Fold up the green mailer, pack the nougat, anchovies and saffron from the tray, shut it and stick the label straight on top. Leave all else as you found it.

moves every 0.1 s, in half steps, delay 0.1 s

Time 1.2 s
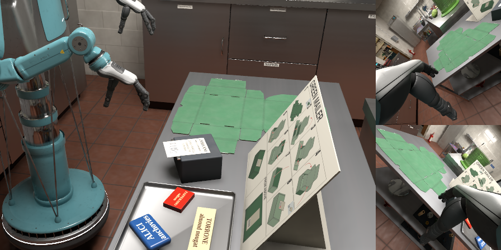C529 R457635519500600500600500494096t515488623i521606624m504606625e365610513 L454611623500600500400500506096t515512623i521394624m504394625e434566698

hold
B505499497
B517498491
B533497483
B545495477
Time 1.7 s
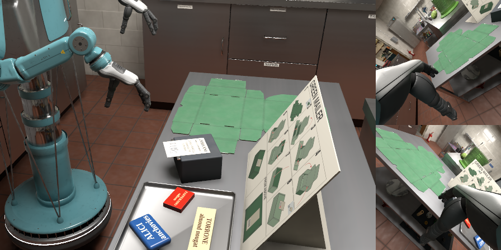C529 R460635517500600500600499492096t515488623i521606624m504606625e367610512 L458611620501600500400501508096t515512623i521394624m504394625e438566696

B550494474
B549494474
B541495478
B528496485
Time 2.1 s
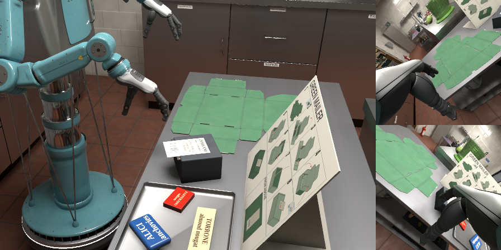C529 R474636504500600500599500484096t515488623i521606624m504606625e380610508 L481611607500600500401500516096t515512623i521394624m504394625e465566685

B512498493
hold
hold
hold
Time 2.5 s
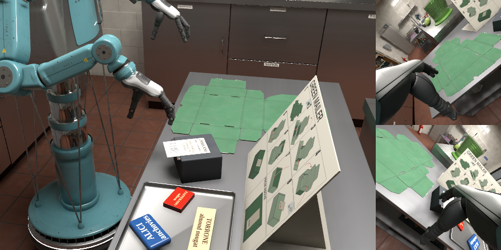C529 R477636501500600500598500482096t515488623i521606624m504606625e385610505 L486611604500600500402500518096t515512623i521394624m504394625e475566681

hold
hold
hold
hold
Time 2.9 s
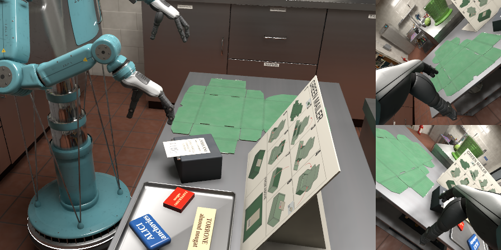C529 R477635501500600500598500483096t515488623i521606624m504606625e384610505 L485611604500600500402500518096t515512623i521394624m504394625e474566681

R500498500 L500504500e495524499
Re504510495 L500512500e487554498
Re507516493 L500522500e484572496
Re511522491 L500530500e484580493
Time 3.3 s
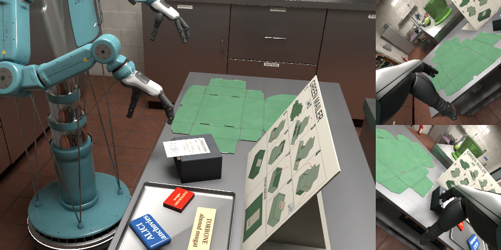C529 R477635501500600500598500483096t515488623i521606624m504606625e385611505 L485613604500600500402500518096t515512623i521394624m504394625e473572681

R502498499e512528488 L500534500e485584491
Re515532486 L500538500e487586489
Re516532488 L502538499e485584488
Re516532488 L500538500e484582486
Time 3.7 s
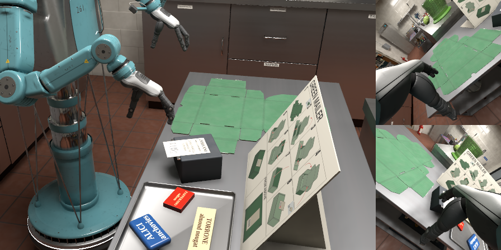C529 R477635501500600500598500482096t515488623i521606624m504606625e387616503 L485620604500600500402500518096t515512623i521394624m504394625e470589679

R500500500e516528488 L500534500e483576484
Re514524489 L500528500e483568484
Re511518491 L499520498e481558484
R500502500 L500512500e478548483
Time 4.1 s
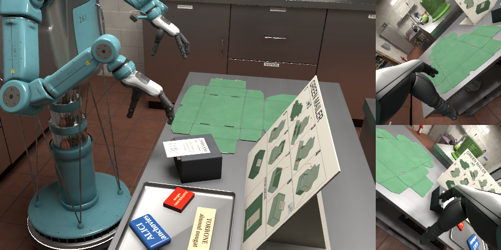C529 R477635501500600500598500482096t515488623i521606624m504606625e390622500 L486627604500600500402500518096t515512623i521394624m504394625e467605676

L500506500e480532486
Le489516493
hold
hold
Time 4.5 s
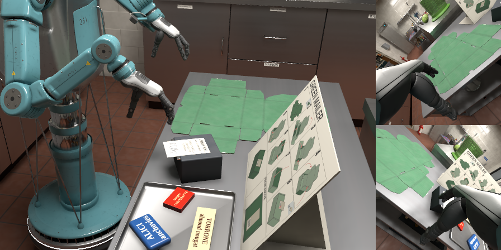C529 R477635501500600500598500482096t515488623i521606624m504606625e391624500 L485628604500600500402500518096t515512623i521394624m504394625e463613674

R539506507502500492500t500501500i500499500m500499500 L538508509497500495500t500499500i500501500m500501500
R578512513502498485500t500506501i500494501m500493500 L579516518493502488500t500494501i500506501m500507500
R598514518503498482500t500511501i500489501m500488500 L597524525492502486500t500489501i500511501m500512500
R598514515505498481500t500515501i500486501m500488500 L598522527491502485500t500485501i500514501m500512500
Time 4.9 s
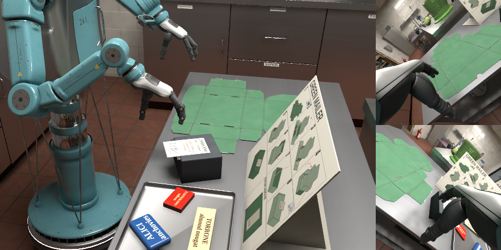C529 R487637502507600501598494483096t515491624i521602625m504603625e395625501 L496630606505600497402505518096t515509624i521398625m504398625e463612678

R595514514505498481500t500513500i500488500m500488500 L597520525491500485500t500487500i500512500m500512500
R595516514505498481500t500512500i500489500m500488500 L599520524491500485500t500488500i500511500m500512500e496486533
R597516516504500479500t500513500i500489500m500488500 L599524524491502485500t500487500i500511500m500512500e500486526
R597514516504500479500t500514500i500488500m500488500 L599522524491502485500t500486500i500512500m500512500
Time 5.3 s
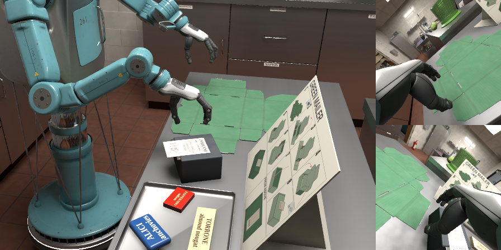C529 R508640505520598505597481484064t515507624i521586625m504587625e407625507 L517635610515598491403516518064t515493624i521414625m504413625e461610686

R597514516502498480500t500512500i500488500m500488500 L597520525491502485500t500488500i500512500m500512500
R598516515504498479500t500509500i500490500m500489500 L599520524490502483500t500491500i500510500m500511500
R597516516504498479500t500507499i500494499m500497499 L599522524490500483500t500493499i500506499m500503499
R594516515504500479500t500499500i500498500m500499500 L598522522491500485500t500501500i500502500m500501500
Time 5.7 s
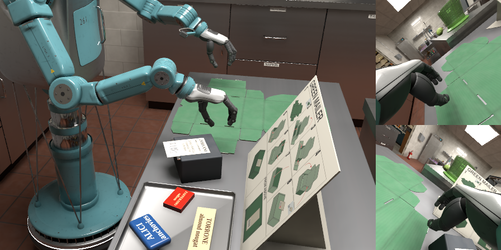C529 R529643509533594508594468484037t515521624i521572626m504573625e420623513 L538639615525596484406527518037t515479624i521428626m504427625e462608688

R586524513503500482500t500499500i500499500m500499500 L596520523491502485500t500501500i500501500m500501500
R572536510503498486500t501511497i500491498m500494499 L596522523491502485500t501489497i500509498m500506499e520488476
R549548503502500492500t500501500i500499500m500498500 L587530520492500486500t500499500i500501500m500502500e521490466
R528554499t500506499i500496499m500498499 L575540515493500488500t500494499i500504499m500502499e518494456
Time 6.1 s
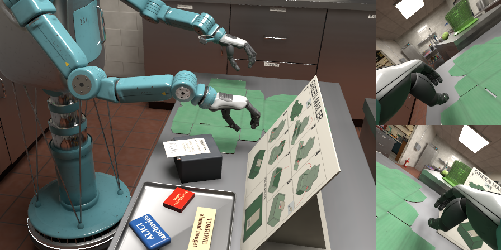C529 R547648511543590510590459484027t516526623i521567624m504570625e432618517 L559644619534591478409538517027t516474623i521433624m504430625e465607684

R511538498499500498500t499495502i500504501m500501501 L549550507t499505502i500496501m500499501
R503518501 L527552502
Rt500497501i500503501 L511538498501500497500i500497501
L504518500t500501500
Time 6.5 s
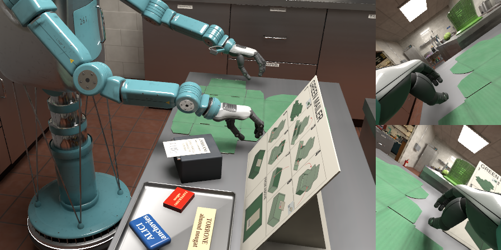C529 R549655511544589510589458485031t515524625i521569625m504571625e435615519 L568654621537590476410542516031t515476625i521431625m504429625e468606675

R500500500
hold
hold
R501518497 L500518496
R498532497 L498532497
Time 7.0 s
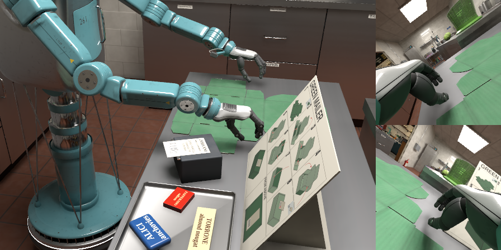C529 R549655511544589510589458484032t515523625i521570626m504571625e436615519 L568655621538589476411542516032t515477624i521430626m504429625e468607673

R486528508 L486528508
R475512520 L475510520
R467502527 L466502528
R466502528 L467502530
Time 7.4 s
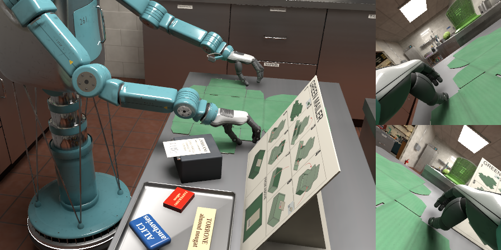C529 R546660512544589510589458485031t515525624i521570626m504571625e433617520 L566660622538589476411542516031t515476624i521430626m504429625e465610674

R467502527t500498500 L468502529
R467502527e462526502 L467502530
R468502529t500497500e464522494 L467502530t499503501
R470502528e465518493 L467502527
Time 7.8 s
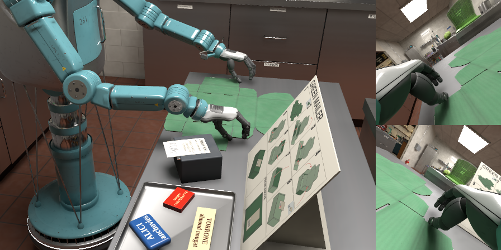C529 R539660518544589510589458484030t515525624i521570626m504571625e425624522 L559660628538589476411543516030t516475624i521430626m504429625e459613683

R480502517t500496501e479510496 L480502517
R493502507 Lt499503500
hold
Lt499503500
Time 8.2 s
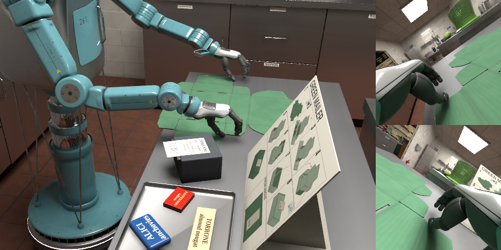C529 R535660522544589510589458484031t515524624i521570626m504571625e420626521 L554660632538589476411542516031t515476625i521430626m504429625e456614689

Rt500496500
hold
Lt500504500e487520482
Le477534470
Lt500503500e474536465
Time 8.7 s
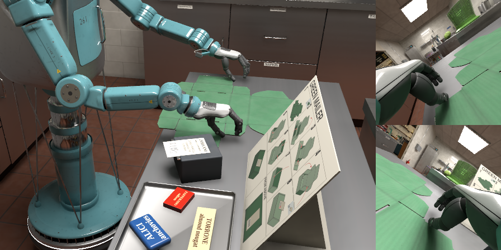C529 R535660522544589510589458484032t515524624i521570626m504571625e420626521 L554660632538589476411542516032t515476624i521430626m504429625e455615688

Rt500496501 Le476534461
Le476532456
Le477530451
Le478528448
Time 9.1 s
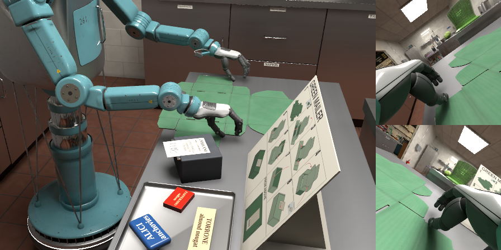C529 R535660522544589510589458484032t515524624i521570626m504571625e420626521 L554660632538589476411542516032t515477624i521430626m504429625e450622680

L500502500500498500500e480524444
R501494502t500491501i500504500m500504500 L499492498t500504501i500498500m500499500e485518456
R502468503t500485500i500509500m500509500 L498464497t500505501
R502448518498494504500t500485500 L483446492497502495500t500503501
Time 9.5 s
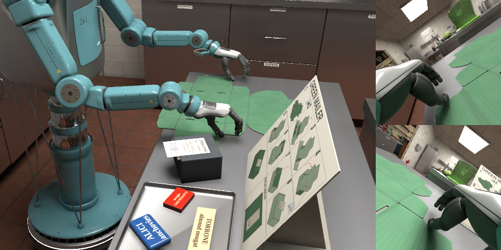C529 R535659522543590510590458484038t515519625i521572626m504573626e420626521 L554658632538589476411542516035t515479625i521429626m504429625e446627670

R497454549493484511500t500495499 L450460479493504488500t500499500
R491472578489474521500t500502500 L422484468490508483500
R489482593486470527500t500505500 L409498462487508480500t500497499e403536498
R488488599486468527500e544470499 L407502463487508480500e399528496
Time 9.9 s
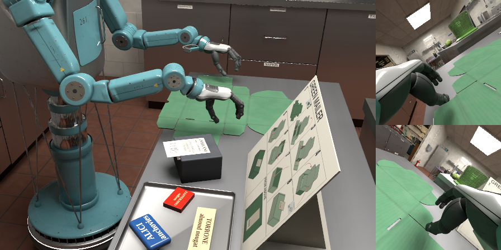C529 R534651534532594510595467499053t515512625i521579626m504580626e423625521 L542651627545584470416551516037t515480625i521428626m504428625e436631671

R488490599486466527500e548466499 L407504463486508481500
R486494595486468527500e554458500 L406502461486510481500
R488496599488470526500e560450503 L406504461487510482500
R491508581489474523500e551458511 L406504461489508481500
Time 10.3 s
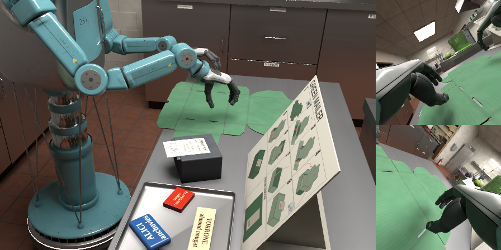C529 R531649555512599504596488524050t515514625i521579626m504580626e434618522 L523651619554574459425564516035t515478624i521428626m504428625e415636671

R493532549493482516500e529482520 L406504461487508480500
R496542524e507498519 L406504461486510481500
R499526510501498502500e499502510 L407504463487510482500
R499510503500498500500 L409504462489510481500
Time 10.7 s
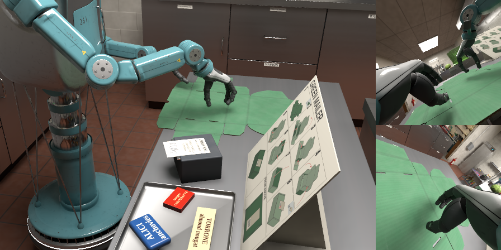C529 R529655565502600501594498534050t515514625i521579626m504580626e440613525 L503651611561561449435575513035t515478624i521428626m504428625e398635674

L409504462487510480500
R502500499 L413512464487508482500
L423530470488508484500
L448548476493506488500
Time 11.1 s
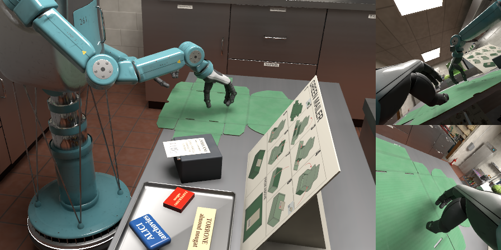C529 R529656565502600501594498535050t515514625i521579626m504580626e440613525 L484653603565548441447584510035t515478624i521428626m504428625e388632678

L484562486
L507556493499502498500
L511534498
L506514499
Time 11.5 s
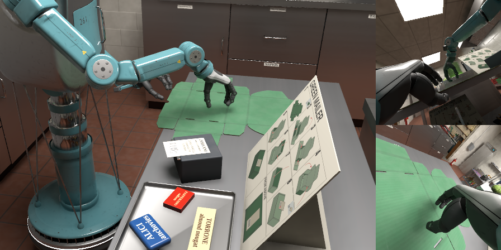C529 R529656565502600501594498535050t515514625i521579626m504580626e440613525 L481664600566543438451587509035t515478624i521428626m504428625e391633676

L502504499
hold
hold
R497518502 L510500501
R494536501 L516500500
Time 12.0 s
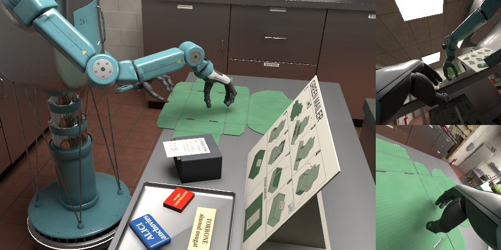C529 R529656565502600501594498535050t515514625i521579626m504580626e440613525 L481665600565543438451587509035t515478624i521428626m504428625e392634676

R494540501 L522500498
R498530501500502500500 L521500496
R500516500 L524500497
L521500496
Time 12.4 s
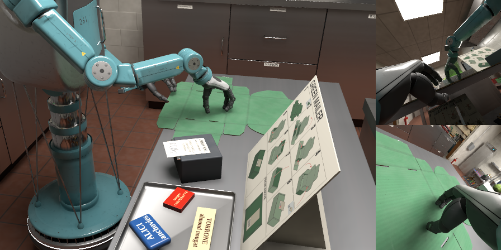C529 R528661565502600501594498535051t514513625i521579626m504580626e439614527 L485665600565543438451587509035t515478624i521428626m504428625e395634675

Rt501502500 L515500498
hold
Rt501503500
hold
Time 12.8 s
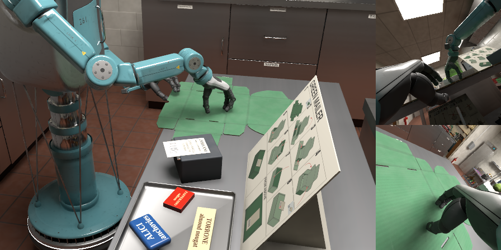C529 R528661565501600500594499534051t514513624i521579626m504580626e440614527 L488665599565543438451587509035t515478624i521428626m504428625e398635675

Rt502503500
Lt500496500i500506500m500505500
hold
Li500506500m500505500
Lt500496500i500506500m500506500
Rt502504500m500499500 Li500506500m500505500
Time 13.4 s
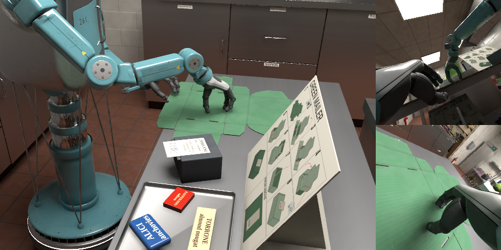C529 R528661565501600500594499535051t515513624i521579626m504580625e440614527 L488664599566543438451587509026t515474624i521433626m504433626e398635675

Lt500496500i500506500m500506500
Lt500496500i500506500m500506500
Lt500496500i500506500m500506500
Lt500496500i500506499m500506499
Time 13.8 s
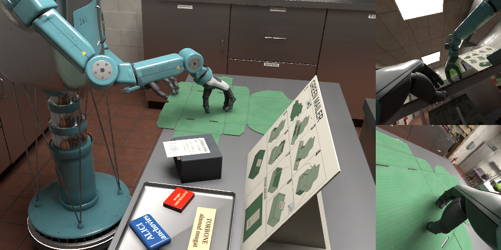C529 R528661565501600500594499535051t515513624i521579626m504579625e440614527 L488664599565543438451587509016t515471624i521440626m504440626e398635675

Rt503505500 Lt500496500i500507499m500501499
Rm500500499 Lt500496500i500506500
Lt500496500
Lt500496500i500499500
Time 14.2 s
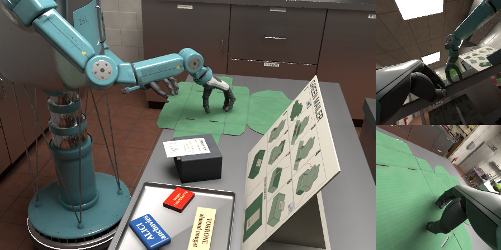C529 R528661565501600500594499535051t515513624i521579626m504579625e440614527 L488664599566543438451587509007t515466624i521447626m504442625e398635675

Rm500500501 Lt500499500i500504499
Lt501490497i499510497m500503499
Lt502481492i498515493m500506497
Rt503505501 Lt503475489i498519491m500508496
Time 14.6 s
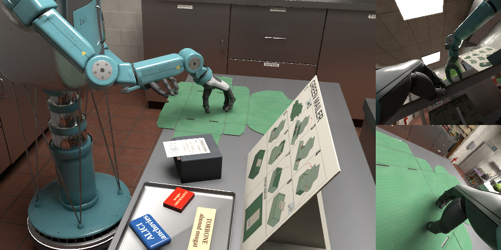C529 R528661565501600500594499535051t515514624i521579626m504579625e440614527 L488664599566543438451587509003t515464624i521449626m504442625e397635675

hold
hold
Rt502506500
hold
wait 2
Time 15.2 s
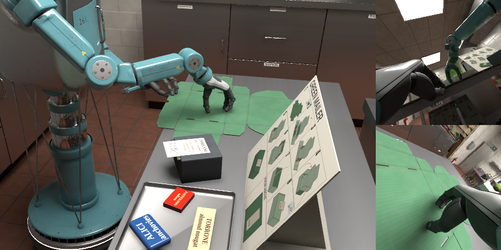C529 R528661565501600500594499535050t515514625i521579626m504579626e440614527 L488664599566543438452587509001t514463624i520449625m504443624e398635674

Rt502505499
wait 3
Rt502506500m500501500
Le494500494
Le484500482
Le478500471
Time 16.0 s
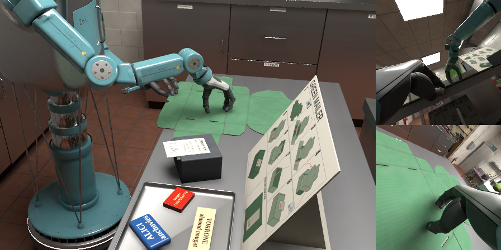C529 R528661565501600500594499535050t515514624i521579626m504579626e440614527 L488664599566543438452587509001t514462624i520449625m504443624e397635674

Le477500470
Le478500469
Rt502506500m500501499 Le479500466
L504498500502498508500e476496472
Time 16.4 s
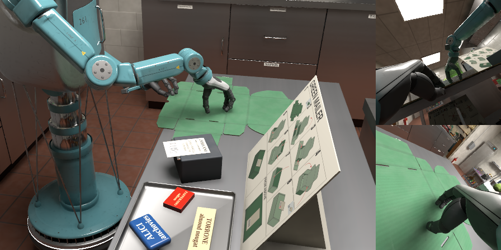C529 R528661565501600500594499535050t515514624i521579626m504579625e440614527 L488664599566542438452587509001t514462624i520449625m504443624e393635668

L511480498508496528500
Rm500500501 L517462497514494546500
Rm500499501 L523454495515492552500t505477490i499516492
L529452494515492552500t505478491i500515493m501505498e537506526
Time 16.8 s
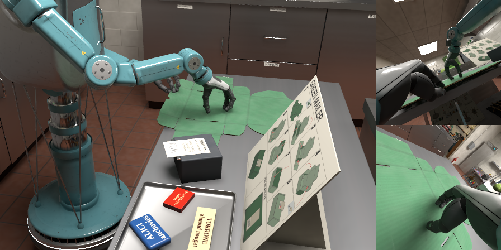C529 R528661565501600500594499535049t515515624i521579626m504580625e440614527 L489660599556560443434574512000t514463624i520450625m504445624e388634667

L535456493516494553500t505476490i499516493e574514521
L540460489516494553500i498515493m500502499e606514513
Rt503502500 L546466486518496552500e635508506
L550474486518498552500i500516492m500501500e655494501
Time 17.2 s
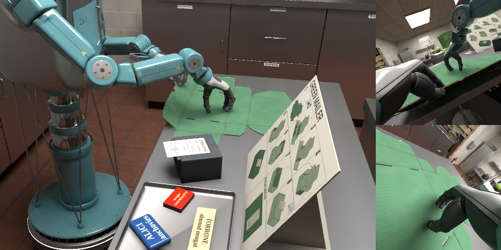C529 R528661565501600500594499535046t515518624i521579626m504579626e440614527 L495652598531583454410542515000t513463624i519451625m504447623e402636671

Rt503500501 L553482487518498552500e662478493
Rt503498501 L555490487517498555500e659462485
Rt503497501 L557500489514500557500t506475489i499514493e640454473
Rt503495501 L552508489510502559500e624444469
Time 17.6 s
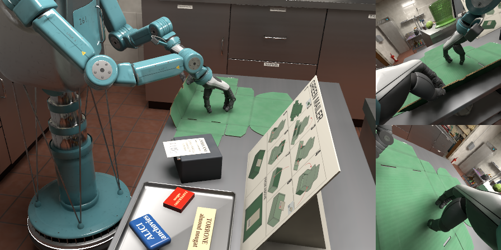C529 R528661565502600500594498535044t515520624i521579626m504579626e440614527 L504650596497594466401503517000t514464624i521452624m504448623e433632670

Rt503494501 L550518490510502559500i499513494m500502499e616432476
Rt503493501 L547528492510500559500e608424477
Rt503492501 L545536496512498558500e588426460
Rt503491501 L536540497511498552500e563438445
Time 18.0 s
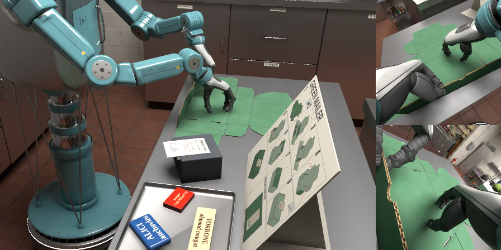C529 R529661565502600500594498535045t515519624i521579626m504579626e440614527 L512651594458586472409461516000t515464624i519452624m504449622e458618664

Rt503490501 L518532498505500532500
Rt502490500
Rt502489500 Lt503477490i501515493
Rt502489500
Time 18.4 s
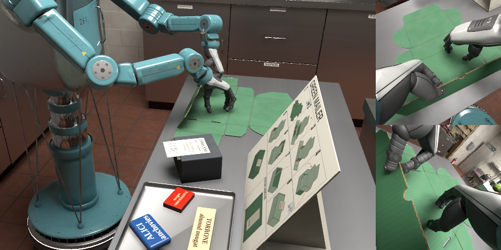C529 R529661565502600501594498535047t516517624i521579626m504579626e440614527 L516653594442578475418444515000t516463623i518451625m504449622e467609656

Rt502490500
Rt502490501
hold
hold
Rt501491500
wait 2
Rt500492500 L492514502502500496500
L480506505497500476500
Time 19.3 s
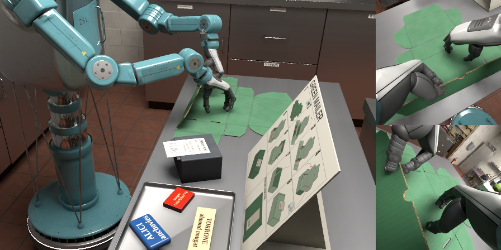C529 R529661565502600501594498534051t516513624i521579626m504579626e440614527 L516653594443578475418445514000t516462623i520451625m504449622e467609656

L466498506495500456500t501477490m500502498
Rt499494500 L456494508493500446500e427564565
L456494508492500444500e421558562
L456498508491502442500
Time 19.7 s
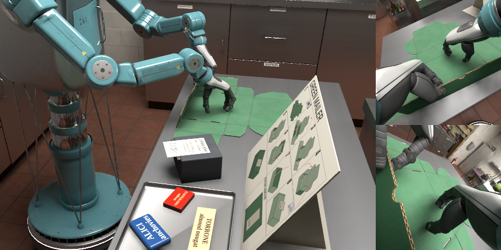C529 R529661565502600501594498534052t516512624i521579626m504579626e440614527 L511650595466590471406469515000t516462623i520451625m504448622e458618667

Rt499495501 L453500508488502442500
L451502509486502443500
Rt499496501 L452504506487502447500
L467500504489502467500t501480493i499514494
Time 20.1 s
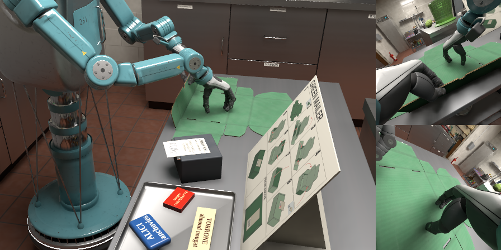C529 R529661565501600501594498534053t516511625i521579626m504579626e440614527 L503650597505593464402512517000t515462623i520450625m504447622e440628679

Rt498501500 Lt502478491i499516492m500504498
Rt497503500 L501496502498500497500i500517492
Rt496504500 Lt503477490i501520491m500506498
Rt496506499 Li498517492
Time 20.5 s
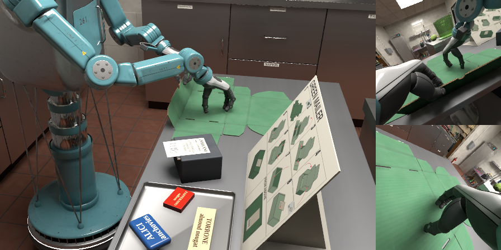C529 R528661565501600501594499534057t517508625i521579626m504579626e440614527 L499651597518590459405527516000t515462624i521450625m504448622e431630683

Rt498507499i500495499m500497499
R498494489t499517499i500491499m500496499 Li497516493
R497454480502502499500t500522497i500489498m500495498
R497424464511510503500t499500500i500506500m500504500 Lt501479491i497513494m501503498
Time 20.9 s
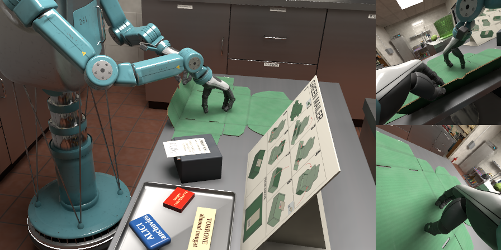C529 R528661565501600500594499534049t516513624i521575625m504577625e439614526 L499650597519589459405527516000t516462624i522450625m504449622e431630683

R495424442524522509500i500510501 Lt500483494i499511496m501502500
R494442433532530513500 L502502499m501502499
R496470455521522511500m500502501 Lt501484494i499512495
Li498511496
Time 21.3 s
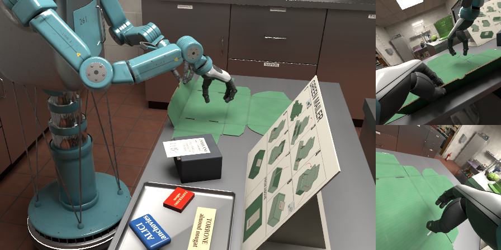C529 R527646555497599515598500521051t515514624i521580625m504581625e438612518 L499650597519589459405527516000t515462624i522450626m505448623e431630683

R500500500
R500498500500500500500 L500500500i499512495
R499490479509510504500 Li498511496
R496478455520522509500 L498500501t501480492i498512495m500503498
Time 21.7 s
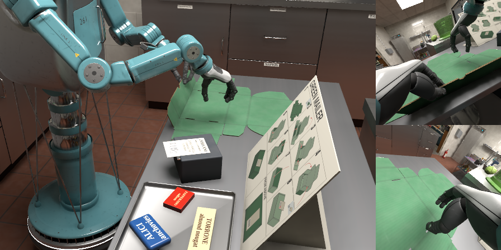C529 R527645553495598519599501517053t515513624i521581625m504581626e438612517 L499650597519589459405527516000t515463624i522451625m505448622e431630683

R495470438530530515500 L487502506499500498500m500503499
R495468430535536516500 L469504510499500494500t501482493i499511495m500502499
R497472434538538517500 L457504514496502490500
R498482443538538517500 L456504515496502490500i499511496m500503499
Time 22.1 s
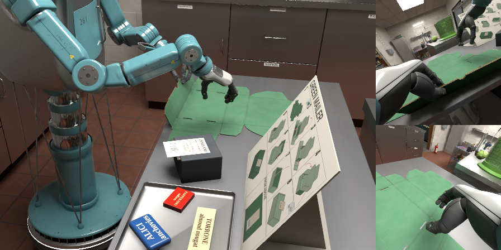C529 R526639542493592539600509497053t515513624i521581625m504581626e436612512 L496650598520589458406529516000t515462624i521450625m505448622e428631685

R500494453536538518500 L457506514496500490500
R502506466536538518500 L457506514496500490500
R505512474538538517500 L456504513496502490500
R508518479538538517500 L457504514496502490500
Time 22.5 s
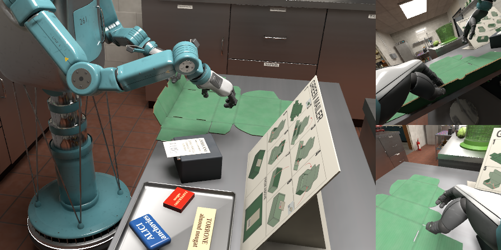C529 R526637533497577564593525475053t515513624i521581625m504581626e434612510 L487651601527586456408536515000t515462624i521450626m505448623e417631690

R507522481536538518500 L457506514496500490500e449492520
R507524484536540518500 L461510512498498489500e447492516
R507524484538540517500 L469514507496496486500e442496500
R508528486537538515500 L480518505495494484500t502481493i499513495m500505498e435500486
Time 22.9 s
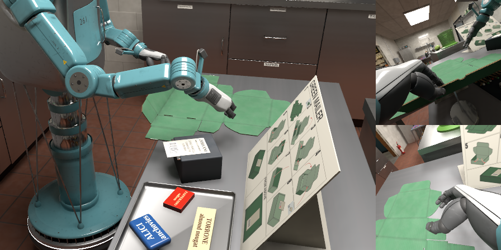C529 R528640529510556582580545460053t515513624i521581625m504581626e432615512 L479652604533582454411544515000t515462624i521450626m505448623e405629694

R507548496526528512500 L486522504495494484500t503479491i499515494m500506497e429500473
R505570509516516507500 L487526501495494484500t503476489i498515493m500507496e426500463
R503558512507508503500 L487526501496492482500e423498451
L488526503496492482500i501516493e421496440
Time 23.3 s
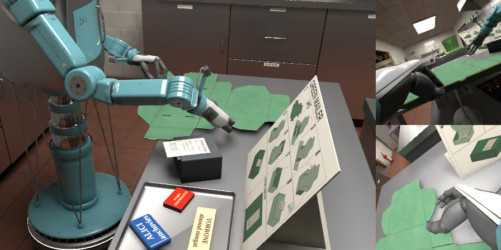C529 R529649529523539589566560456053t515513624i521581625m504581626e431617516 L475655605545576452417555509000t513463624i518451625m504448623e391629689

R500502500 L489520502i498513494e446496453
R499500498500500500500 L496514500499498498500i497512495e476498477
Le496500493
hold
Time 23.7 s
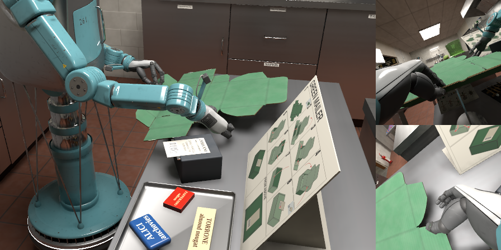C529 R529652529525539589565561455053t515513624i521581625m504581626e431618517 L474658605553570452422562505000t514463624i522453625m504447623e379628681

Lt506474489i501514494
R501500502 Li502515493
R493502507500504500500
R477504516500510500500
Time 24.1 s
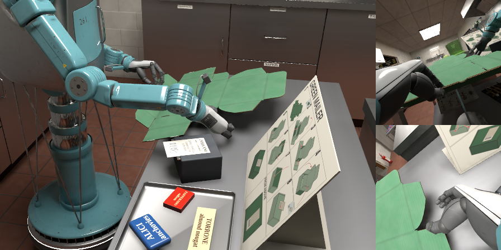C529 R530652529525539589565561455053t515513624i521581625m504581626e431618517 L474658605553570452422562505000t512463624i518452625m504447623e379628681

R476506533501510502500 Li500513494
R497502556e483516515
R513502572500502500500e501504513
R517502574e506498510
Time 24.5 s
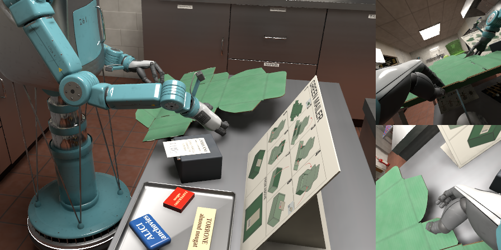C529 R527653536529538587562562452053t515513624i521581625m504581626e425623520 L474658605553570452422562505000t513463624i520452625m504447623e379628681

R512500558e509498506
R507500526
R501500506
Lt507475489i499513494m500508495
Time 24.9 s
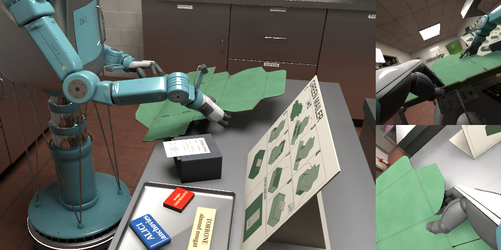C529 R529653548530539587562561451053t515513624i521581625m504581626e426623521 L474658605553570452422562505000t513463624i520452625m504447623e379628681

hold
Lt505481493i498509496m500507497
Lt501493498i495503499m501502499
Lt499500500i496499500m501500500
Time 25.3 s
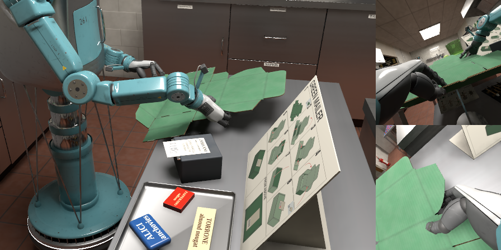C529 R529653548530539587562561451053t515513624i521581625m504581626e426623521 L474658605553570452422562505000t514463624i525453625m504447623e379628681

Lt499501500i499499500m501499500
Lt499502500i500498500m500498500
Lt500501499i500493501m500497500
Lt500504499i500489500m500493500
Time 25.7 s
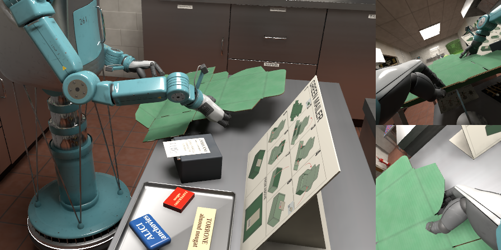C529 R529653548530539587562561452053t515513624i521581625m504581626e426623521 L474659605552571453421562505002t513466625i521452625m505446623e379628681

L500500500t502510500i500478500m500487502
Lt502515500i500475498m500482502
Lt502517500i500476499m500481502
Lt501518500i500481500m500481501
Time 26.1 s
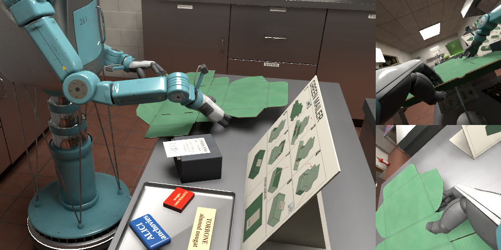C529 R529653548530539587562562452054t515513624i521581625m504581626e426623521 L474659605553571453421562505026t514475624i521434625m504434624e380628681

Lt500518500i500484501m500480500
Lt500514500i500487501m500484500
Lt500508500m500492500
hold
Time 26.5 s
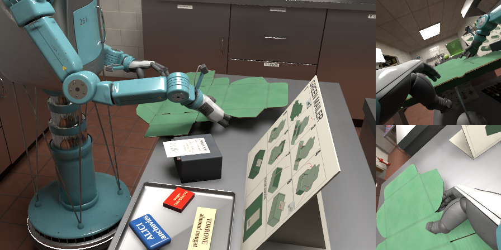C529 R529653548530539587562562452054t515513624i521581625m504581626e426623521 L474659605552571453421562505070t515495624i521412625m504410625e380628681

hold
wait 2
L498498501
L483486503
L471472506502500499500
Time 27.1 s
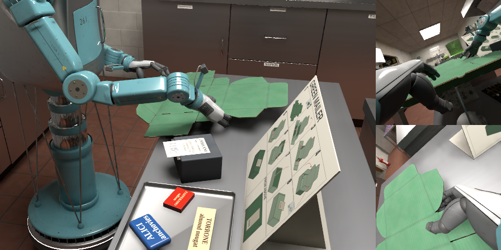C529 R529653548530539587562562452054t515513624i521581625m504581626e426623521 L473658605553571453421562505076t515499624i521408626m504408625e379628681

L479462501510508496500
L501456490520516495500
L525456480533526492500
L542458472541532491500
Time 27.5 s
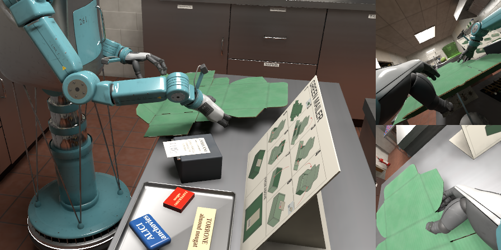C529 R529653548530539587562562452054t515513624i521581625m504581626e426623521 L471650605551574456424563517076t515499624i521408626m504408625e382627688

L549458470543536490500
L548460468543538490500
L548468468545538489500
L548474468546536491500
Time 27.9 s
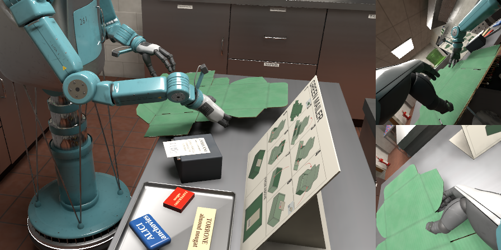C529 R529653548530539587562562451054t515513624i521581625m504581626e426623521 L481642598548582468439557555076t515499624i521408626m504408625e415628696

L549482470544536492500
L549486470543536490500
L551486469543536490500
L550486467543536490500
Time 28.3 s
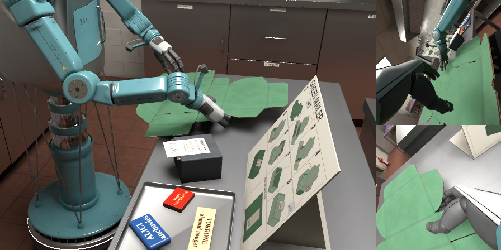C529 R529653548530539587562562451054t515513624i521581625m504581626e426623521 L491639593548586484461538584076t515499624i521408626m504408625e444621692

L548488468543536490500e597434459
L546496467541536491500
L537524475533528492500
L523554484520518495500
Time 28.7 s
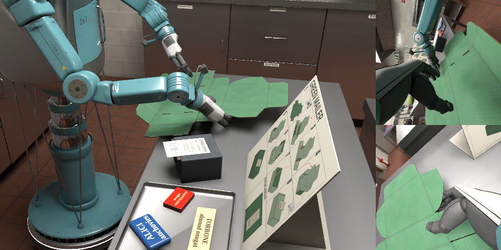C529 R529653548530539587562562451054t515513624i521581625m504581626e426623521 L502637586553585498487511598076t515499624i521408626m504408625e464608683

R500500500i500500499 L509574492511508498500
L503576498
L500562500
L496546500
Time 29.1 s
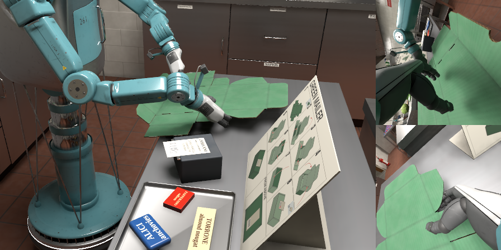C529 R530653548530539587562562452054t515513624i521581625m504581626e426623521 L504652585554584501492504600076t515499624i521408626m504408625e464609679

Ri500500501 L496538500
L497536502
L497536502
L496536500i501500500
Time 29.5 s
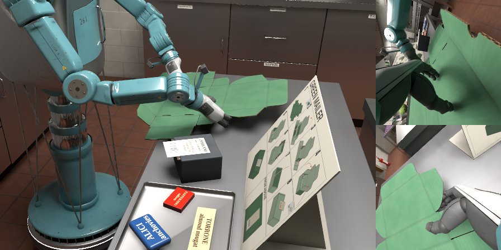C529 R529653548530539587562562452054t515512624i521582625m504581626e426623521 L503660585554584500492505600076t515499624i519408625m504408625e461613679

Ri501498500 L497528502i502500500
Ri501497500 Lt503499501i503500500
Lt505499501
L500518504t506499501
Ri501496500 Lt506498501i504499500
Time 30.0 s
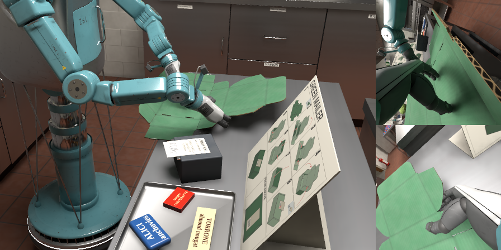C529 R529653548530538587562562452055t515512624i521583625m504581626e426623521 L503662584555584501492505600077t511500624i519408625m504408625e460614678

R504484507498494492500 L500520504499502503500t507498501
R506462517493484481500 Lt508498500i505499500
R499446522491476470500i502496500
R486442516489474462500i502495500 Lt510497501i505500501
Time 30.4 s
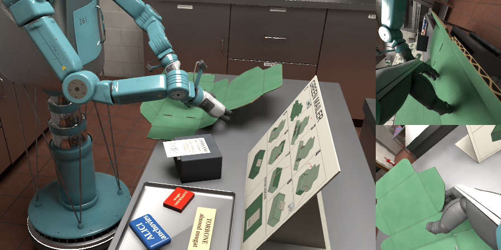C529 R530648550527539588570555455054t515512624i521583625m504581626e426623521 L503662584555583500492505600078t511501624i519407625m504408625e460614678

R473442509488474458500 Lt510496501i506501501
R464448506488474458500 Lt511495501
R454460505488476458500 Lt511495501
R444474504489476460500i500497500 L493520504t512494501
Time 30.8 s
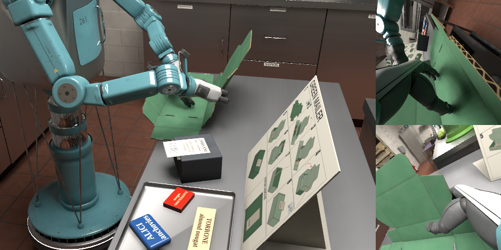C529 R523637552522539589590527466053t515512624i522580626m504581626e420625517 L504662585555583500492505600079t512501624i521407625m504408625e460614678

R438486505489476462500 Lt512494501i505502500
R439494507490478464500i499498499 Lt513494501
R439500507491478463500i499499499
R436504506491478466500 Lt513493501
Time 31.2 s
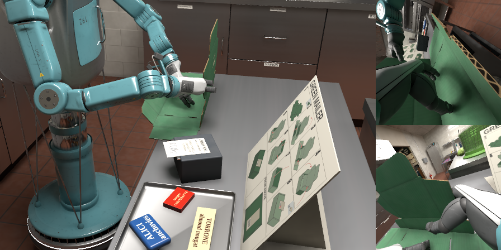C529 R510634553519541589598498480053t515512624i522580625m504581626e408628513 L503661585555583500492505600078t513500624i522406625m504408625e460614679

R439508507493484474500i499499500 Lt513493501i504503501
R444514508495490484500 Lt514493501
R447518509 Lt514492501i503504501
R448518511 L495522503
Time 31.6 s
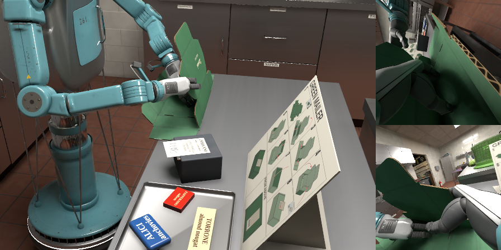C529 R497636555517543589598481490054t515512624i521580625m504582626e396630512 L503661585556583500493505600078t513500624i522406625m504408625e460614679

R460514508i500500501m500498499 Lt514492501
R482508504i500501500 Lt515492501i503505501
R515504498500502504500i500502500m500497499 Lt515491501i502505501
R555504490500506512500 Lt515491500
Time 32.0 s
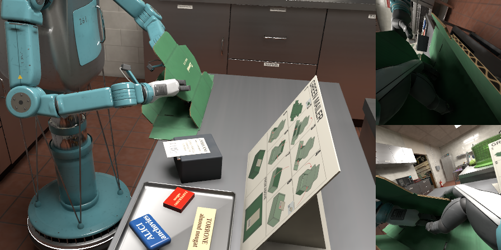C529 R491638556517542589598481490054t515512624i521580626m504583625e388631513 L503661585556583500493505600078t514500624i522406625m504408625e460614679

R581508483500508516500 Lt506495501i500503501m500501500
R586516480499510517500m500498500 Lt503492501i499506501m500503500
R569534479499510517500 Lt502487501i499509501m500504500
R542556477502510518500
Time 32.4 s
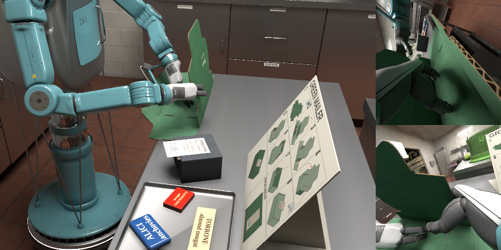C529 R506640553518544588598492484054t515512624i521581625m504581625e401630513 L503662585555583499493505600077t511500624i520407626m504409625e460614679

R519564465503510520500 Lt505486501m500502500
R503554447503510520500 Lt506490501i502508500
R487536440504512521500 Lt506494501i502506500m500499500
R470522455503514524500i501499500m500500501 Lt506496500i502505500m500498500
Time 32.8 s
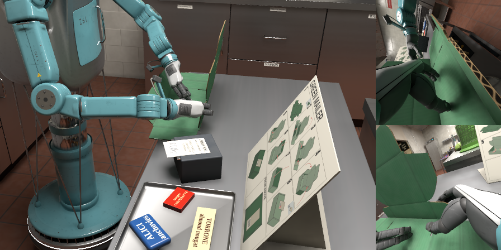C529 R509651544517544588597506478054t515512624i521582625m504580625e406628512 L503662584555584499493506600071t509496624i519407625m504412625e460614679

R458508481504514526500m500501500 Lt506498500i502504500
R454496509505514527500m500501500 Lt506499500i502503500m500498500
R468488531506514529500i500498500 Lt506500501i502502501
R490480548507514531500i500497500 Li502502501
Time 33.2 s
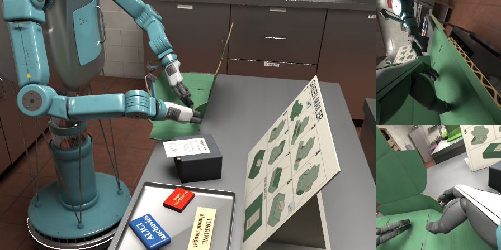C529 R501652542518545588591525468054t515512624i522583625m504581625e398628508 L503662584555584499493506600073t509496624i519407625m504410625e460614679

R509478558506514529500 Lt506500501m500499500
R521482562505512523500i499498500 Lt506501500i502501500
R527488563503512520500
R529490562499516517500
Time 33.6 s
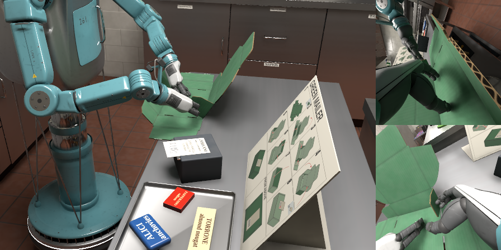C529 R503648554518545588582543461054t515512624i521581625m504581625e401629512 L503662584555583499493506600073t509496624i519408625m504409625e460614679

R533496557494526518500
R537502553489538521500e543508563
R542508545484542517500e546500549 Lm500499500
R540518534481536507500e540494534
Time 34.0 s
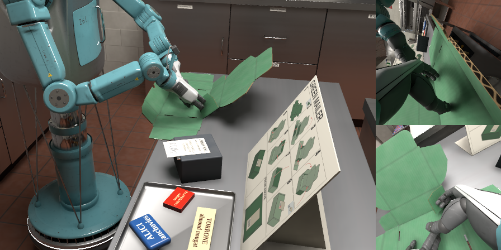C529 R510648565530552580564550442053t515512624i521580625m504581625e409631524 L503662584555583499493506600073t509496624i519407625m504409625e460614679

R518514510488512496500i501501500e512494500
R483492480503478486500e474496453
R457476453514456480500
R448472442516448476500i500501500
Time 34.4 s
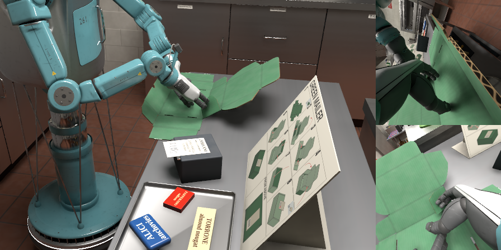C529 R511648565532554578567545441053t515512624i521580625m504581625e412630523 L503662584555584499493506600074t509496624i519407625m504408625e460614679

R452484433510452470500
R457502418502460461500
R460516412496468455500
R463522412493476455500
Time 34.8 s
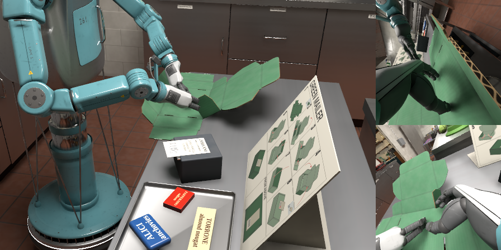C529 R500646551517545588591528468054t515512624i521581625m504581625e400624503 L503662584555584499493506600074t509496624i519407625m504408625e460614679

R459524422493484458500
R437526440494494466500
R412528463495504477500
R396528479496512486500
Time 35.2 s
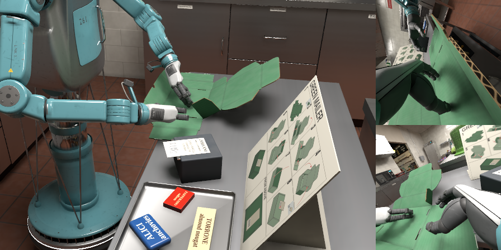C529 R488651536522545587597500475054t515512624i521581625m504581625e386621496 L503662584555584499493506600074t509497624i519407625m504408625e460614679

R398524494498514489500
R421518520500512493500
R456512543500510496500
R502502550
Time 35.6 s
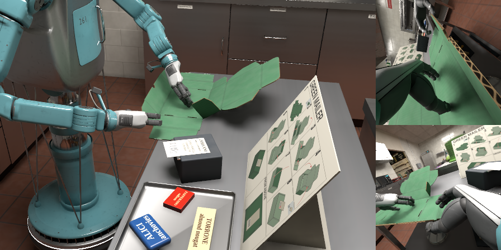C529 R470656537534544583594493466054t515512624i521581625m504581625e363620502 L503662584555583499493506600074t509496624i519407625m504408625e460614679

R538496543
R561492519
R570492499
R573494497
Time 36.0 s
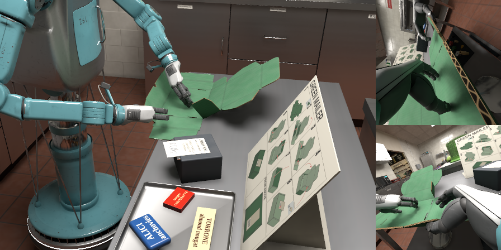C529 R478655543535544583593492465054t515512624i521581625m504581625e367622503 L503662584555583499493506600074t509496624i519407625m504408625e460614679

R571496508501498502500
R561500526501488506500
R548504544501480509500
R532504556502480511500t501502500
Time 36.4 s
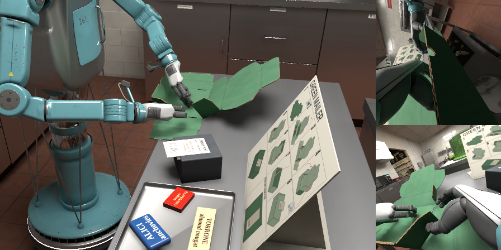C529 R491654547528544585595495471055t515511624i521581625m504581625e382626503 L503662584555583499493506600074t509496624i519407625m504408625e460614679

R519504561501484509500
R513504563t501502500
R504500549
R486488499499506498500
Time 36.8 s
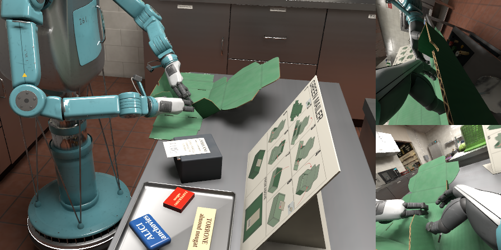C529 R495654559518545588598500480053t515513624i521581625m504581625e392627506 L503662584555584499493506600074t509497624i519407625m504408625e460614679

R468478444500510496500
R459474417499512494500
R457476414501514495500
R455486415504518495500t500499500e425476478
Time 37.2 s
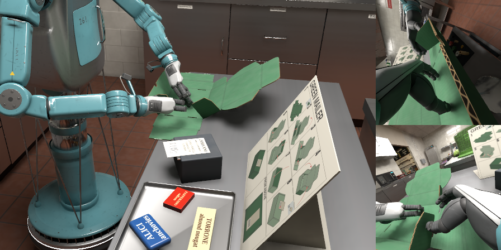C529 R488650548526545586596497473052t516514624i521581625m504581625e384625501 L503662584555583499493506600074t509497624i519407625m504408625e460614679

R452498417509524495500
R448512422515532493500
R445526426517538494500
R444534427520542495500
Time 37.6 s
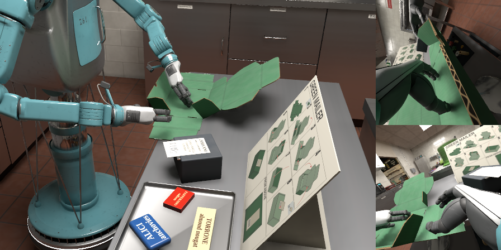C529 R478650531544537582589496454053t516513624i521581625m504581625e367621501 L503662584555584499493506600074t509497624i519407625m504408625e460614679

R447540432520542495500
R458556451514534496500
R474568473510522496500
R490570495506510499500e521526562
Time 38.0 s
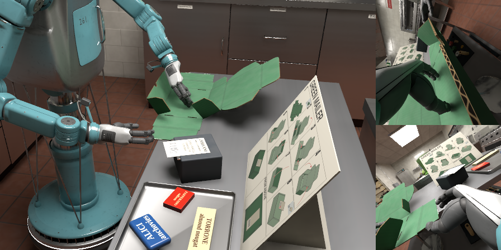C529 R468659518566526571573499432053t516513624i521581625m504581625e354626521 L503662584555584499493506600074t509496624i519407625m504408625e460614679

R500562507e525518534
R502538508e517510516
R502514503e506504506
Re499500498
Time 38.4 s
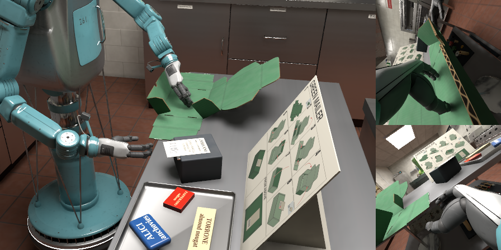C529 R468669518568524569572500430053t516513624i521581625m504581625e359630531 L503662584555584499493506600074t509496624i519407625m504408625e460614679

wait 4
R502502499
hold
hold
R502502499
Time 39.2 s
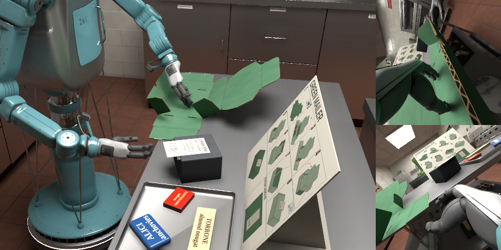C529 R467669518568525569572500430053t516513624i521581625m504581625e359630530 L503662584555584499493506600074t509496624i519407625m504408625e460614679

R503504501
R503506501
hold
hold
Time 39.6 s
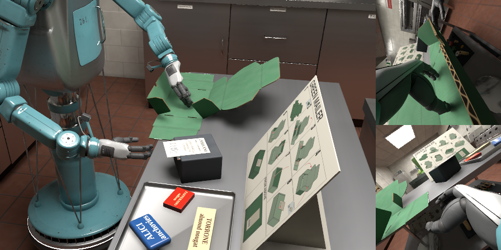C529 R468670518568525569572500430053t516513624i521581625m504581625e360631531 L503662584555584499493506600074t509496624i519407625m504408625e460614679

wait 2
Re505504516
Re511508529
R503500512
R506502534500494500500
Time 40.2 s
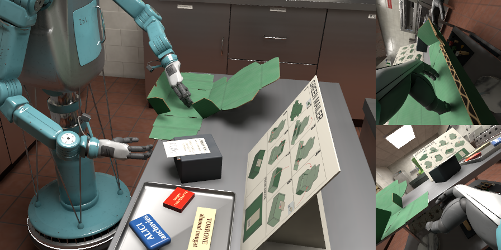C529 R468670518568525569572500430053t516513624i521581625m504581625e361632534 L503662584555584499493506600074t509496624i519407625m504408625e460614679

R510494548498492501500
R511480549496496505500
R509466537492500510500
R510452520488500512500e465476446
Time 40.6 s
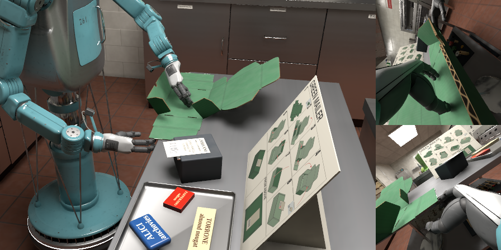C529 R469668527565527571574500433053t516513624i521581625m504581625e359631536 L503662584555584499493506600074t509497624i519407625m504408625e460614679

R511440514486498511500e473474432
R516434518486494508500e490488469
R521434522486490511500
R528434530487482513500
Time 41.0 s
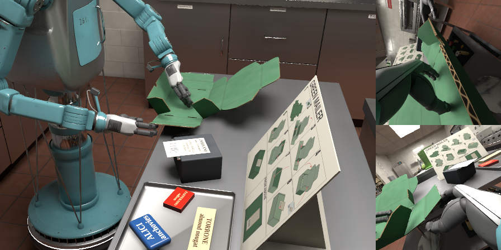C529 R471659530562537569575500433053t516513624i521581625m504581625e354627526 L503662584555583499493506600074t509497624i519408625m504408625e460614679

R531432542486470511500
R528434558488466507500
R525442571491470505500
R523458584493474504500
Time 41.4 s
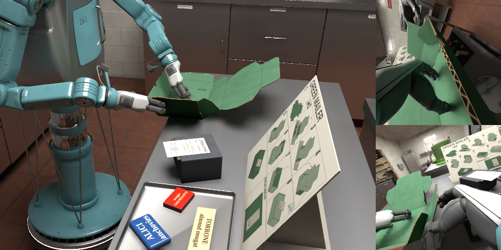C529 R476643540545549575586500449053t516513624i521581625m504581625e362631525 L503662584555583499493506600074t509497624i519408625m504408625e460614679

R522474590493480504500
R520490591490486504500
R519500589487490506500i500500501e542514523
R511488545490492504500e534504494
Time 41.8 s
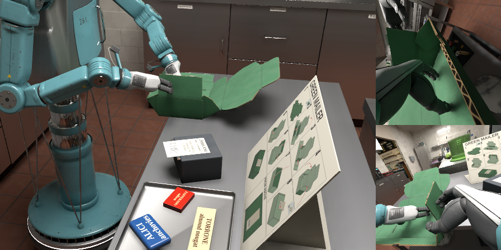C529 R480637558532555577592500462053t516513624i521581625m504581625e373634529 L503662584555583499493506600074t509497624i519408625m504408625e460614679

R504466479e521496461
R500452439e518490445
R504446430e521486438
R509446431i501500499
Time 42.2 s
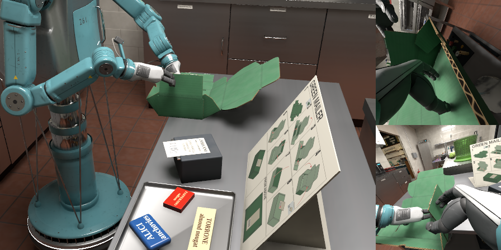C529 R481631558529559575593500465053t516513624i521582626m504581625e379634523 L503662584555583499493506600074t509497624i519407625m504408625e460614679

R513444433
R511460453 L505492511502496503500
R507484481498500501500 L513456520502490503500
R511502510486492499500i499500500 L520420537500490500500
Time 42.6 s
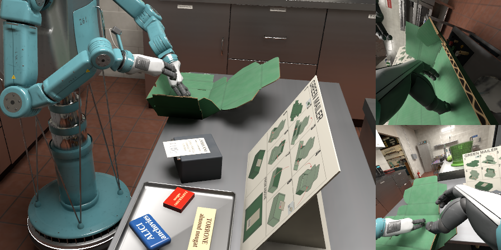C529 R483620545528559575594500465053t516513624i522581625m504581625e384631512 L503662585554584500492505600074t511497624i520407625m504408625e460614679

R518508529467480499500 L517406555500492500500t501502500i501500500e521450550
R524512539455472499500 L523408573497490507500
R526514543452470499500 L533414581488484515500i500499500
R523514542452470499500 L546436575476474526500
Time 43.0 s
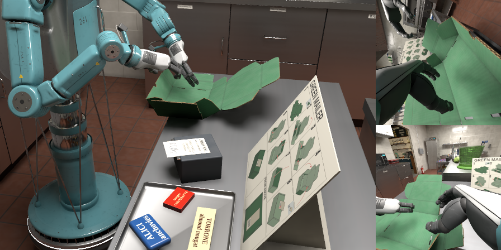C529 R486622549520573565597494477053t516513624i521581625m504581625e393628508 L507644596553585503485506599075t515498624i521408625m504408625e464605689

R523512542452470499500 L557464559466462540500
R524512544454470498500 L566486546460454546500
R525514545454470498500 L567492541458452547500
R524516546452470499500 L566496542456454548500
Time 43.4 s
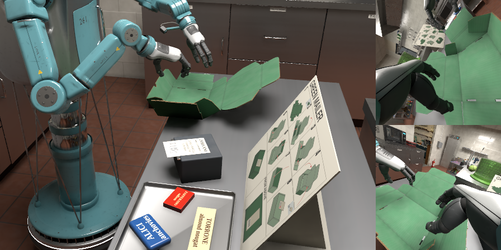C529 R491625557509592539599490502053t516513624i521581625m504581625e410624506 L518635609529595493457519588076t515499624i521408625m504408625e463599698

R521516546452470499500 L564496543456454548500
R521524550457472498500 L563498541458452547500
R522538559460474499500 L562498540458452547500
R518554564472482501500e528508558 L563500541457452545500
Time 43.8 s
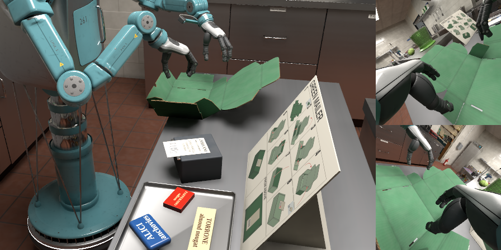C529 R496630566504600507596494527053t516513624i521581625m504581625e425619511 L530634617501595468423521561076t515499624i521408625m504408625e462599699

R513566563488492500500e502522557 L562502544457454545500
R506578548 L557502540459454544500
R503584528 L555500537462456542500
R502584515 L540500527472468531500
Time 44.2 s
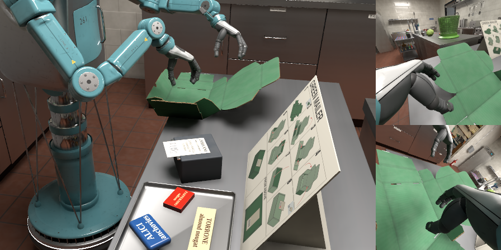C529 R499643578504600494594499535053t516513624i521581625m504581625e428622522 L543633624487578438404504526076t515499624i521408625m504408625e463600696

R500578504 L520502514486484516500
R500562500
R499546498
R497528499 L500500500
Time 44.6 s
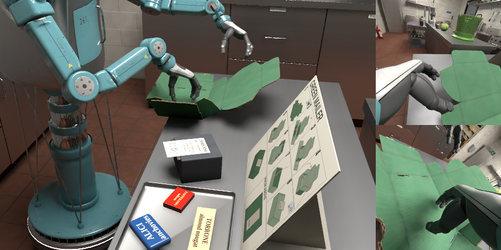C529 R499659580504600494594498535053t516513624i521581625m504581625e423625524 L548633627486567427401492511076t515499624i521408625m504408625e464601694

R500512500499500498500
R499512498
hold
hold
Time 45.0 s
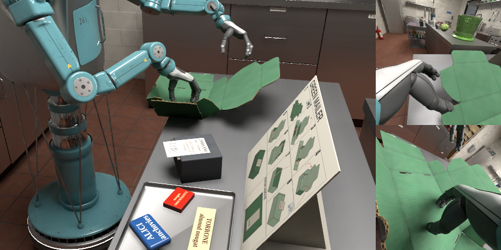C529 R499661580504600494594498535054t515512624i521581625m504581625e423626525 L548633627486567427401492511076t515499624i521408625m504408625e464600694

L520510497488486515500t500495500i500504500m500504500
L537518496476472529500t500493500i500505500m500505500
L545522493471466534500i500505500m500505500
L545520493471466534500t500494500i500505500m500505500
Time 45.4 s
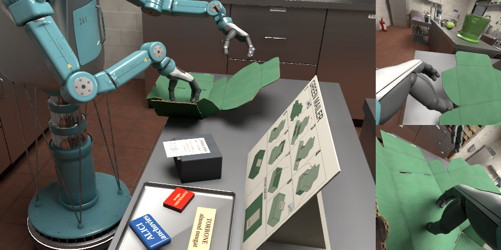C529 R499661580504600494594498535054t515512624i521581625m504581625e423626525 L551634627487562422401486505072t515497624i521409625m504410625e466601690

L542522488470466532500t500495500i500505500m500505500
Rt501500501 L537520475472468531500t500495500i500505500m500505500
L520512448484480519500t500495500i500505500m500505500
L501498425494492506500t500496500i500505500m500505500
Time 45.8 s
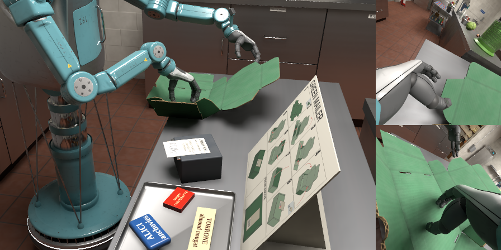C529 R499661580504600494594498535054t515512624i521581625m504581625e423626525 L561638623496538408410458487058t515489624i521416625m504417625e470601680

L483474426502504496500t500496500i500505500m500505500e500502500
L470450443505510492500t500496500i500505500m500505500e497494523
L463434459508516490500t500496500i500505500m500505500e498486534
L459426467511520487500t500496500i500505500m500505500
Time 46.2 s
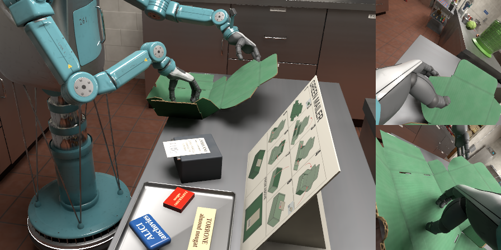C529 R499661580504600494594498535054t515512625i521581625m504581625e423626525 L558633609496537407410457487047t515484624i521422625m505422625e470601679

Rt501501500 L454426467516522483500t500497500i500505500m500505500
L450426467521522480500t500497500i500505500m500505500
L446428465525522475500t500497500i500505500m500505500
L445432461528522473500t500496500i500505500m500505500
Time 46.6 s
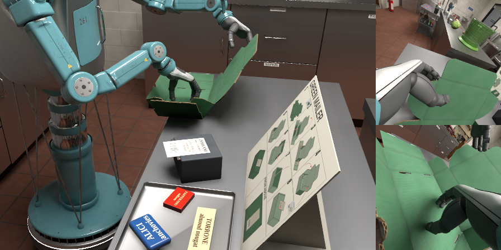C529 R499661580504600494594498535054t515512625i521581625m504581625e423626525 L548617602488549414405470496037t515480624i521428625m505428625e471597685

Ri501500500 L442440456534524475500t500496500i500505500m500505500
L439446450538524474500t500496500i500505500m500505500
L437454447538522474500t500496500i500505500m500505500
L441464442538520477500t500496500i500505500m500506500
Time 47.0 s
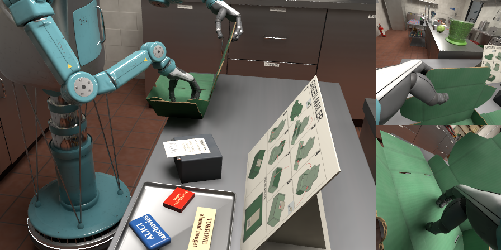C529 R499661580504600494594498535054t515512624i521581625m504581625e423626524 L537606595486567427401486506029t515477624i521433625m505433626e474590686

L456482443533512482500t500496500i500505500m500506500
L471496441527506486500t500496500i500506500m500506500
L479504443520502487500t500496500i500506500m500500499
L484506447517500490500t500496500i500506500e514482447
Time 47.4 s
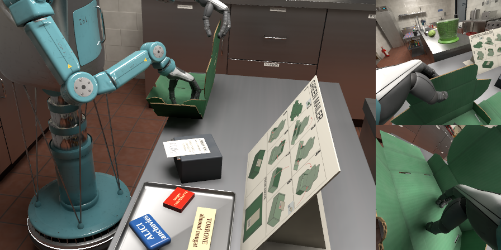C529 R499661580504600494594498535054t515512624i521581625m504581625e423626524 L525601583493587450401501515017t515472624i521439626m505440626e479584676

Ri500500501 L493506465510500494500t500496500
Rt501502500 L501502486t500496500i500500499
Lt499495500
Lt499495500
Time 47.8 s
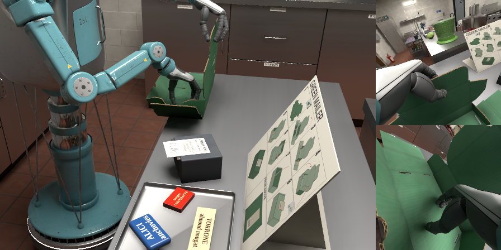C529 R499661580504600494594498535054t515512624i521581626m504581625e423626524 L523602576497591458401505516011t516467624i521444626m505439625e481582668

Ri499500500 Lt500495500
Lt500495500i500499500
Lt500496500
Ri500500499 Lt500496500
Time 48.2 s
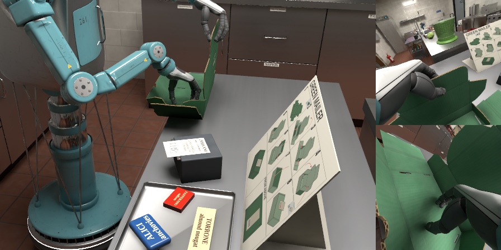C529 R499661580504600494594498535054t515512624i521581626m504581625e423626524 L523602576497590457401504516007t515462624i521442625m505439625e481582668

Lt500498499i500501500
L503502501t501489496i500508498m500504499
L503506501t502479490i499515494m500508497
L502510499t503473486i499520491m500510496
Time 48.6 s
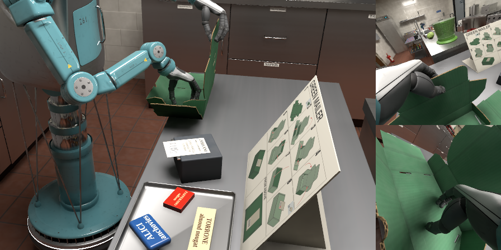C529 R499661580504600494594498535054t515512624i521581625m504581625e423626524 L523602576497590457401504516002t515457624i521442625m505439625e481582668

L500512500
L500514500
Lt503476488
hold
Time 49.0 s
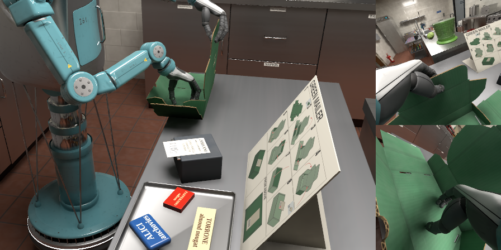C529 R499661580504600494594498535054t515513624i521581625m504581625e423626524 L523603576498590457401505516000t516455622i521443625m504442624e481582668

Rt501501501
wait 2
R501470497
R500426496
R500394496503500498500t500499499
R490398487508502498500
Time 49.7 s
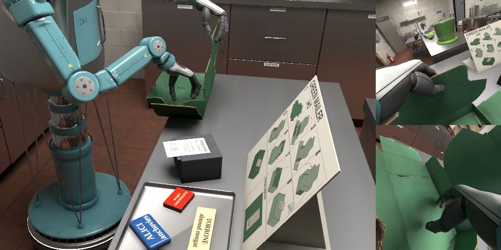C529 R499654580504600494594498535053t516514625i521581625m504581625e425625524 L524603576498590457401505516000t516454623i521443625m504442624e481583668

R468422456518506491500e475496447
R446448423531508486500
R429470403541510482500
R424482399544512480500
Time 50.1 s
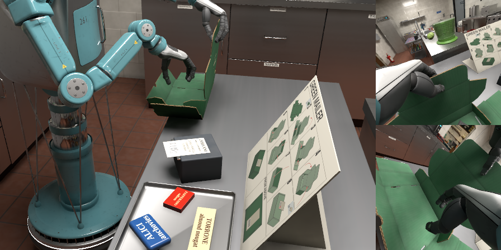C529 R493637572511599507594488531054t516513624i521581625m504581625e419624514 L523603576498590457401505516000t516454623i521443625m504442624e481582668

R422490400546512479500 Lt502477488
R424494403548514478500e316436406
R431504418548514475500e330418428
R437516435551514471500e355422462
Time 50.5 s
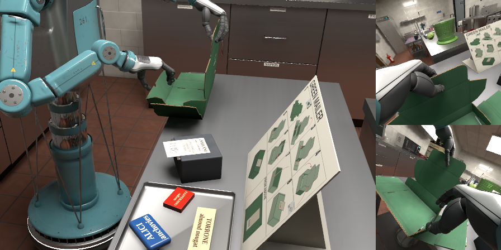C529 R477634552528589536593465514054t516512624i521581625m504581625e382618492 L523603576498590457401505516000t516455623i521443625m504442624e481583669

R444530447554516469500
R451538455556520468500
R457552456555520467500
R462566457553520468500
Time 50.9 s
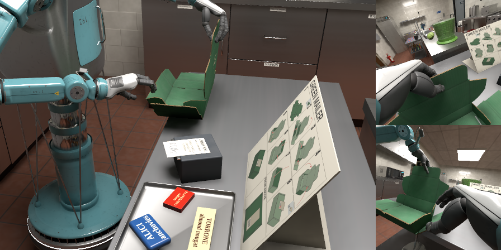C529 R466637542550561561583445487054t516512624i521581625m504581625e358605488 L523603576498590457401505516000t516455623i521443625m504442624e481583669

R474578462546518472500
R490586469538514477500
R497566480527508486500
R500532493
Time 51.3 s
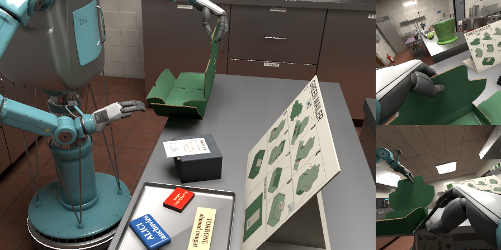C529 R461651534568526568566438458054t516512624i521581625m504581625e360613494 L523603576498590457401505516000t516455623i521443625m504442624e481583668

R499510498
R500504500500500500500
Lt501478489i499520491
hold
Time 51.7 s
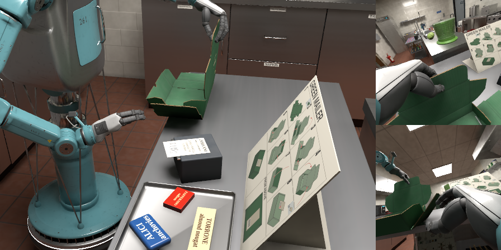C529 R461655533569521569564439454054t516512624i521581625m504581625e362616496 L523603576498590457401505516000t516455623i521443625m504442624e481583668

hold
R524500497t500496500i500504500m500504500
R546500495t500490500i500510500m500510500 L501514502
R554500500t500485500i500515500m500515500 L501514502
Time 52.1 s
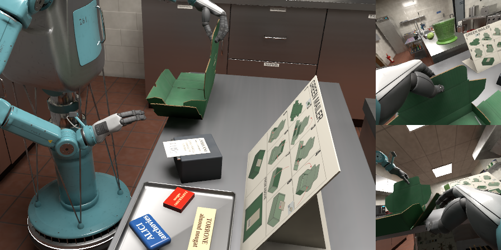C529 R462655533570521569564439454055t515512624i521582625m504582625e363616497 L523603575498590457401505516000t515455622i516443624m504442624e481583668

R546496507t500486500i500513500m500513500
R529490520
R513484532
R505480539
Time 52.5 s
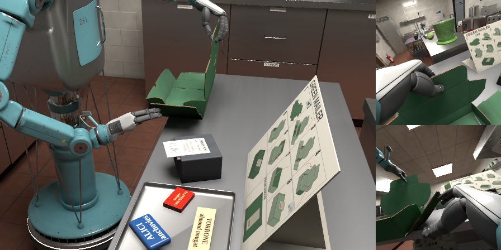C529 R472654534569521569564439454086t515496624i521597625m504597625e369620498 L523603575498590457401505516000t515454622i517443624m504443624e481583668

R503478540m500501500
R502480541
R503482543
R507486545 Lt501478489i503521491
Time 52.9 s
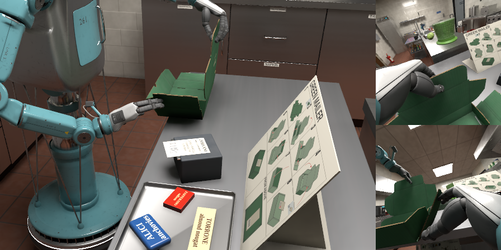C529 R473649543570521569564439453088t515495624i521598625m504598625e367621501 L523603575498590457401505516000t515454622i517443624m504443624e481583668

R506492548
R507496550
R511496545501498502500
R526490527506494510500 Lt499478489i498519491m500507497
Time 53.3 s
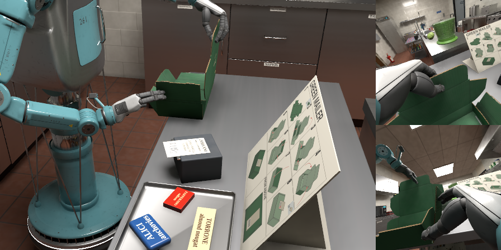C529 R474647553570521569564439453088t515495624i521599625m504598625e366625507 L523603576498590457401505516000t516455623i522443625m504443624e481583669

R542486507511488519500i501499501
R549484496510488517500
R548486494506488510500
R538486505493476500500t500502501 L494512501t499479489i500520490
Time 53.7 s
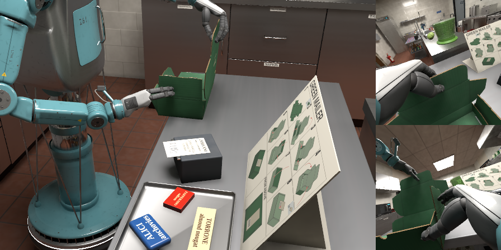C529 R481645556563522574573448454089t515494624i521598626m504598625e372626506 L523603576498590457401505516000t516454623i520443625m504443624e481583668

R527488517480458494500 L489512502
R521490522471448499500t499503501 L487512501
R519496524466448509500t499504501 L485512502
R516502523455464523500i500501500m500499500 L485512502
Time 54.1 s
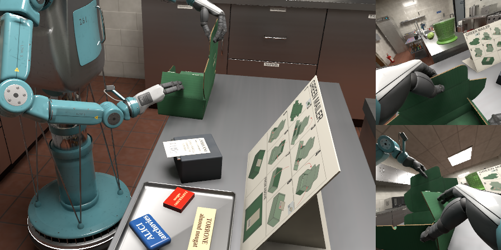C529 R486642559542531585581445481091t516492624i521598626m504599625e389617491 L522603576498590457401505516000t516455623i521443625m504443624e481583669

R514506519448482534500t499508501i499499500m500497500 L485512502
R510508517447492537500t499512502i499495501m500495501 L485512502
R508512514451496535500t499514502i499493501m500495501 L487512501
R502514511454492533500t500510502i500496501e590410487 L491512501i498519492
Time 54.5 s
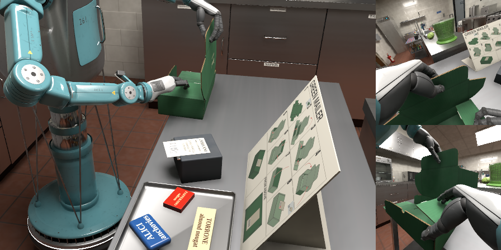C529 R488644563518564574592462511087t515496625i521597626m504598625e406601480 L519603577498590457401505516000t516455623i521444624m504443624e481584670

R494516509458484528500t500505501i500499500e594402497 L493512500
R488516500466474521500t500500499i500503499m500499500e589396507 L496512500
R485514495480464510500t499498499e582392515 L497514502i502520491
R488510488493460500500t499496499i500503499
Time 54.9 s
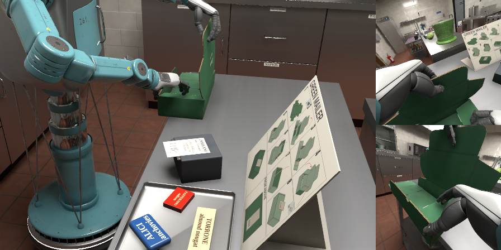C529 R486648564497584554595485528077t516503626i521593627m505597625e423582479 L517602576498590457401505516000t514455623i517444625m504443624e480584670

R497510483497456495500t500494499i500504499m499501500e587390550
R513510478499446494500e593410575 L501514502
R527514474497436495500e578454579
R541518475495432499500t500498500m498500501e570500584
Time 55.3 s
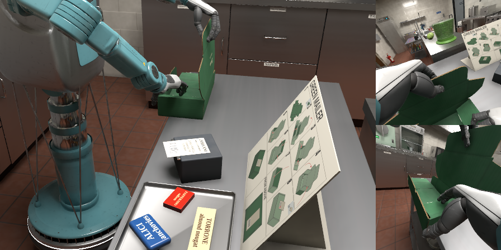C529 R486649560484586548580482558086t515497625i521598625m505598625e440561488 L517603577498590457401506516000t514455623i517444625m504443624e480584670

R543522478492438502500e559530581
R528516488493462504500e534528552
R510510496
R500508500m498497500 L499514503504500502500
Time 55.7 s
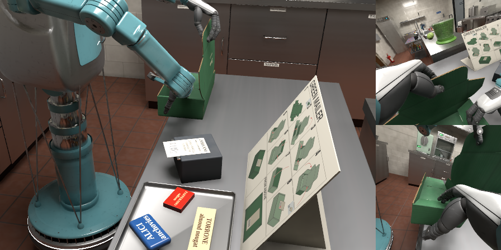C529 R493651555468588535550484585089t515495624i521598625m505601626e452564502 L517603577498590456401505516000t514455623i517444624m504443624e480584670

R498508501498500501500 L501514502
Rm498496500 Lt499478489i502520490
Rm498496500 L501514502
R500506500t500502500i500497500m499499500
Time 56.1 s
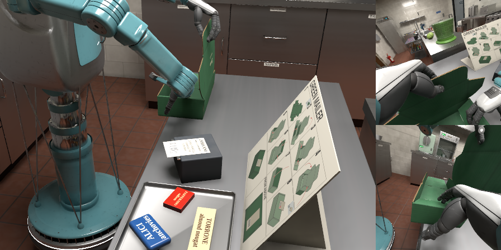C529 R493651555467588534548485586089t515495624i521598625m504600625e452564503 L517603577498590457401505516000t515455623i519444625m504443624e480584670

R502508499495496489500t500505500i500495500m500501500 Li497516493
R503508498493492476500i500495500m500501500e486502478
R506506499491490470500t500504500i500495500e482506471
R507506496490488469500t500504500i500495500
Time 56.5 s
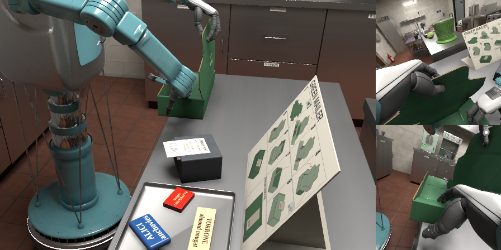C529 R493652555474591531544483588083t515499625i521594625m504601625e451564501 L517603577498590457401505516000t516456623i524444625m504443623e480584670

R507506496490488469500t500504500i501500500e483504475
R507506496492488467500t500504500e479510473
R509508495492488467500t500504500i499500500e480514475 Li497517492
R507508496490488469500t500504500e482512478
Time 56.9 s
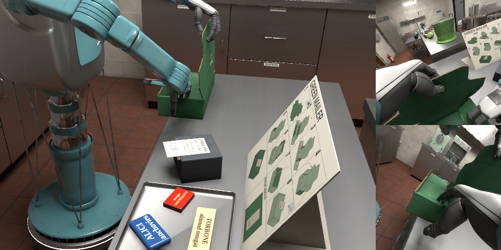C529 R495653554494597523531480593079t515503625i522594625m504601625e447565495 L517603577498590457401505516000t516456623i523444625m504443624e480584670

R506510499490488469500t500504500e484512482
R505508501491490470500t500504500
R503510505496494482500t500504500
R500510507499496491500i500497501
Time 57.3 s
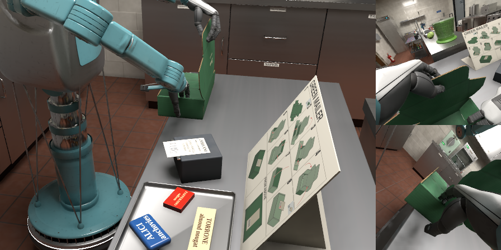C529 R497654554514597517518480596076t516508625i521596625m504601625e443567491 L517603577498591458401505515000t516456623i526445624m504443623e480584670

R497510511t499503500
R496510512t499503500
R496514509i500498500
R499516503498500501500t500503500i500499500
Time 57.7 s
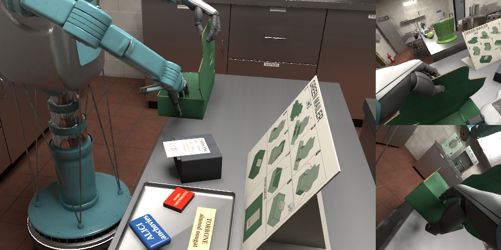C529 R497655556518597517516480597072t515511625i521595625m504601625e443568491 L517603577498591458401505515000t516456623i526445624m504443623e480584670

R500516500497500502500
R500516500494500501500t500502500
R501514502494500501500t500502500 Lt499477489i494518492m501507497
R501512502494502501500
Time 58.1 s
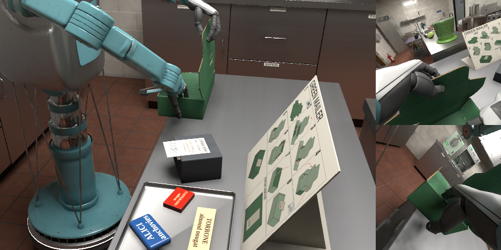C529 R497658556517597515516482597070t515514625i521596625m504601625e444569493 L517603577498591458401505515000t516456623i526445624m504443623e480584670

R501510497t500502500
R500510496496500500500
R500508493t500502500 Lt499475487i490517491m500505497
R500504493
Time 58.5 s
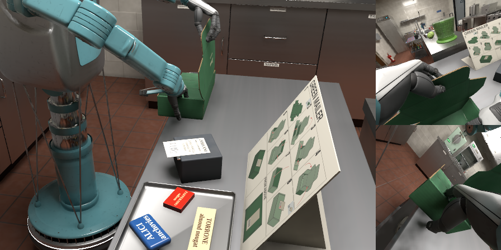C529 R497660556517598512517485597068t515515625i521596625m504601625e445569494 L517603577498591458401505515000t516457623i529446624m505444623e480584670

R499504491498500501500
R499502491t500501500 Lt500475488i492519490
R500500493t500501500
R499500491t500497500
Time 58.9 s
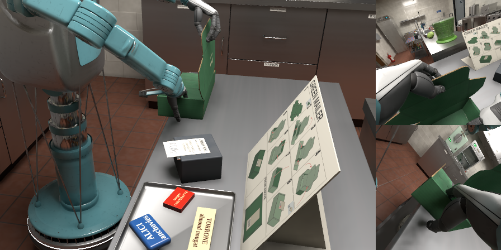C529 R496660555517598511517486598067t515517625i521597625m504601625e445569494 L517603577498590457401505515000t516457623i526446624m505444623e480584670

R501502490t500506499i500491501m500496500 Lt503476488i497519490
R501502490t501519496i500482501m500491500
R500500493t503533490i500473500m500487500
R500500496t503531489i499474499m500488500
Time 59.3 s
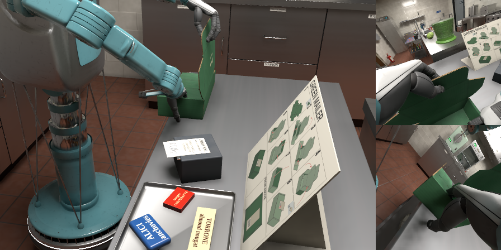C529 R496661553517598511517486598058t515522624i521592625m504597625e444569493 L517603576498590457401505516000t514456623i522445624m505443623e480584670

R500500496t503525490i499473496m500485499
Rt501515494i500474494m500486498
Rt501513495i500472493m500488498
Rt502515494i500471493m501490498
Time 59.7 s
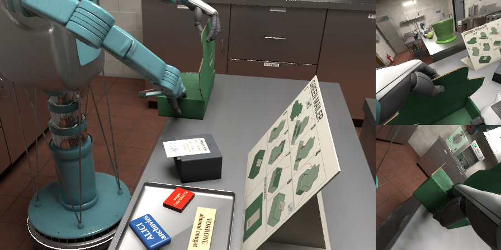C529 R496660553517598511517486598020t517547617i520581626m504582625e444569493 L517603576498590457401505516000t515456623i523445624m505443623e480584670

Rt502516493m501492499
Rt502517492i500478494m500495499
Rt501517492m500494499
Ri499481495 Lt504476488i497520490
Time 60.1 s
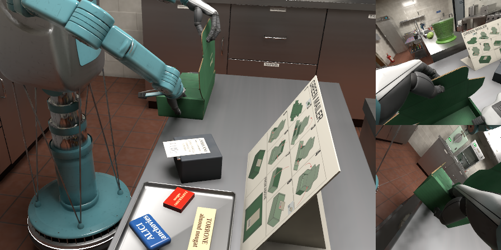C529 R496660552517598511517486598004t518552617i521569624m505572623e444569492 L517603576498590457401505516000t515456623i523445624m505443623e480584670

Rt502517491i499480494m500495499
Rt502518490i499479494m500494499
Rt502519489 Li499519491
hold
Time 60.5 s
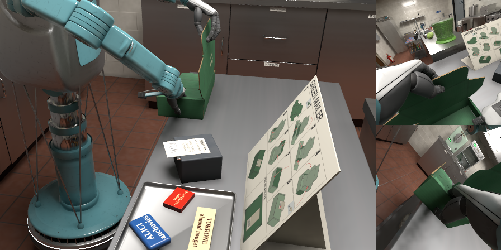C529 R496660552517598511517486598003t518552618i521569625m504571624e444569492 L517603576498590457401505516000t515456623i520445624m505443623e480584670

hold
Lt505476488i502517492
hold
hold
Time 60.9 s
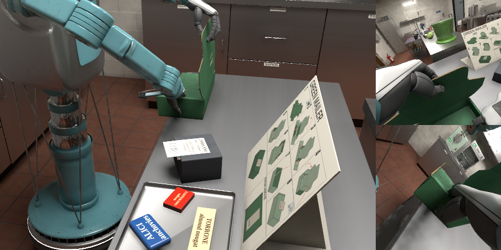C529 R496660552517598511517486598003t517552618i521569625m504571624e444568492 L517603577498590457401505516000t516456623i522444624m505443623e480584670

Lt502476488i496520490m500506498
Rt502520488i500479493m500494498 Li494521489
hold
Li499519490
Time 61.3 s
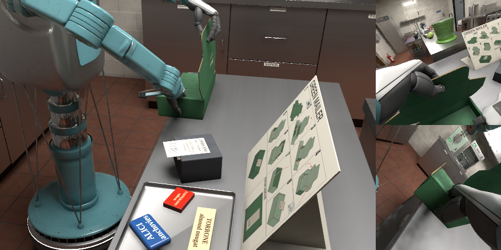C529 R496660552517598511517486598003t518552618i521569625m504571624e444568492 L517603577498590458401505516000t516456623i521444624m505443623e480584670

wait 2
R501502502t501511494i499489497m500497499 Li501518492
R502502503t500499500i500499500m500499500
Ri500501500m500501500
R502502503500502500500t500499500i500502500m500502500 Li494521489m500507497
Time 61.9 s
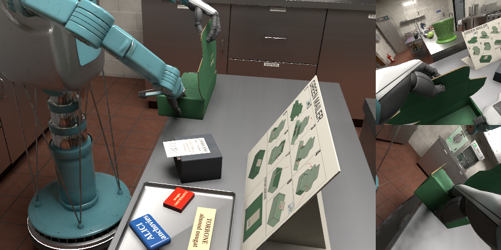C529 R496660552517598511517486598005t518551618i521570625m504571624e444568492 L517603577498591458401505516000t518456623i527445624m505443624e480584670

R502500503t500499500i500502500m500503500
Rt500498500i500502500m500503500
R503500505t498480504i500508500m500509501 Li497520491
R502498503500502500500t498465505i500512500m500512501 Li499519491
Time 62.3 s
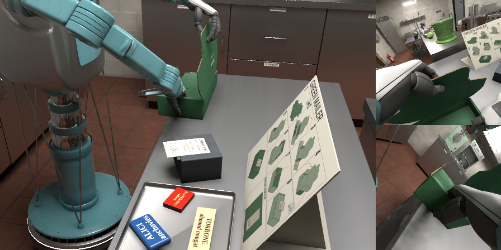C529 R496660553517598511518486597011t518548619i521573625m504574624e444568493 L517603577498590457401505516000t516456623i521445624m505443624e480584670

R501484502503502501500t498464504i500509500m500510501
R501472502504500500500t499480502i500503500m500504500
R501466502506500499500t499494500i500498500m500499500
R501464502506500499500i500497500m500497500
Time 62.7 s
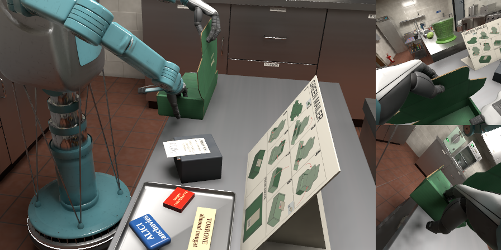C529 R496656554517598513518484597055t515513624i521582625m504585625e444567492 L517603577498590457401505516000t516456623i520444624m505443624e480584670

R501462502504500500500t500501500m500496500
R502464503504500500500m500496500
R501462502500500500500i500499500
R500460500497500502500
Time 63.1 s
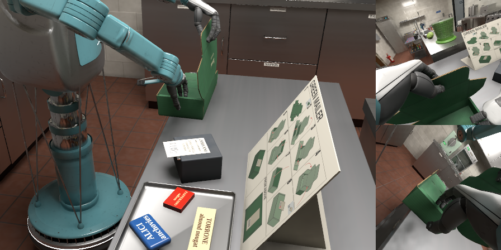C529 R497648554518597516518481596051t515514624i521580625m504580625e442562490 L517603577498590457401505516000t516456623i520444624m505443624e480584670

R500462493489500502500
R498468485486500504500
R494488475488500503500
R491510470492500502500
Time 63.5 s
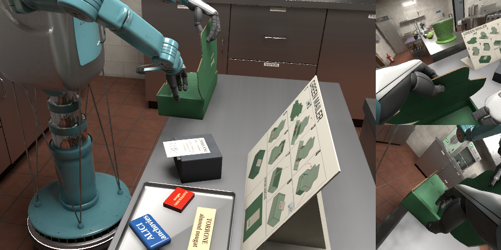C529 R496640552517598509519488598050t515514624i521579625m504579625e442552491 L517603577498590457401505516000t516456623i520444624m505443624e480584670

R494528478
R498532492498500501500
R500522500
R502516499
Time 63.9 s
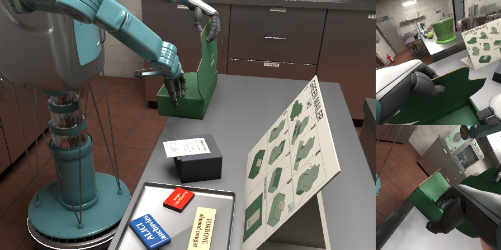C529 R495644549516598507518490598050t515514624i521580625m504579625e442552490 L517603577498590457401505516000t516456623i520444624m505443624e480584670

hold
hold
hold
Ri501499501
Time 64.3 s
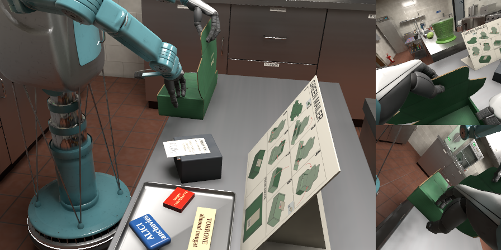C529 R495644549516598508518490598050t515514624i521580625m504579625e441553490 L517603577498590457401505516000t516456623i520444624m505443624e480584670

hold
R501510502496500500500t500496500i501504501m500504500 Lt502483493i500513494m500505497
R504494518491500501500t500490500i501511500m500510500 L502508499t500495498i500504498m500502499
R508476540488498500500i501513500 L500506500t500501500i500499500m500499500
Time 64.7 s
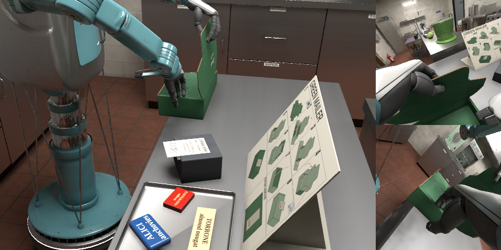C529 R495644549516598507519490598053t515513624i521580625m504581625e442553490 L517603577498590457401505516000t516456623i521444624m505442624e480584670

R515464559489498497500i500510500 L500504500i499500500
R516468568491500496500i499502500 L498502501
R516488579494500494500i499498500 Lm500501500
R514512585497500495500 L500500500499500498500t500498500
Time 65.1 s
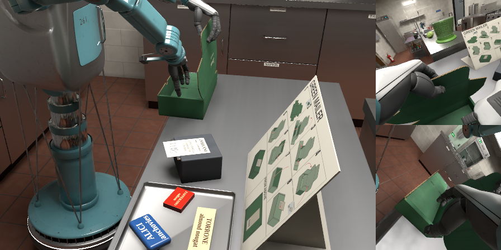C529 R498638561518598500518497598071t515505624i521591626m504589625e448544500 L517603577497591458401504516001t516458623i520443625m505441624e481584670

R514540573500500496500 L502502499496502493500
R512564551 L503502501494502487500t500497499
R509580527 L504504500492502484500i500502500
R506580510 L504506500491502482500m500501500
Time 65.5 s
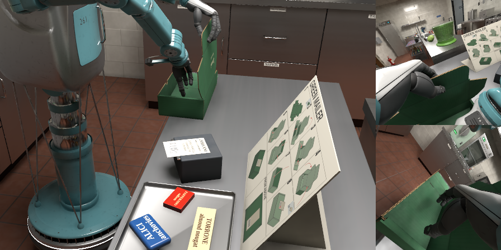C529 R501648575520598499518498598070t515504624i521589626m504589625e456548513 L517603577503589455402511517001t516458623i520442625m505442624e480585672

R504564502 L504506500491502482500t500497499i500503499
R502546499499500498500 L503506501492502484500m500502499
R500534500 L503506501492502484500i500504498
R500526500 L504506500494502483500e491514515
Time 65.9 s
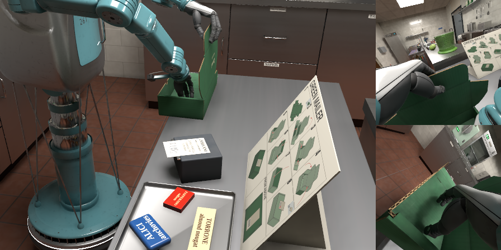C529 R502660575521598499518498598070t515504624i521589626m504589625e458561515 L519604577513585450405525517000t516457623i520442625m505442624e478589675

R500516500 L504508500493502481500
L504508500492502479500i500505499
Rt501502501 L501508502492500467500
L497510502492500456500t499497499i500506498
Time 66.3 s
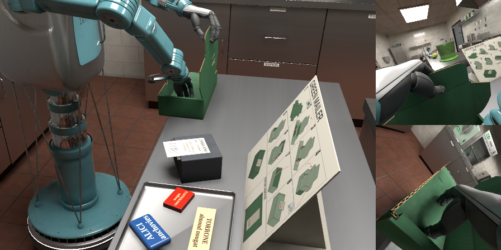C529 R502661576521598498518498598071t515503624i521589625m504589625e458563515 L520604577525580445410540517000t516457623i521442625m505443624e475593678

L491510501490500450500e467552515
Rt501503501 L491512501490500450500t499496498m500499500
Ri501500500 L494512501491500447500t499495498i499506498m500499501
L498512501491498447500m500501501
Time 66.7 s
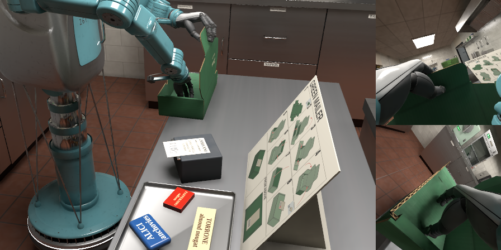C529 R502661576521598498518498598071t514503624i521589625m504589625e458563515 L518605577550562440429570513001t516459623i521443625m505443623e469603681

L502514499490498445500t498494498i499506498m500503500e455554495
Rt501502500i500499500 L504516500490500445500t498493498i500506498e460544492
Rt501505500i500496500m500498500 L504516500491500447500i500506498e467536485
Rt501509500i500493500m500497500 L504516500491498447500t498492497e480526479
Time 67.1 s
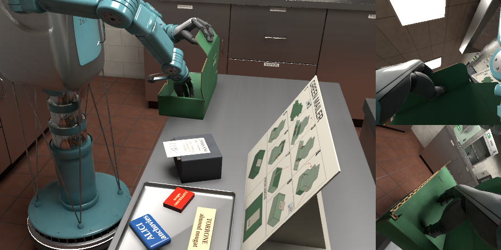C529 R502661576521598498518499598071t514503625i521589625m504589625e458562516 L518606577569535436460592508000t516459623i520443624m505445624e460613681

Rt501510500 L504518500491498447500i500507498e498512473
Rt501508500i500495500m500499500 L503512501492500456500t498491497e506502475
Rt501507500i500497500 L498496504499500494500
Rt501505500i500498500m500501500 L492476510505500535500m500501500
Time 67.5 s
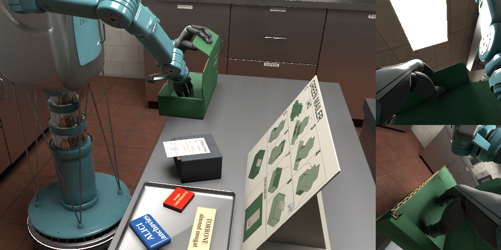C529 R502661576521598498518498598069t514504624i521588625m504587625e458562515 L518608577576509435490599502000t516458623i520443625m505445624e458617677

Rt501504500 L481454519507500550500t498490496e486498539
Rt502502501i500498501m500502501 L471438522506500548500e507480538
Ri501498501 L463426527507500545500t498486495e528460534
Rm500501500 L460426527508500540500t499484494e538450528
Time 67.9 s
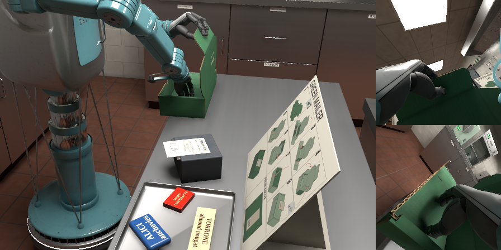C529 R502661576521598498518498598069t513505624i520589625m504588625e458562516 L513599581568538437456590507002t515462624i520445624m505446624e456616683

Ri501499500 L471454518506502525500t500484494i500505498
Rt502500500 Lt501489495i500502499
L500502500501500502500t502504501i501499501m500499501
Lt502508502i501498501
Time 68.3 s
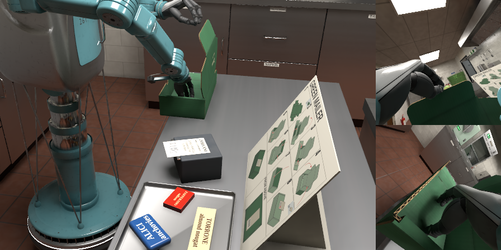C529 R502661576521598498518498598069t513505624i521589625m504589625e458563515 L508592584561550438444582510000t513454622i520445624m505445624e462609687

Lt502508503m499498501
L504512521497500507500t501511501i500493500m499494500
L508530563492504517500t500514501i500488500m500488500
L511544594490506525500t500517500i500484500m500484500
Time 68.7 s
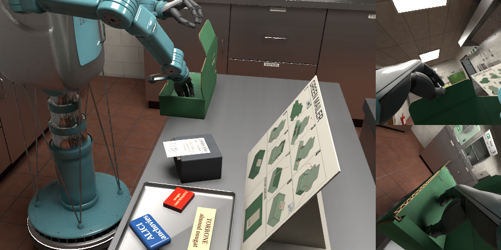C529 R502661576521598498518498598069t513505624i521589625m504589625e458563515 L508593587559551437441580509008t515464624i521441625m504441625e461609689

L510548604488506526500t500519500i500482500m500483500e444462607
L510548601488504526500t500514500m500487500e439454600
L509548600489504528500e438450590
L510550601487506529500e436448576
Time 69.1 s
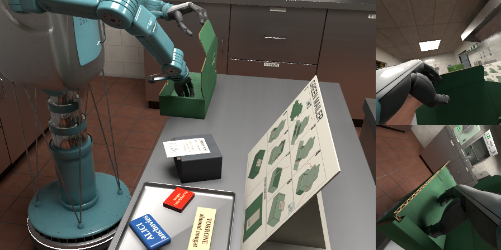C529 R502661576521598498518498598069t513505624i521589625m504589625e458563515 L510603608546555430427568506046t515484624i521422625m504422625e449602710

L512552600487506529500e437448566
L517558593485506530500e448460546
L526572580482506536500
L538586561481508542500
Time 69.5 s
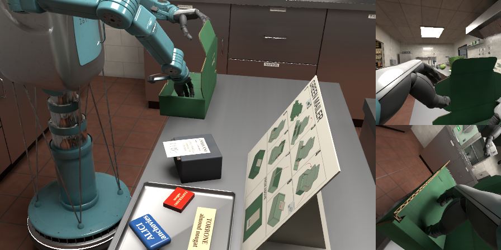C529 R502661576521598498518498598069t513505624i521589625m504589625e458563515 L512615628530556423414551503050t515486624i521421625m504421625e437592724

L548594541480508545500
L553600522479508546500
L554602512479510546500
L547598500485508537500
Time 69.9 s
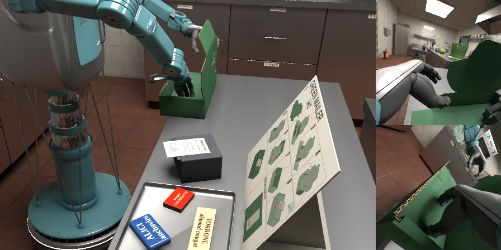C529 R502661576521598498518498598069t513505624i521589625m504589625e458563515 L521635636507549413402520504050t515486624i521421625m504421625e439595722

L535592484493504523500
L517576459498508515500
L504550437501518513500
L483526442504520510500
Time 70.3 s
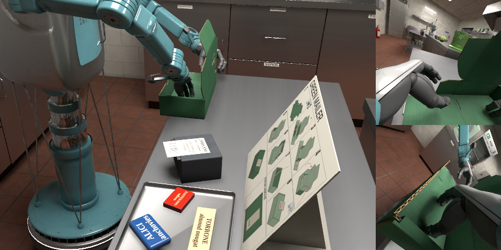C529 R502661576521598498518498598069t513505624i521589625m504589625e458563515 L526652630492544410401503511050t515486624i521421625m504421625e449602710

L453510473503512505500
L434504491
L430502484
L439502465
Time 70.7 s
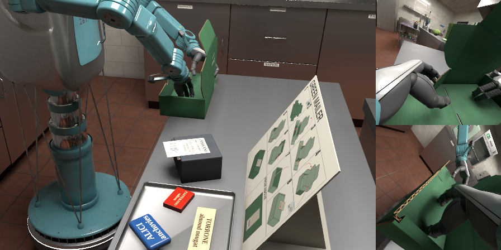C529 R502661576521598498518498598069t513505624i521589625m504589625e458563515 L515654624484545412402500518051t515486624i521419625m504420625e450602710

L453500449i500503501
L470500439
L485500434
L501500471i500502500
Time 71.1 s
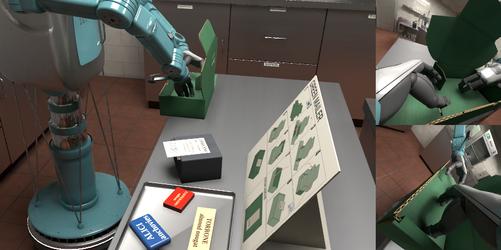C529 R502661576521598498518498598069t513505624i521589625m504589625e458563515 L506654613484545412402500518050t515486624i521421626m504420625e447604710

L511500538
L519502589e471486534
L520502602i500499500
L503502597500496500500i500498500
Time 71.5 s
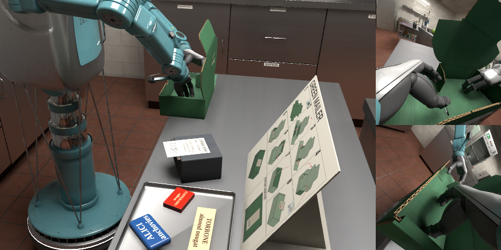C529 R502661576521598498518498598069t513505624i521589625m504589625e458563515 L508654623484545412402500518049t515486624i521423626m504420625e446603712

L473498587500490496500
L442498566498486492500
L425498541496482490500
L425500515498482492500e399514519
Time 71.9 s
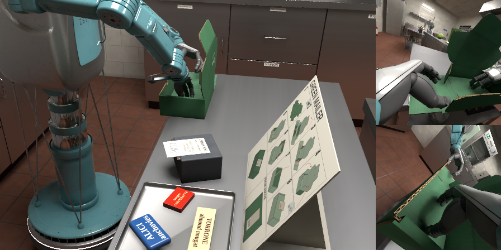C529 R502661576521598498518498598069t513505624i521589625m504589625e458563515 L501653639492544411401504510050t515486624i521421626m504420625e433601721

L447504474499488494500e437526496
L479506443501494497500
L520504445
L551502464
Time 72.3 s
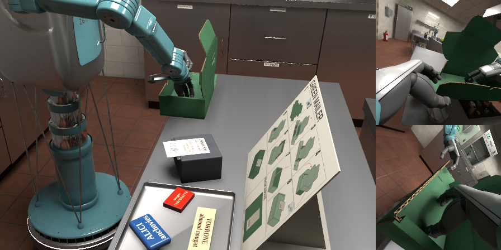C529 R502661576521598498518498598069t513505624i521589625m504589625e458563515 L493654633501544410400508503050t515486624i521421626m504421625e419606721

L564502475
L562500471
L550500460508504502500
L538500447516508504500
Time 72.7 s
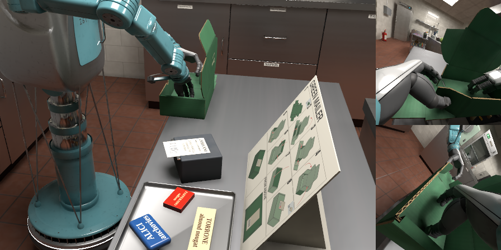C529 R502661576521598498518498598069t513505624i521589625m504589625e458563515 L505654627500545411400507503052t515487624i521421626m504420625e431608716

L521498438526514505500t501498500
L505498436531514505500
L496500437528512504500i500495500
L489502436523508503500
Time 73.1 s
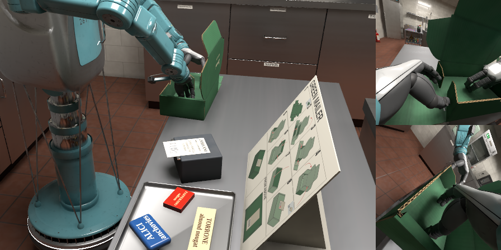C529 R503662575521598498518498598071t513502624i520588625m504589625e458563515 L508654615492560421401503513049t514485624i521421626m504420625e449600712

L488502435520506502500t503500500
L490500441518506503500i501499500e550482460
L493500462t502501501e534484475
L497500488504502500500t501502501i501500500e513494490
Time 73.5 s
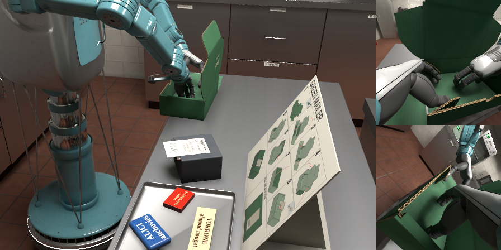C529 R502662575521598498518498598071t512502624i520588625m504589625e458563515 L506655603487570430402500518049t516484624i521420625m504420625e461596704

hold
Lt500502500
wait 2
Lt499502500
L500500496t499509499i499494499m500494500
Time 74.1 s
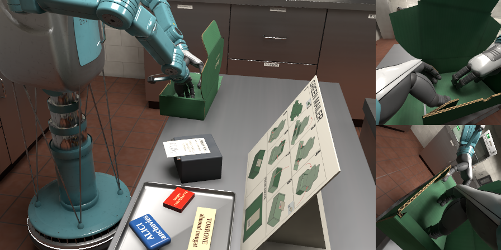C529 R502662575521598498518498598071t512502624i520588625m504589625e458563515 L505655602487571431402500518050t516485625i522420625m504420625e462595703

L500500493t499516499i499487499m500488500
L500502493t499523498i499479499m500484500
Lt501524498i500474498m500482500
Lt501525494m500487500
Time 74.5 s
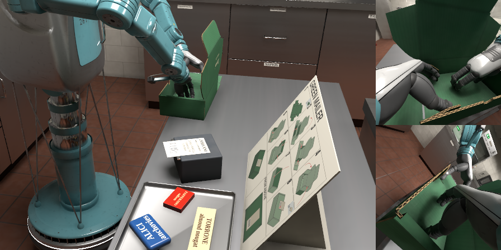C529 R502661576521598498518498598071t512503624i521589625m504589625e458563515 L506655601487571431402500518079t515500624i521405625m504407625e463595702

Lt501521493i500489497m500492500
Li500494498
Lt501513494i500498499
Lt501510496i500501500
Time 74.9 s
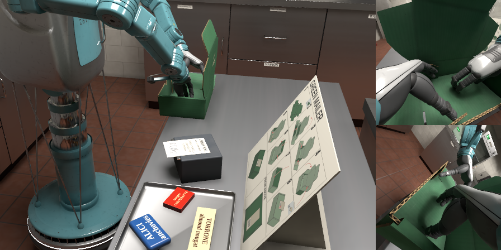C529 R502661576521598499517497598071t512503624i522589625m504589625e458563515 L506655601488571431402500518096t516513622i521391623m504397625e463595702

Lt502509496i500503501
Lt500508497i500505502
Lt500507497
Lt500506498
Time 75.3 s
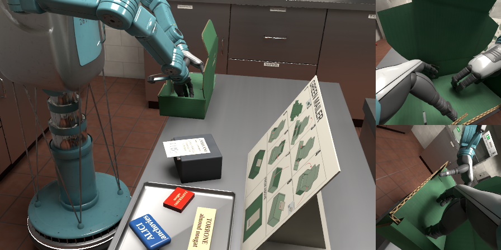C529 R502661576521598499517497598071t512503624i522589625m504589625e458563515 L506655601488571431402500518096t516514622i521394624m504397626e463595702

Lt500505498i501502501
hold
Lt500504498
Lt500503498
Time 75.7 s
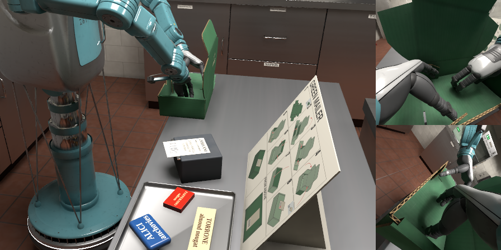C529 R502661576521598499517497598071t512503624i522589625m504589625e458563515 L506655601487571431402500518096t516513623i521397625m504397626e463595702

Lt500503499m500499499
Lt499503499
Lt499502499
Lm500498500
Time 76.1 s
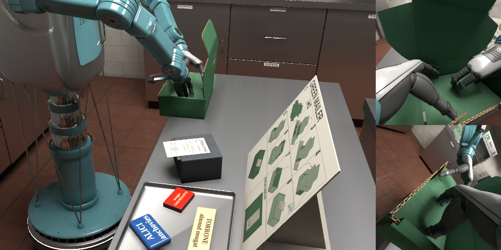C529 R502661576521598499517497598071t512503624i522589625m504589625e458563515 L505655601487571431402500518096t515512623i522397625m504397625e463595702

L500482500t500494501i500506500m500506500
L500446504t500488501i500511500m500512500
L504422514497500499500t500486501i500512500m500513500
L504420526496498500500i500511500m500513501
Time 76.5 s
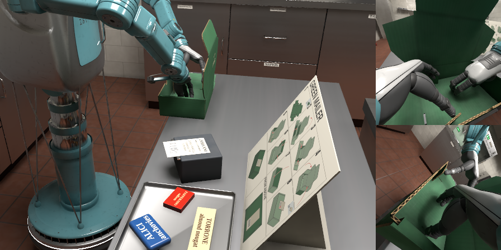C529 R502661576521598499517498598071t512503624i522589625m504589625e458563515 L505647602487571430402500518084t515505624i521406626m504405625e463592704

L500440549488496500500i500512500m500512500
L497474579477492500500t500498498i500510500m500510500
L495498595471492499500t500493500i500504500m500505500
L494508590473492498500t500495500i500503500
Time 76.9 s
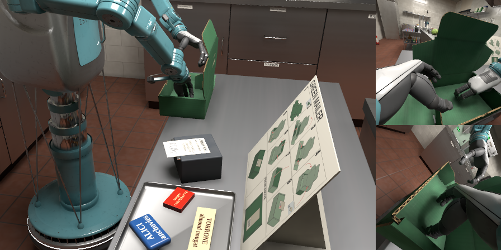C529 R502661576521598499517498598071t512503624i522590625m504589625e458563515 L505637614491562422401502514062t515495624i521419626m504419625e456586714

L495510580477492497500t501482499i499511499m500506499
L493514570481490500500t500498500i500502500m500501500
L490518560484488500500t500499500
L488520554484488500500t500502500
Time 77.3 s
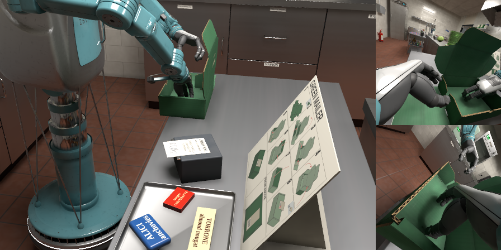C529 R502661576521598499517498598071t512503624i522589625m504589625e458563515 L504638630497549413400505507046t515485624i521424625m504422625e439590724

L487522552484486500500
L484530554484480500500t500499500
L477540558484474500500
L470546563484470500500
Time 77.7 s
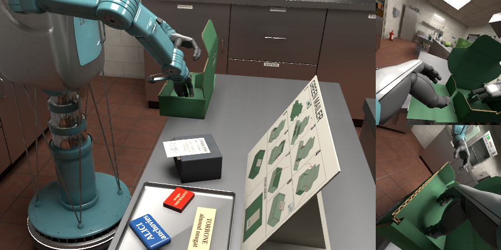C529 R502661576521598499517498598071t512503624i522589625m504589625e458563515 L501643642507539408400505494050t515486624i521421626m504421625e423599725

L464554571482464502500e376564454
L462562572482462502500e378562439
L467574558485468502500
L477578535489476502500
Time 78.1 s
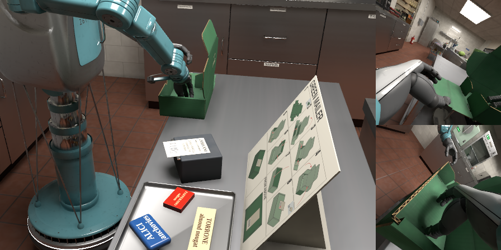C529 R502661576521598499517498598071t512503624i522589625m504589625e458563515 L494654656530528409405502469050t515486624i521421626m504421625e398611717

L487578510
L496570493498496501500
L501544490
L501518495
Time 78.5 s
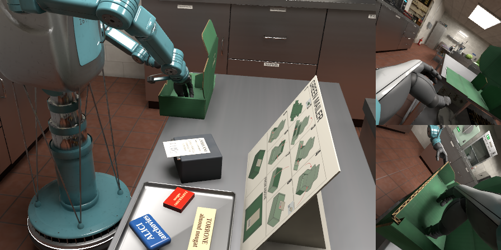C529 R502661576521598499517498598071t512503624i522589625m504589625e458563515 L491669659537524410408500462050t515486624i521421626m504421625e393620706

L502506499
hold
hold
hold
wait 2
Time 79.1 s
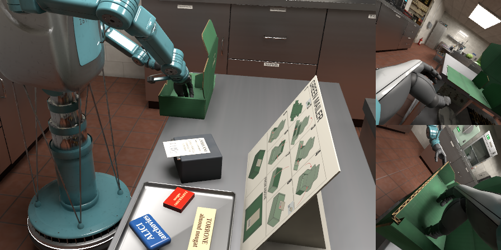C529 R502661576521598499517498598071t512503624i522589625m504589625e458563515 L491670658537525410408500462050t515486624i521421626m504421625e394621705

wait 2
L502502476500498500500
L501498452500496500500
L501486448504498502500
L500470458509498504500
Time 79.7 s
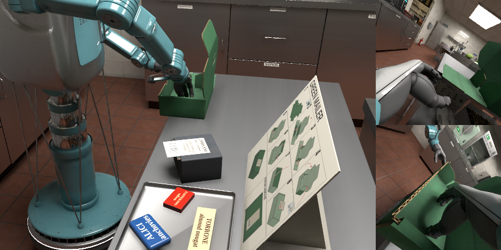C529 R502661576521598499517498598071t512503624i522590625m504589625e458563515 L491669652539525411408500460050t515486624i521421626m504421625e392623702

L503452470513500506500
L508438479519502507500
L514434480522506501500
L518442480523512491500
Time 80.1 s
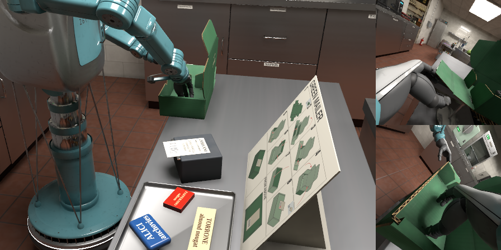C529 R502661576521598499517498598071t512503624i522589625m504589625e458563515 L492659646537537414408501461050t515486624i521421626m504421625e391620705

L519458481520522476500
L519474486518530464500i500499500
L518484487517534459500
L518486487517536459500
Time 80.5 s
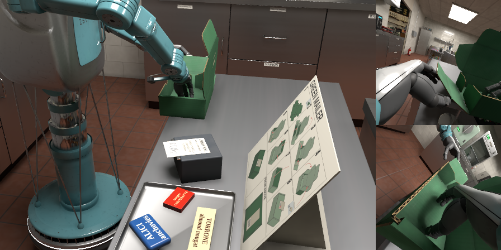C529 R502661576521598499517498598071t512503624i522589625m504589625e458563515 L495651643531542415405524478050t515486624i521421626m504421625e397617711

L516484488517536459500e543504502
L518484487516534457500e543508497
L519484486516534457500e550508493
L521486485514536458500
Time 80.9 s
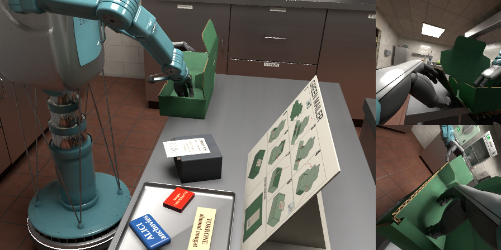C529 R502661576521598499517498598071t512503624i522589625m504589625e458563515 L498648640522545413416554506050t515486624i521421625m504421625e406618712

L522488482514536458500
L522490479512536458500
L524490478512536458500
L524490478512536458500
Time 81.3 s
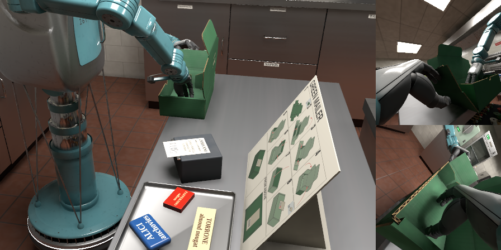C529 R502661576521598499517498598071t512503624i522589625m504589625e458563515 L502645636514547413442575531050t515486624i521421625m504421625e419619709

L523490476510536459500
L523490476510538459500
L524490478513538459500
L523490476513536459500i500498500
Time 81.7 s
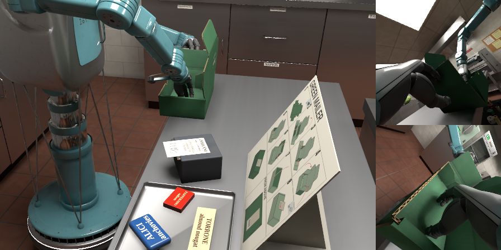C529 R502661576521598499517498598071t512503624i522589625m504589625e458563515 L506643632506551414478585548050t515486624i521421625m504421625e435619702

L520492464511530465500
L516496450512522474500
L509500438512512485500
L506504433515504493500
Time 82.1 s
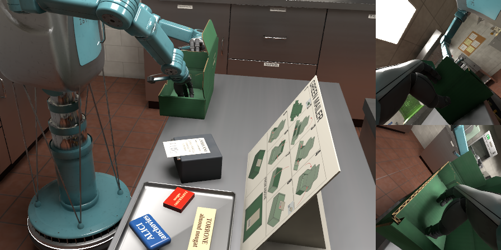C529 R502661576521598499517498598071t512503624i522590625m504589625e458563515 L510642623501557418508582557051t515486624i521420625m504421625e449616694

L502506442530500496500
L501508455545500493500i500499500
L502512466554500493500
L504520472556500492500e528466511
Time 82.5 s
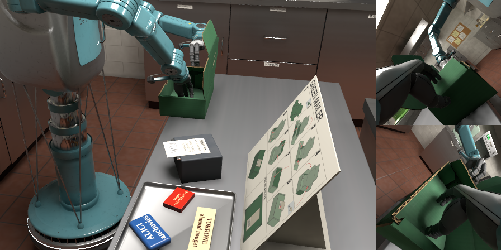C529 R502661576521598499517498598071t512503624i522589625m504589625e458563515 L510644613503575434513565575050t515486624i521420625m504421625e453614694

L501532478556498492500
L495544489553498491500
L491548501542500493500
L491544508530500496500
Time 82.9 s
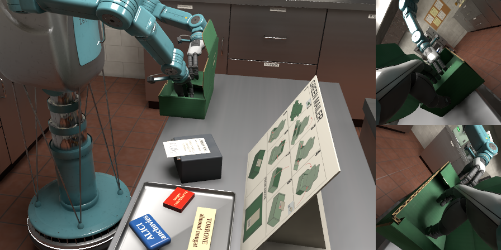C529 R502661576521598499517498598071t512503624i522590625m504589625e458563515 L509651611510594468516531594051t515486624i521419625m504420625e459607695

L495530510i500501500
L499512505506500499500i500502500
Lm500501500
Li500503500
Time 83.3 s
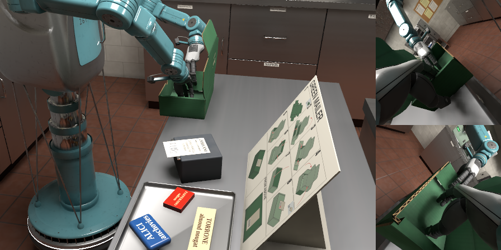C529 R502661576521598499517498598071t512503624i522590625m504589625e458563515 L508656612511597477516521596052t515486624i521419625m504420625e460605695

Lm500502500
L504506502t500495500i501500500m500501500
L502510503503500501500i500499500
L502512503504500500500t500495500
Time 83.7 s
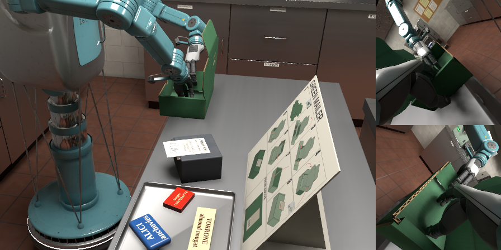C529 R502661576521598499517498598071t512504624i522590625m504589625e458563515 L508656612511597477516521597050t515484625i521419625m504420625e460605695

L503514501506500499500t500496500
L502512499504500500500t500496500
L502512499505500501500t500496500m500501500
L502512499505500501500t500496500
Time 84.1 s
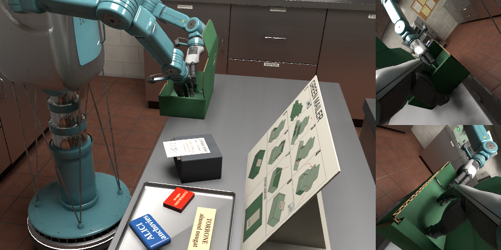C529 R502661576521598499517498598071t512503624i522590625m504589625e458563515 L508658613512597481516517597046t516479625i521418625m504419625e460606695

L502512499506500499500t500496500
L502510499
Lt499496500m500501500
L503502501
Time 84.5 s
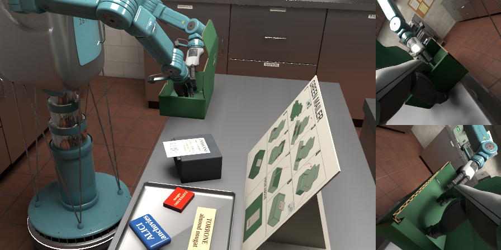C529 R502661576521598499517498598071t512503624i522590625m504589625e458563515 L508660613512598484516514598042t516475625i521418625m504419625e461606694

L503502505t500496500
L502502508t500496500
L504502510t500496500m500501500
L504502510t500496500
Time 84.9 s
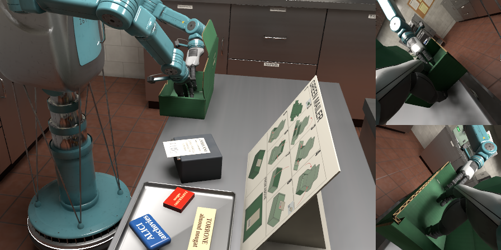C529 R502661576521598499517498598071t512504624i522590625m504589625e458563515 L508660614512598484516514598038t515471625i521418625m504419626e460606694

L504502510m500501500
L504500510t500497500
L504500510t500497500
L502500508t500497500
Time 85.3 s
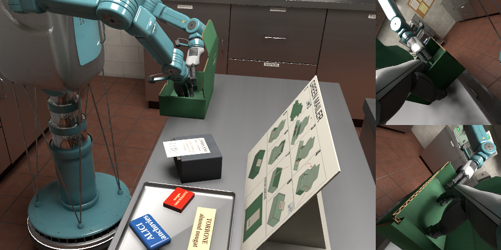C529 R502661576521598499517498598071t512504624i522590625m504589625e458563515 L509660615512598484516514598035t515467625i521417625m504418626e460605695

L504500510t500497500i500501500m500501499
Lt500497500i500501500
L503502505t500496500i500501500m500501499
Li500501500m500501500
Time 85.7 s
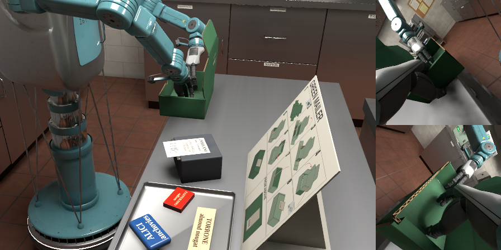C529 R502661576521598499517498598070t512504624i522590625m504589625e458563515 L509660617512598484516514598034t516464625i521415625m504415626e460605696

Lt500496500i500501500m500501500
Li500501500m500501500
Lt499496500i500501500m501501500
Lt500496498i500503500m501502499
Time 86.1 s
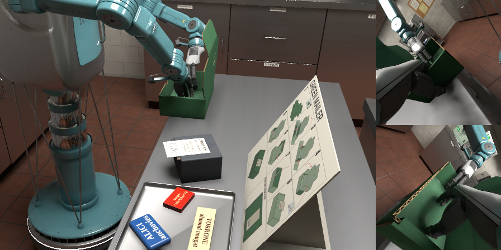C529 R502661576521598499517498598071t512504624i522590625m504589625e458563515 L509660617512598484516514598031t516460625i521414625m504414626e460605696

Lt501485494i500511500m500506499
Lt503474487i499520498m500511498
Lt504469482i499527496m500515497
hold
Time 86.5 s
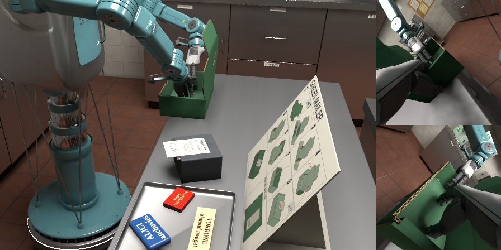C529 R502661576521598499517498598070t512504624i522590625m504589625e458563515 L509660617512598484516514598021t516452622i521416625m504415625e460605696

Lt504472483i499526495m500514497
Lt504471483m500512498
Lt504471484i500521496
Lt504472485i500515497m500507499
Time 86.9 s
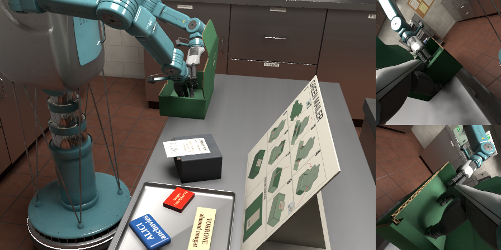C529 R502661576521598499517498598071t512503624i522589625m504589625e458563515 L509661618512598484516514598004t516446620i520428624m504426623e460605696

hold
R501510497i499500500m500501500
R501498497t503500500i500502500m500502500
R501488495t503498500i500504500m500504500 L502500492
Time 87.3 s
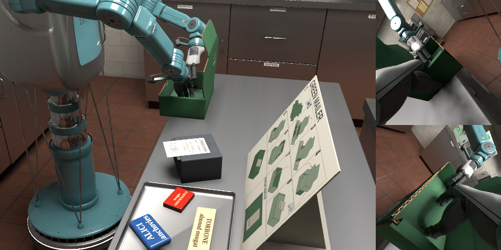C529 R502661576521598499517498598071t513503624i521589625m504589625e458563515 L509661618513598485516513598003t516445621i521427625m504426624e460605696

R507488489t502496500i500505500m500505500 L506500487
R514492480 L513500478498498501500i500518496m501508498
R520498471 L522500470498496501500
R528500464t500499500 L526500463500496500500
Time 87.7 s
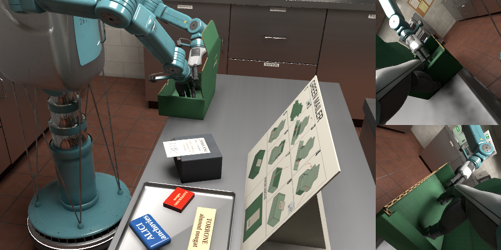C529 R504659572521598499518498598079t515500624i521594625m504594625e458562514 L511661614512598485515513598003t515444621i521427625m504425624e461605694

R528500462 L528500462500494500500
R528498462 L526500463i499518495m500509497
R524500467 L525500468497496499500
R521500473 L519500474499496498500
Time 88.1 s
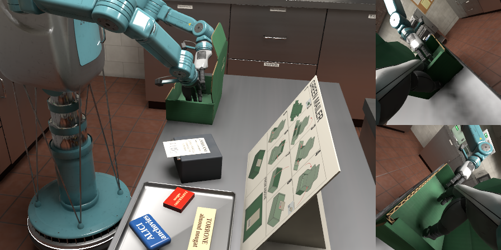C529 R510659565521598499518498598080t515499624i521594625m504594625e456564510 L517660606512598485512513598003t515444621i521427625m505425624e465605685

R515500482 L515500482
R508500490 L509500488500498500500
R504500495 L503500493
hold
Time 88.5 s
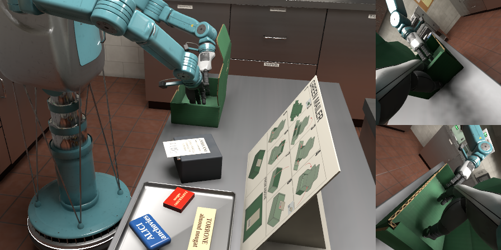C529 R512659561521598499518498598080t515499624i521594625m504594625e455565509 L520661603513598486510513599003t515444621i521427625m505425624e467605680

L500500500
hold
Lt505475485m500510497
hold
hold
R498500501 L498500501
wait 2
R499502510500500496500 L501500497t505477487i499516496m500509497
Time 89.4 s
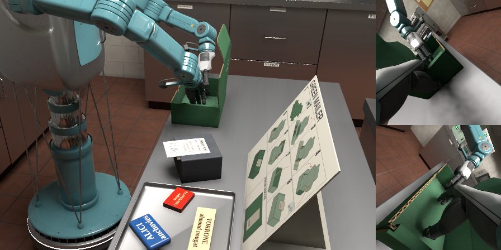C529 R512659561521598499518498598080t515499624i521594625m504594625e455565509 L520661603513598486510513599003t515444621i521427625m505425624e467605680

R499506517498498489500 L500500496498502501500t502489495i500507499m500504499
R499512514 L500498496498504501500t500501500i500499500m500499500
R499516505 L500498496
R500518500 L501498495500504500500t500501500i500498500m500498500
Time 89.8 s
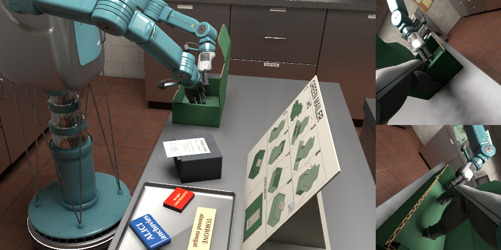C529 R512660564525597498517498599080t515499624i521594625m504594625e456566510 L520660602513598485511514598005t516446622i521426625m504425624e467605680

R499518498 Lt500501499i500498500m500498500
L502500496500504500500t500503498i500496500m500496500
Rt500502500 L503502493t501514498i500491500m500490500
Rt501502501 L503500493500502500500t501532499i500486500m500485501
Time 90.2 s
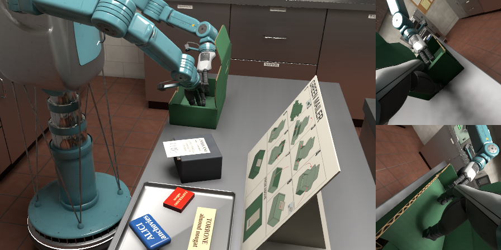C529 R512662564526597498517498599081t515498624i521594625m504594625e456567510 L519660601512598485514514598011t515449622i521424625m504422624e468605678

Rt501503501 L502500496500504500500t500539501i500487501m500487501
Ri501500501 L502500496t499527502i500493500m500494500
L502498496500502500500t499512502i499500500m499500500
Rt501503501 L502486496497502499500i500504500m500503500
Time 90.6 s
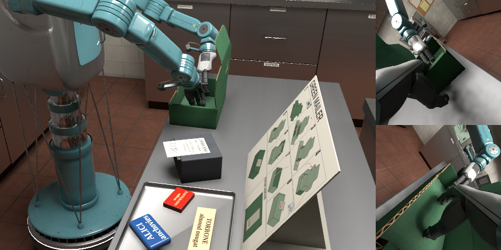C529 R512661564525597497517498599081t515498624i521594625m504594625e456567510 L520660600512598484516514598061t515484622i521409626m504407625e469605677

R501518497 L502472499496502500500t500499501i500504500m500504500
L502466499494500501500i500504500m500504500
Rt501502500i500501500 L502466496494500501500i500504500m500504500
Rt500506500i500498500m500498500 L503466498494500501500i500505500m500505500
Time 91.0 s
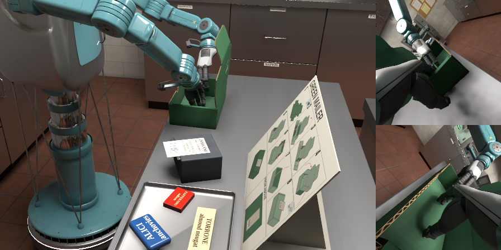C529 R512661564525597498517498599081t515498625i521594626m504594625e456567510 L519655600512598481517516597058t515486624i521414626m504411625e469604678

Rt501511501i500495500m500497500 L503464498i500505500m500505500
Rt501514501i500493500m500496500 L502462499501500502500i500505500m500505500
Rt501512501i500494500m500498500 L502460499504500500500i500503500m500505500
Rt501509501i500495501m500501500 L502462508511500498500
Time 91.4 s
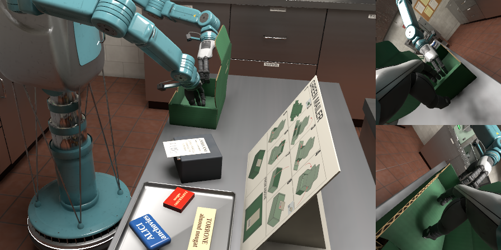C529 R512661564525597498517498599079t515498624i521594625m504591625e456567510 L520647599511597479517519597053t515486624i521419626m504417625e470601680

R501518497502498499500t500507501i500497501 L503468517515500498500
Rt500505501 L504490526513500499500
Rt500504500i500499500m500501500 L503512528507500500500
Rm500501500 L504528521
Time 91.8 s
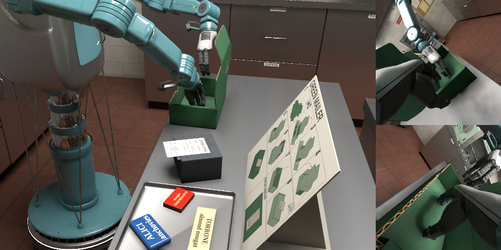C529 R512661564526597498517498599079t515498624i520593626m504592625e456567510 L520641603513598488517510598050t515485624i521421626m504420625e472597683

Rt500503500 L504532507
Ri501500500m500501500 L502524499
L503516501503500501500
L503516501
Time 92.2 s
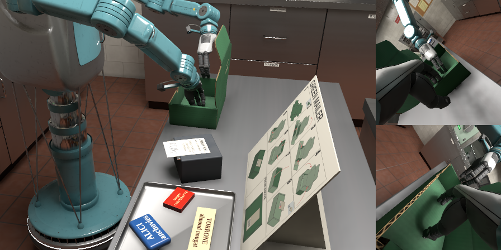C529 R512662564526597498517498599080t515498624i520593625m504593625e456567510 L520644605513598487517510598050t515485624i521421625m504420625e471598684

Rt500503501
hold
hold
hold
Rm500501500 L504486510504498502500t500506500i500493500m500494500
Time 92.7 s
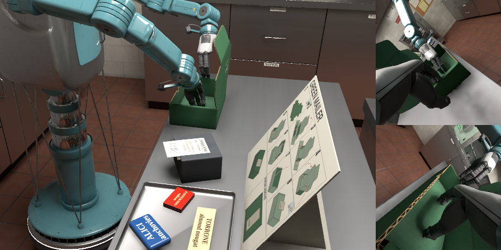C529 R512661564526597498517498599080t515498624i520593625m504593625e456567510 L520644605513598487517510598050t515485624i521421625m504420625e471598684

Rt501502500 L507460519501496506500t500512500i501485500m500489500
L511452522492484517500t500515500i501482499m500486500
L512470523484472531500i500490500
L514486522479466539500i500498500
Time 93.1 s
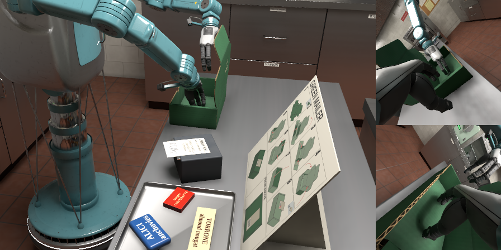C529 R512661564526597498517498599081t515498624i521593625m504594625e456567510 L520638608508599486511513599071t515495624i522408625m504411625e471595687

L515494521478464541500t500502500
L513496520478464541500i500502500
L513496520480464540500
L511496522480466540500
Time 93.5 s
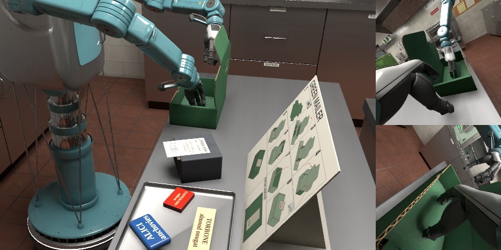C529 R512661564526597498517498599081t515498624i521593625m504594625e456567510 L522635613482593468476527593080t515501624i521406625m504406625e469597689

L511496522479466539500
L511498522477464540500
L511498522477464540500
L511498522479464539500
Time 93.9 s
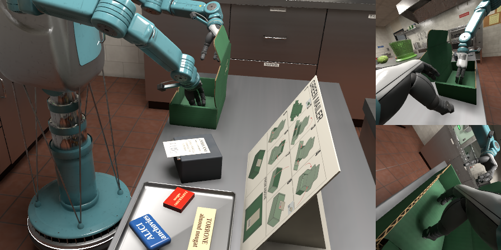C529 R512661564526597498517498599081t515498624i521593625m504594625e456567510 L523633617467579448445529578080t515501624i521406625m504406625e465600693

L508498521480466540500
L506498522478466541500
L505500520477464540500
L507500519479464539500
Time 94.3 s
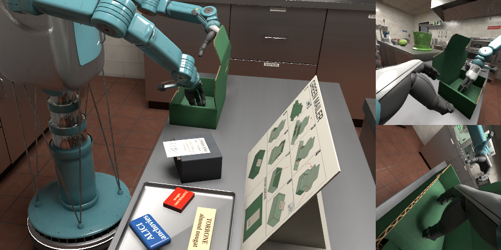C529 R512661564526597498516498599081t515498624i521593625m504594625e456567510 L525631621463559428420519557080t515501624i521406625m504406625e460603698

L509498518479466539500
L521498511480468536500e493486523
L537498499482472532500e520466514
L559500485489482521500e544466480
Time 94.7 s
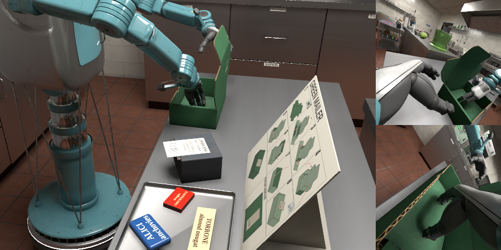C529 R512661564526597498516498599081t515498624i521593625m504594625e456567510 L528630623470537412406502533080t515501624i521406625m504406625e456603703

L567502468e555480448
L542502446e544488452
L505502436e523488476
L479502443e507488500
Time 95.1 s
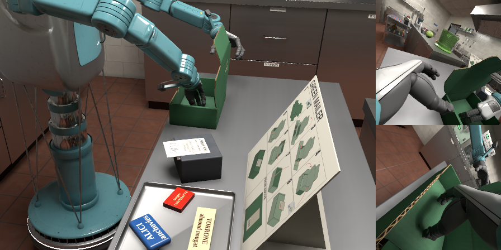C529 R512661564526597498517498599081t515498624i521593625m504594625e456567510 L537630614472532410404497529080t515501624i521406625m504406625e465598696

L466500460e498488515
L456502482e488488531
L452502499e482486539
L449502501e481486538
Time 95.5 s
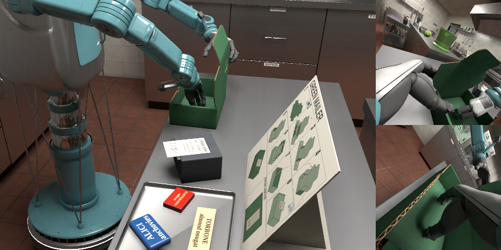C529 R512661564526597498517498599081t515498624i521593625m504594625e456567510 L529629608472533410404497528081t515501624i521406625m504405625e465595698

L449502489e484488528
L452502475m500502500e493490516
L456502463e500494504
L466500453i500503501m500503500e509496492
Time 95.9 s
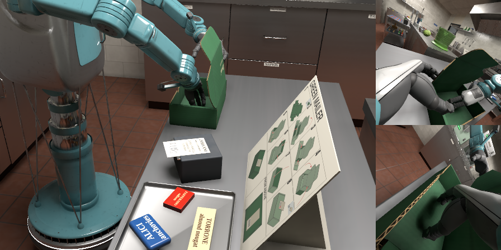C529 R512661564526597498516498599081t515497624i521593625m504594625e456567510 L519630606473533410404497527082t515501624i521404625m504405625e462593705

L477500446e516498481
L488500442m500501500e522500470
L492502444i501505501m500499500e523500469
L478502476
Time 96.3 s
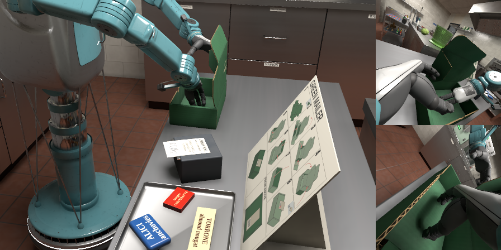C529 R512661564526597498516498599081t515498624i521593625m504594625e456567510 L515629596473533410404497528080t515501624i521406626m504407625e464592702

L460502511
L449500531
L452502532
L470502520i500498499
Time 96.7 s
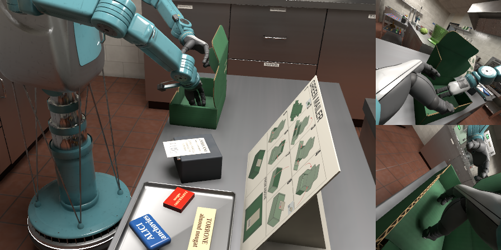C529 R512661564526597498517498599081t515498624i521593625m504594625e456567510 L506630598472533410404497528079t515501624i521408626m504406625e462592705

hold
hold
Li500499500
hold
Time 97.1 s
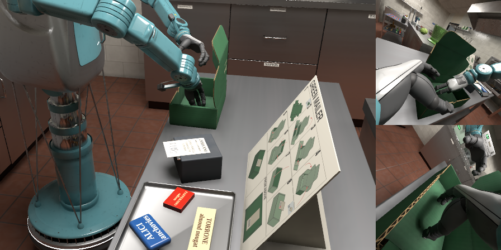C529 R512661564526597498517498599081t515498624i521593625m504594625e456567510 L503630600472533410404497528080t515501624i521406625m504406625e459592709

hold
hold
L504502500
hold
L503502498
L503502498
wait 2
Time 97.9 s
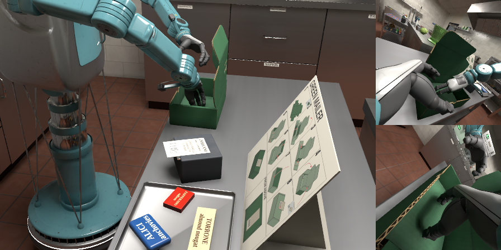C529 R512661564526597498517498599081t515498624i521593625m504594625e456567510 L503630600472533410404497529080t515501624i521406625m504406625e459592708

R490476487501500502500 L506502491510512482500
R482436478501502502500 L508502483520526464500
R483404475502504499500i500501500 L508500479525532457500
R477404474504506502500 L505502481525532457500
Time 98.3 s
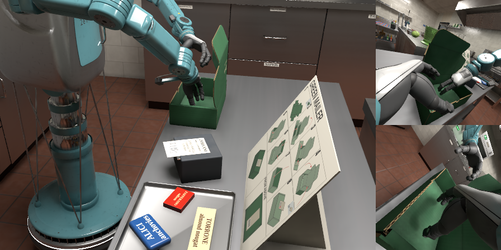C529 R510653561526597498518498598079t515500624i521593625m504594625e455561507 L504631597468546417409509540080t515501624i521406625m504406625e462590706

R481414465513516511500 L505502481525532457500
R484432451524526520500 L506502480526532458500
R489458443533530527500 L507502477526532458500
R493480446537532529500 L505502478525534457500
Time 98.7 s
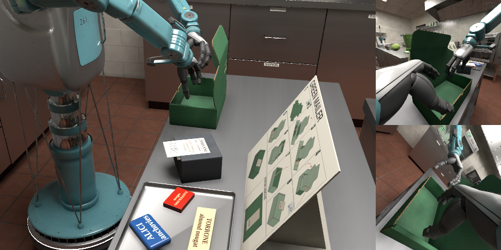C529 R506636553517598507532488594079t515500624i521594625m504594625e447548497 L505632594469569435427527563080t515501624i521406625m504406625e471581700

R495492447538534531500e458548446 L504502479525534457500
R495494447538536531500e455550450 L502502480525532457500
R494496445538536531500 L502502480525532457500
R494498445537534529500 L501504478525532457500
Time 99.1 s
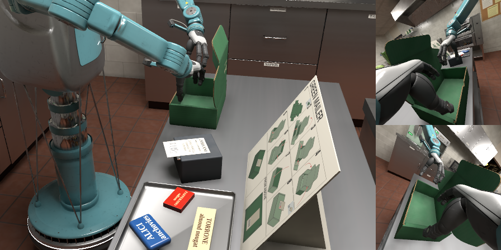C529 R504634543500595532558474577079t515500624i521594625m504594625e438556486 L507633590482588455455533583080t515501624i521406625m504406625e477571692

R494498448537534529500 L503504477525532457500
R493498446537536529500 L501504478525532457500
R493498446537536529500 L502504480525532457500
R491498447538536528500 L500506481525532457500
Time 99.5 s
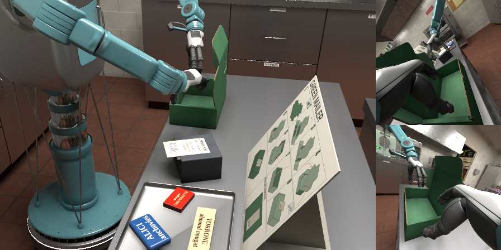C529 R502633532493582557581471551079t515500624i521594625m504594625e430562480 L508634587503597474487526596080t515501624i521406625m504406625e482560681

R491500447538534528500 L499508479523532458500
R491500447537534529500e464528482 L501514478524532459500
R490498450538536531500 L509540473520526471500
R490498450538536531500 L517566466517518485500
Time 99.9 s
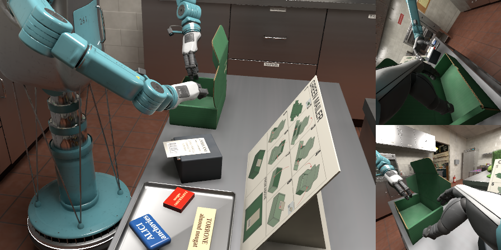C529 R500631522495561579596480521079t515500624i521594625m504594625e423568476 L509637583528595487515509598080t515501624i521406625m504406625e483549667

R493500450537534529500 L520586467510508501500
R500500453536532528500 L522588468506502510500
R530500468527526521500 L517580478504500510500
R566500485517516513500 L509562488501500506500
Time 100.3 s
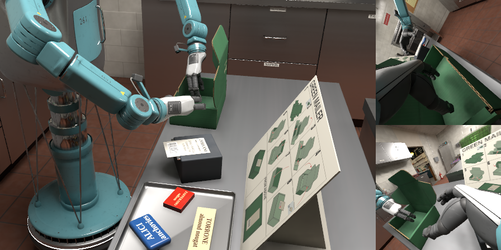C529 R500630512506538592600499494079t515500624i521594625m504594625e416571473 L513654576526596492521502598080t515501624i521406625m504406625e484565657

R588500502509508506500 L504546495
R586500511 L503536501
R555498509 L500520500
Lt501498501
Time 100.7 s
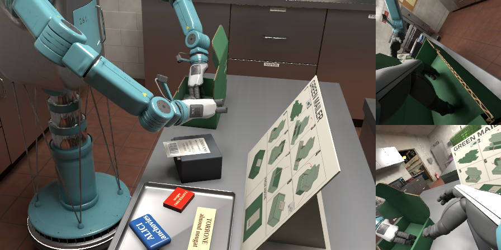C529 R516629512509532594599503489079t515500624i521594625m504594625e429576481 L514662574525597492521502598082t514503624i521406625m504406625e483576654

R506504499 Lt501497501
hold
Lt502496501
R505502516
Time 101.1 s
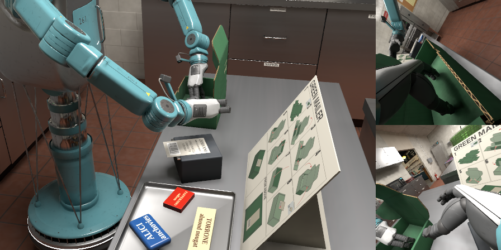C529 R517630512510533594599503489079t515500624i521594625m504594625e431577482 L514662574525597492521502598082t514503624i521406625m504406625e483576654

R505502544
R503500562 Lt502495500
R494500560
R479502546
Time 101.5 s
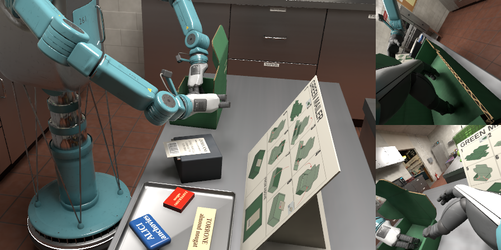C529 R517629522510533594599503489079t515500624i521594625m504594625e430576482 L514662574525597493521502598082t514502624i521406625m504406625e483576654

R462502526 Lt502495501
R454502516 Lt502494501
R454502521 Li500500501
R459500532 Lt503494501
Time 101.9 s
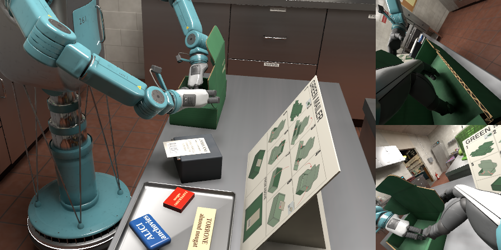C529 R509630528510533594599503488081t515500624i521595625m504596625e424575477 L514662574525597493521502598082t515502624i521405625m504406625e483576654

R468500543
R480500552i500497500m501497500 Lt503493501
R491500557 Lt503493502
R503500559i501496501
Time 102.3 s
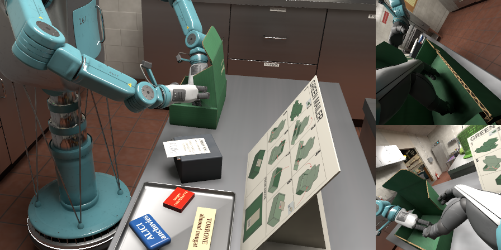C529 R503630536511533594599503487081t515500624i520597625m504594625e418575475 L514661575525597492521503598081t515502624i521406626m504406625e483576654

R515502559i502495501m500500501
R504504542i502496501m500501500 Lt502495501i500498500
R473502517 Lt501492501i500502500m500503500
R447502495 Lt501485501i500507501m500505500
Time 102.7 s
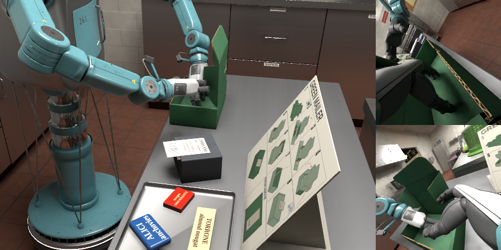C529 R503630546510533594599503488078t515500624i521592626m505594625e420578476 L514661575525597493521502598081t515501625i521405626m504406625e483576654

R439502488i500501500 Lt501478500i500512501m500507500
R454502490i500502500 Lt501479500
R478502495i499502500 Lt502482500i500510501m500502500
Ri499502500 Lt503492500i500508500m500498500
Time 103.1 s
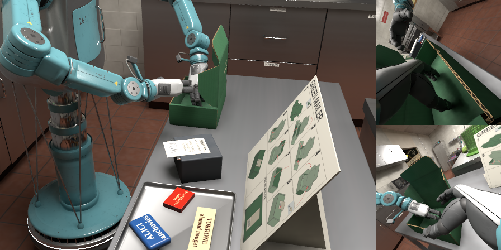C529 R492629544510533594599503488079t515500624i522593626m505594625e410578472 L514661574525596492521502598068t512493625i521407626m504412625e483576654

Lt503498500i500505500m500497500
Lt503501500i500503500m500496500
Lt503502500i501501500
Lt503503500i501500500m500497500
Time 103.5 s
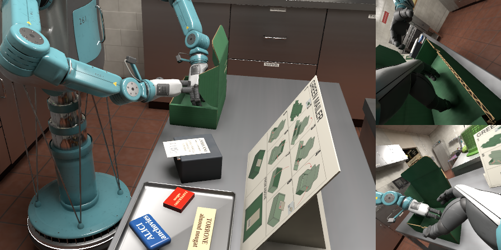C529 R491630544510533594599503489080t515500624i521594626m505594625e410578472 L514661574525596492521502598069t512493624i520409626m504409625e483576654

R504502500 Lt503504500i501499500
R506502499
Lt503505500i501498500
hold
Lm500499500
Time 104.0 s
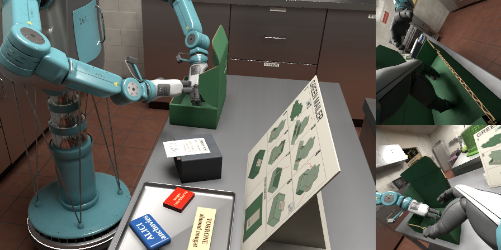C529 R492630544510533594599503489080t515500624i521594626m505594625e410578472 L514661574525596492521503598071t512494624i520409626m504407625e483576654

R503502501 Lt503506500
R503502493497500499500t500504500i500499500m500497500 L498514508
R506500464480508491500t500505500i500496499m500495500 L493480511499500498500
R510496428464518482500 L487438517499500494500i501498500
R515492409454522482500i500496500 L484402519498498492500t501503500
R524494405452522483500 L481400526497498495500i500499500
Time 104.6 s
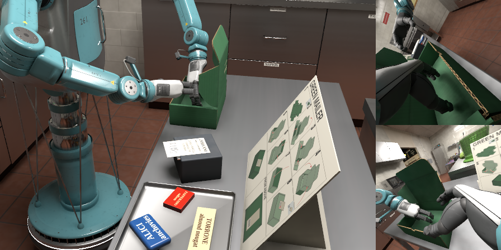C529 R494630537518544588598495483072t516504624i521591625m505590625e405577470 L513656576527596492521503598077t515499624i521407626m504406625e484568656

R543498406452520487500 L486412546491492505500
R556500407455520492500 L489426570485484518500
R561496409457518496500 L492450594479476531500
R556496407457516498500 L494472609477472540500e467554656
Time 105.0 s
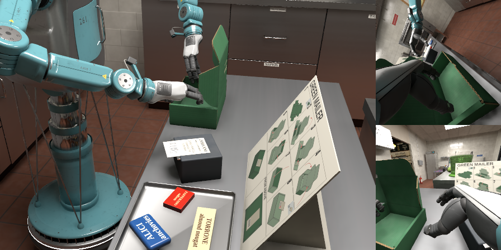C529 R502630515535568564594478473070t515504624i521589626m505590625e400576469 L510637585525596488514509599079t515501624i521406626m504406625e483550669

R543498401456514505500e522478501 L496484617476470545500
R525502396458514512500e516472500 L498486616476470545500
R509502392458510516500 L496486617476470545500
R498504389460508520500 L495490615476468545500
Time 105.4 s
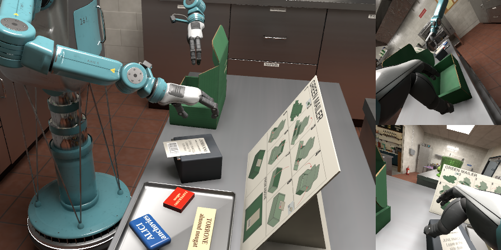C529 R511630494537585536592473471070t515504624i521589626m505590625e405571469 L508631608500596474488526596079t515501624i521406626m504406625e474561699

R489508394465506524500 L500490608476468545500
R483512400468504524500 L504490598476470545500
R477518409473498526500 L510490581475470543500
R472524419480492529500 L515492563475470543500
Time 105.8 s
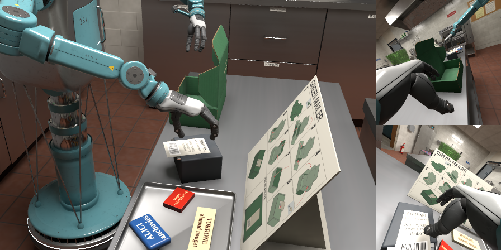C529 R508632470523597511594480473070t515504624i521589626m505590625e407565469 L507628630478586455457533584079t515501624i521406626m504406625e460568716

R468528428485490530500 L520494549476470545500
R467528438490490525500 L526496538476470545500
R478518460493492516500 L526498531476468545500
R491508482496496509500 L527496528475468543500
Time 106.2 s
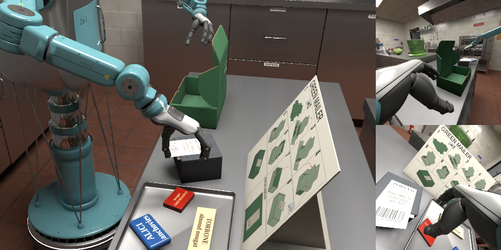C529 R501638454503600501598497480070t515504624i521589626m505590625e409565470 L511626641465567434430527566079t515501624i521406626m504406625e456572719

L527496528475470543500
L526496527477470542500
R499500498 L523496526477470542500
L523496526478470541500
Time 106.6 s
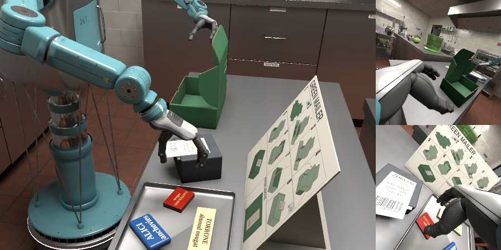C529 R500639452499600500598501482070t515504624i521589626m505590625e410566470 L517624646464542417411511544079t515501624i521406626m504406625e455575719

L515498517485482526500
L506500506494492509500
hold
hold
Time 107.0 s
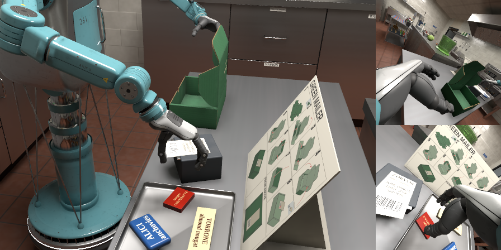C529 R499639452499600500598501482070t515504624i521589626m505590625e410566470 L520623649470525408405497530079t515501624i521406626m504406625e453576720

hold
hold
R498500501 L497500499
L497498499
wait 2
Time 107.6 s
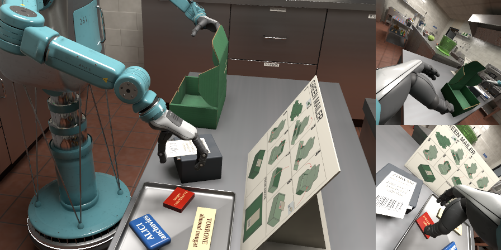C529 R499639452499600500598501482070t515504624i521589626m505590625e410565470 L520623649470526408405497530079t515501624i521406626m504406625e453576721

R500500500
hold
B501499500
B505492500
B512480500
B520468500
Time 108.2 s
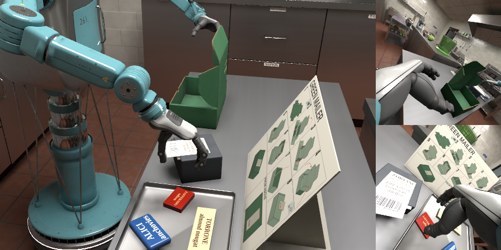C529 R499638452499600500598501482070t515504624i521589626m505590625e410565469 L520622649470526408405497530079t515501624i521406626m504406625e454576719

B526459501
B528455501
R500500500 B527456500
L498500501 B523463500
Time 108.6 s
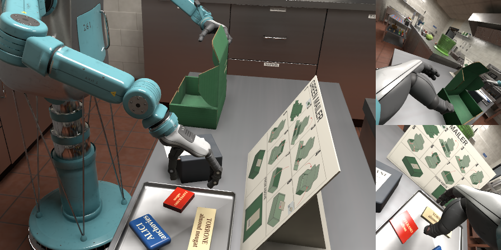C529 R507639432499600500598501482070t515504624i521589626m505590625e418565451 L528623629470526408405497530079t515501624i521406626m504406625e461576701

B516474500
B508488500
R499496505499500498500 L497500507500500500500
hold
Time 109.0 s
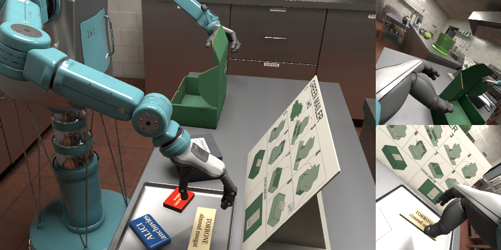C529 R513639418499600500598501482070t515504624i521589626m505590625e423565437 L533623615470526408405497530079t515501624i521406626m504406625e466576687

hold
hold
hold
hold
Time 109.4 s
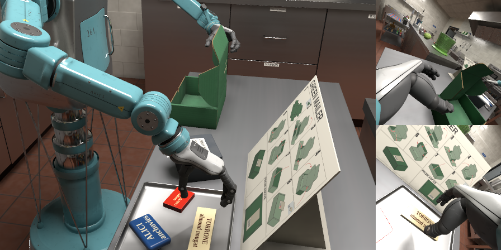C529 R513639420500600500598500482070t515504624i521589626m505590625e423565438 L533623617470526408405497530079t515501624i521406626m504406625e466575688

R497528495500502500500
R495558489
R494572487500504500500
R495564489
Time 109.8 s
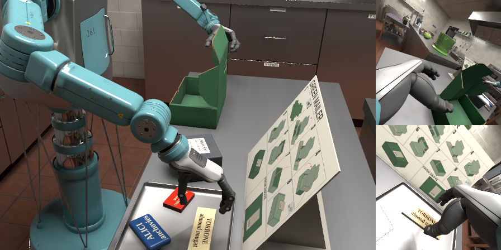C529 R512645418500600500598500481070t515504624i521589626m505590625e424568438 L533623617470526408405497530079t515501624i521406626m504406625e466575688

R498540492
R500514496
R499502498
hold
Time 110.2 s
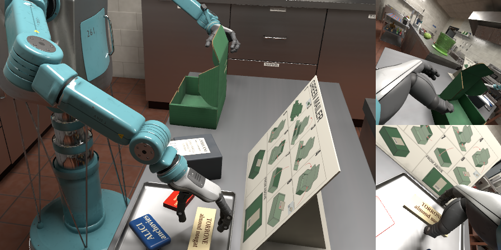C529 R512654417500600500598500480070t515504624i521589626m505590625e427573440 L533623616470526408405497530079t515501624i521406626m504406625e466575688

hold
hold
R500516500t500504500i500498500m500497500
R502532499t500506500i500496500m500495500
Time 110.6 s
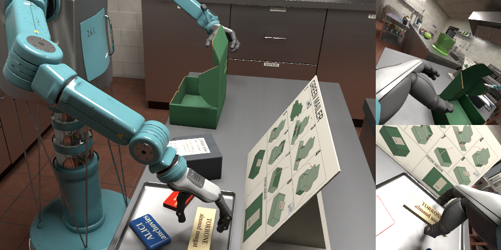C529 R511654417500600500598500480070t515505624i521589626m505590625e427573440 L533623617470526408405497530079t515501624i521406626m504406625e466575688

R503536501i500496500
R503530501t500505500i500496500m500495500
R500518500t500505500i500496500m500495500
Ri500496500m500495500
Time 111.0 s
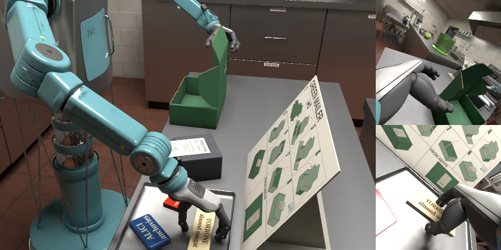C529 R512661417500600500598500480058t516511624i521584626m505584625e429577441 L533623617470526408405497530079t515501624i521406626m504406625e466575688

Rt500504500i500495500m499495500
Rt500504500i500495500m499495500
Rt500504500i500495500m500495500
Rt500504500i500495500m500495500
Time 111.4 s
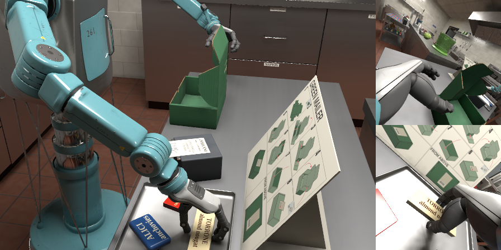C529 R512661417500600500598500480048t516516624i521579626m504578625e429577442 L533623617470526408405497530079t515501624i521406626m504406625e466575688

Rt499504500i500495500m500501500
Ri500495500
Rt500498500i500494500
Rt500503500i500497500m500497500
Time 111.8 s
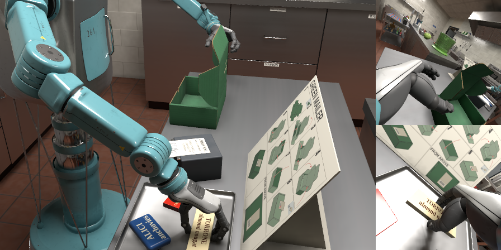C529 R512661417500600500598500480044t515518624i521575626m504578625e429577441 L533623617470526408405497530079t515501624i521406626m504406625e466575688

Rt501510499i500494499m500495500
Rt501517497i500492498m500493499
Ri500491498
Rt501517497i500489498m500494499
hold
R500492500
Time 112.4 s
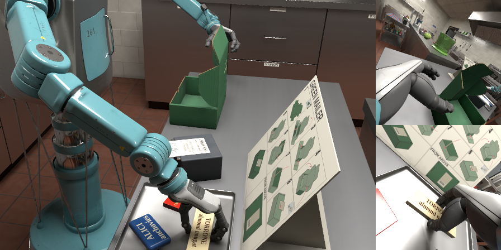C529 R512661417500600500598500480040t515519624i521574626m504575625e429577441 L533623617470526408405497530079t515501624i521406626m504406625e466575688

R500474500
R502452499
R500436500e483458487
R500444500
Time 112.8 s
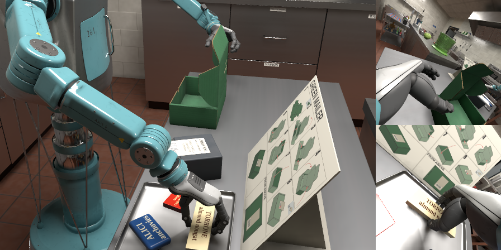C529 R512654417500600500598500480040t515519624i521574626m504575626e428574440 L533623617470526408405497530079t515501624i521406626m504406625e466575688

R500470500
hold
hold
hold
R488480542
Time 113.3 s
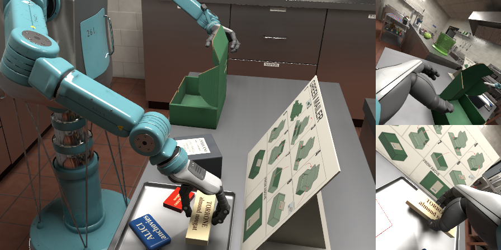C529 R512649416500600500598500480040t515519624i521574626m504575626e426570439 L533623616470526408405497530079t515501624i521406626m504406625e466575688

R477460585
R472448604
R472452604
R471456607
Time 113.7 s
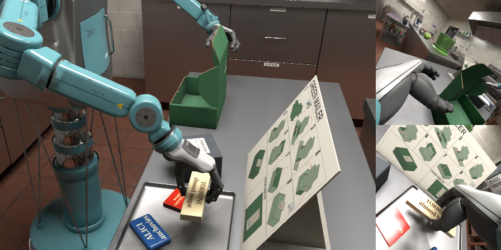C529 R508642430500600499598500480040t515519624i521574626m504575626e418564436 L533623617470526408405497530079t515501624i521406626m504406625e466575688

R471462609
R468474613
R469488618
R468498620e524498504
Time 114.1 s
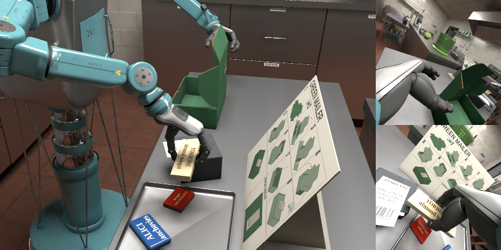C529 R502634453500600499598500480040t515519624i521574626m504575626e413563435 L533623617470526408405497530079t515501624i521406626m504406625e466575688

R468500620
R468500620
R469502622
R472504623
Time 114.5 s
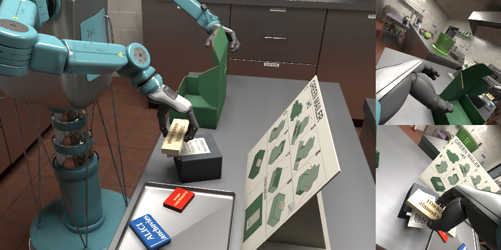C529 R495634479500600499598500480040t515519624i521574626m504575626e419564436 L533623617470526408405497530079t515501624i521406626m504406625e466575688

R476504622e595512540
R485502624e609510555
R493502624e612518572
R496502624e609524586
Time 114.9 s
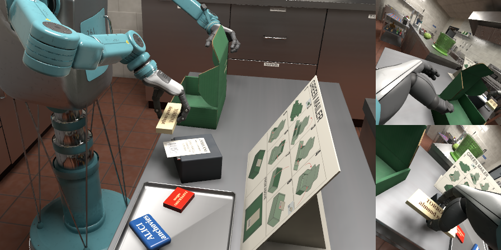C529 R491635505500600500598500480040t515519624i521574626m504575626e439567445 L533623616470526408405497530079t515501624i521406626m504406625e466575688

R499502625e602524597
R506502621e589524607
R515502617e574520610
R531500608e558514603
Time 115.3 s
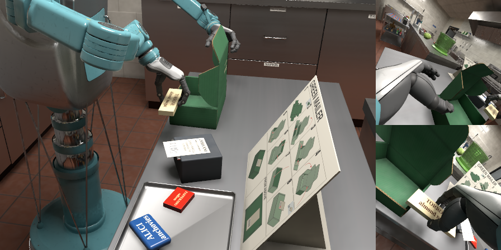C529 R491635531500600500598500480040t515519624i521574626m504575626e461572465 L533623617470526408405497530079t515501624i521406626m504406625e466575688

R544500599e545510597
R553500594t502516497i499489498m501493498e536508590
R557500589502498499500e527506587
R557510582e520508582
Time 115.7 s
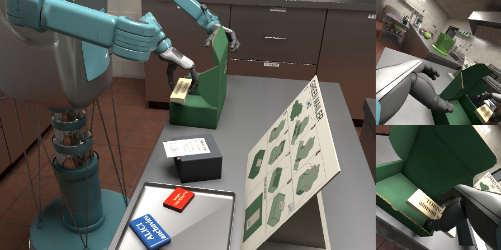C529 R500636553499600499598501479040t515519624i521574626m504575626e472574486 L533623616470526408405497530079t515501624i521406626m504406625e466575688

R552526574e511516580
R538552551e502532560
R526572527e494540536
R516584507e489544521
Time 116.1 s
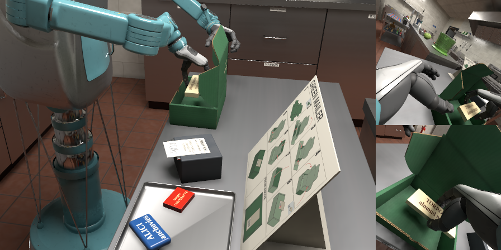C529 R510641568499600500598501480040t516519624i521574626m505574625e474578502 L533623617470526408405497530079t515501624i521406626m504406625e466575688

R510584496e487544513
R504570495e489536509
R502550496
R502524499
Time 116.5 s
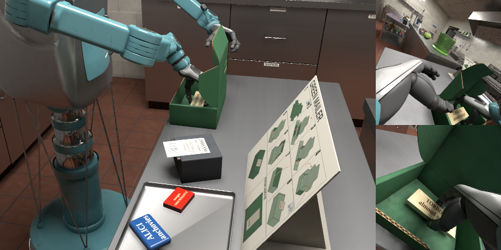C529 R513658569499600500598500480040t516519624i521573626m505574625e472587506 L533623617470526408405497530079t515501624i521406626m504406625e466575688

R499508498
hold
hold
hold
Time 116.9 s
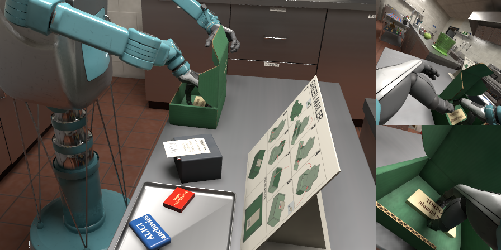C529 R513661569500600500598500480040t516519624i521574626m505574625e471588506 L533623617470526408405497530079t515501624i521406626m504406625e466575688

Rt500509499i500495499m500497499
Rt499500500i500499500m500499500
Rt500499500i500501500m500501500
Rt500498500i500502500m500502500
Rt500498500i500502500m500503500
Rt500498500i500503500m500503500
Rt500494500i500507500m500506500
Rt499495500
Ri500504500
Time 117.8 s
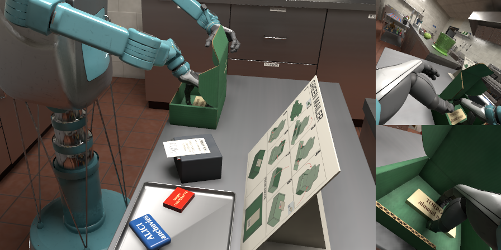C529 R513661569500600500598500480049t516515625i521578626m504579625e471588506 L533623617470526408405497530079t515501624i521406626m504406625e466575688

Rt499499500
hold
hold
R500484500
R500456500
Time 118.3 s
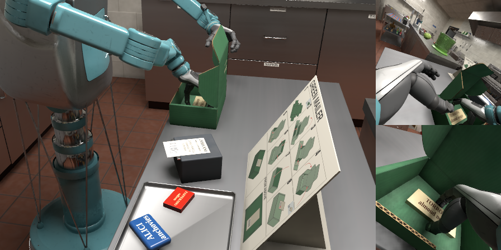C529 R513661569500600500598500480056t515511625i521582626m504582625e471588506 L533623617470526408405497530079t515501624i521406626m504406625e466575688

R502452499
R500474500
R500494500
hold
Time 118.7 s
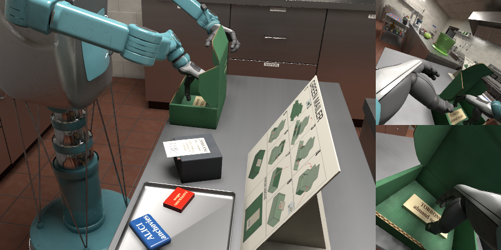C529 R513654569500600500598500480056t515511625i521582626m504582625e473585505 L533623617470526408405497530079t515501624i521406626m504406625e466575688

hold
R496464500t500497500i500503500m500503500
R490428499t500492500i500509500m500509500e511458487
R478416483500496500500t500486500i500514500m500514500e511448468
R464428461498492501500
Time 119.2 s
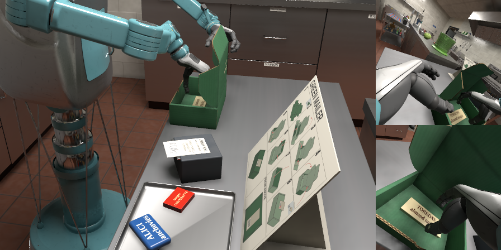C529 R511644569500600500598500481066t515507625i521588626m504588626e474581503 L533623617470526408405497530079t515501624i521406626m504406625e466575688

R452456433498488501500
R442480413500484500500
R436494403500480500500e466482387
R437498400499480503500e455478384
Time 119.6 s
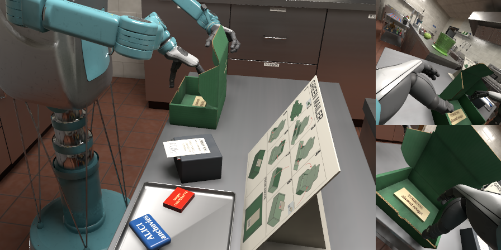C529 R500636554501600500600499491085t515497625i521596626m504596625e472574487 L533623617470526408405497530079t515501624i521406626m504406625e466575688

R443500394499480503500e438482383
R450500388499480503500e419480379
R459500382499480505500e401472380
R468500379500480507500e383470389
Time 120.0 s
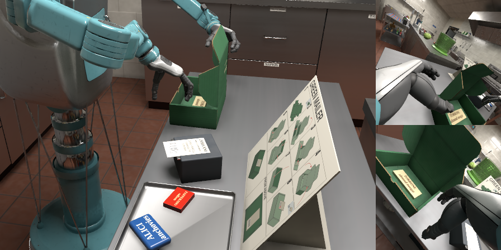C529 R489635531500600500600500506085t515497625i521596626m504597625e459570462 L533623617470526408405497530079t515501624i521406626m504406625e466575688

R473498378501482506500e366470399
R473498378503482505500e355470415
R477500378502482499500
R483502377499480494500
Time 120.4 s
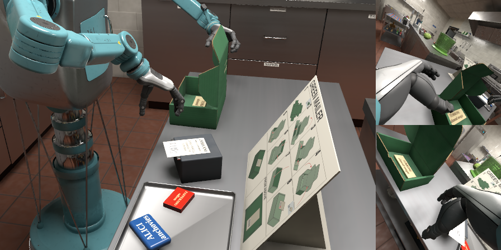C529 R482635506496600501598503520085t515497625i521596626m504597625e431564440 L533623617470526408405497530079t515501624i521406626m504406625e466575688

R492504376497480495500
R500506373498482497500
R506508375499482498500
R506510375500480500500
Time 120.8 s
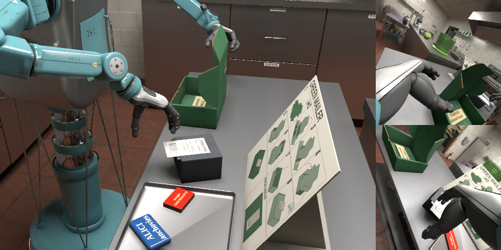C529 R481636479500600500594500533085t515497625i521596626m504597625e403563434 L533623617470526408405497530079t515501624i521406626m504406625e466575688

R506508375498480501500
R506508375498480501500
R505508378500480500500
R505508378500480500500
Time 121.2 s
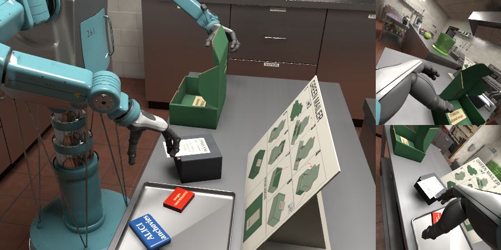C529 R482638453500600500589500546085t515497625i521596626m504597625e395564434 L533623617470526408405497530079t515501624i521406626m504406625e466575688

R505508378498480501500
R507512381499482498500
R507524400499484498500
R504540425497488499500
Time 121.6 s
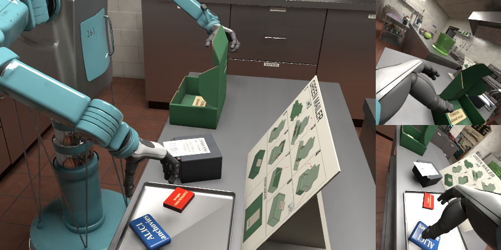C529 R483640427500600501582499557085t515497625i521596626m504597625e403564434 L533623617470526408405497530079t515501624i521406626m504406625e466575688

R503550458
R500552484498498501500
R500536496
R500516500
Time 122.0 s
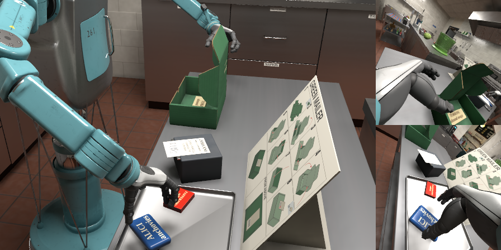C529 R483650420500600500579500561085t515497625i521596626m504597625e413568435 L533623617470526408405497530079t515501624i521406626m504406625e466575688

R500504500
hold
hold
R496520486500508500500t500504500i500497500m500495500
R492542475500516500500e503530505
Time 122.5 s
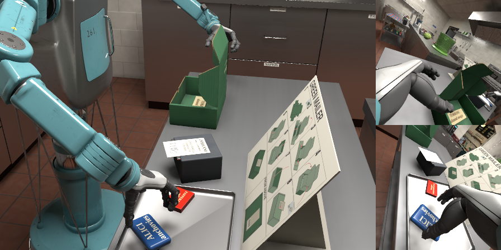C529 R483651420500600500579500561085t515497625i521596626m504597625e414569436 L533623617470526408405497530079t515501624i521406626m504406625e466575688

R492550479500512500500i500497500m500495500e507538507
R496542490t500503500i500497500m500495500e510532508
R501524497t500503500i500497500m500495500
R500510500t500503500i500497500m500495500
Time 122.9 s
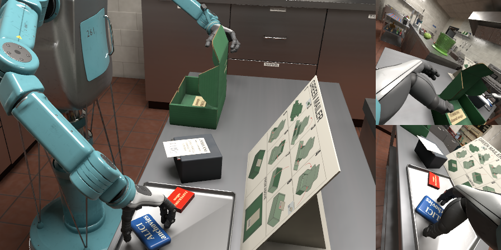C529 R482660416500600500584500555076t515501625i521593626m504591625e416576437 L533623616470526408405497530079t515501624i521406626m504406625e466575688

Rt500503500i500497500m500495500
Rt500503500i500497500m500495500
Rt500503500i500497500m500495500
Rt500503500i500497500m500495500
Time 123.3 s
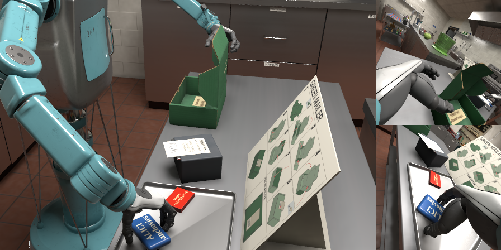C529 R482661416500600500584500555068t515504625i521589626m504586625e416577437 L533623617470526408405497530079t515501624i521406626m504406625e466575688

Rt500503500i500497500m500495500
Rt500503500i500497500m499500500
Rt500504500i500496500m500501500
hold
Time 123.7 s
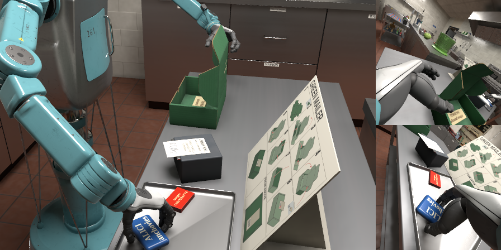C529 R482661416500600500584500555061t515508625i521585626m504582625e416576437 L533623617470526408405497530079t515501624i521406626m504406625e466575688

Rt500504500i500496500
Rt500504500i500496500
Rt500504500i500496500
Rt500504500i500501500
Rt500500499i500499500m500499500
Rt500506499i500495499m500497499
Rt500511499i500490499m500495499
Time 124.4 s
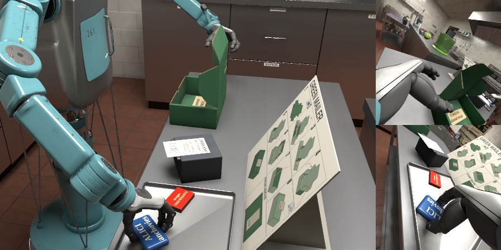C529 R482661416500600500584500555053t515514624i521581625m504582625e416576437 L533623617470526408405497530079t515501624i521406626m504406625e466575688

Rt501515498i500489498m500495499
Ri500490499
R500490500t501516498i500488499m500494500
R500474500
R500452500m500494499
R500436500
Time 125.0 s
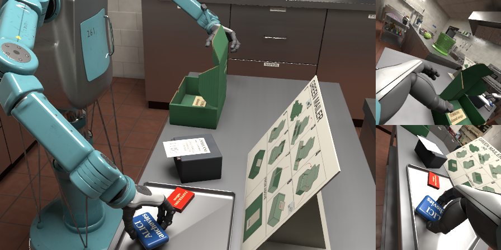C529 R482658416500600500584500555051t515515624i521580625m504581625e415575437 L533623616470526408405497530079t515501624i521406626m504406625e466575688

R500442500
R500470500
R500492500
R500500500
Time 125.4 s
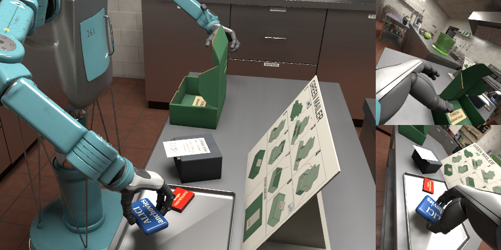C529 R482649416500600500584500555051t515514624i521580625m504581625e410570435 L533623617470526408405497530079t515501624i521406626m504406625e466575688

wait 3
R499486545500506500500
R497472591500512500500
R496462613500516500500
R495462615500516500500
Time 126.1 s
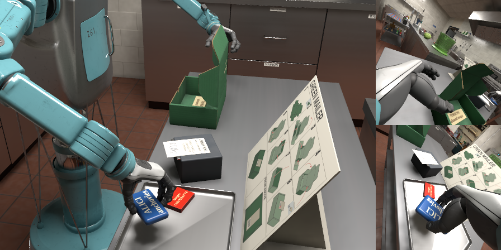C529 R481646425499600500586501551051t515514624i521580626m504581625e403567434 L533623616470526408405497530079t515501624i521406626m504406625e466575688

R498464616502516499500
R498464619502514499500
R496466620502514499500
R497470621502516499500
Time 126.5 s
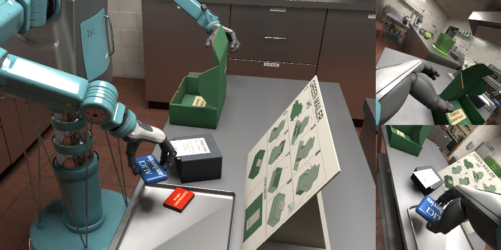C529 R481639449500600499591501541051t515514624i521580626m504581625e394564434 L533623617470526408405497530079t515501624i521406626m504406625e466575688

R495482622503518501500
R497490626503518501500
R499498629501518502500
R501502628501518502500
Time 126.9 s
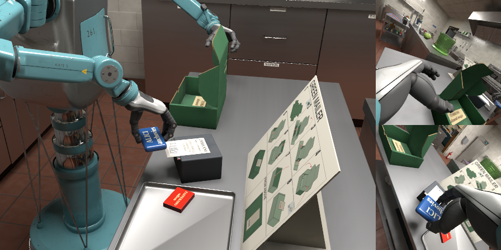C529 R480634475500600500595500530051t515514624i521580626m504581625e397565434 L533623617470526408405497530079t515501624i521406626m504406625e466575688

R508504629503518505500e615534516
R515502629504518510500e639536532
R523502626500518504500e650540554
R526502627496518498500
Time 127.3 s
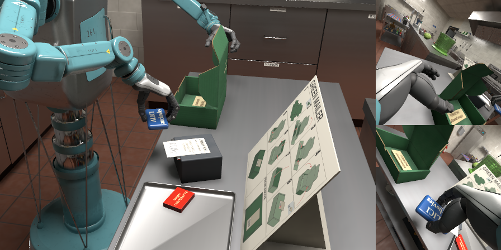C529 R482635503496600501598504517051t515514624i521580626m504581625e420571437 L533623616470526408405497530079t515501624i521406626m504406625e466575688

R528502626499518494500
R531502627500518493500
R536500621501516495500e608538619
R543500612501516497500e590524621
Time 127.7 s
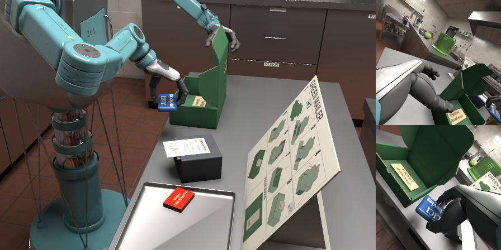C529 R488635529499600500600501504051t515514624i521580626m504581625e450582456 L533623617470526408405497530079t515501624i521406626m504406625e466575688

R551500602499516498500e572516618
R555500598500516500500e555512614
R559500593500516500500e543506609
R560504590502516499500e532506607
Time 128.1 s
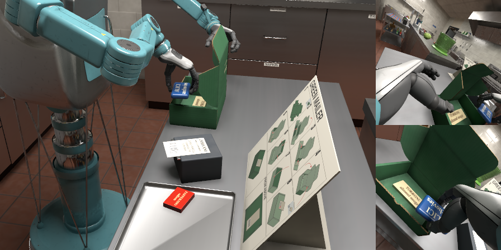C529 R499636552499600500600501491051t515514624i521580626m504581625e466586481 L533623617470526408405497530079t515501624i521406626m504406625e466575688

R553526575501514497500e517512593
R544552557501510497500e504522572
R530574531
R517584508
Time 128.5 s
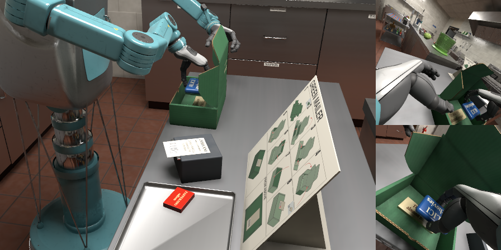C529 R510641568500600500598500481051t515514624i521580626m504581625e471589501 L533623617470526408405497530079t515501624i521406626m504406625e466575688

R508574498
R502554496
R501530497
R501512497500500500500
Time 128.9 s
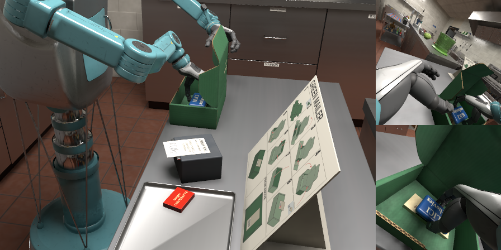C529 R513656569500600500598500481051t515514624i521580626m504581625e468596504 L533623616470526408405497530079t515501624i521406626m504406625e466575688

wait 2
Rt501513498i499491499m500496499
Rt501505500i500497500m500499500
Rt500499500i500501500m500501500
Rt500499500m500501500
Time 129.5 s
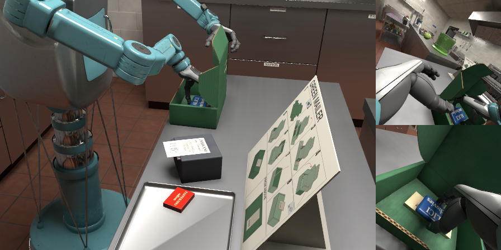C529 R513657569500600500598500481054t516513624i521581626m504582625e468597504 L533623617470526408405497530079t515501624i521406626m504406625e466575688

Rt500498500i500502500m500502500
Rt500498500i500502500m500502500
Rt500494500i500505500m500505500
Rt500493500i500506500m500506500
Rt500495500
Rm500502500
hold
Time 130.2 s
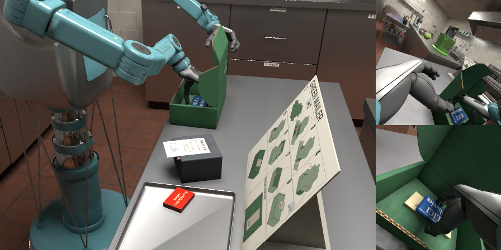C529 R513657569500600500598500481067t515506624i521588626m504588625e468597504 L533623617470526408405497530079t515501624i521406626m504406625e466575688

hold
R500496500
R500474500e509484499
R500450500e513472494
R500458500
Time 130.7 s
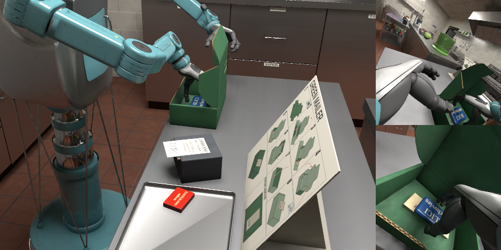C529 R513655569500600500598500480068t515505624i521588626m504588625e468595503 L533623617470526408405497530079t515501624i521406626m504406625e466575688

hold
R500498500
hold
hold
R494464501t500495500i500505500m500505500
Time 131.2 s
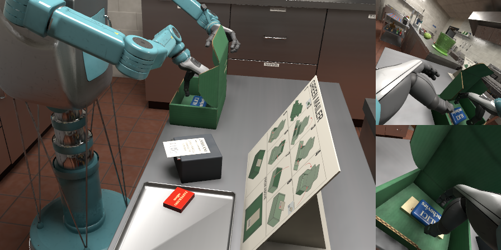C529 R513650569500600500598500481068t515505624i521588626m504588625e469593503 L533623617470526408405497530079t515501624i521406626m504406625e466575688

R485432495500502500500
R469430468
R452452440498504501500e498480436
R444474419500504500500e486490420
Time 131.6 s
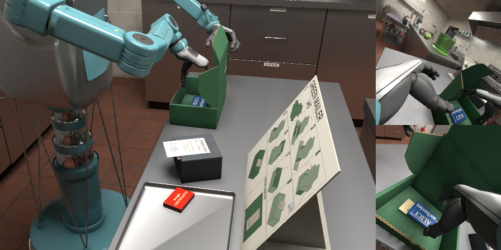C529 R509639566500600500598500480077t515501625i521593626m504593625e470589499 L533623617470526408405497530079t515501624i521406626m504406625e466575688

R439490408498506501500e475498410
R438498402499506503500e464502407
R442500397499506503500e458498404
R452500391497506507500e451490404
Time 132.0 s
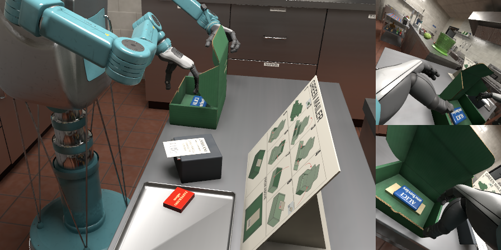C529 R497635548501600500597500476077t515501624i521593626m504593625e465588481 L533623617470526408405497530079t515501624i521406626m504406625e466575688

R465500385494506513500e443480403
R476498381494506518500e434470404
R484498378497508518500e425462405
R493500378501508513500
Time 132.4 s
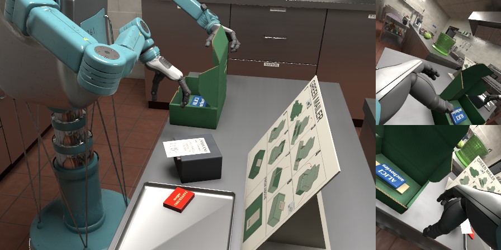C529 R488635524493600498596506472078t515501624i521593626m504593625e453584460 L533623617470526408405497530079t515501624i521406626m504406625e466575688

R500504378504506507500
R507506376504506495500
R514508377503508486500
R519508378498508482500
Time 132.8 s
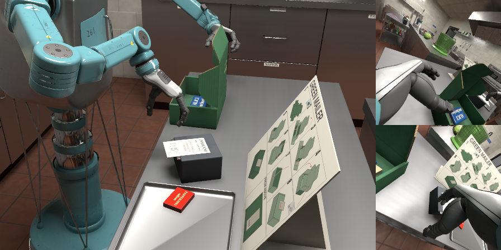C529 R488636498489599501594511468078t515501624i521593626m504593625e432577443 L533623617470526408405497530079t515501624i521406626m504406625e466575688

R520508380497506483500
R521510381498506489500
R523510380500506496500
R525510379499506498500
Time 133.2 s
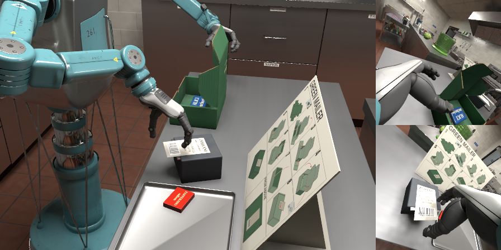C529 R492638473499600501593501463078t515501624i521593626m504593625e414572436 L533623617470526408405497530079t515501624i521406626m504406625e466575688

R523512385499506498500
R519526404499506498500
R514542431e505502501
R506552464500502500500
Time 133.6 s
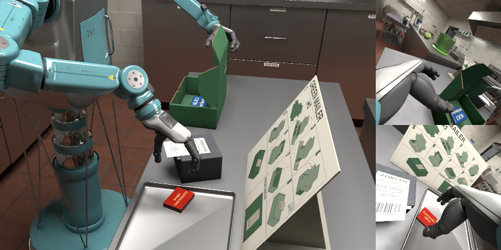C529 R497641449500600500591500459078t515501624i521593626m504593625e408570435 L533623617470526408405497530079t515501624i521406626m504406625e466575688

R502550487
R500536500
R501516502
hold
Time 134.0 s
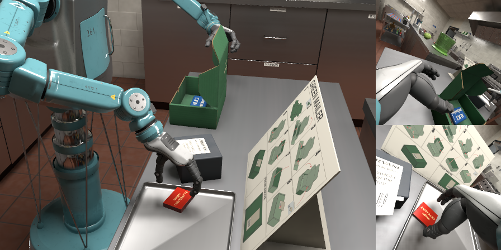C529 R497651444500600501591500459078t515501624i521593626m504593625e411573436 L533623617470526408405497530079t515501624i521406626m504406625e466575688

R500500500
hold
hold
R507522503500508500500t500505500i500496500m500495500
R511544507500512500500
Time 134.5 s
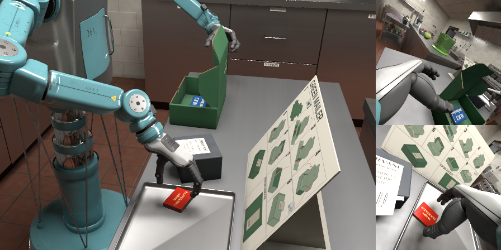C529 R498651444500600500591500458077t515501624i521593626m504593625e411573436 L533623617470526408405497530079t515501624i521406626m504406625e466575688

R510550508500510500500i500496500m500495500
R504540502t500504500i500496500m500495500
R500522500t500504500i500496500m500495500
Rt500504500i500496500m500495500
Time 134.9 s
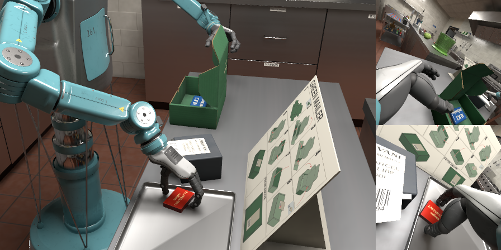C529 R499661445500600500588500452066t515506624i521588626m504586625e415578437 L533623617470526408405497530079t515501624i521406626m504406625e466575688

Rt500504500i500496500m500495500
R500500500t500504500i500496500m500495500
Rt500504500i500496500m500495500
Rt500504500i500495500m500495500
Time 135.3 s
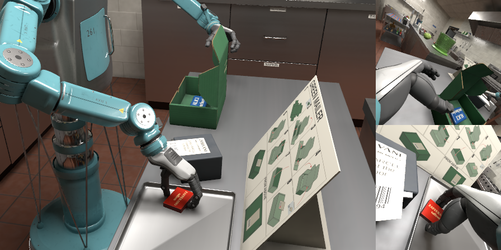C529 R499661445500600500588500453056t516511624i521583626m504580625e416578437 L533623617470526408405497530079t515501624i521406626m504406625e466575688

Rt500504500i500495500m500495500
Rt500504500i500495500m500495500
Rt500499500i500495500m500498500
Ri500494500m500501500
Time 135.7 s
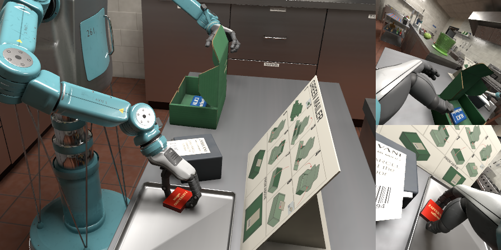C529 R499661445500600500588500453048t516514625i521577626m504576625e416578437 L533623617470526408405497530079t515501624i521406626m504406625e466575688

Ri500494500m500501500
Rt500505500i500498500m500498500
Rt500512499i500496499m500496499
Rt501518498i500493498m500494499
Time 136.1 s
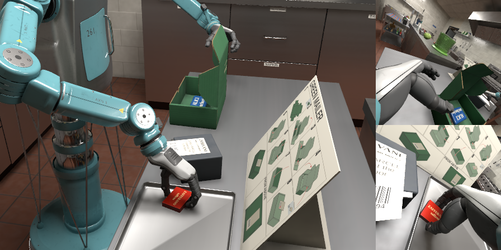C529 R499661445500600500588500453048t515512625i521574626m504576625e416578437 L533623617470526408405497530079t515501624i521406626m504406625e466575688

Rt501517498i500491498
Rt501517498i500489498m500493499
Rt501517497
R500492500
R500474500i499489498
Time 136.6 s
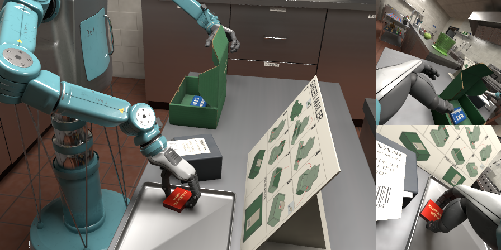C529 R499661445500600500588500453044t515515624i521574625m504575626e416578437 L533623617470526408405497530079t515501624i521406626m504406625e466575688

R500454500
R500436500
R501444502
R500472500
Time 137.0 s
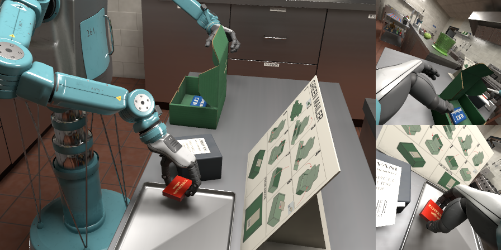C529 R499650445500600500588500453044t516515624i521574625m504574626e413575436 L533623617470526408405497530079t515501624i521406626m504406625e466575688

R500494500
hold
hold
R496456521500498500500
R490418546500496500500
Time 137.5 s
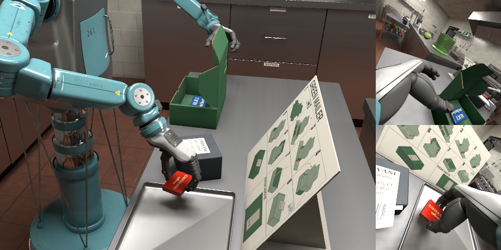C529 R499649445500600500588500453044t516515624i521574625m504574626e412573436 L533623617470526408405497530079t515501624i521406626m504406625e466575688

R482422579498494501500e498478497
R476454603498494501500e514490501
R476480618501492502500
R474496622501492502500
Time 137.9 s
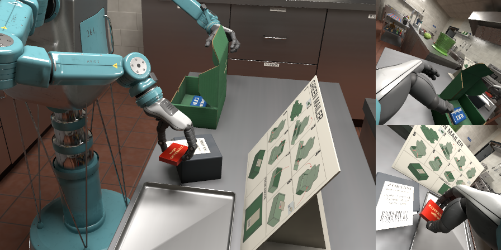C529 R496635460500600499590499456044t516515624i521574625m504574626e412570435 L533623617470526408405497530079t515501624i521406626m504406625e466575688

R473504624500492500500
R473504624500492500500
R476502625501492502500e582532534
R478502626501492502500e591536545
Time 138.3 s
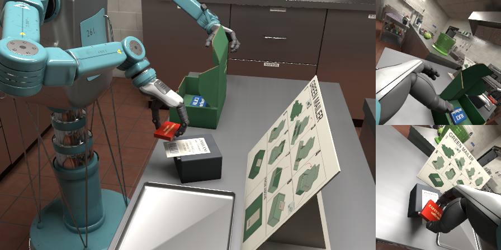C529 R490634486500600500592499461044t516515624i521574625m504574626e423575439 L533623617470526408405497530079t515501624i521406626m504406625e466575688

R486502626500492500500e598540560
R493504626500490500500e601542577
R504504626501490502500e599538589
R513504625501490502500e592534601
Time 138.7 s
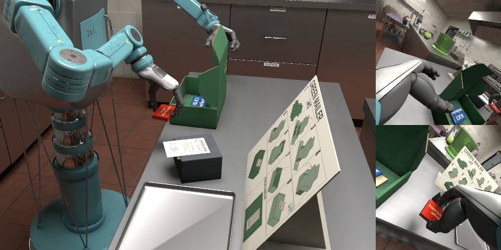C529 R487635510500600500594500466044t516515624i521574625m504574626e443583451 L533623617470526408405497530079t515501624i521406626m504406625e466575688

R522502620500492500500e581526605
R529502616500492500500e566518605
R541500606502492499500e553508599
R551500598502492499500e544502591
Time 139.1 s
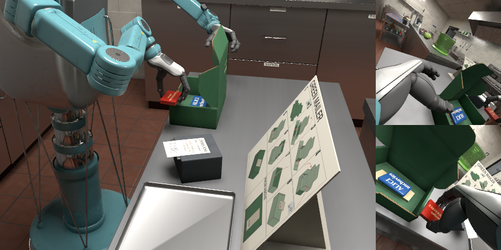C529 R492636539500600500596500473044t516515624i521574625m504574626e461589473 L533623617470526408405497530079t515501624i521406626m504406625e466575688

R559500593502492499500e535498589
R560502590502494499500e529496586
R557514582502494499500e520498579
R552530569502494499500
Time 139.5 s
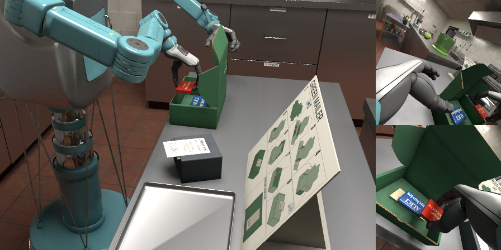C529 R504636559499600500597500477044t516515624i521574625m504574626e469589492 L533623617470526408405497530079t515501624i521406626m504406625e466575688

R539556542
R526574515
R512570500
R505550497
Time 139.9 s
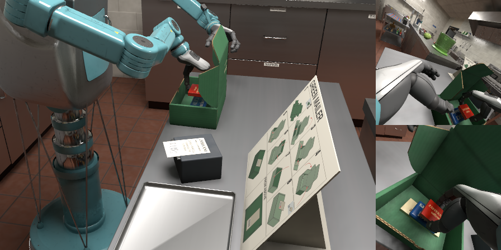C529 R512646569499600500598501480044t516515624i521574625m504574626e469593503 L533623617470526408405497530079t515501624i521406626m504406625e466575688

R502526499
R500510500
hold
R501500497
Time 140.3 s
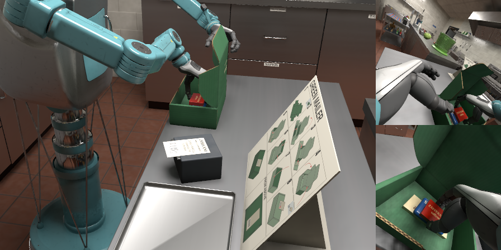C529 R513653569500600500598500480044t516515624i521574625m504574626e468596504 L533623617470526408405497530079t515501624i521406626m504406625e466575688

hold
Rt500508499i500494499m500496499
Rt501500500i500499500m500499500
Rt500499500i500501500m500501500
Rt500499500i500502500m500502500
Rt500499500i500503500m500503500
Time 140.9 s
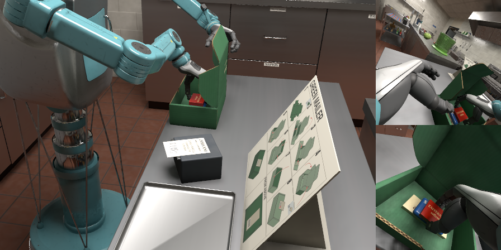C529 R513653569500600500598500480048t516512624i521575625m504575626e468596503 L533623617470526408405497530079t515501624i521406626m504406625e466575688

Rt500498500i500503500m500503500
Rt500493500i500509500m500510500
Rt499495500m500508500
Rt499498500
hold
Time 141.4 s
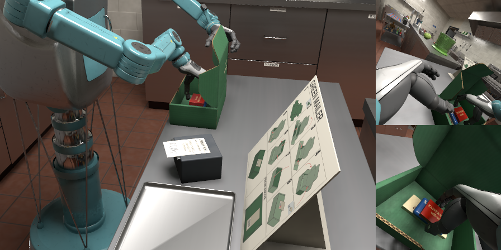C529 R513653569500600500598500480061t516508624i521583626m504584626e468596503 L533623617470526408405497530079t515501624i521406626m504406625e466575688

Rt500501500
hold
R500486500e507486500
R500458500
R500452500
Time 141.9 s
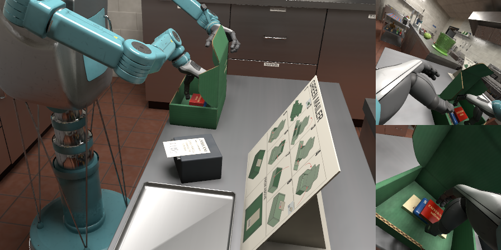C529 R513652569500600500598500480062t515508624i521585625m504585626e468595503 L533623617470526408405497530079t515501624i521406626m504406625e466575688

R500472500
R500492500498500501500
R500500500
hold
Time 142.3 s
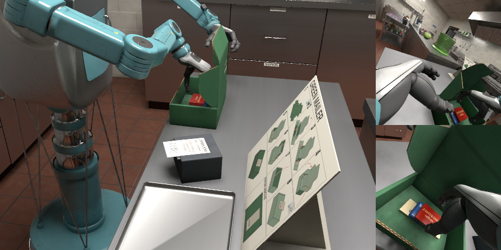C529 R513645569500600500598500480062t515508624i521585625m504585626e470592502 L533623617470526408405497530079t515501624i521406626m504406625e466575688

hold
hold
R493470500502500499500t500505500i500495500m500495500 Lt500495500i500504500m500506500
R482444494504500500500 Lt500489500i500509500m500511500
R467442473515498498500t500505500m500494500 Lt500488500i500510500m500512500
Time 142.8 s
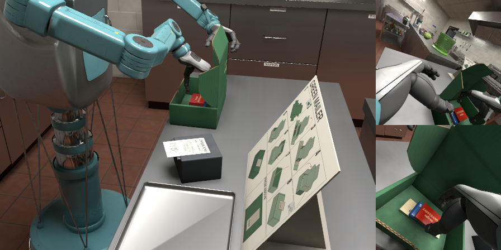C529 R512643569500600500598500480061t515509624i521585625m504584626e470591502 L533623617470526408405497530078t515500624i521407626m504407625e466575688

R453460454523496495500t500504500i500495500m500496500e481500408 Lt500489500i500510500m500512500
R445474440529496494500t500501500i500499500m500499500e466508390 Lt500497500i500509500m500505500
R447484441530496496500t500505500i500496500m500498499e452512391 Lt500497500i500504500m500504500
R464492461522498498500t500501500i500499500e462510427 Lt500497500i500504500
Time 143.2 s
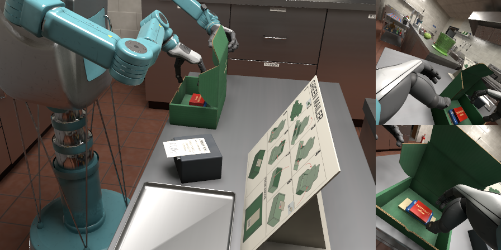C529 R503634561504599515598499482050t515514624i521579626m504578626e466591486 L533623616470526408405497530052t515487624i521419626m504421625e466575688

R482498483t500503500i500497500m500498500
R495500496503500501500t500501500i501500500m500499500 Lt500499500i500503499
Lt501492499i500506499m500504500
Ri500501500 Lt500499500i500499500m500501500
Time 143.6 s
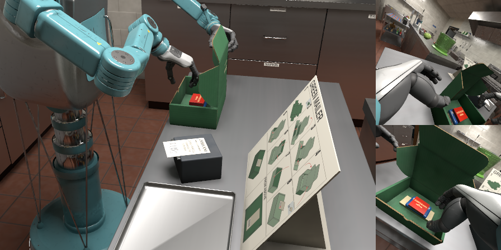C529 R498632556505597525599500483045t515516624i521577626m504577625e461592476 L533623617470526408405497530047t515485624i521423626m504422625e466575688

Rm500501500 Li500498500
Lm500498500
Lt500501500 B496503500
B487511501
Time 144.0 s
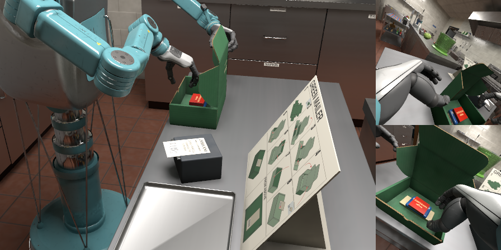C529 R498632556504597525599500483046t515517624i521577626m504577625e461592475 L533623617470526408405497530045t515483624i521423625m504423625e466575688

B477520502
B472525502
B476521501
B487511500
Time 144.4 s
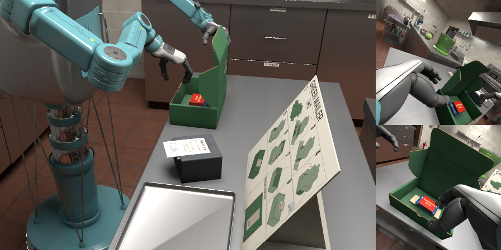C529 R491632566504597525599500484046t515517624i521577626m504577625e454592485 L525623626471526408405497530046t515484624i521423625m504423625e458575697

hold
hold
hold
R499500503
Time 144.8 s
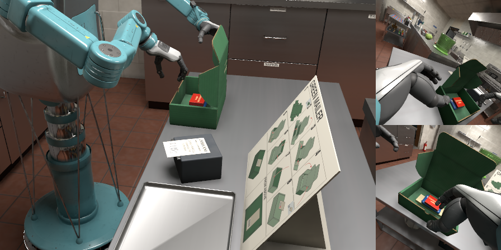C529 R489633569504597525599500484046t515517624i521577626m504577625e451592488 L523623629471526408405497530046t515484624i521423625m504423625e456575701

hold
hold
hold
hold
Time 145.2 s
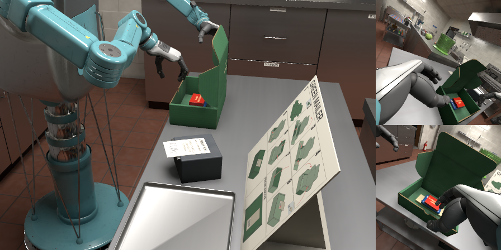C529 R489633569504597525599500484046t515517624i521577626m504577625e452592488 L523623629471526408405497530046t515484624i521423625m504423625e456575700

R499498456521498496500 L521500473499502494500
R499498409542496493500 L542500446497504488500
R495498384553494491500e358486348 L549500435498504485500
R495496388553494491500e352470373 L546500444498502489500
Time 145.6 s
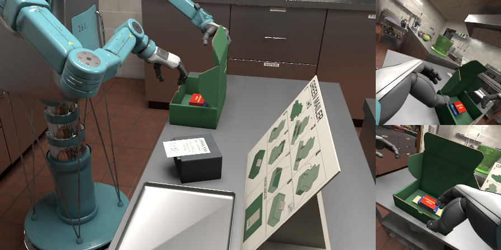C529 R489632558507590544599500485046t515517624i521577626m504578625e441593475 L528623622470526408405503532046t515484624i521423625m504423625e460578696

R499496395553494491500e362458404 L543500460499500494500
R504496399551494492500 L540500469
R514494416544494492500 L525500480
R525490440534496494500
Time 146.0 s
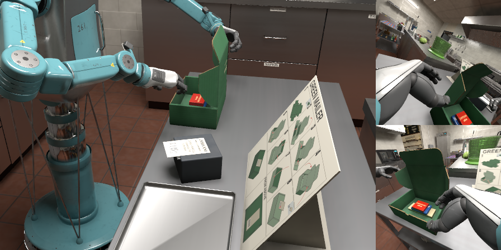C529 R489631537509568573599498490046t515517624i521577626m504578625e413585453 L537623614471527408406507532046t515484624i521423625m504423625e468581687

R532488457529498494500 L503502501
R539488457527498495500
R551486453529498494500e550448505 L502500499
R561482451530498496500e555464513
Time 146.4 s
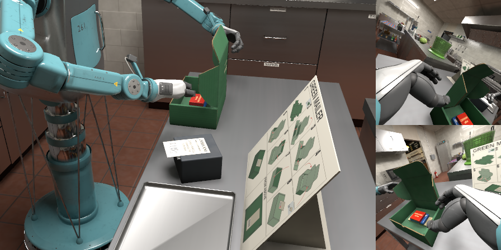C529 R496628527510550586599495491046t515517624i521577626m504578625e413576451 L537623613471527408405507532046t515484624i521423625m504423625e469581686

R566484455530496496500
R574482460530496496500
R571488478521496496500
R564494498511498498500
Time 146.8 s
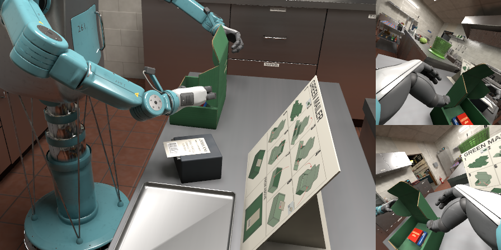C529 R510623518509530595600494493046t515517624i521577626m504578625e425572455 L537623613471527408405507532046t515484624i521423625m504423625e469581686

R545498508
R522500505
hold
hold
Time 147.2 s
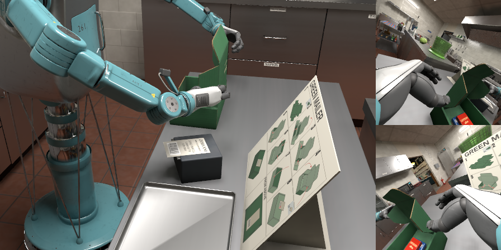C529 R518623519508527596600494493046t515517624i521577626m504578625e433573460 L537623613471527408405507532046t515484624i521423625m504423625e469581686

hold
R506500522501502502500 L498500478501500502500
R513498544500502504500 L495498454501500506500
R513500553500500504500 L493498446
R510500548 L491500451
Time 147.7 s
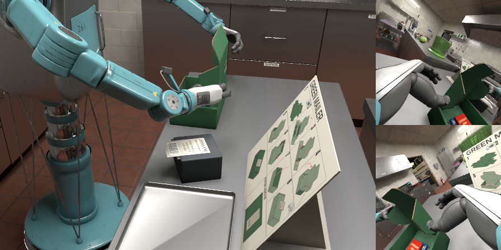C529 R520623523509527596600495492046t515517624i521577626m504578625e435574461 L537623608470527408405505532046t515484624i521423625m504423625e470581685

R508500547 L491500454
R509498549 L490500452
R510500548t500499500 L491500451
R509502546 L491500451
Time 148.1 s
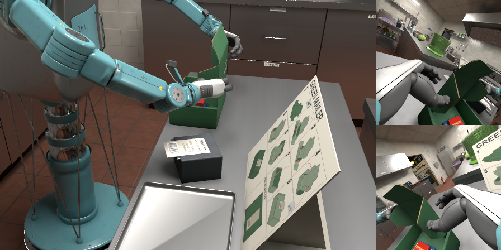C529 R522622533508527596600496492046t515517624i521577626m504578625e438576464 L535623598470527408405504532046t515484624i521423625m504423625e471582683

R509500549 L492500453500498500500
R507500545 L492500456
R504500530 L492500472
hold
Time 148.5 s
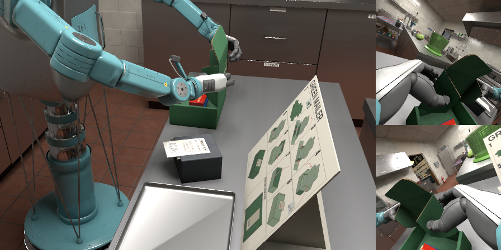C529 R524623543508527596600496493047t515516624i521577626m504578625e441579468 L533623589471527408405504531046t515484624i521423625m504423625e472584680

Rt500501500
L502500499
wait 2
R502500503i500495500m500495500 L500500496i500504500m500505500
R504500507 L499500491
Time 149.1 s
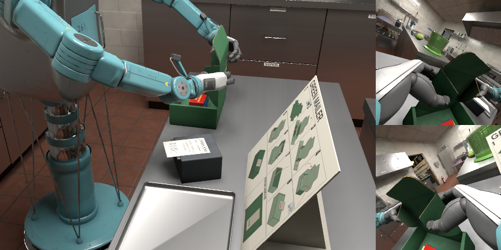C529 R524623544508527596600496492047t515516624i521577626m504578625e441580468 L533623587471527408405504531046t515484624i521423625m504423625e473584679

R505500509t501500500i500495500m500495500 L499500491i500504500m500505500
R502500508t501500500i500494500m500495500 L499500491i500504500m500505500
R502500508i500495500m500495500 L501500490i500504500m500505500
R504500510i500497500m500495500 L501500490i500504500m500505500
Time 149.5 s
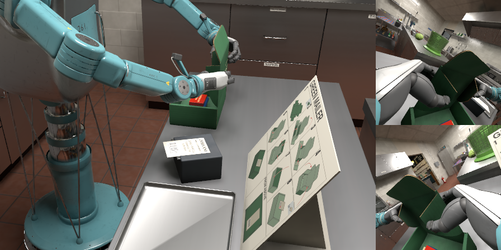C529 R525623546508527596600496492041t515516624i521572626m504572625e442580469 L533622586471527408405504531041t515484624i521427625m504428625e473584679

R504500510i500501500m500495500 L499500491i500504500m500505500
R504500510t500501500m500495500 L499500491i500504500m500505500
R502500508t500507499i500495499m500499499 L499500491i500504500m500499500
R502500508t501519497i500487497m500497498 L499500491i500504500m500499500
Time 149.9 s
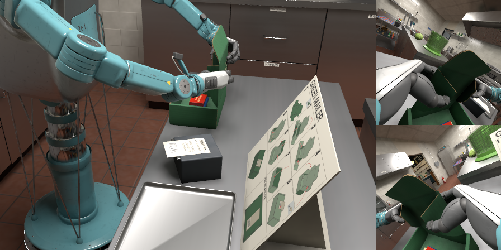C529 R525623547508527596600496492038t515515624i521570626m504566625e443581470 L533622584471527408405504531037t514484624i521432625m504434625e473584678

R503500505t503530493i500480494m500494497 L500500493i500504500m500498500
Rt503529492i499482494m500491497 Lt501487499i500506499m500505499
Rt502522493i499482494m500490498 L502500499t502475495i499512496m500509497
R502498499i499485495m500492498 L503500501t502478496i499510497
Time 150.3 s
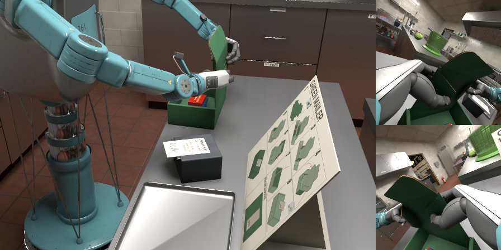C529 R526623548509527596600496492007t516536621i521557622m504560623e443581470 L533622583471527408405504531034t515484624i521436625m504433625e474585677

Rt501515495i500484494m500494499 Lt501483496i499513495m500508498
Rt502518494i500483494m500493499 Li500513496m500506499
Rt502520492 L501500502t500491498i500514495m500507499
R499500498t501522491i497483493m501493498 L499500503499500498500t500491497
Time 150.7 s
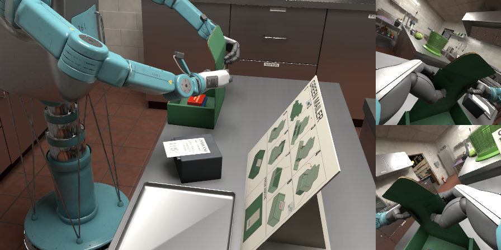C529 R526623549508527596600496492004t516535622i523554623m504554622e443581471 L533622583471527408405504531006t516465621i520445623m504443623e474585677

R489500502499498487500t501525490i494483493m501492498 L489502505497502488500t500487496i499512496m501506499
R479502504496498474500m501492497 L477504505496504474500t501484495i499512496m501506499
R472506503493498469500t502526490i497482492e473536491 L470506504495504468500t501483494i499514494m501507498
R470510504492496467500 L470508504495504468500t501481493i499516493m500508497
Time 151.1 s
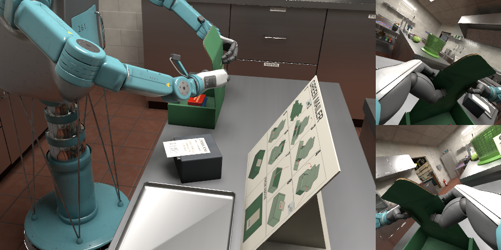C529 R524623549510527596599487493004t515534623i518552624m505553624e441585470 L531623583472528408406513532004t516466622i521447623m505447623e472587678

R472512503492496467500 L473512505495504468500t501479492i498517492m500509496
R473514505492496467500 L473514505494504466500t501477491m500509496
R473516505492496467500m500491496 L473516505495502465500t500476490i497517492
R473518505492496467500 L472518503496504467500
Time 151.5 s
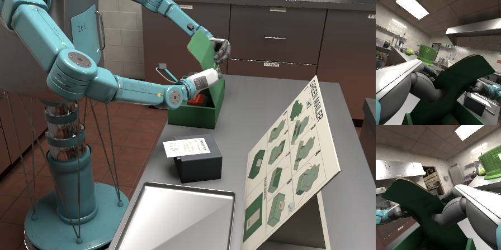C529 R518624550515530594593464497003t517534623i523552625m505552624e436592469 L525624585477530407413536533003t517466623i524448624m504448624e466595680

R475520506492496467500 L474520504496504467500
R477522505493496469500 L476524503496504467500
R477524505491496470500 L479526504496502467500t500475490m501509495
R480526505490498469500 L480528503497502469500
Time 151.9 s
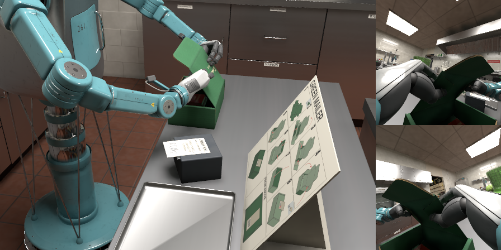C529 R513627551520531593582443501003t517533624i523552624m505552624e432598470 L520627586482531407425557533003t516467623i521449624m504449624e462602680

R482528504490498469500t500527489m500491495 L483530503497502469500
R483528503491496470500 L485528502497502469500
R489518502494498483500 L489518502499502479500
Ri497485492m500491494
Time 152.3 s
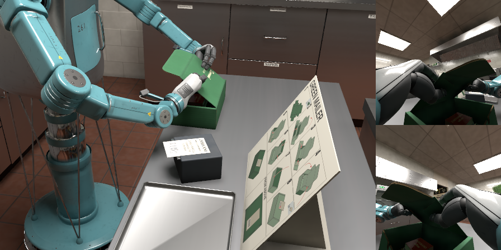C529 R509632552526532591567426507004t516533624i523551624m505552624e431603472 L516632586489532406441574532003t515467623i521449624m506448624e459607678

L502504499i499515493m499510495
R500502500500498500500
hold
hold
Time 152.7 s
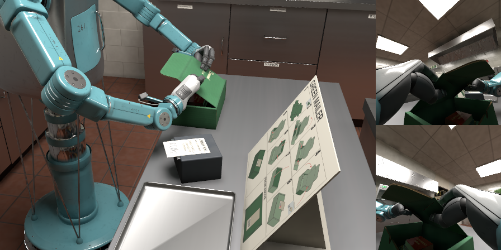C529 R509633552527532591565424508004t516533624i522551624m506552623e430603472 L515632586489532406444576532003t514467623i518449624m503448624e458608678

L502506503t501486496i502508496m502506497
L501506506t501500500i501500500m501500500
L501506506t500501500i500499500m500499500
Ri498486493m499490494 L501506509t500502500i499499500m499498500
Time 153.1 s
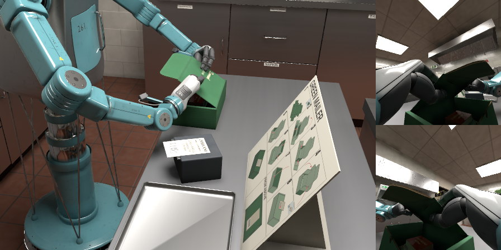C529 R508633552526532591565424508004t516533624i522551624m506552623e430603473 L515633587489532406444576532006t514468624i518448624m504447624e458608678

L501504513i499499499m500498499
L504504521t500502499i500499499m500499499
L506502534t500507500i500489500m500489500
Rt502529487i492488494 L509500546t501513500i502480501m500483500
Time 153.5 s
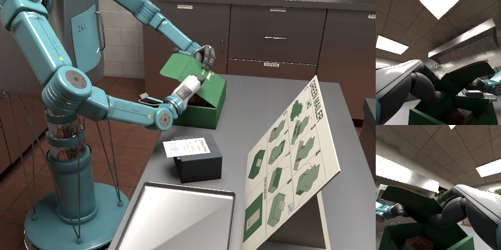C529 R509633552526532591565424508003t516532624i527550624m505551623e431603473 L516634590489532406444576533014t514472624i517444624m503443624e458607679

L511496561500498500500t501520500i504474501m501476500
L509492569501494502500m501481500
Rt503527489m500489494 L498476558504480507500t500507500i502491500m501489500
L481458538509464511500t500499500
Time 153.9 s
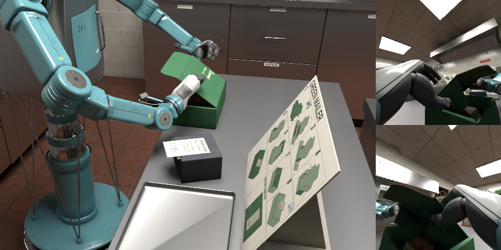C529 R509633552526532591565424508004t515533624i517552624m505552623e431603472 L518632603493533406442575531057t515491624i521419625m504419625e456604684

L468446524510452513500m500500501
L465442516511450514500e406482565
L466448506513456513500e407508536
L469460500511466510500e406550499
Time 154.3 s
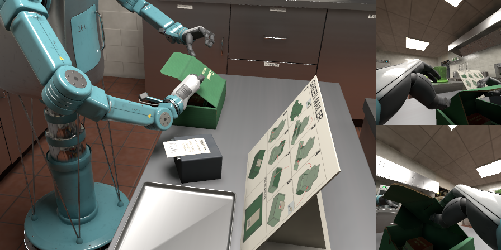C529 R509633552526532591565424508004t515533624i517551624m507552623e431603472 L513621608520541411427567514056t515489624i521418625m504418625e439599700

L473466498507472507500e396592460
Rt502528488m498488493 L475468497507472507500e394614422
L473470474510470508500e407620379
L471472445509472506500e434612346
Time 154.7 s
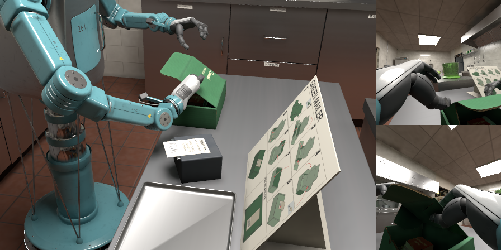C529 R509633552526532591565424508004t515533624i518551624m507552623e431603472 L507614607535549420421561502055t515488624i521418625m504418625e418615694

Ri502486494m497493498 L476482419503480505500e464584349
L478494403e484556367
Rt501527488m498491496 L479500393e492536383
R503504501 L479502393e499522407
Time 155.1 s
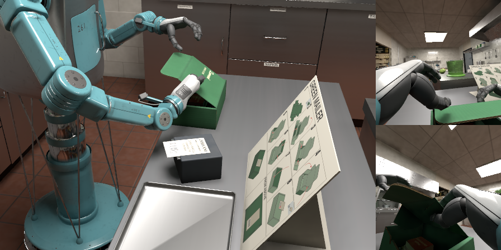C529 R508633552526532591565424508004t515533624i518552624m505552624e430603472 L502611590543552426419559494055t515488624i521418625m504418625e408633663

L478504399e506512433
L477508404e508506448
L476512411e504504453
L475516421e498500459
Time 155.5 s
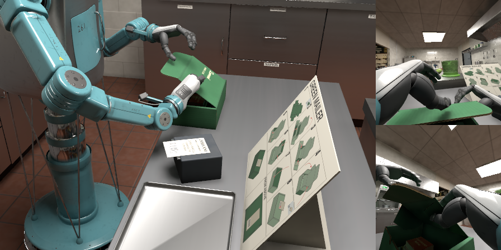C529 R508632552526532591565424508004t515533624i518551624m505552624e431603472 L497612569543552426419559494055t515488624i521418625m504418625e409637647

L479530450e491500485
L484542482e480498505
Rt500527489m500490495 L492550498e477498512
L500550500t500501501
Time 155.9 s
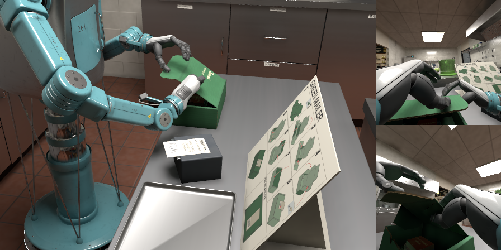C529 R509633552526532591565424508004t514533624i518551624m505552623e431603473 L493619560543551426419559494053t515487624i521418625m504418625e406637642

L509550499
L518548498t498503501
Ri502488494 L528544497t497504500
L536538494t495503500
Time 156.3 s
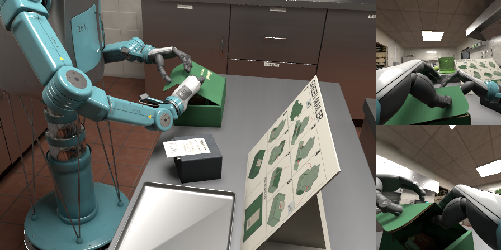C529 R509634552526532591565424508004t511531624i518549624m506552624e431603473 L495628559542551425419559495054t519488625i521418625m504418625e404637643

Rt504529488i501490495m499489493 L544530495t493501500
Rt505529488i500493497 L542522496
L529512498t492498500
L514506501t492497499
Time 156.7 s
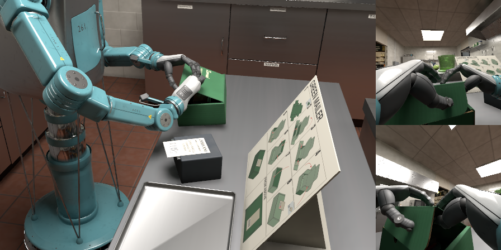C529 R509633552527532591565424508004t509532624i520548623m507553624e431603473 L502633558542552425419558495059t518492625i521418625m504418625e409637641

Rt507528489m498487493 Lt492496499
Lt493495499
Rt508528488 Lt494494499
hold
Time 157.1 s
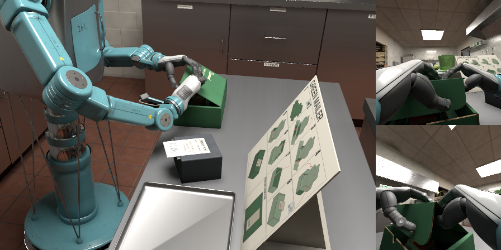C529 R509633552527532591565424508004t510532624i521550624m504552624e431603473 L503634558542552425419558495057t513491624i521418625m504418625e410637640

Lt497495500
L508502502
L514502501t498495500
R494504501498500497500 L514504501
R489510502497500488500 L510508501t498493500
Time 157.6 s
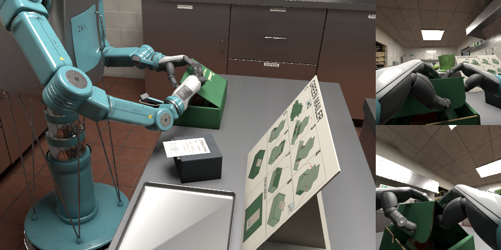C529 R509633552527532591565424508004t510532624i521550624m503553624e431603473 L503634558542552425419558495057t514491624i521418625m504418625e411637640

R486516504497498483500 L504510502
R484518505496498482500t508527489i499489495m502487492 L502512503t498491500
R484520505496498482500 L503512501t498489500
R486522504496500482500 L503510501
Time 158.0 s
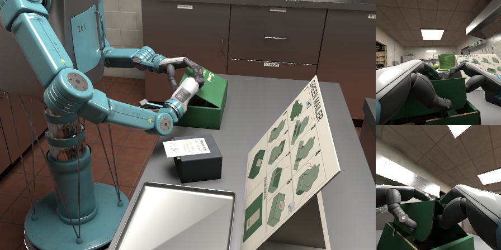C529 R508635552531530590555417509004t511533623i521551624m503553624e431606475 L503636558542552426419558495059t514493624i521418625m504418625e411637640

R489518505497500488500 Lt499487500
R490512504 L505498501t500486500
R493510504497498499500 Lt501485499
Lt502484499
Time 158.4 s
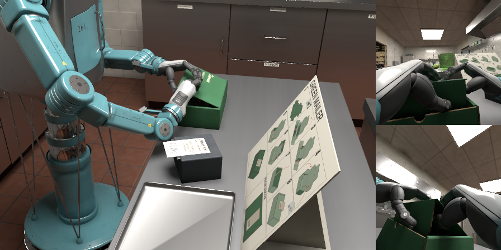C529 R507637552534528590547412510004t512534623i520552625m505552624e431608477 L503638558542552426419558495060t512493624i521418625m504418625e409637640

hold
Rt505519493i500491496m500491494 Lt503483499
R492508502t502506499i500497499m500497499 L501490502
R493506500t500499500i500501500m500501500 L495490503t503482499
R492506498497504502500t500498500 L493490504t503483498
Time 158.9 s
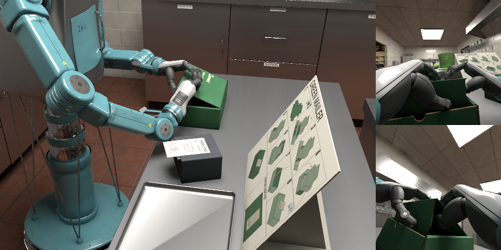C529 R507637552534528590546412510004t512534623i521553625m506553624e431608477 L502638558542553426419558495057t513490624i521418625m504418625e409637640

R492504495495510503500t500497499i500501499m500501499 L493492504t503486498
R492502486492514502500t500497500i500500499m500500499 L497494502t502490498
R492500475490518504500t501495500i500506499m500505499 L498496501t501494499
R489500460489522502500t502493500i500510499m499510499 Lt500497499
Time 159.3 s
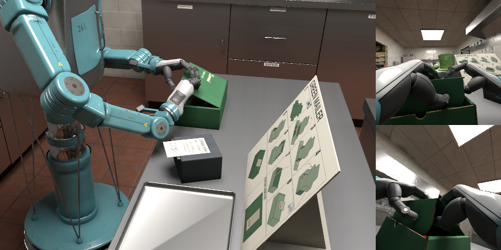C529 R506637551539531587548413510014t512529623i521558626m506558625e427608474 L501637558542552426419559495047t516480624i521418625m504417626e407637640

R488502449489524502500t503493501i500511499m499511500 L498500504501498502500t500499500m501502499
R487500440492520502500t503496501m498507501e456486463 L489502513504496514500t499501500m501503499
R483496431492516502500t501501501i500502501m499502501e459474460 L480508521505494523500t498502501
R470486420485514509500t500504500i500498501m500499501 L481520519505494520500t498503500m500505499
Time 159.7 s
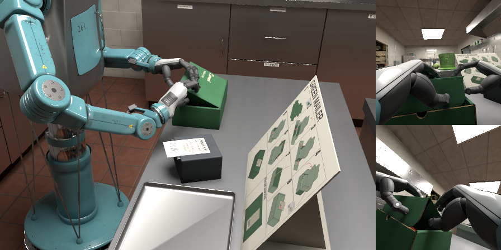C529 R504637540551538577551414508032t515522624i521569625m505569625e417606467 L499637559541554427417555495049t517481624i521418625m505415626e406637641

R456476412480514517500 L483532510505496511500t499506501
R448472407476512522500m500499500 L489532505503498505500t499506500m499505499
R452472405474512523500t500501500 L493530504503498505500m499506499
R455478403471514525500 L495528503t500503500
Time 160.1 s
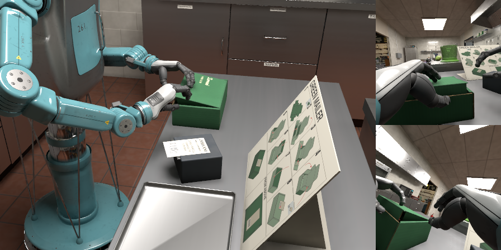C529 R496634521553553566561422514027t515526624i521567626m504568626e403593454 L496642562538560430412547494053t515485624i521418625m505417625e402636642

R459484403468516529500 L495526503m499504500
R464490403466518533500 L497516502501500502500
R469494404462518533500
R475498405460518534500
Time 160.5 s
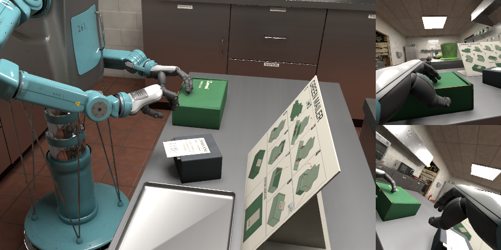C529 R487631500546577545578441521026t515526624i521567626m504567625e390574447 L495647563537561430412546494054t515488624i521418625m504419625e400636641

R476498407463520535500 Lm499502500
R475500410464520534500
R480500421467516530500
R488500449478510518500
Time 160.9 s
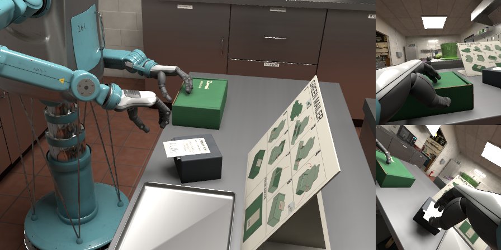C529 R480631479528595515592469522026t515526624i521567626m504567625e383562447 L495647563537561430412546494054t515488624i521418625m504419625e400636642

R495500477491504508500
Lm498501500
Lm498501501
hold
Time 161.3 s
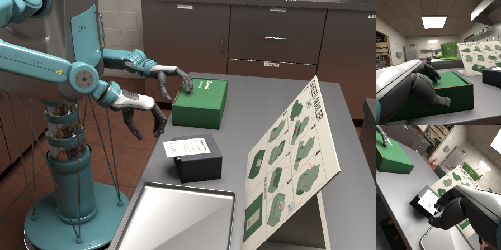C529 R478631472520598505596479520026t515526624i521567626m504567625e382560447 L495647563537561430412546494055t515488624i521418625m504419625e400636642

hold
hold
Lm499500500
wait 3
Re504492500 Le503500498
hold
Re506488499 Le501500497
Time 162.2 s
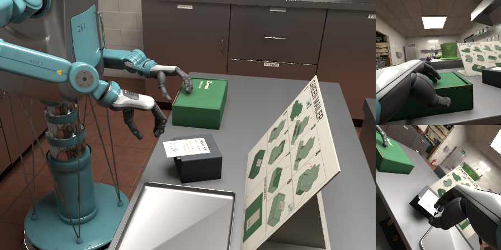C529 R478631472521598505596479520026t515526624i521567626m504567625e382560447 L495647563537561430412546494055t515488624i521418625m504419625e400636642

Le506500506
Re504486500 Lm499500500
Re512480500
Re514478501 Lm499499500
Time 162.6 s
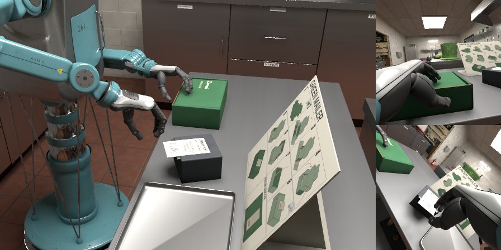C529 R478631472521598505596479520026t515526624i521567626m504567625e383557447 L495647563537561430412546494055t515488624i521418625m504419625e401636642

Re510480501 Lm499500501
Re510480501
Re513476502 Lm499500501
Re515478502
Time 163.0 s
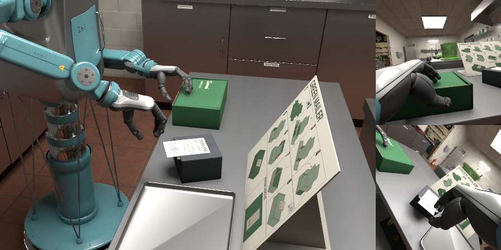C529 R478631472521598505596479520026t515526624i521567626m504567625e386553447 L495647563537561430412546494055t515488624i521418625m504418625e401636642

Re513482502
Re511484503
Re511484503
hold
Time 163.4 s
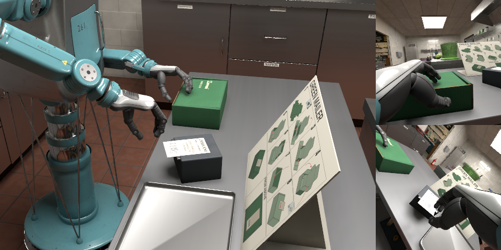C529 R478631472521598505596479520026t515526624i521567626m504567625e389549447 L495647563537561430412546494055t515488624i521418625m504418625e401636642

Re511486503
hold
Re511488503
hold
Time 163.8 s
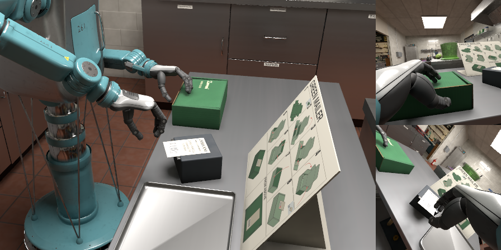C529 R478631472520598505596479520026t515526624i521567626m504567625e390546448 L495647563537561430412546494055t515488624i521418625m504418625e401636642

Re508490502 Lm499499500
hold
Re509486504
hold
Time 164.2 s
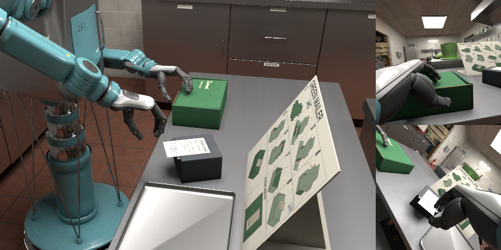C529 R478631472521598505596479520026t515526624i521567626m504567625e392544448 L495647563537562430412546494055t515488624i521418625m504418625e401636642

hold
R499502498501502495500e489510497 L503496501m499501500
R497506499502502487500e474528492 L503488501
R495508496502500485500 L503480501m499501500
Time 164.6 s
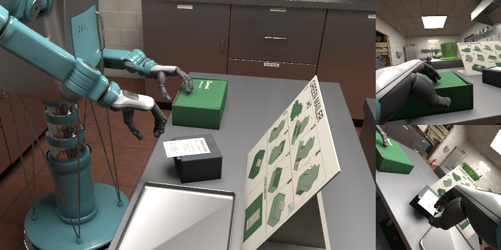C529 R478631472522597505595478520026t515526624i521567626m504567625e392544448 L495647563537562431411546494055t515488624i521418625m504417625e401636642

R495508496502500485500 L502478499500502500500m500501500
R496508500502500485500 L502478499m501500500
R497508502502500485500 L503478501m501500500
R498510504504500484500 L501480502502502499500
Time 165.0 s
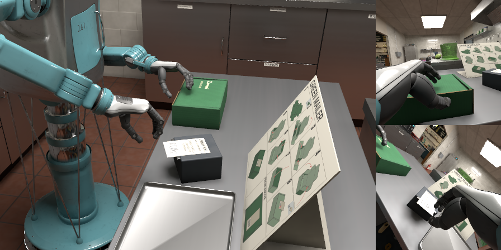C529 R477633471533594506592467519026t515526624i521567626m504567625e384553447 L495643563536562430411546495055t515488624i521418625m503419625e403636643

R498512501504500484500 L508482505508508498500
R497512502505500481500 L515486509512514497500
R495512503505500478500 L519488512514518496500
R493512504506500475500 L517490513514518496500
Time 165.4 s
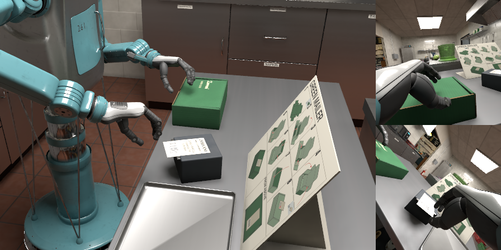C529 R477635472545589509587455518026t515526624i521567626m504567625e380560447 L497639564533565432412547502055t515488624i521418625m504419625e410636648

R492516502506500471500 L521488515517522494500
R491524501508500460500 L530486522527532491500
R495532503510498452500 L539486525533538489500
R505538509513498448500 L543488528535540488500
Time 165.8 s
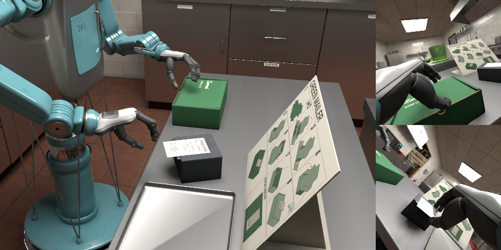C529 R477638472564576513574435515026t515526624i521567626m504567625e382565447 L501637567526573437417550524055t515488624i521418625m504419625e428631662

R516540511512500451500e550600516 L541486529533542489500
R527538514509502457500 L539486530534542491500
R536524513505502469500 L541488529536542490500
R537514510 L541486529536542490500
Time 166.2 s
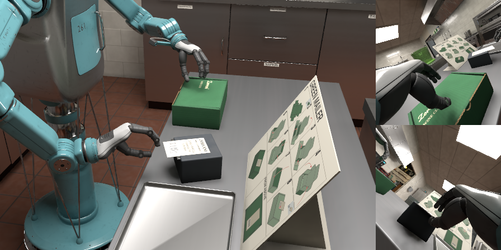C529 R480645475586548518547412510026t515526624i521567626m504567625e392585450 L509635574516586451433546559055t515488624i521418625m504419625e454612677

R535502507501500497500e526516508 L541486529534542491500
R535498507e524506504 L540486527534540491500
R526500505e518504503 L532488522528534492500
R514502503 L515492509514520496500
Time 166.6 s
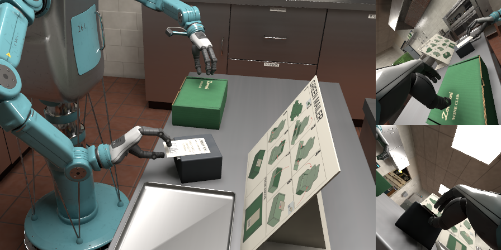C529 R488646477589542519541409509026t515526624i521567626m504567625e397591452 L518632581511595471458531585055t515488624i521418625m504419625e469592679

R503500501
hold
hold
hold
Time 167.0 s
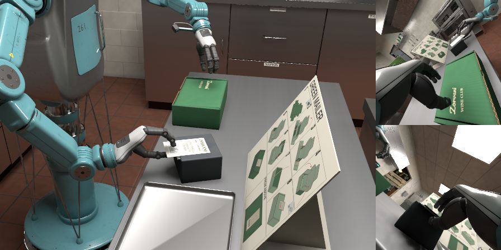C529 R490646477589542519542409509026t515526624i521567626m504567625e399591453 L520632582511596476466526590055t515488624i521418625m504419625e472589678

hold
Rt500505500i501494500m500495500 L515496512516516495500t500495500i500505500m500505500
L530492522529532489500t500489500i500511500m500510500
Rt500505500i500494500m500495500 L539486525535540488500t500492500i500509500m500508500
R500500500t500505500i500494500m500495500 L533490524533540489500t500496500i500502500m500501500
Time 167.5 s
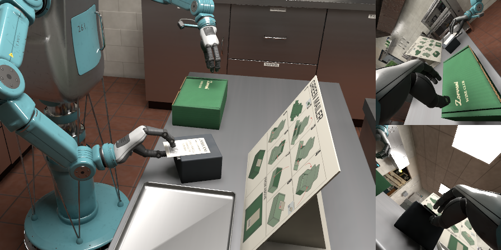C529 R490646477589542519542409509018t515530624i521562626m504563625e399591453 L524631585513598487481515597042t515482624i521425625m504425625e474586675

Rt500504500i500494500m500495500 L521492515520526495500t500501500i501500500m500501500
R500498500t500504500i500494500m500495500 Lt500497500i500503500m500504500
Rt500505500i500494500m500495500 L501498502502500499500i500504500
R500498500t500505500i500494500m500495500 Lt500496500i500504500
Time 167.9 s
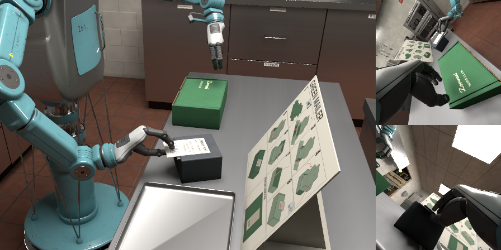C529 R490646477589543519542409509007t515535624i521556626m504558625e398591453 L528629588515599497497504600036t515480624i521428625m504428625e478582670

R500498500t500505500m500495500 L500500500t500497500i500501500m500501500
R500496500t500505500m500495500 Lt500492498i500504499m500502499
R500488500t500503499i499495498m500499499 Lt500499500i500500501m500501500
R500478500t501508497i499492497m500499498 Lt500496500i500503500m500502500
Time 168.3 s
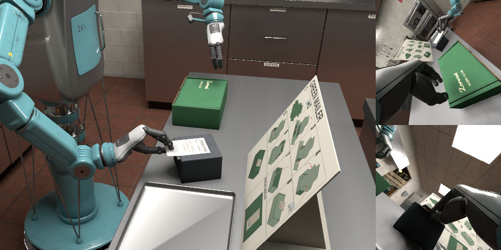C529 R490645477589542519542409509000t515538625i522553626m504553626e398590452 L528629588516599497496503600027t515474624i521432625m504431625e478582670

R500464500t501513495i499490496m500497498 Lt500503501i500498501m500499501
R500452500m500497498 Li500499500
R500444500t501513495i499491496 Lm500499500
R500438500m501496498
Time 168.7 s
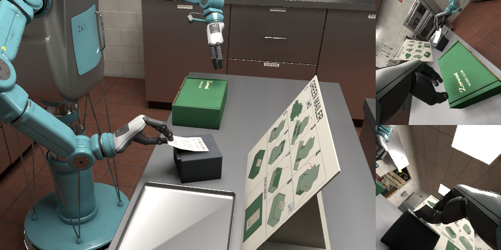C529 R490637477589543518542410509000t515540624i521550625m504553625e396586450 L528629588516599497496503600029t515475624i521431626m504431625e478582670

R500436500i499491497
R500440500
R500462500
hold
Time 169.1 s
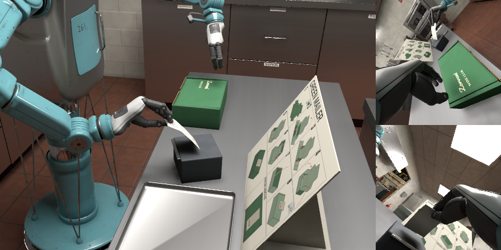C529 R490624477589543518542410509000t515540624i522550625m505552624e391577448 L528629588516599497496503600030t515476624i521431625m504431625e478582670

hold
hold
R506500541502504499500
R514500580502510499500
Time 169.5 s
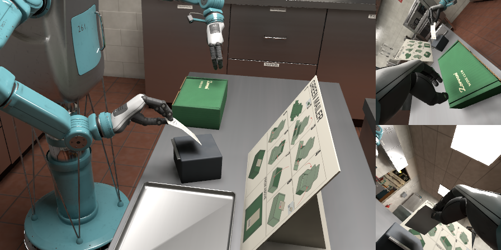C529 R490623478589542518542409509000t515540624i522549625m505552624e390576448 L528629588516599497496503600030t515476624i521431625m504431625e478582670

R517500600503512501500
R517500600503512501500
R515500601503512501500e544556522
R518500602503514501500e552562531
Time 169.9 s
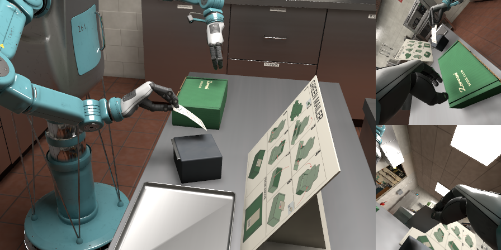C529 R494624498590542511542409503000t515540624i522549625m505552624e396584450 L528629588516599497496503600030t515476624i521431625m504431625e478582670

R519500603502514499500e556570541
R518500606502512499500e557576552
R518500606503512501500e559576562 L500502500
R518498606503512501500t502513496i499493497e558574575
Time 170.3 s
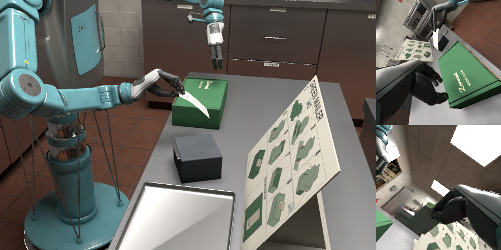C529 R498624520591542503542409497000t515540624i522549625m505552624e407599458 L528629588516599497496503600030t515476624i521431625m504431625e478582670

R518500606503512501500e555572586
R518500606503512501500e554568596
R518500606503512501500e551560602
R517500604502512499500e546550610
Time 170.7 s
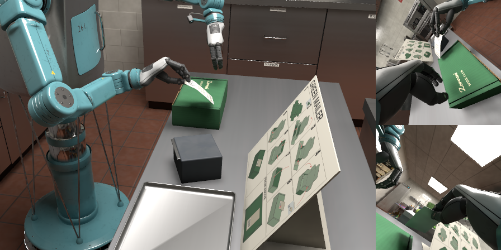C529 R502623542591542496542410491000t515539625i522548625m505552625e420614476 L528629588516599497496503600030t515476624i521431625m504431625e478582670

R519500603502514499500e540540616
R517504597503512501500e531530612
R512522565503508501500t503514495i499496498m500495498e516520579
R504542530
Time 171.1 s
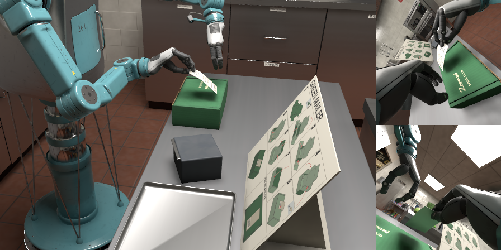C529 R506624563590542488540410486000t515539625i522548625m505552625e428623500 L528629589516599497496503600030t515476624i521431625m504431625e478581670

R498548508
R493546504
R490542504
R489540502
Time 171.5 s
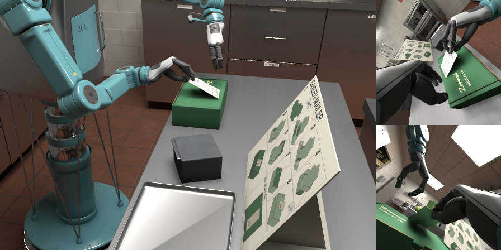C529 R505634565590542488540410485000t515539625i521548625m505552625e427626506 L528629588516599497496503600030t515476624i521431625m504431625e478582670

R488538500
R489532502
R494520501
hold
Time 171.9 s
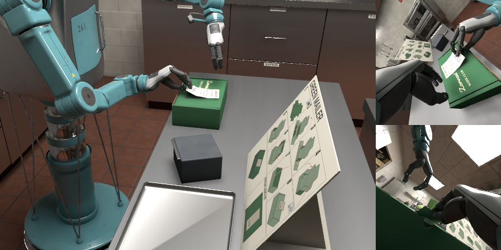C529 R503641566590542488540410485000t515539625i521548625m505552625e425628508 L528629588516599497496503600030t515476624i521431625m504431625e478582670

hold
hold
R506482499
R511464498e515490491
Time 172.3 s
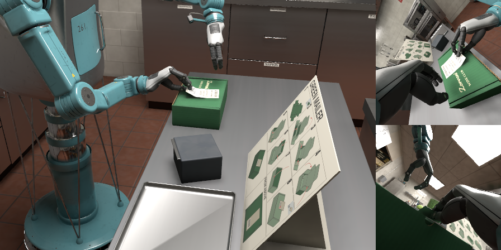C529 R503641566590542488540410485000t515539625i521548625m505552625e424628508 L528629588516599497496503600030t515476624i521431625m504431625e478582670

R512454497e519488489
R512452497e517488490
R511450498
R505450501500502500500
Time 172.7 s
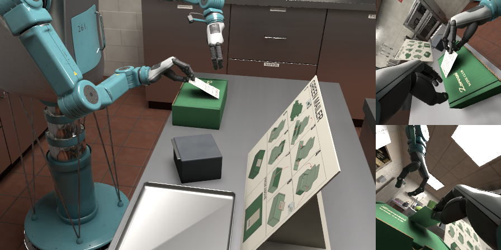C529 R506632565590542488540410485000t515539625i521548625m505552625e427626506 L528629588516599497496503600030t515476624i521431625m504431625e478582670

R499460503500510500500
R495476503500518500500
R497508502500516500500t504514495i499497499m500495497
R498536501
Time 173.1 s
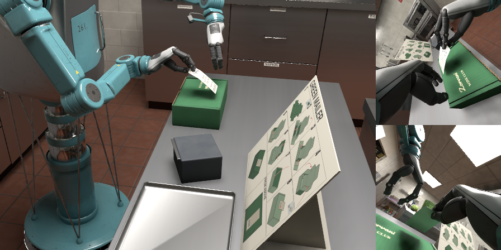C529 R506625565588542481539410482000t515539625i521548625m505552625e429626509 L528629588516599497496503600030t515476624i521431625m504431625e478582670

R496546500
R492544502
R490542504t503514495i500494498m500496498e494504509
R490538504
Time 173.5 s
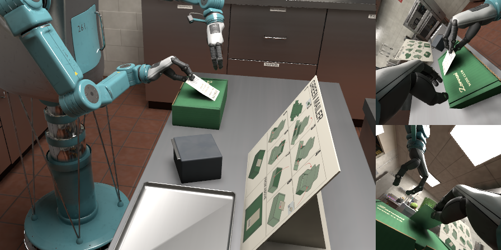C529 R505634565588542479539410481000t516540624i521550626m505551624e426628512 L528629588516599497496503600030t515476624i521431625m504431625e478582670

R490536504
R489532502
R494520501
hold
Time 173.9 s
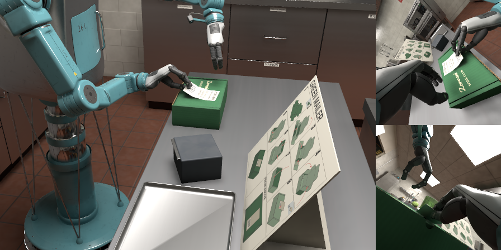C529 R503641566588542479539410481000t516540624i522550626m505551624e425629513 L528629588516599497496503600030t515476624i521431625m504431625e478582670

hold
R500500500
hold
R501500497500496500500
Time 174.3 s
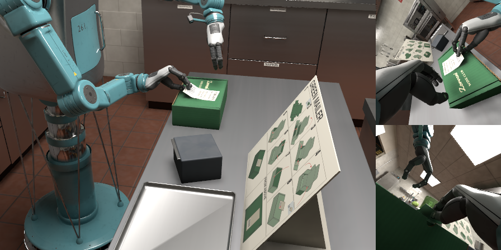C529 R503642566588542479539410481000t516540624i522550626m505551624e424629514 L528629588516599497496503600030t515476624i521431625m504431625e478582670

R499500491500490500500
R497500488500486500500
R497500488500486500500
R496500490500490500500
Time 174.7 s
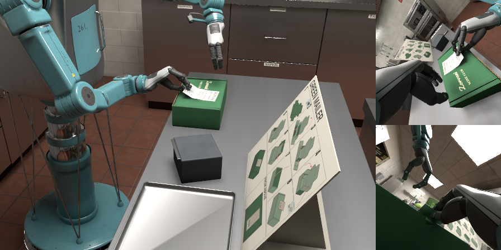C529 R502642565589543486540410484000t516540624i522550626m505551624e424628509 L528629588516599497496503600030t515476624i521431625m504431625e478582670

hold
hold
hold
R506482499502498499500
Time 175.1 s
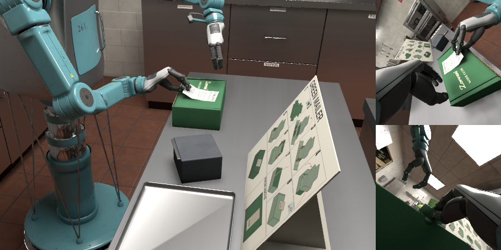C529 R502642564590543489541410485000t516540624i522550626m505551624e424628506 L528629588516599497496503600030t515476624i521431625m504431625e478582670

R512464497502494499500
R514456496
R512456497e518488487
R509458499e517488490
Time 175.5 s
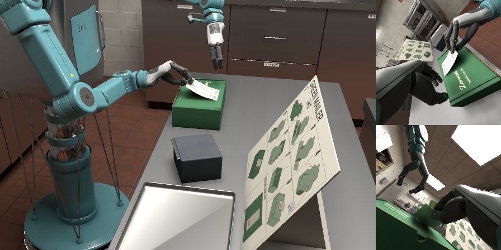C529 R504635563590542491541410486000t516540624i522550626m505551624e425626503 L528629588516599497496503600030t515476624i521431625m504431625e478582670

R507462500
R503464501
R500466500499500498500
R499478498
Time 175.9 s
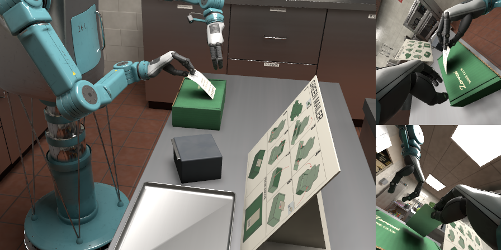C529 R505626563590542491541410486000t516540624i522550626m505551624e428624502 L528629588516599497496503600030t515476624i521431625m504431625e478582670

R500492500
hold
hold
hold
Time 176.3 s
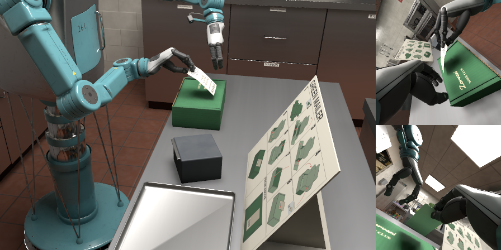C529 R505624563590542491540410486000t516540624i522550626m505551624e428624501 L528629588516599497496503600030t515476624i521431625m504431625e478582670

R500504500496496500500
R500510500491494501500
R502514499492496502500
R502514499494496501500
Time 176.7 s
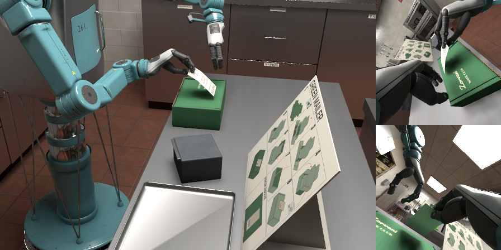C529 R505626563590542492541409491000t516540624i522550626m505551624e428623500 L528629588516599497496503600030t515476624i521431625m504431625e478582670

R502518499
R500526500
R496532500
R492536502e496504505
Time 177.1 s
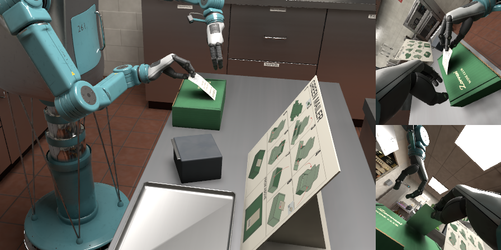C529 R505630563590542492541409493000t516540624i522550626m505551624e428624499 L528629588516599497496503600030t515476624i521431625m504431625e478582670

R489538502
R491536501
R488536500t501514494m500497498
R489532502
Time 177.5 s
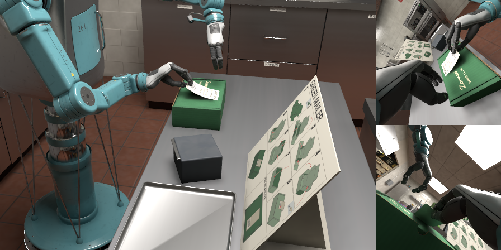C529 R503638564590542492541409493000t516540624i522550626m505551624e426625501 L528629588516599497496503600030t515476624i521431625m504431625e478582670

R494520501
hold
hold
hold
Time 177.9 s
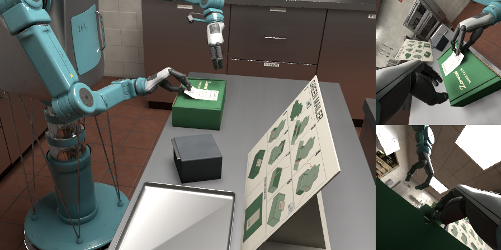C529 R502642564590542492541409493000t516540624i522550626m504551624e425626502 L528629588516599497496503600030t515476624i521431625m504431625e478582670

L494508466
L489516432
L487520414
L486520415
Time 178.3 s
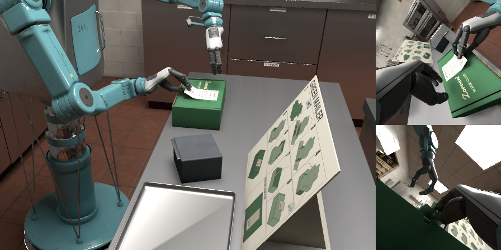C529 R502642564590542492542409493000t516540624i522550626m504551624e425626502 L526631579515599497496503600030t515476624i521431625m504431625e480583665

L486522424
L489526432e509508445
L493532455e505508462
L496536479
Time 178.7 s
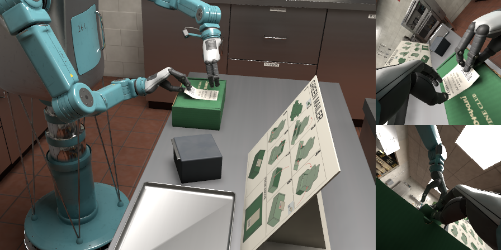C529 R502642564590542492542409493000t516540624i522550626m504551624e425626502 L524637564515599498496503600030t515476624i521431625m504431625e483585652

L499536494
L499532498
L500520500
hold
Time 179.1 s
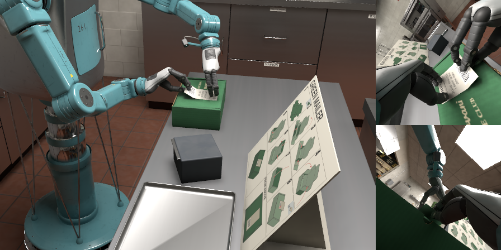C529 R502641564590542492542409493000t516540624i522550626m504551624e425626502 L523643562516599497496504600030t515476624i521431625m504431625e482588649

hold
Rt501510497i499495498m500497499
Rt500503499i500498500m500499500
R502498499t500499500i500501500m500501500
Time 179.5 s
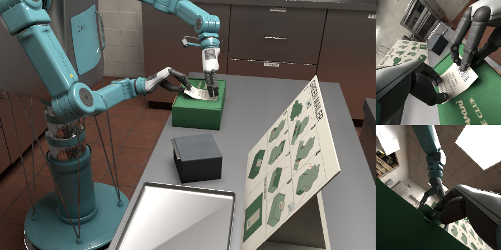C529 R502642564590542492541409493000t516540624i522550626m504551624e425626502 L523643562516599497496503600030t515476624i521431625m504431625e482588649

Rt500499500m500502500 Lt500499500
Rt500498500i500502501m500503500
Rt500498500i500503501m500503500
Rt500494500i500507500m500506500
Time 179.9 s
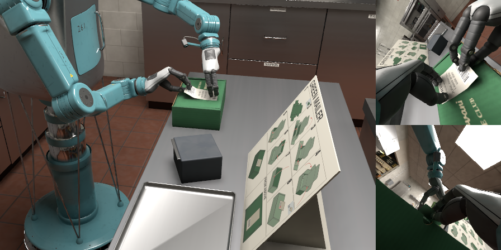C529 R502641564590542492542409493000t516538624i522552626m504553624e425626502 L523643562516599497496503600030t515476624i521430625m504431625e482588649

Rt500486500i499513500m500512501
Rt499482500i499516500m500512501 Lt500499501
Rt499483499i500511499m500509501
Rt499485499i500505499
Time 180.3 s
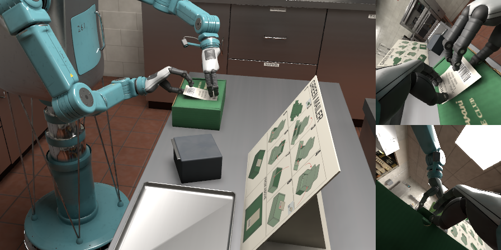C529 R503641564591542492541409493022t516529624i521566626m504565625e425626502 L523643562516599497496503600030t515476625i521430625m504431625e482588649

Rt499486500
Rt499486500m500501500
Rt499486501
R497510499498500501500t499485501 Lt500499499
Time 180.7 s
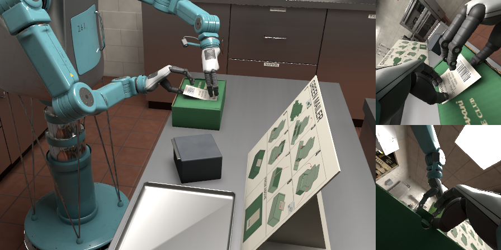C529 R503640564591542492541409493027t516526623i521569625m504568625e425626502 L523643562516599498496503600030t515476625i521430625m504431625e482588649

R497508499
R500506500t498486501
R502504499t498487501
R502504499
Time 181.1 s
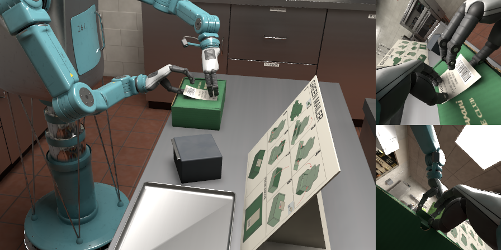C529 R503639564590542492542409493032t515521623i521569625m504568625e425626502 L523643562516599498496503600030t515476624i521431625m504431625e482588649

R501504497t499490501
R501502497t499492501
R502502499t498493501
Rt498495501
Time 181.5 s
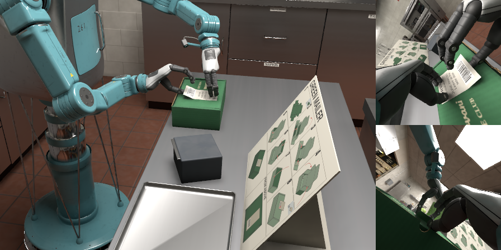C529 R503638563590542492542409493036t515518624i521569625m504568625e425626501 L523643562516599497496504600030t515476624i521431625m504431625e482588649

Rt498496501
R499504498t498498501
R488504500t498499500 Li501500500
R476502503t498499500
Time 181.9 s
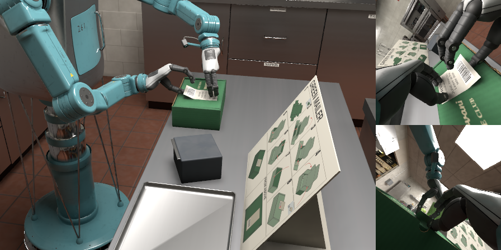C529 R503638563590542492542409493035t515518625i521569625m504568625e425626501 L523643562516599497496504600030t515476624i521431625m504431625e482588649

R465502505t499500500
R459502506t500501500e486506497 Lt501499501
R454502505t501502500e484506496
R452504506e480508498
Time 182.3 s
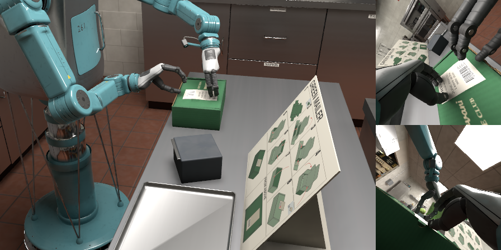C529 R496639565590542492542409493033t514521625i521569625m504568625e423627501 L523643562516599497496504600030t516475624i522431625m504431625e482588649

R465502505t501501500 Lt499500500i499500500
R488500503t501503499
Rt501504499 Lt499501500
hold
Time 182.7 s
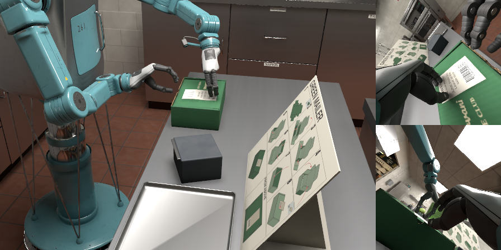C529 R490639565590542492542409493031t515523625i521569625m504568625e420628500 L523643562516599497496503600029t516475625i521431625m504431625e482588649

hold
Lt499501500
hold
R504502500
Lt499502500
hold
R500500500
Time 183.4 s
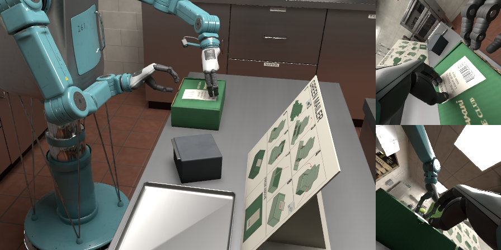C529 R490639565590542492542409493029t515525624i521569625m504568625e420628501 L523643562516599497496503600029t516475624i521431625m504431625e482588649

Li501500500
hold
R489508502498502501500t500504500i500495500m500495500 Lt498501500
R469520510496508500500
R461536512496510500500i500495500m500495500
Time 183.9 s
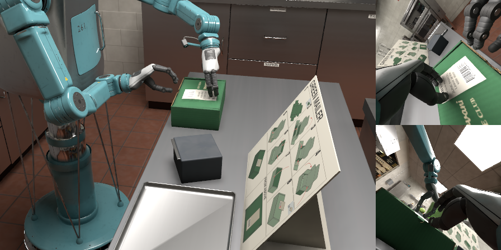C529 R488640566590542490542409494025t515526624i521567625m504566625e419628501 L523643562516599497496503600030t516476624i522431625m504431625e482588649

R475556508t500504500i500497500
R497562502t500501500 Lt498501501i500499501
R511554498t500506499i500496499m500498500
R521536496t500499500i500499500m499500500 L491508505
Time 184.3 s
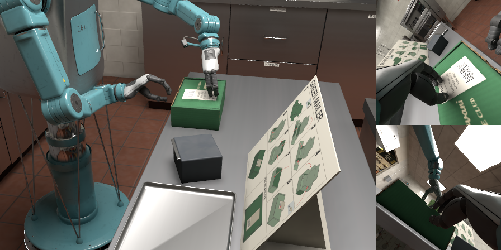C529 R484651567590542486541409493018t515530624i521562625m504563625e415632507 L523643562516599497496504600030t515476624i521431625m504431625e482588649

R530520496t500504499i500497499m500499499e519496507 L476510507
R528508497t500499500i500502500m500501500 L463510509t500502500i500499500
L459510509
Rt500499501i500502501m500501501 L456510508t502501500
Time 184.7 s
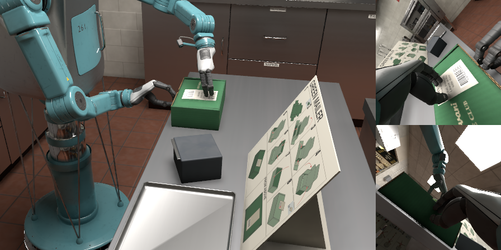C529 R489655566590542486541409493014t515532623i521560625m504561624e417631509 L518643563516599497496504600031t513476625i521430626m504431625e481589652

Ri500502501 L456510508
Ri500502501 L458508507t503500500
Ri500503501 L458508507t504500500
L458508507t505500500i500500499
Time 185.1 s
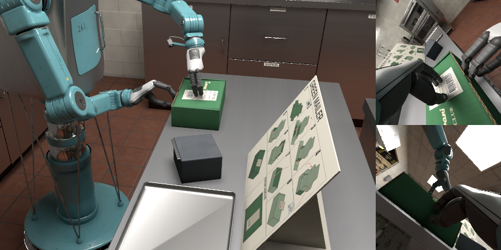C529 R489655566590542486542409493015t515531624i521561625m504562625e417631508 L510644564516599497496504600031t513476624i521430626m504431625e480590657

L456508508
Ri500504501 L472498503i500501499
L497480495t504502500
L530472484t502501500i500500501
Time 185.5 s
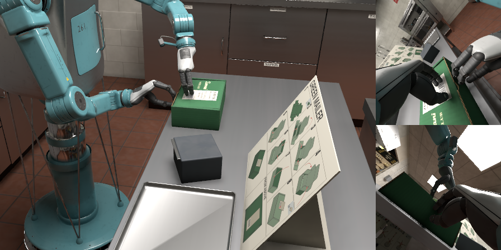C529 R489655566590542486542409493016t515531624i521562625m504562625e417631508 L503643565516599497496503600030t516476624i521431625m504431625e479591660

R502500499 L559482478t499500500e518478464
L579494475t498499500
L583498475
L567508480
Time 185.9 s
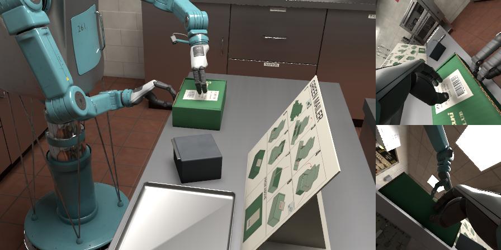C529 R489655566590542486542409493016t515531624i521563626m504563625e417631508 L516640560515599497496503600030t516476624i521430626m504431625e482587653

L540524489
L508528498
Ri500501500 L479516504
L462508507
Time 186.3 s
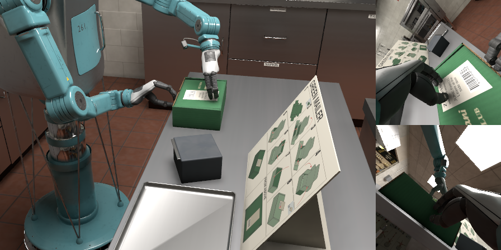C529 R489655566590542486542409493017t515531624i521563626m504563625e417631508 L523643558516599497496504600030t514476624i521430626m504431625e482589645

L456508508
L456508508
L456508508i500501499
Ri500499500 L454508509
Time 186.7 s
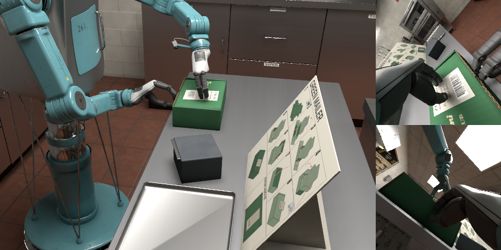C529 R489655566590542486542409493017t515531624i521563626m504563625e417631508 L514643559516599497496504600029t514475624i521430626m504431625e481590650

L454508509t502501500e496500524
L454506509t503502501i500499500
L456506508t504502501
L464506506
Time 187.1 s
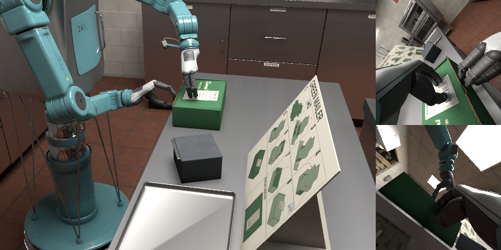C529 R490655566590542486542409493016t515531624i521562625m504563625e418631508 L505644561516599497496504600029t513475624i521431625m504431625e480590655

L479506504t504502501
Lt504502501
hold
Lt504502500
Lt505502500
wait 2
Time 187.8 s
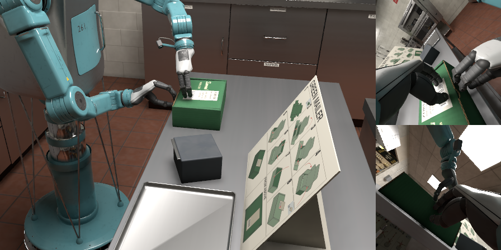C529 R489655566590542486542409493016t515531624i521562625m504563625e418631508 L502644561516599497497503600030t515476624i521431625m504431625e480591656

hold
R498500501
hold
R500500500 Lt503501501
hold
R496498498t500497500i500503500m500502500 L498502504t503505501i500496500m500496500
R478492487t500492500i500508500m500508500 L500478507t503512500i500491500m500491500
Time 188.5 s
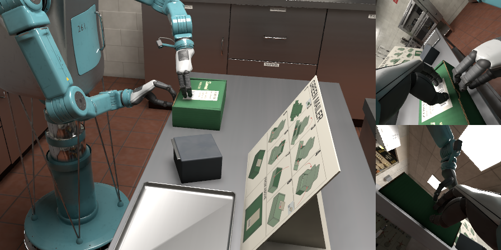C529 R489655566590542486542409493016t515531624i521562625m504563625e417631508 L502644561516599497497503600030t516476625i521431625m504431625e480591656

R458482474t500487500i500513500m500513500 L504450514t502520499i500486500m500486500
R460466450t500486500i500514500m500515500 L509434530498494504500t498513499m500488500
R475454429m500510500 L512440551495488508500t497506499m500493500
R483448419t500494500e489468413 L516454572491484512500t497499500
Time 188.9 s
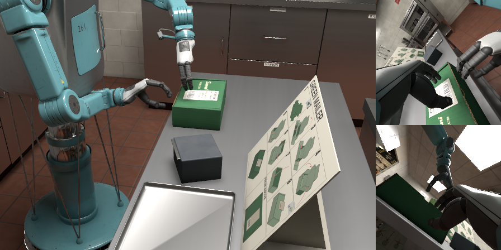C529 R483651561589543487542410493039t515520625i521574626m504574626e414630501 L503635565515599497495504600058t518491624i521418625m504418625e480587660

R484446416e489462413 L517468586491480515500
R484446416e483458414 L517474593491478515500
R484448416e477452420 L517476593491476515500
R484446416e475446421 L517476593489476516500
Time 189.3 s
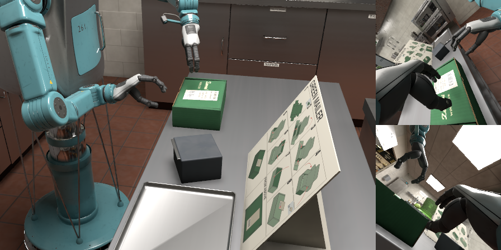C529 R479639543589543487542410493050t515515625i521579626m504579626e410623482 L506627581506599492480509598060t515491624i521416625m504416625e475583676

R485450422e473446430 L515476594489478516500
R491468451e484464458 L515476594491478515500
L515478587491478515500
L510488555495486510500
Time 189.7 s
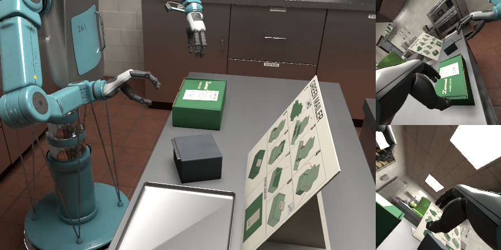C529 R476630528589543487542410493050t515514625i521579626m504579626e405612467 L509622601497599484463514592059t515491624i521416625m504416625e465579692

hold
hold
hold
L500500500
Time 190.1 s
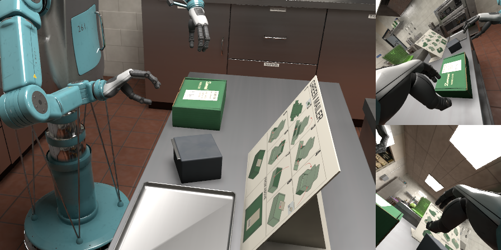C529 R476630528590542486542409493050t515514625i521579626m504579626e405612467 L510620608494598481457514589059t515491624i521416625m504416625e461577696

hold
hold
hold
hold
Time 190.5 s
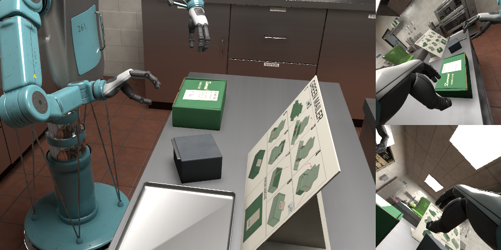C529 R476630528590542486542409493050t515514625i521579626m504579626e405612467 L510620608494598482457514589059t515491624i521416625m504416625e461577696

hold
hold
hold
hold
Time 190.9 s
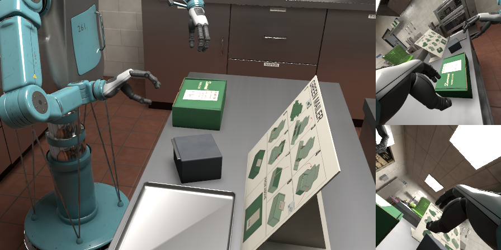C529 R476630528590542486542409493050t515514625i521579626m504579626e405612467 L510620608494598482457514589059t515491624i521416625m504416625e461577696

done
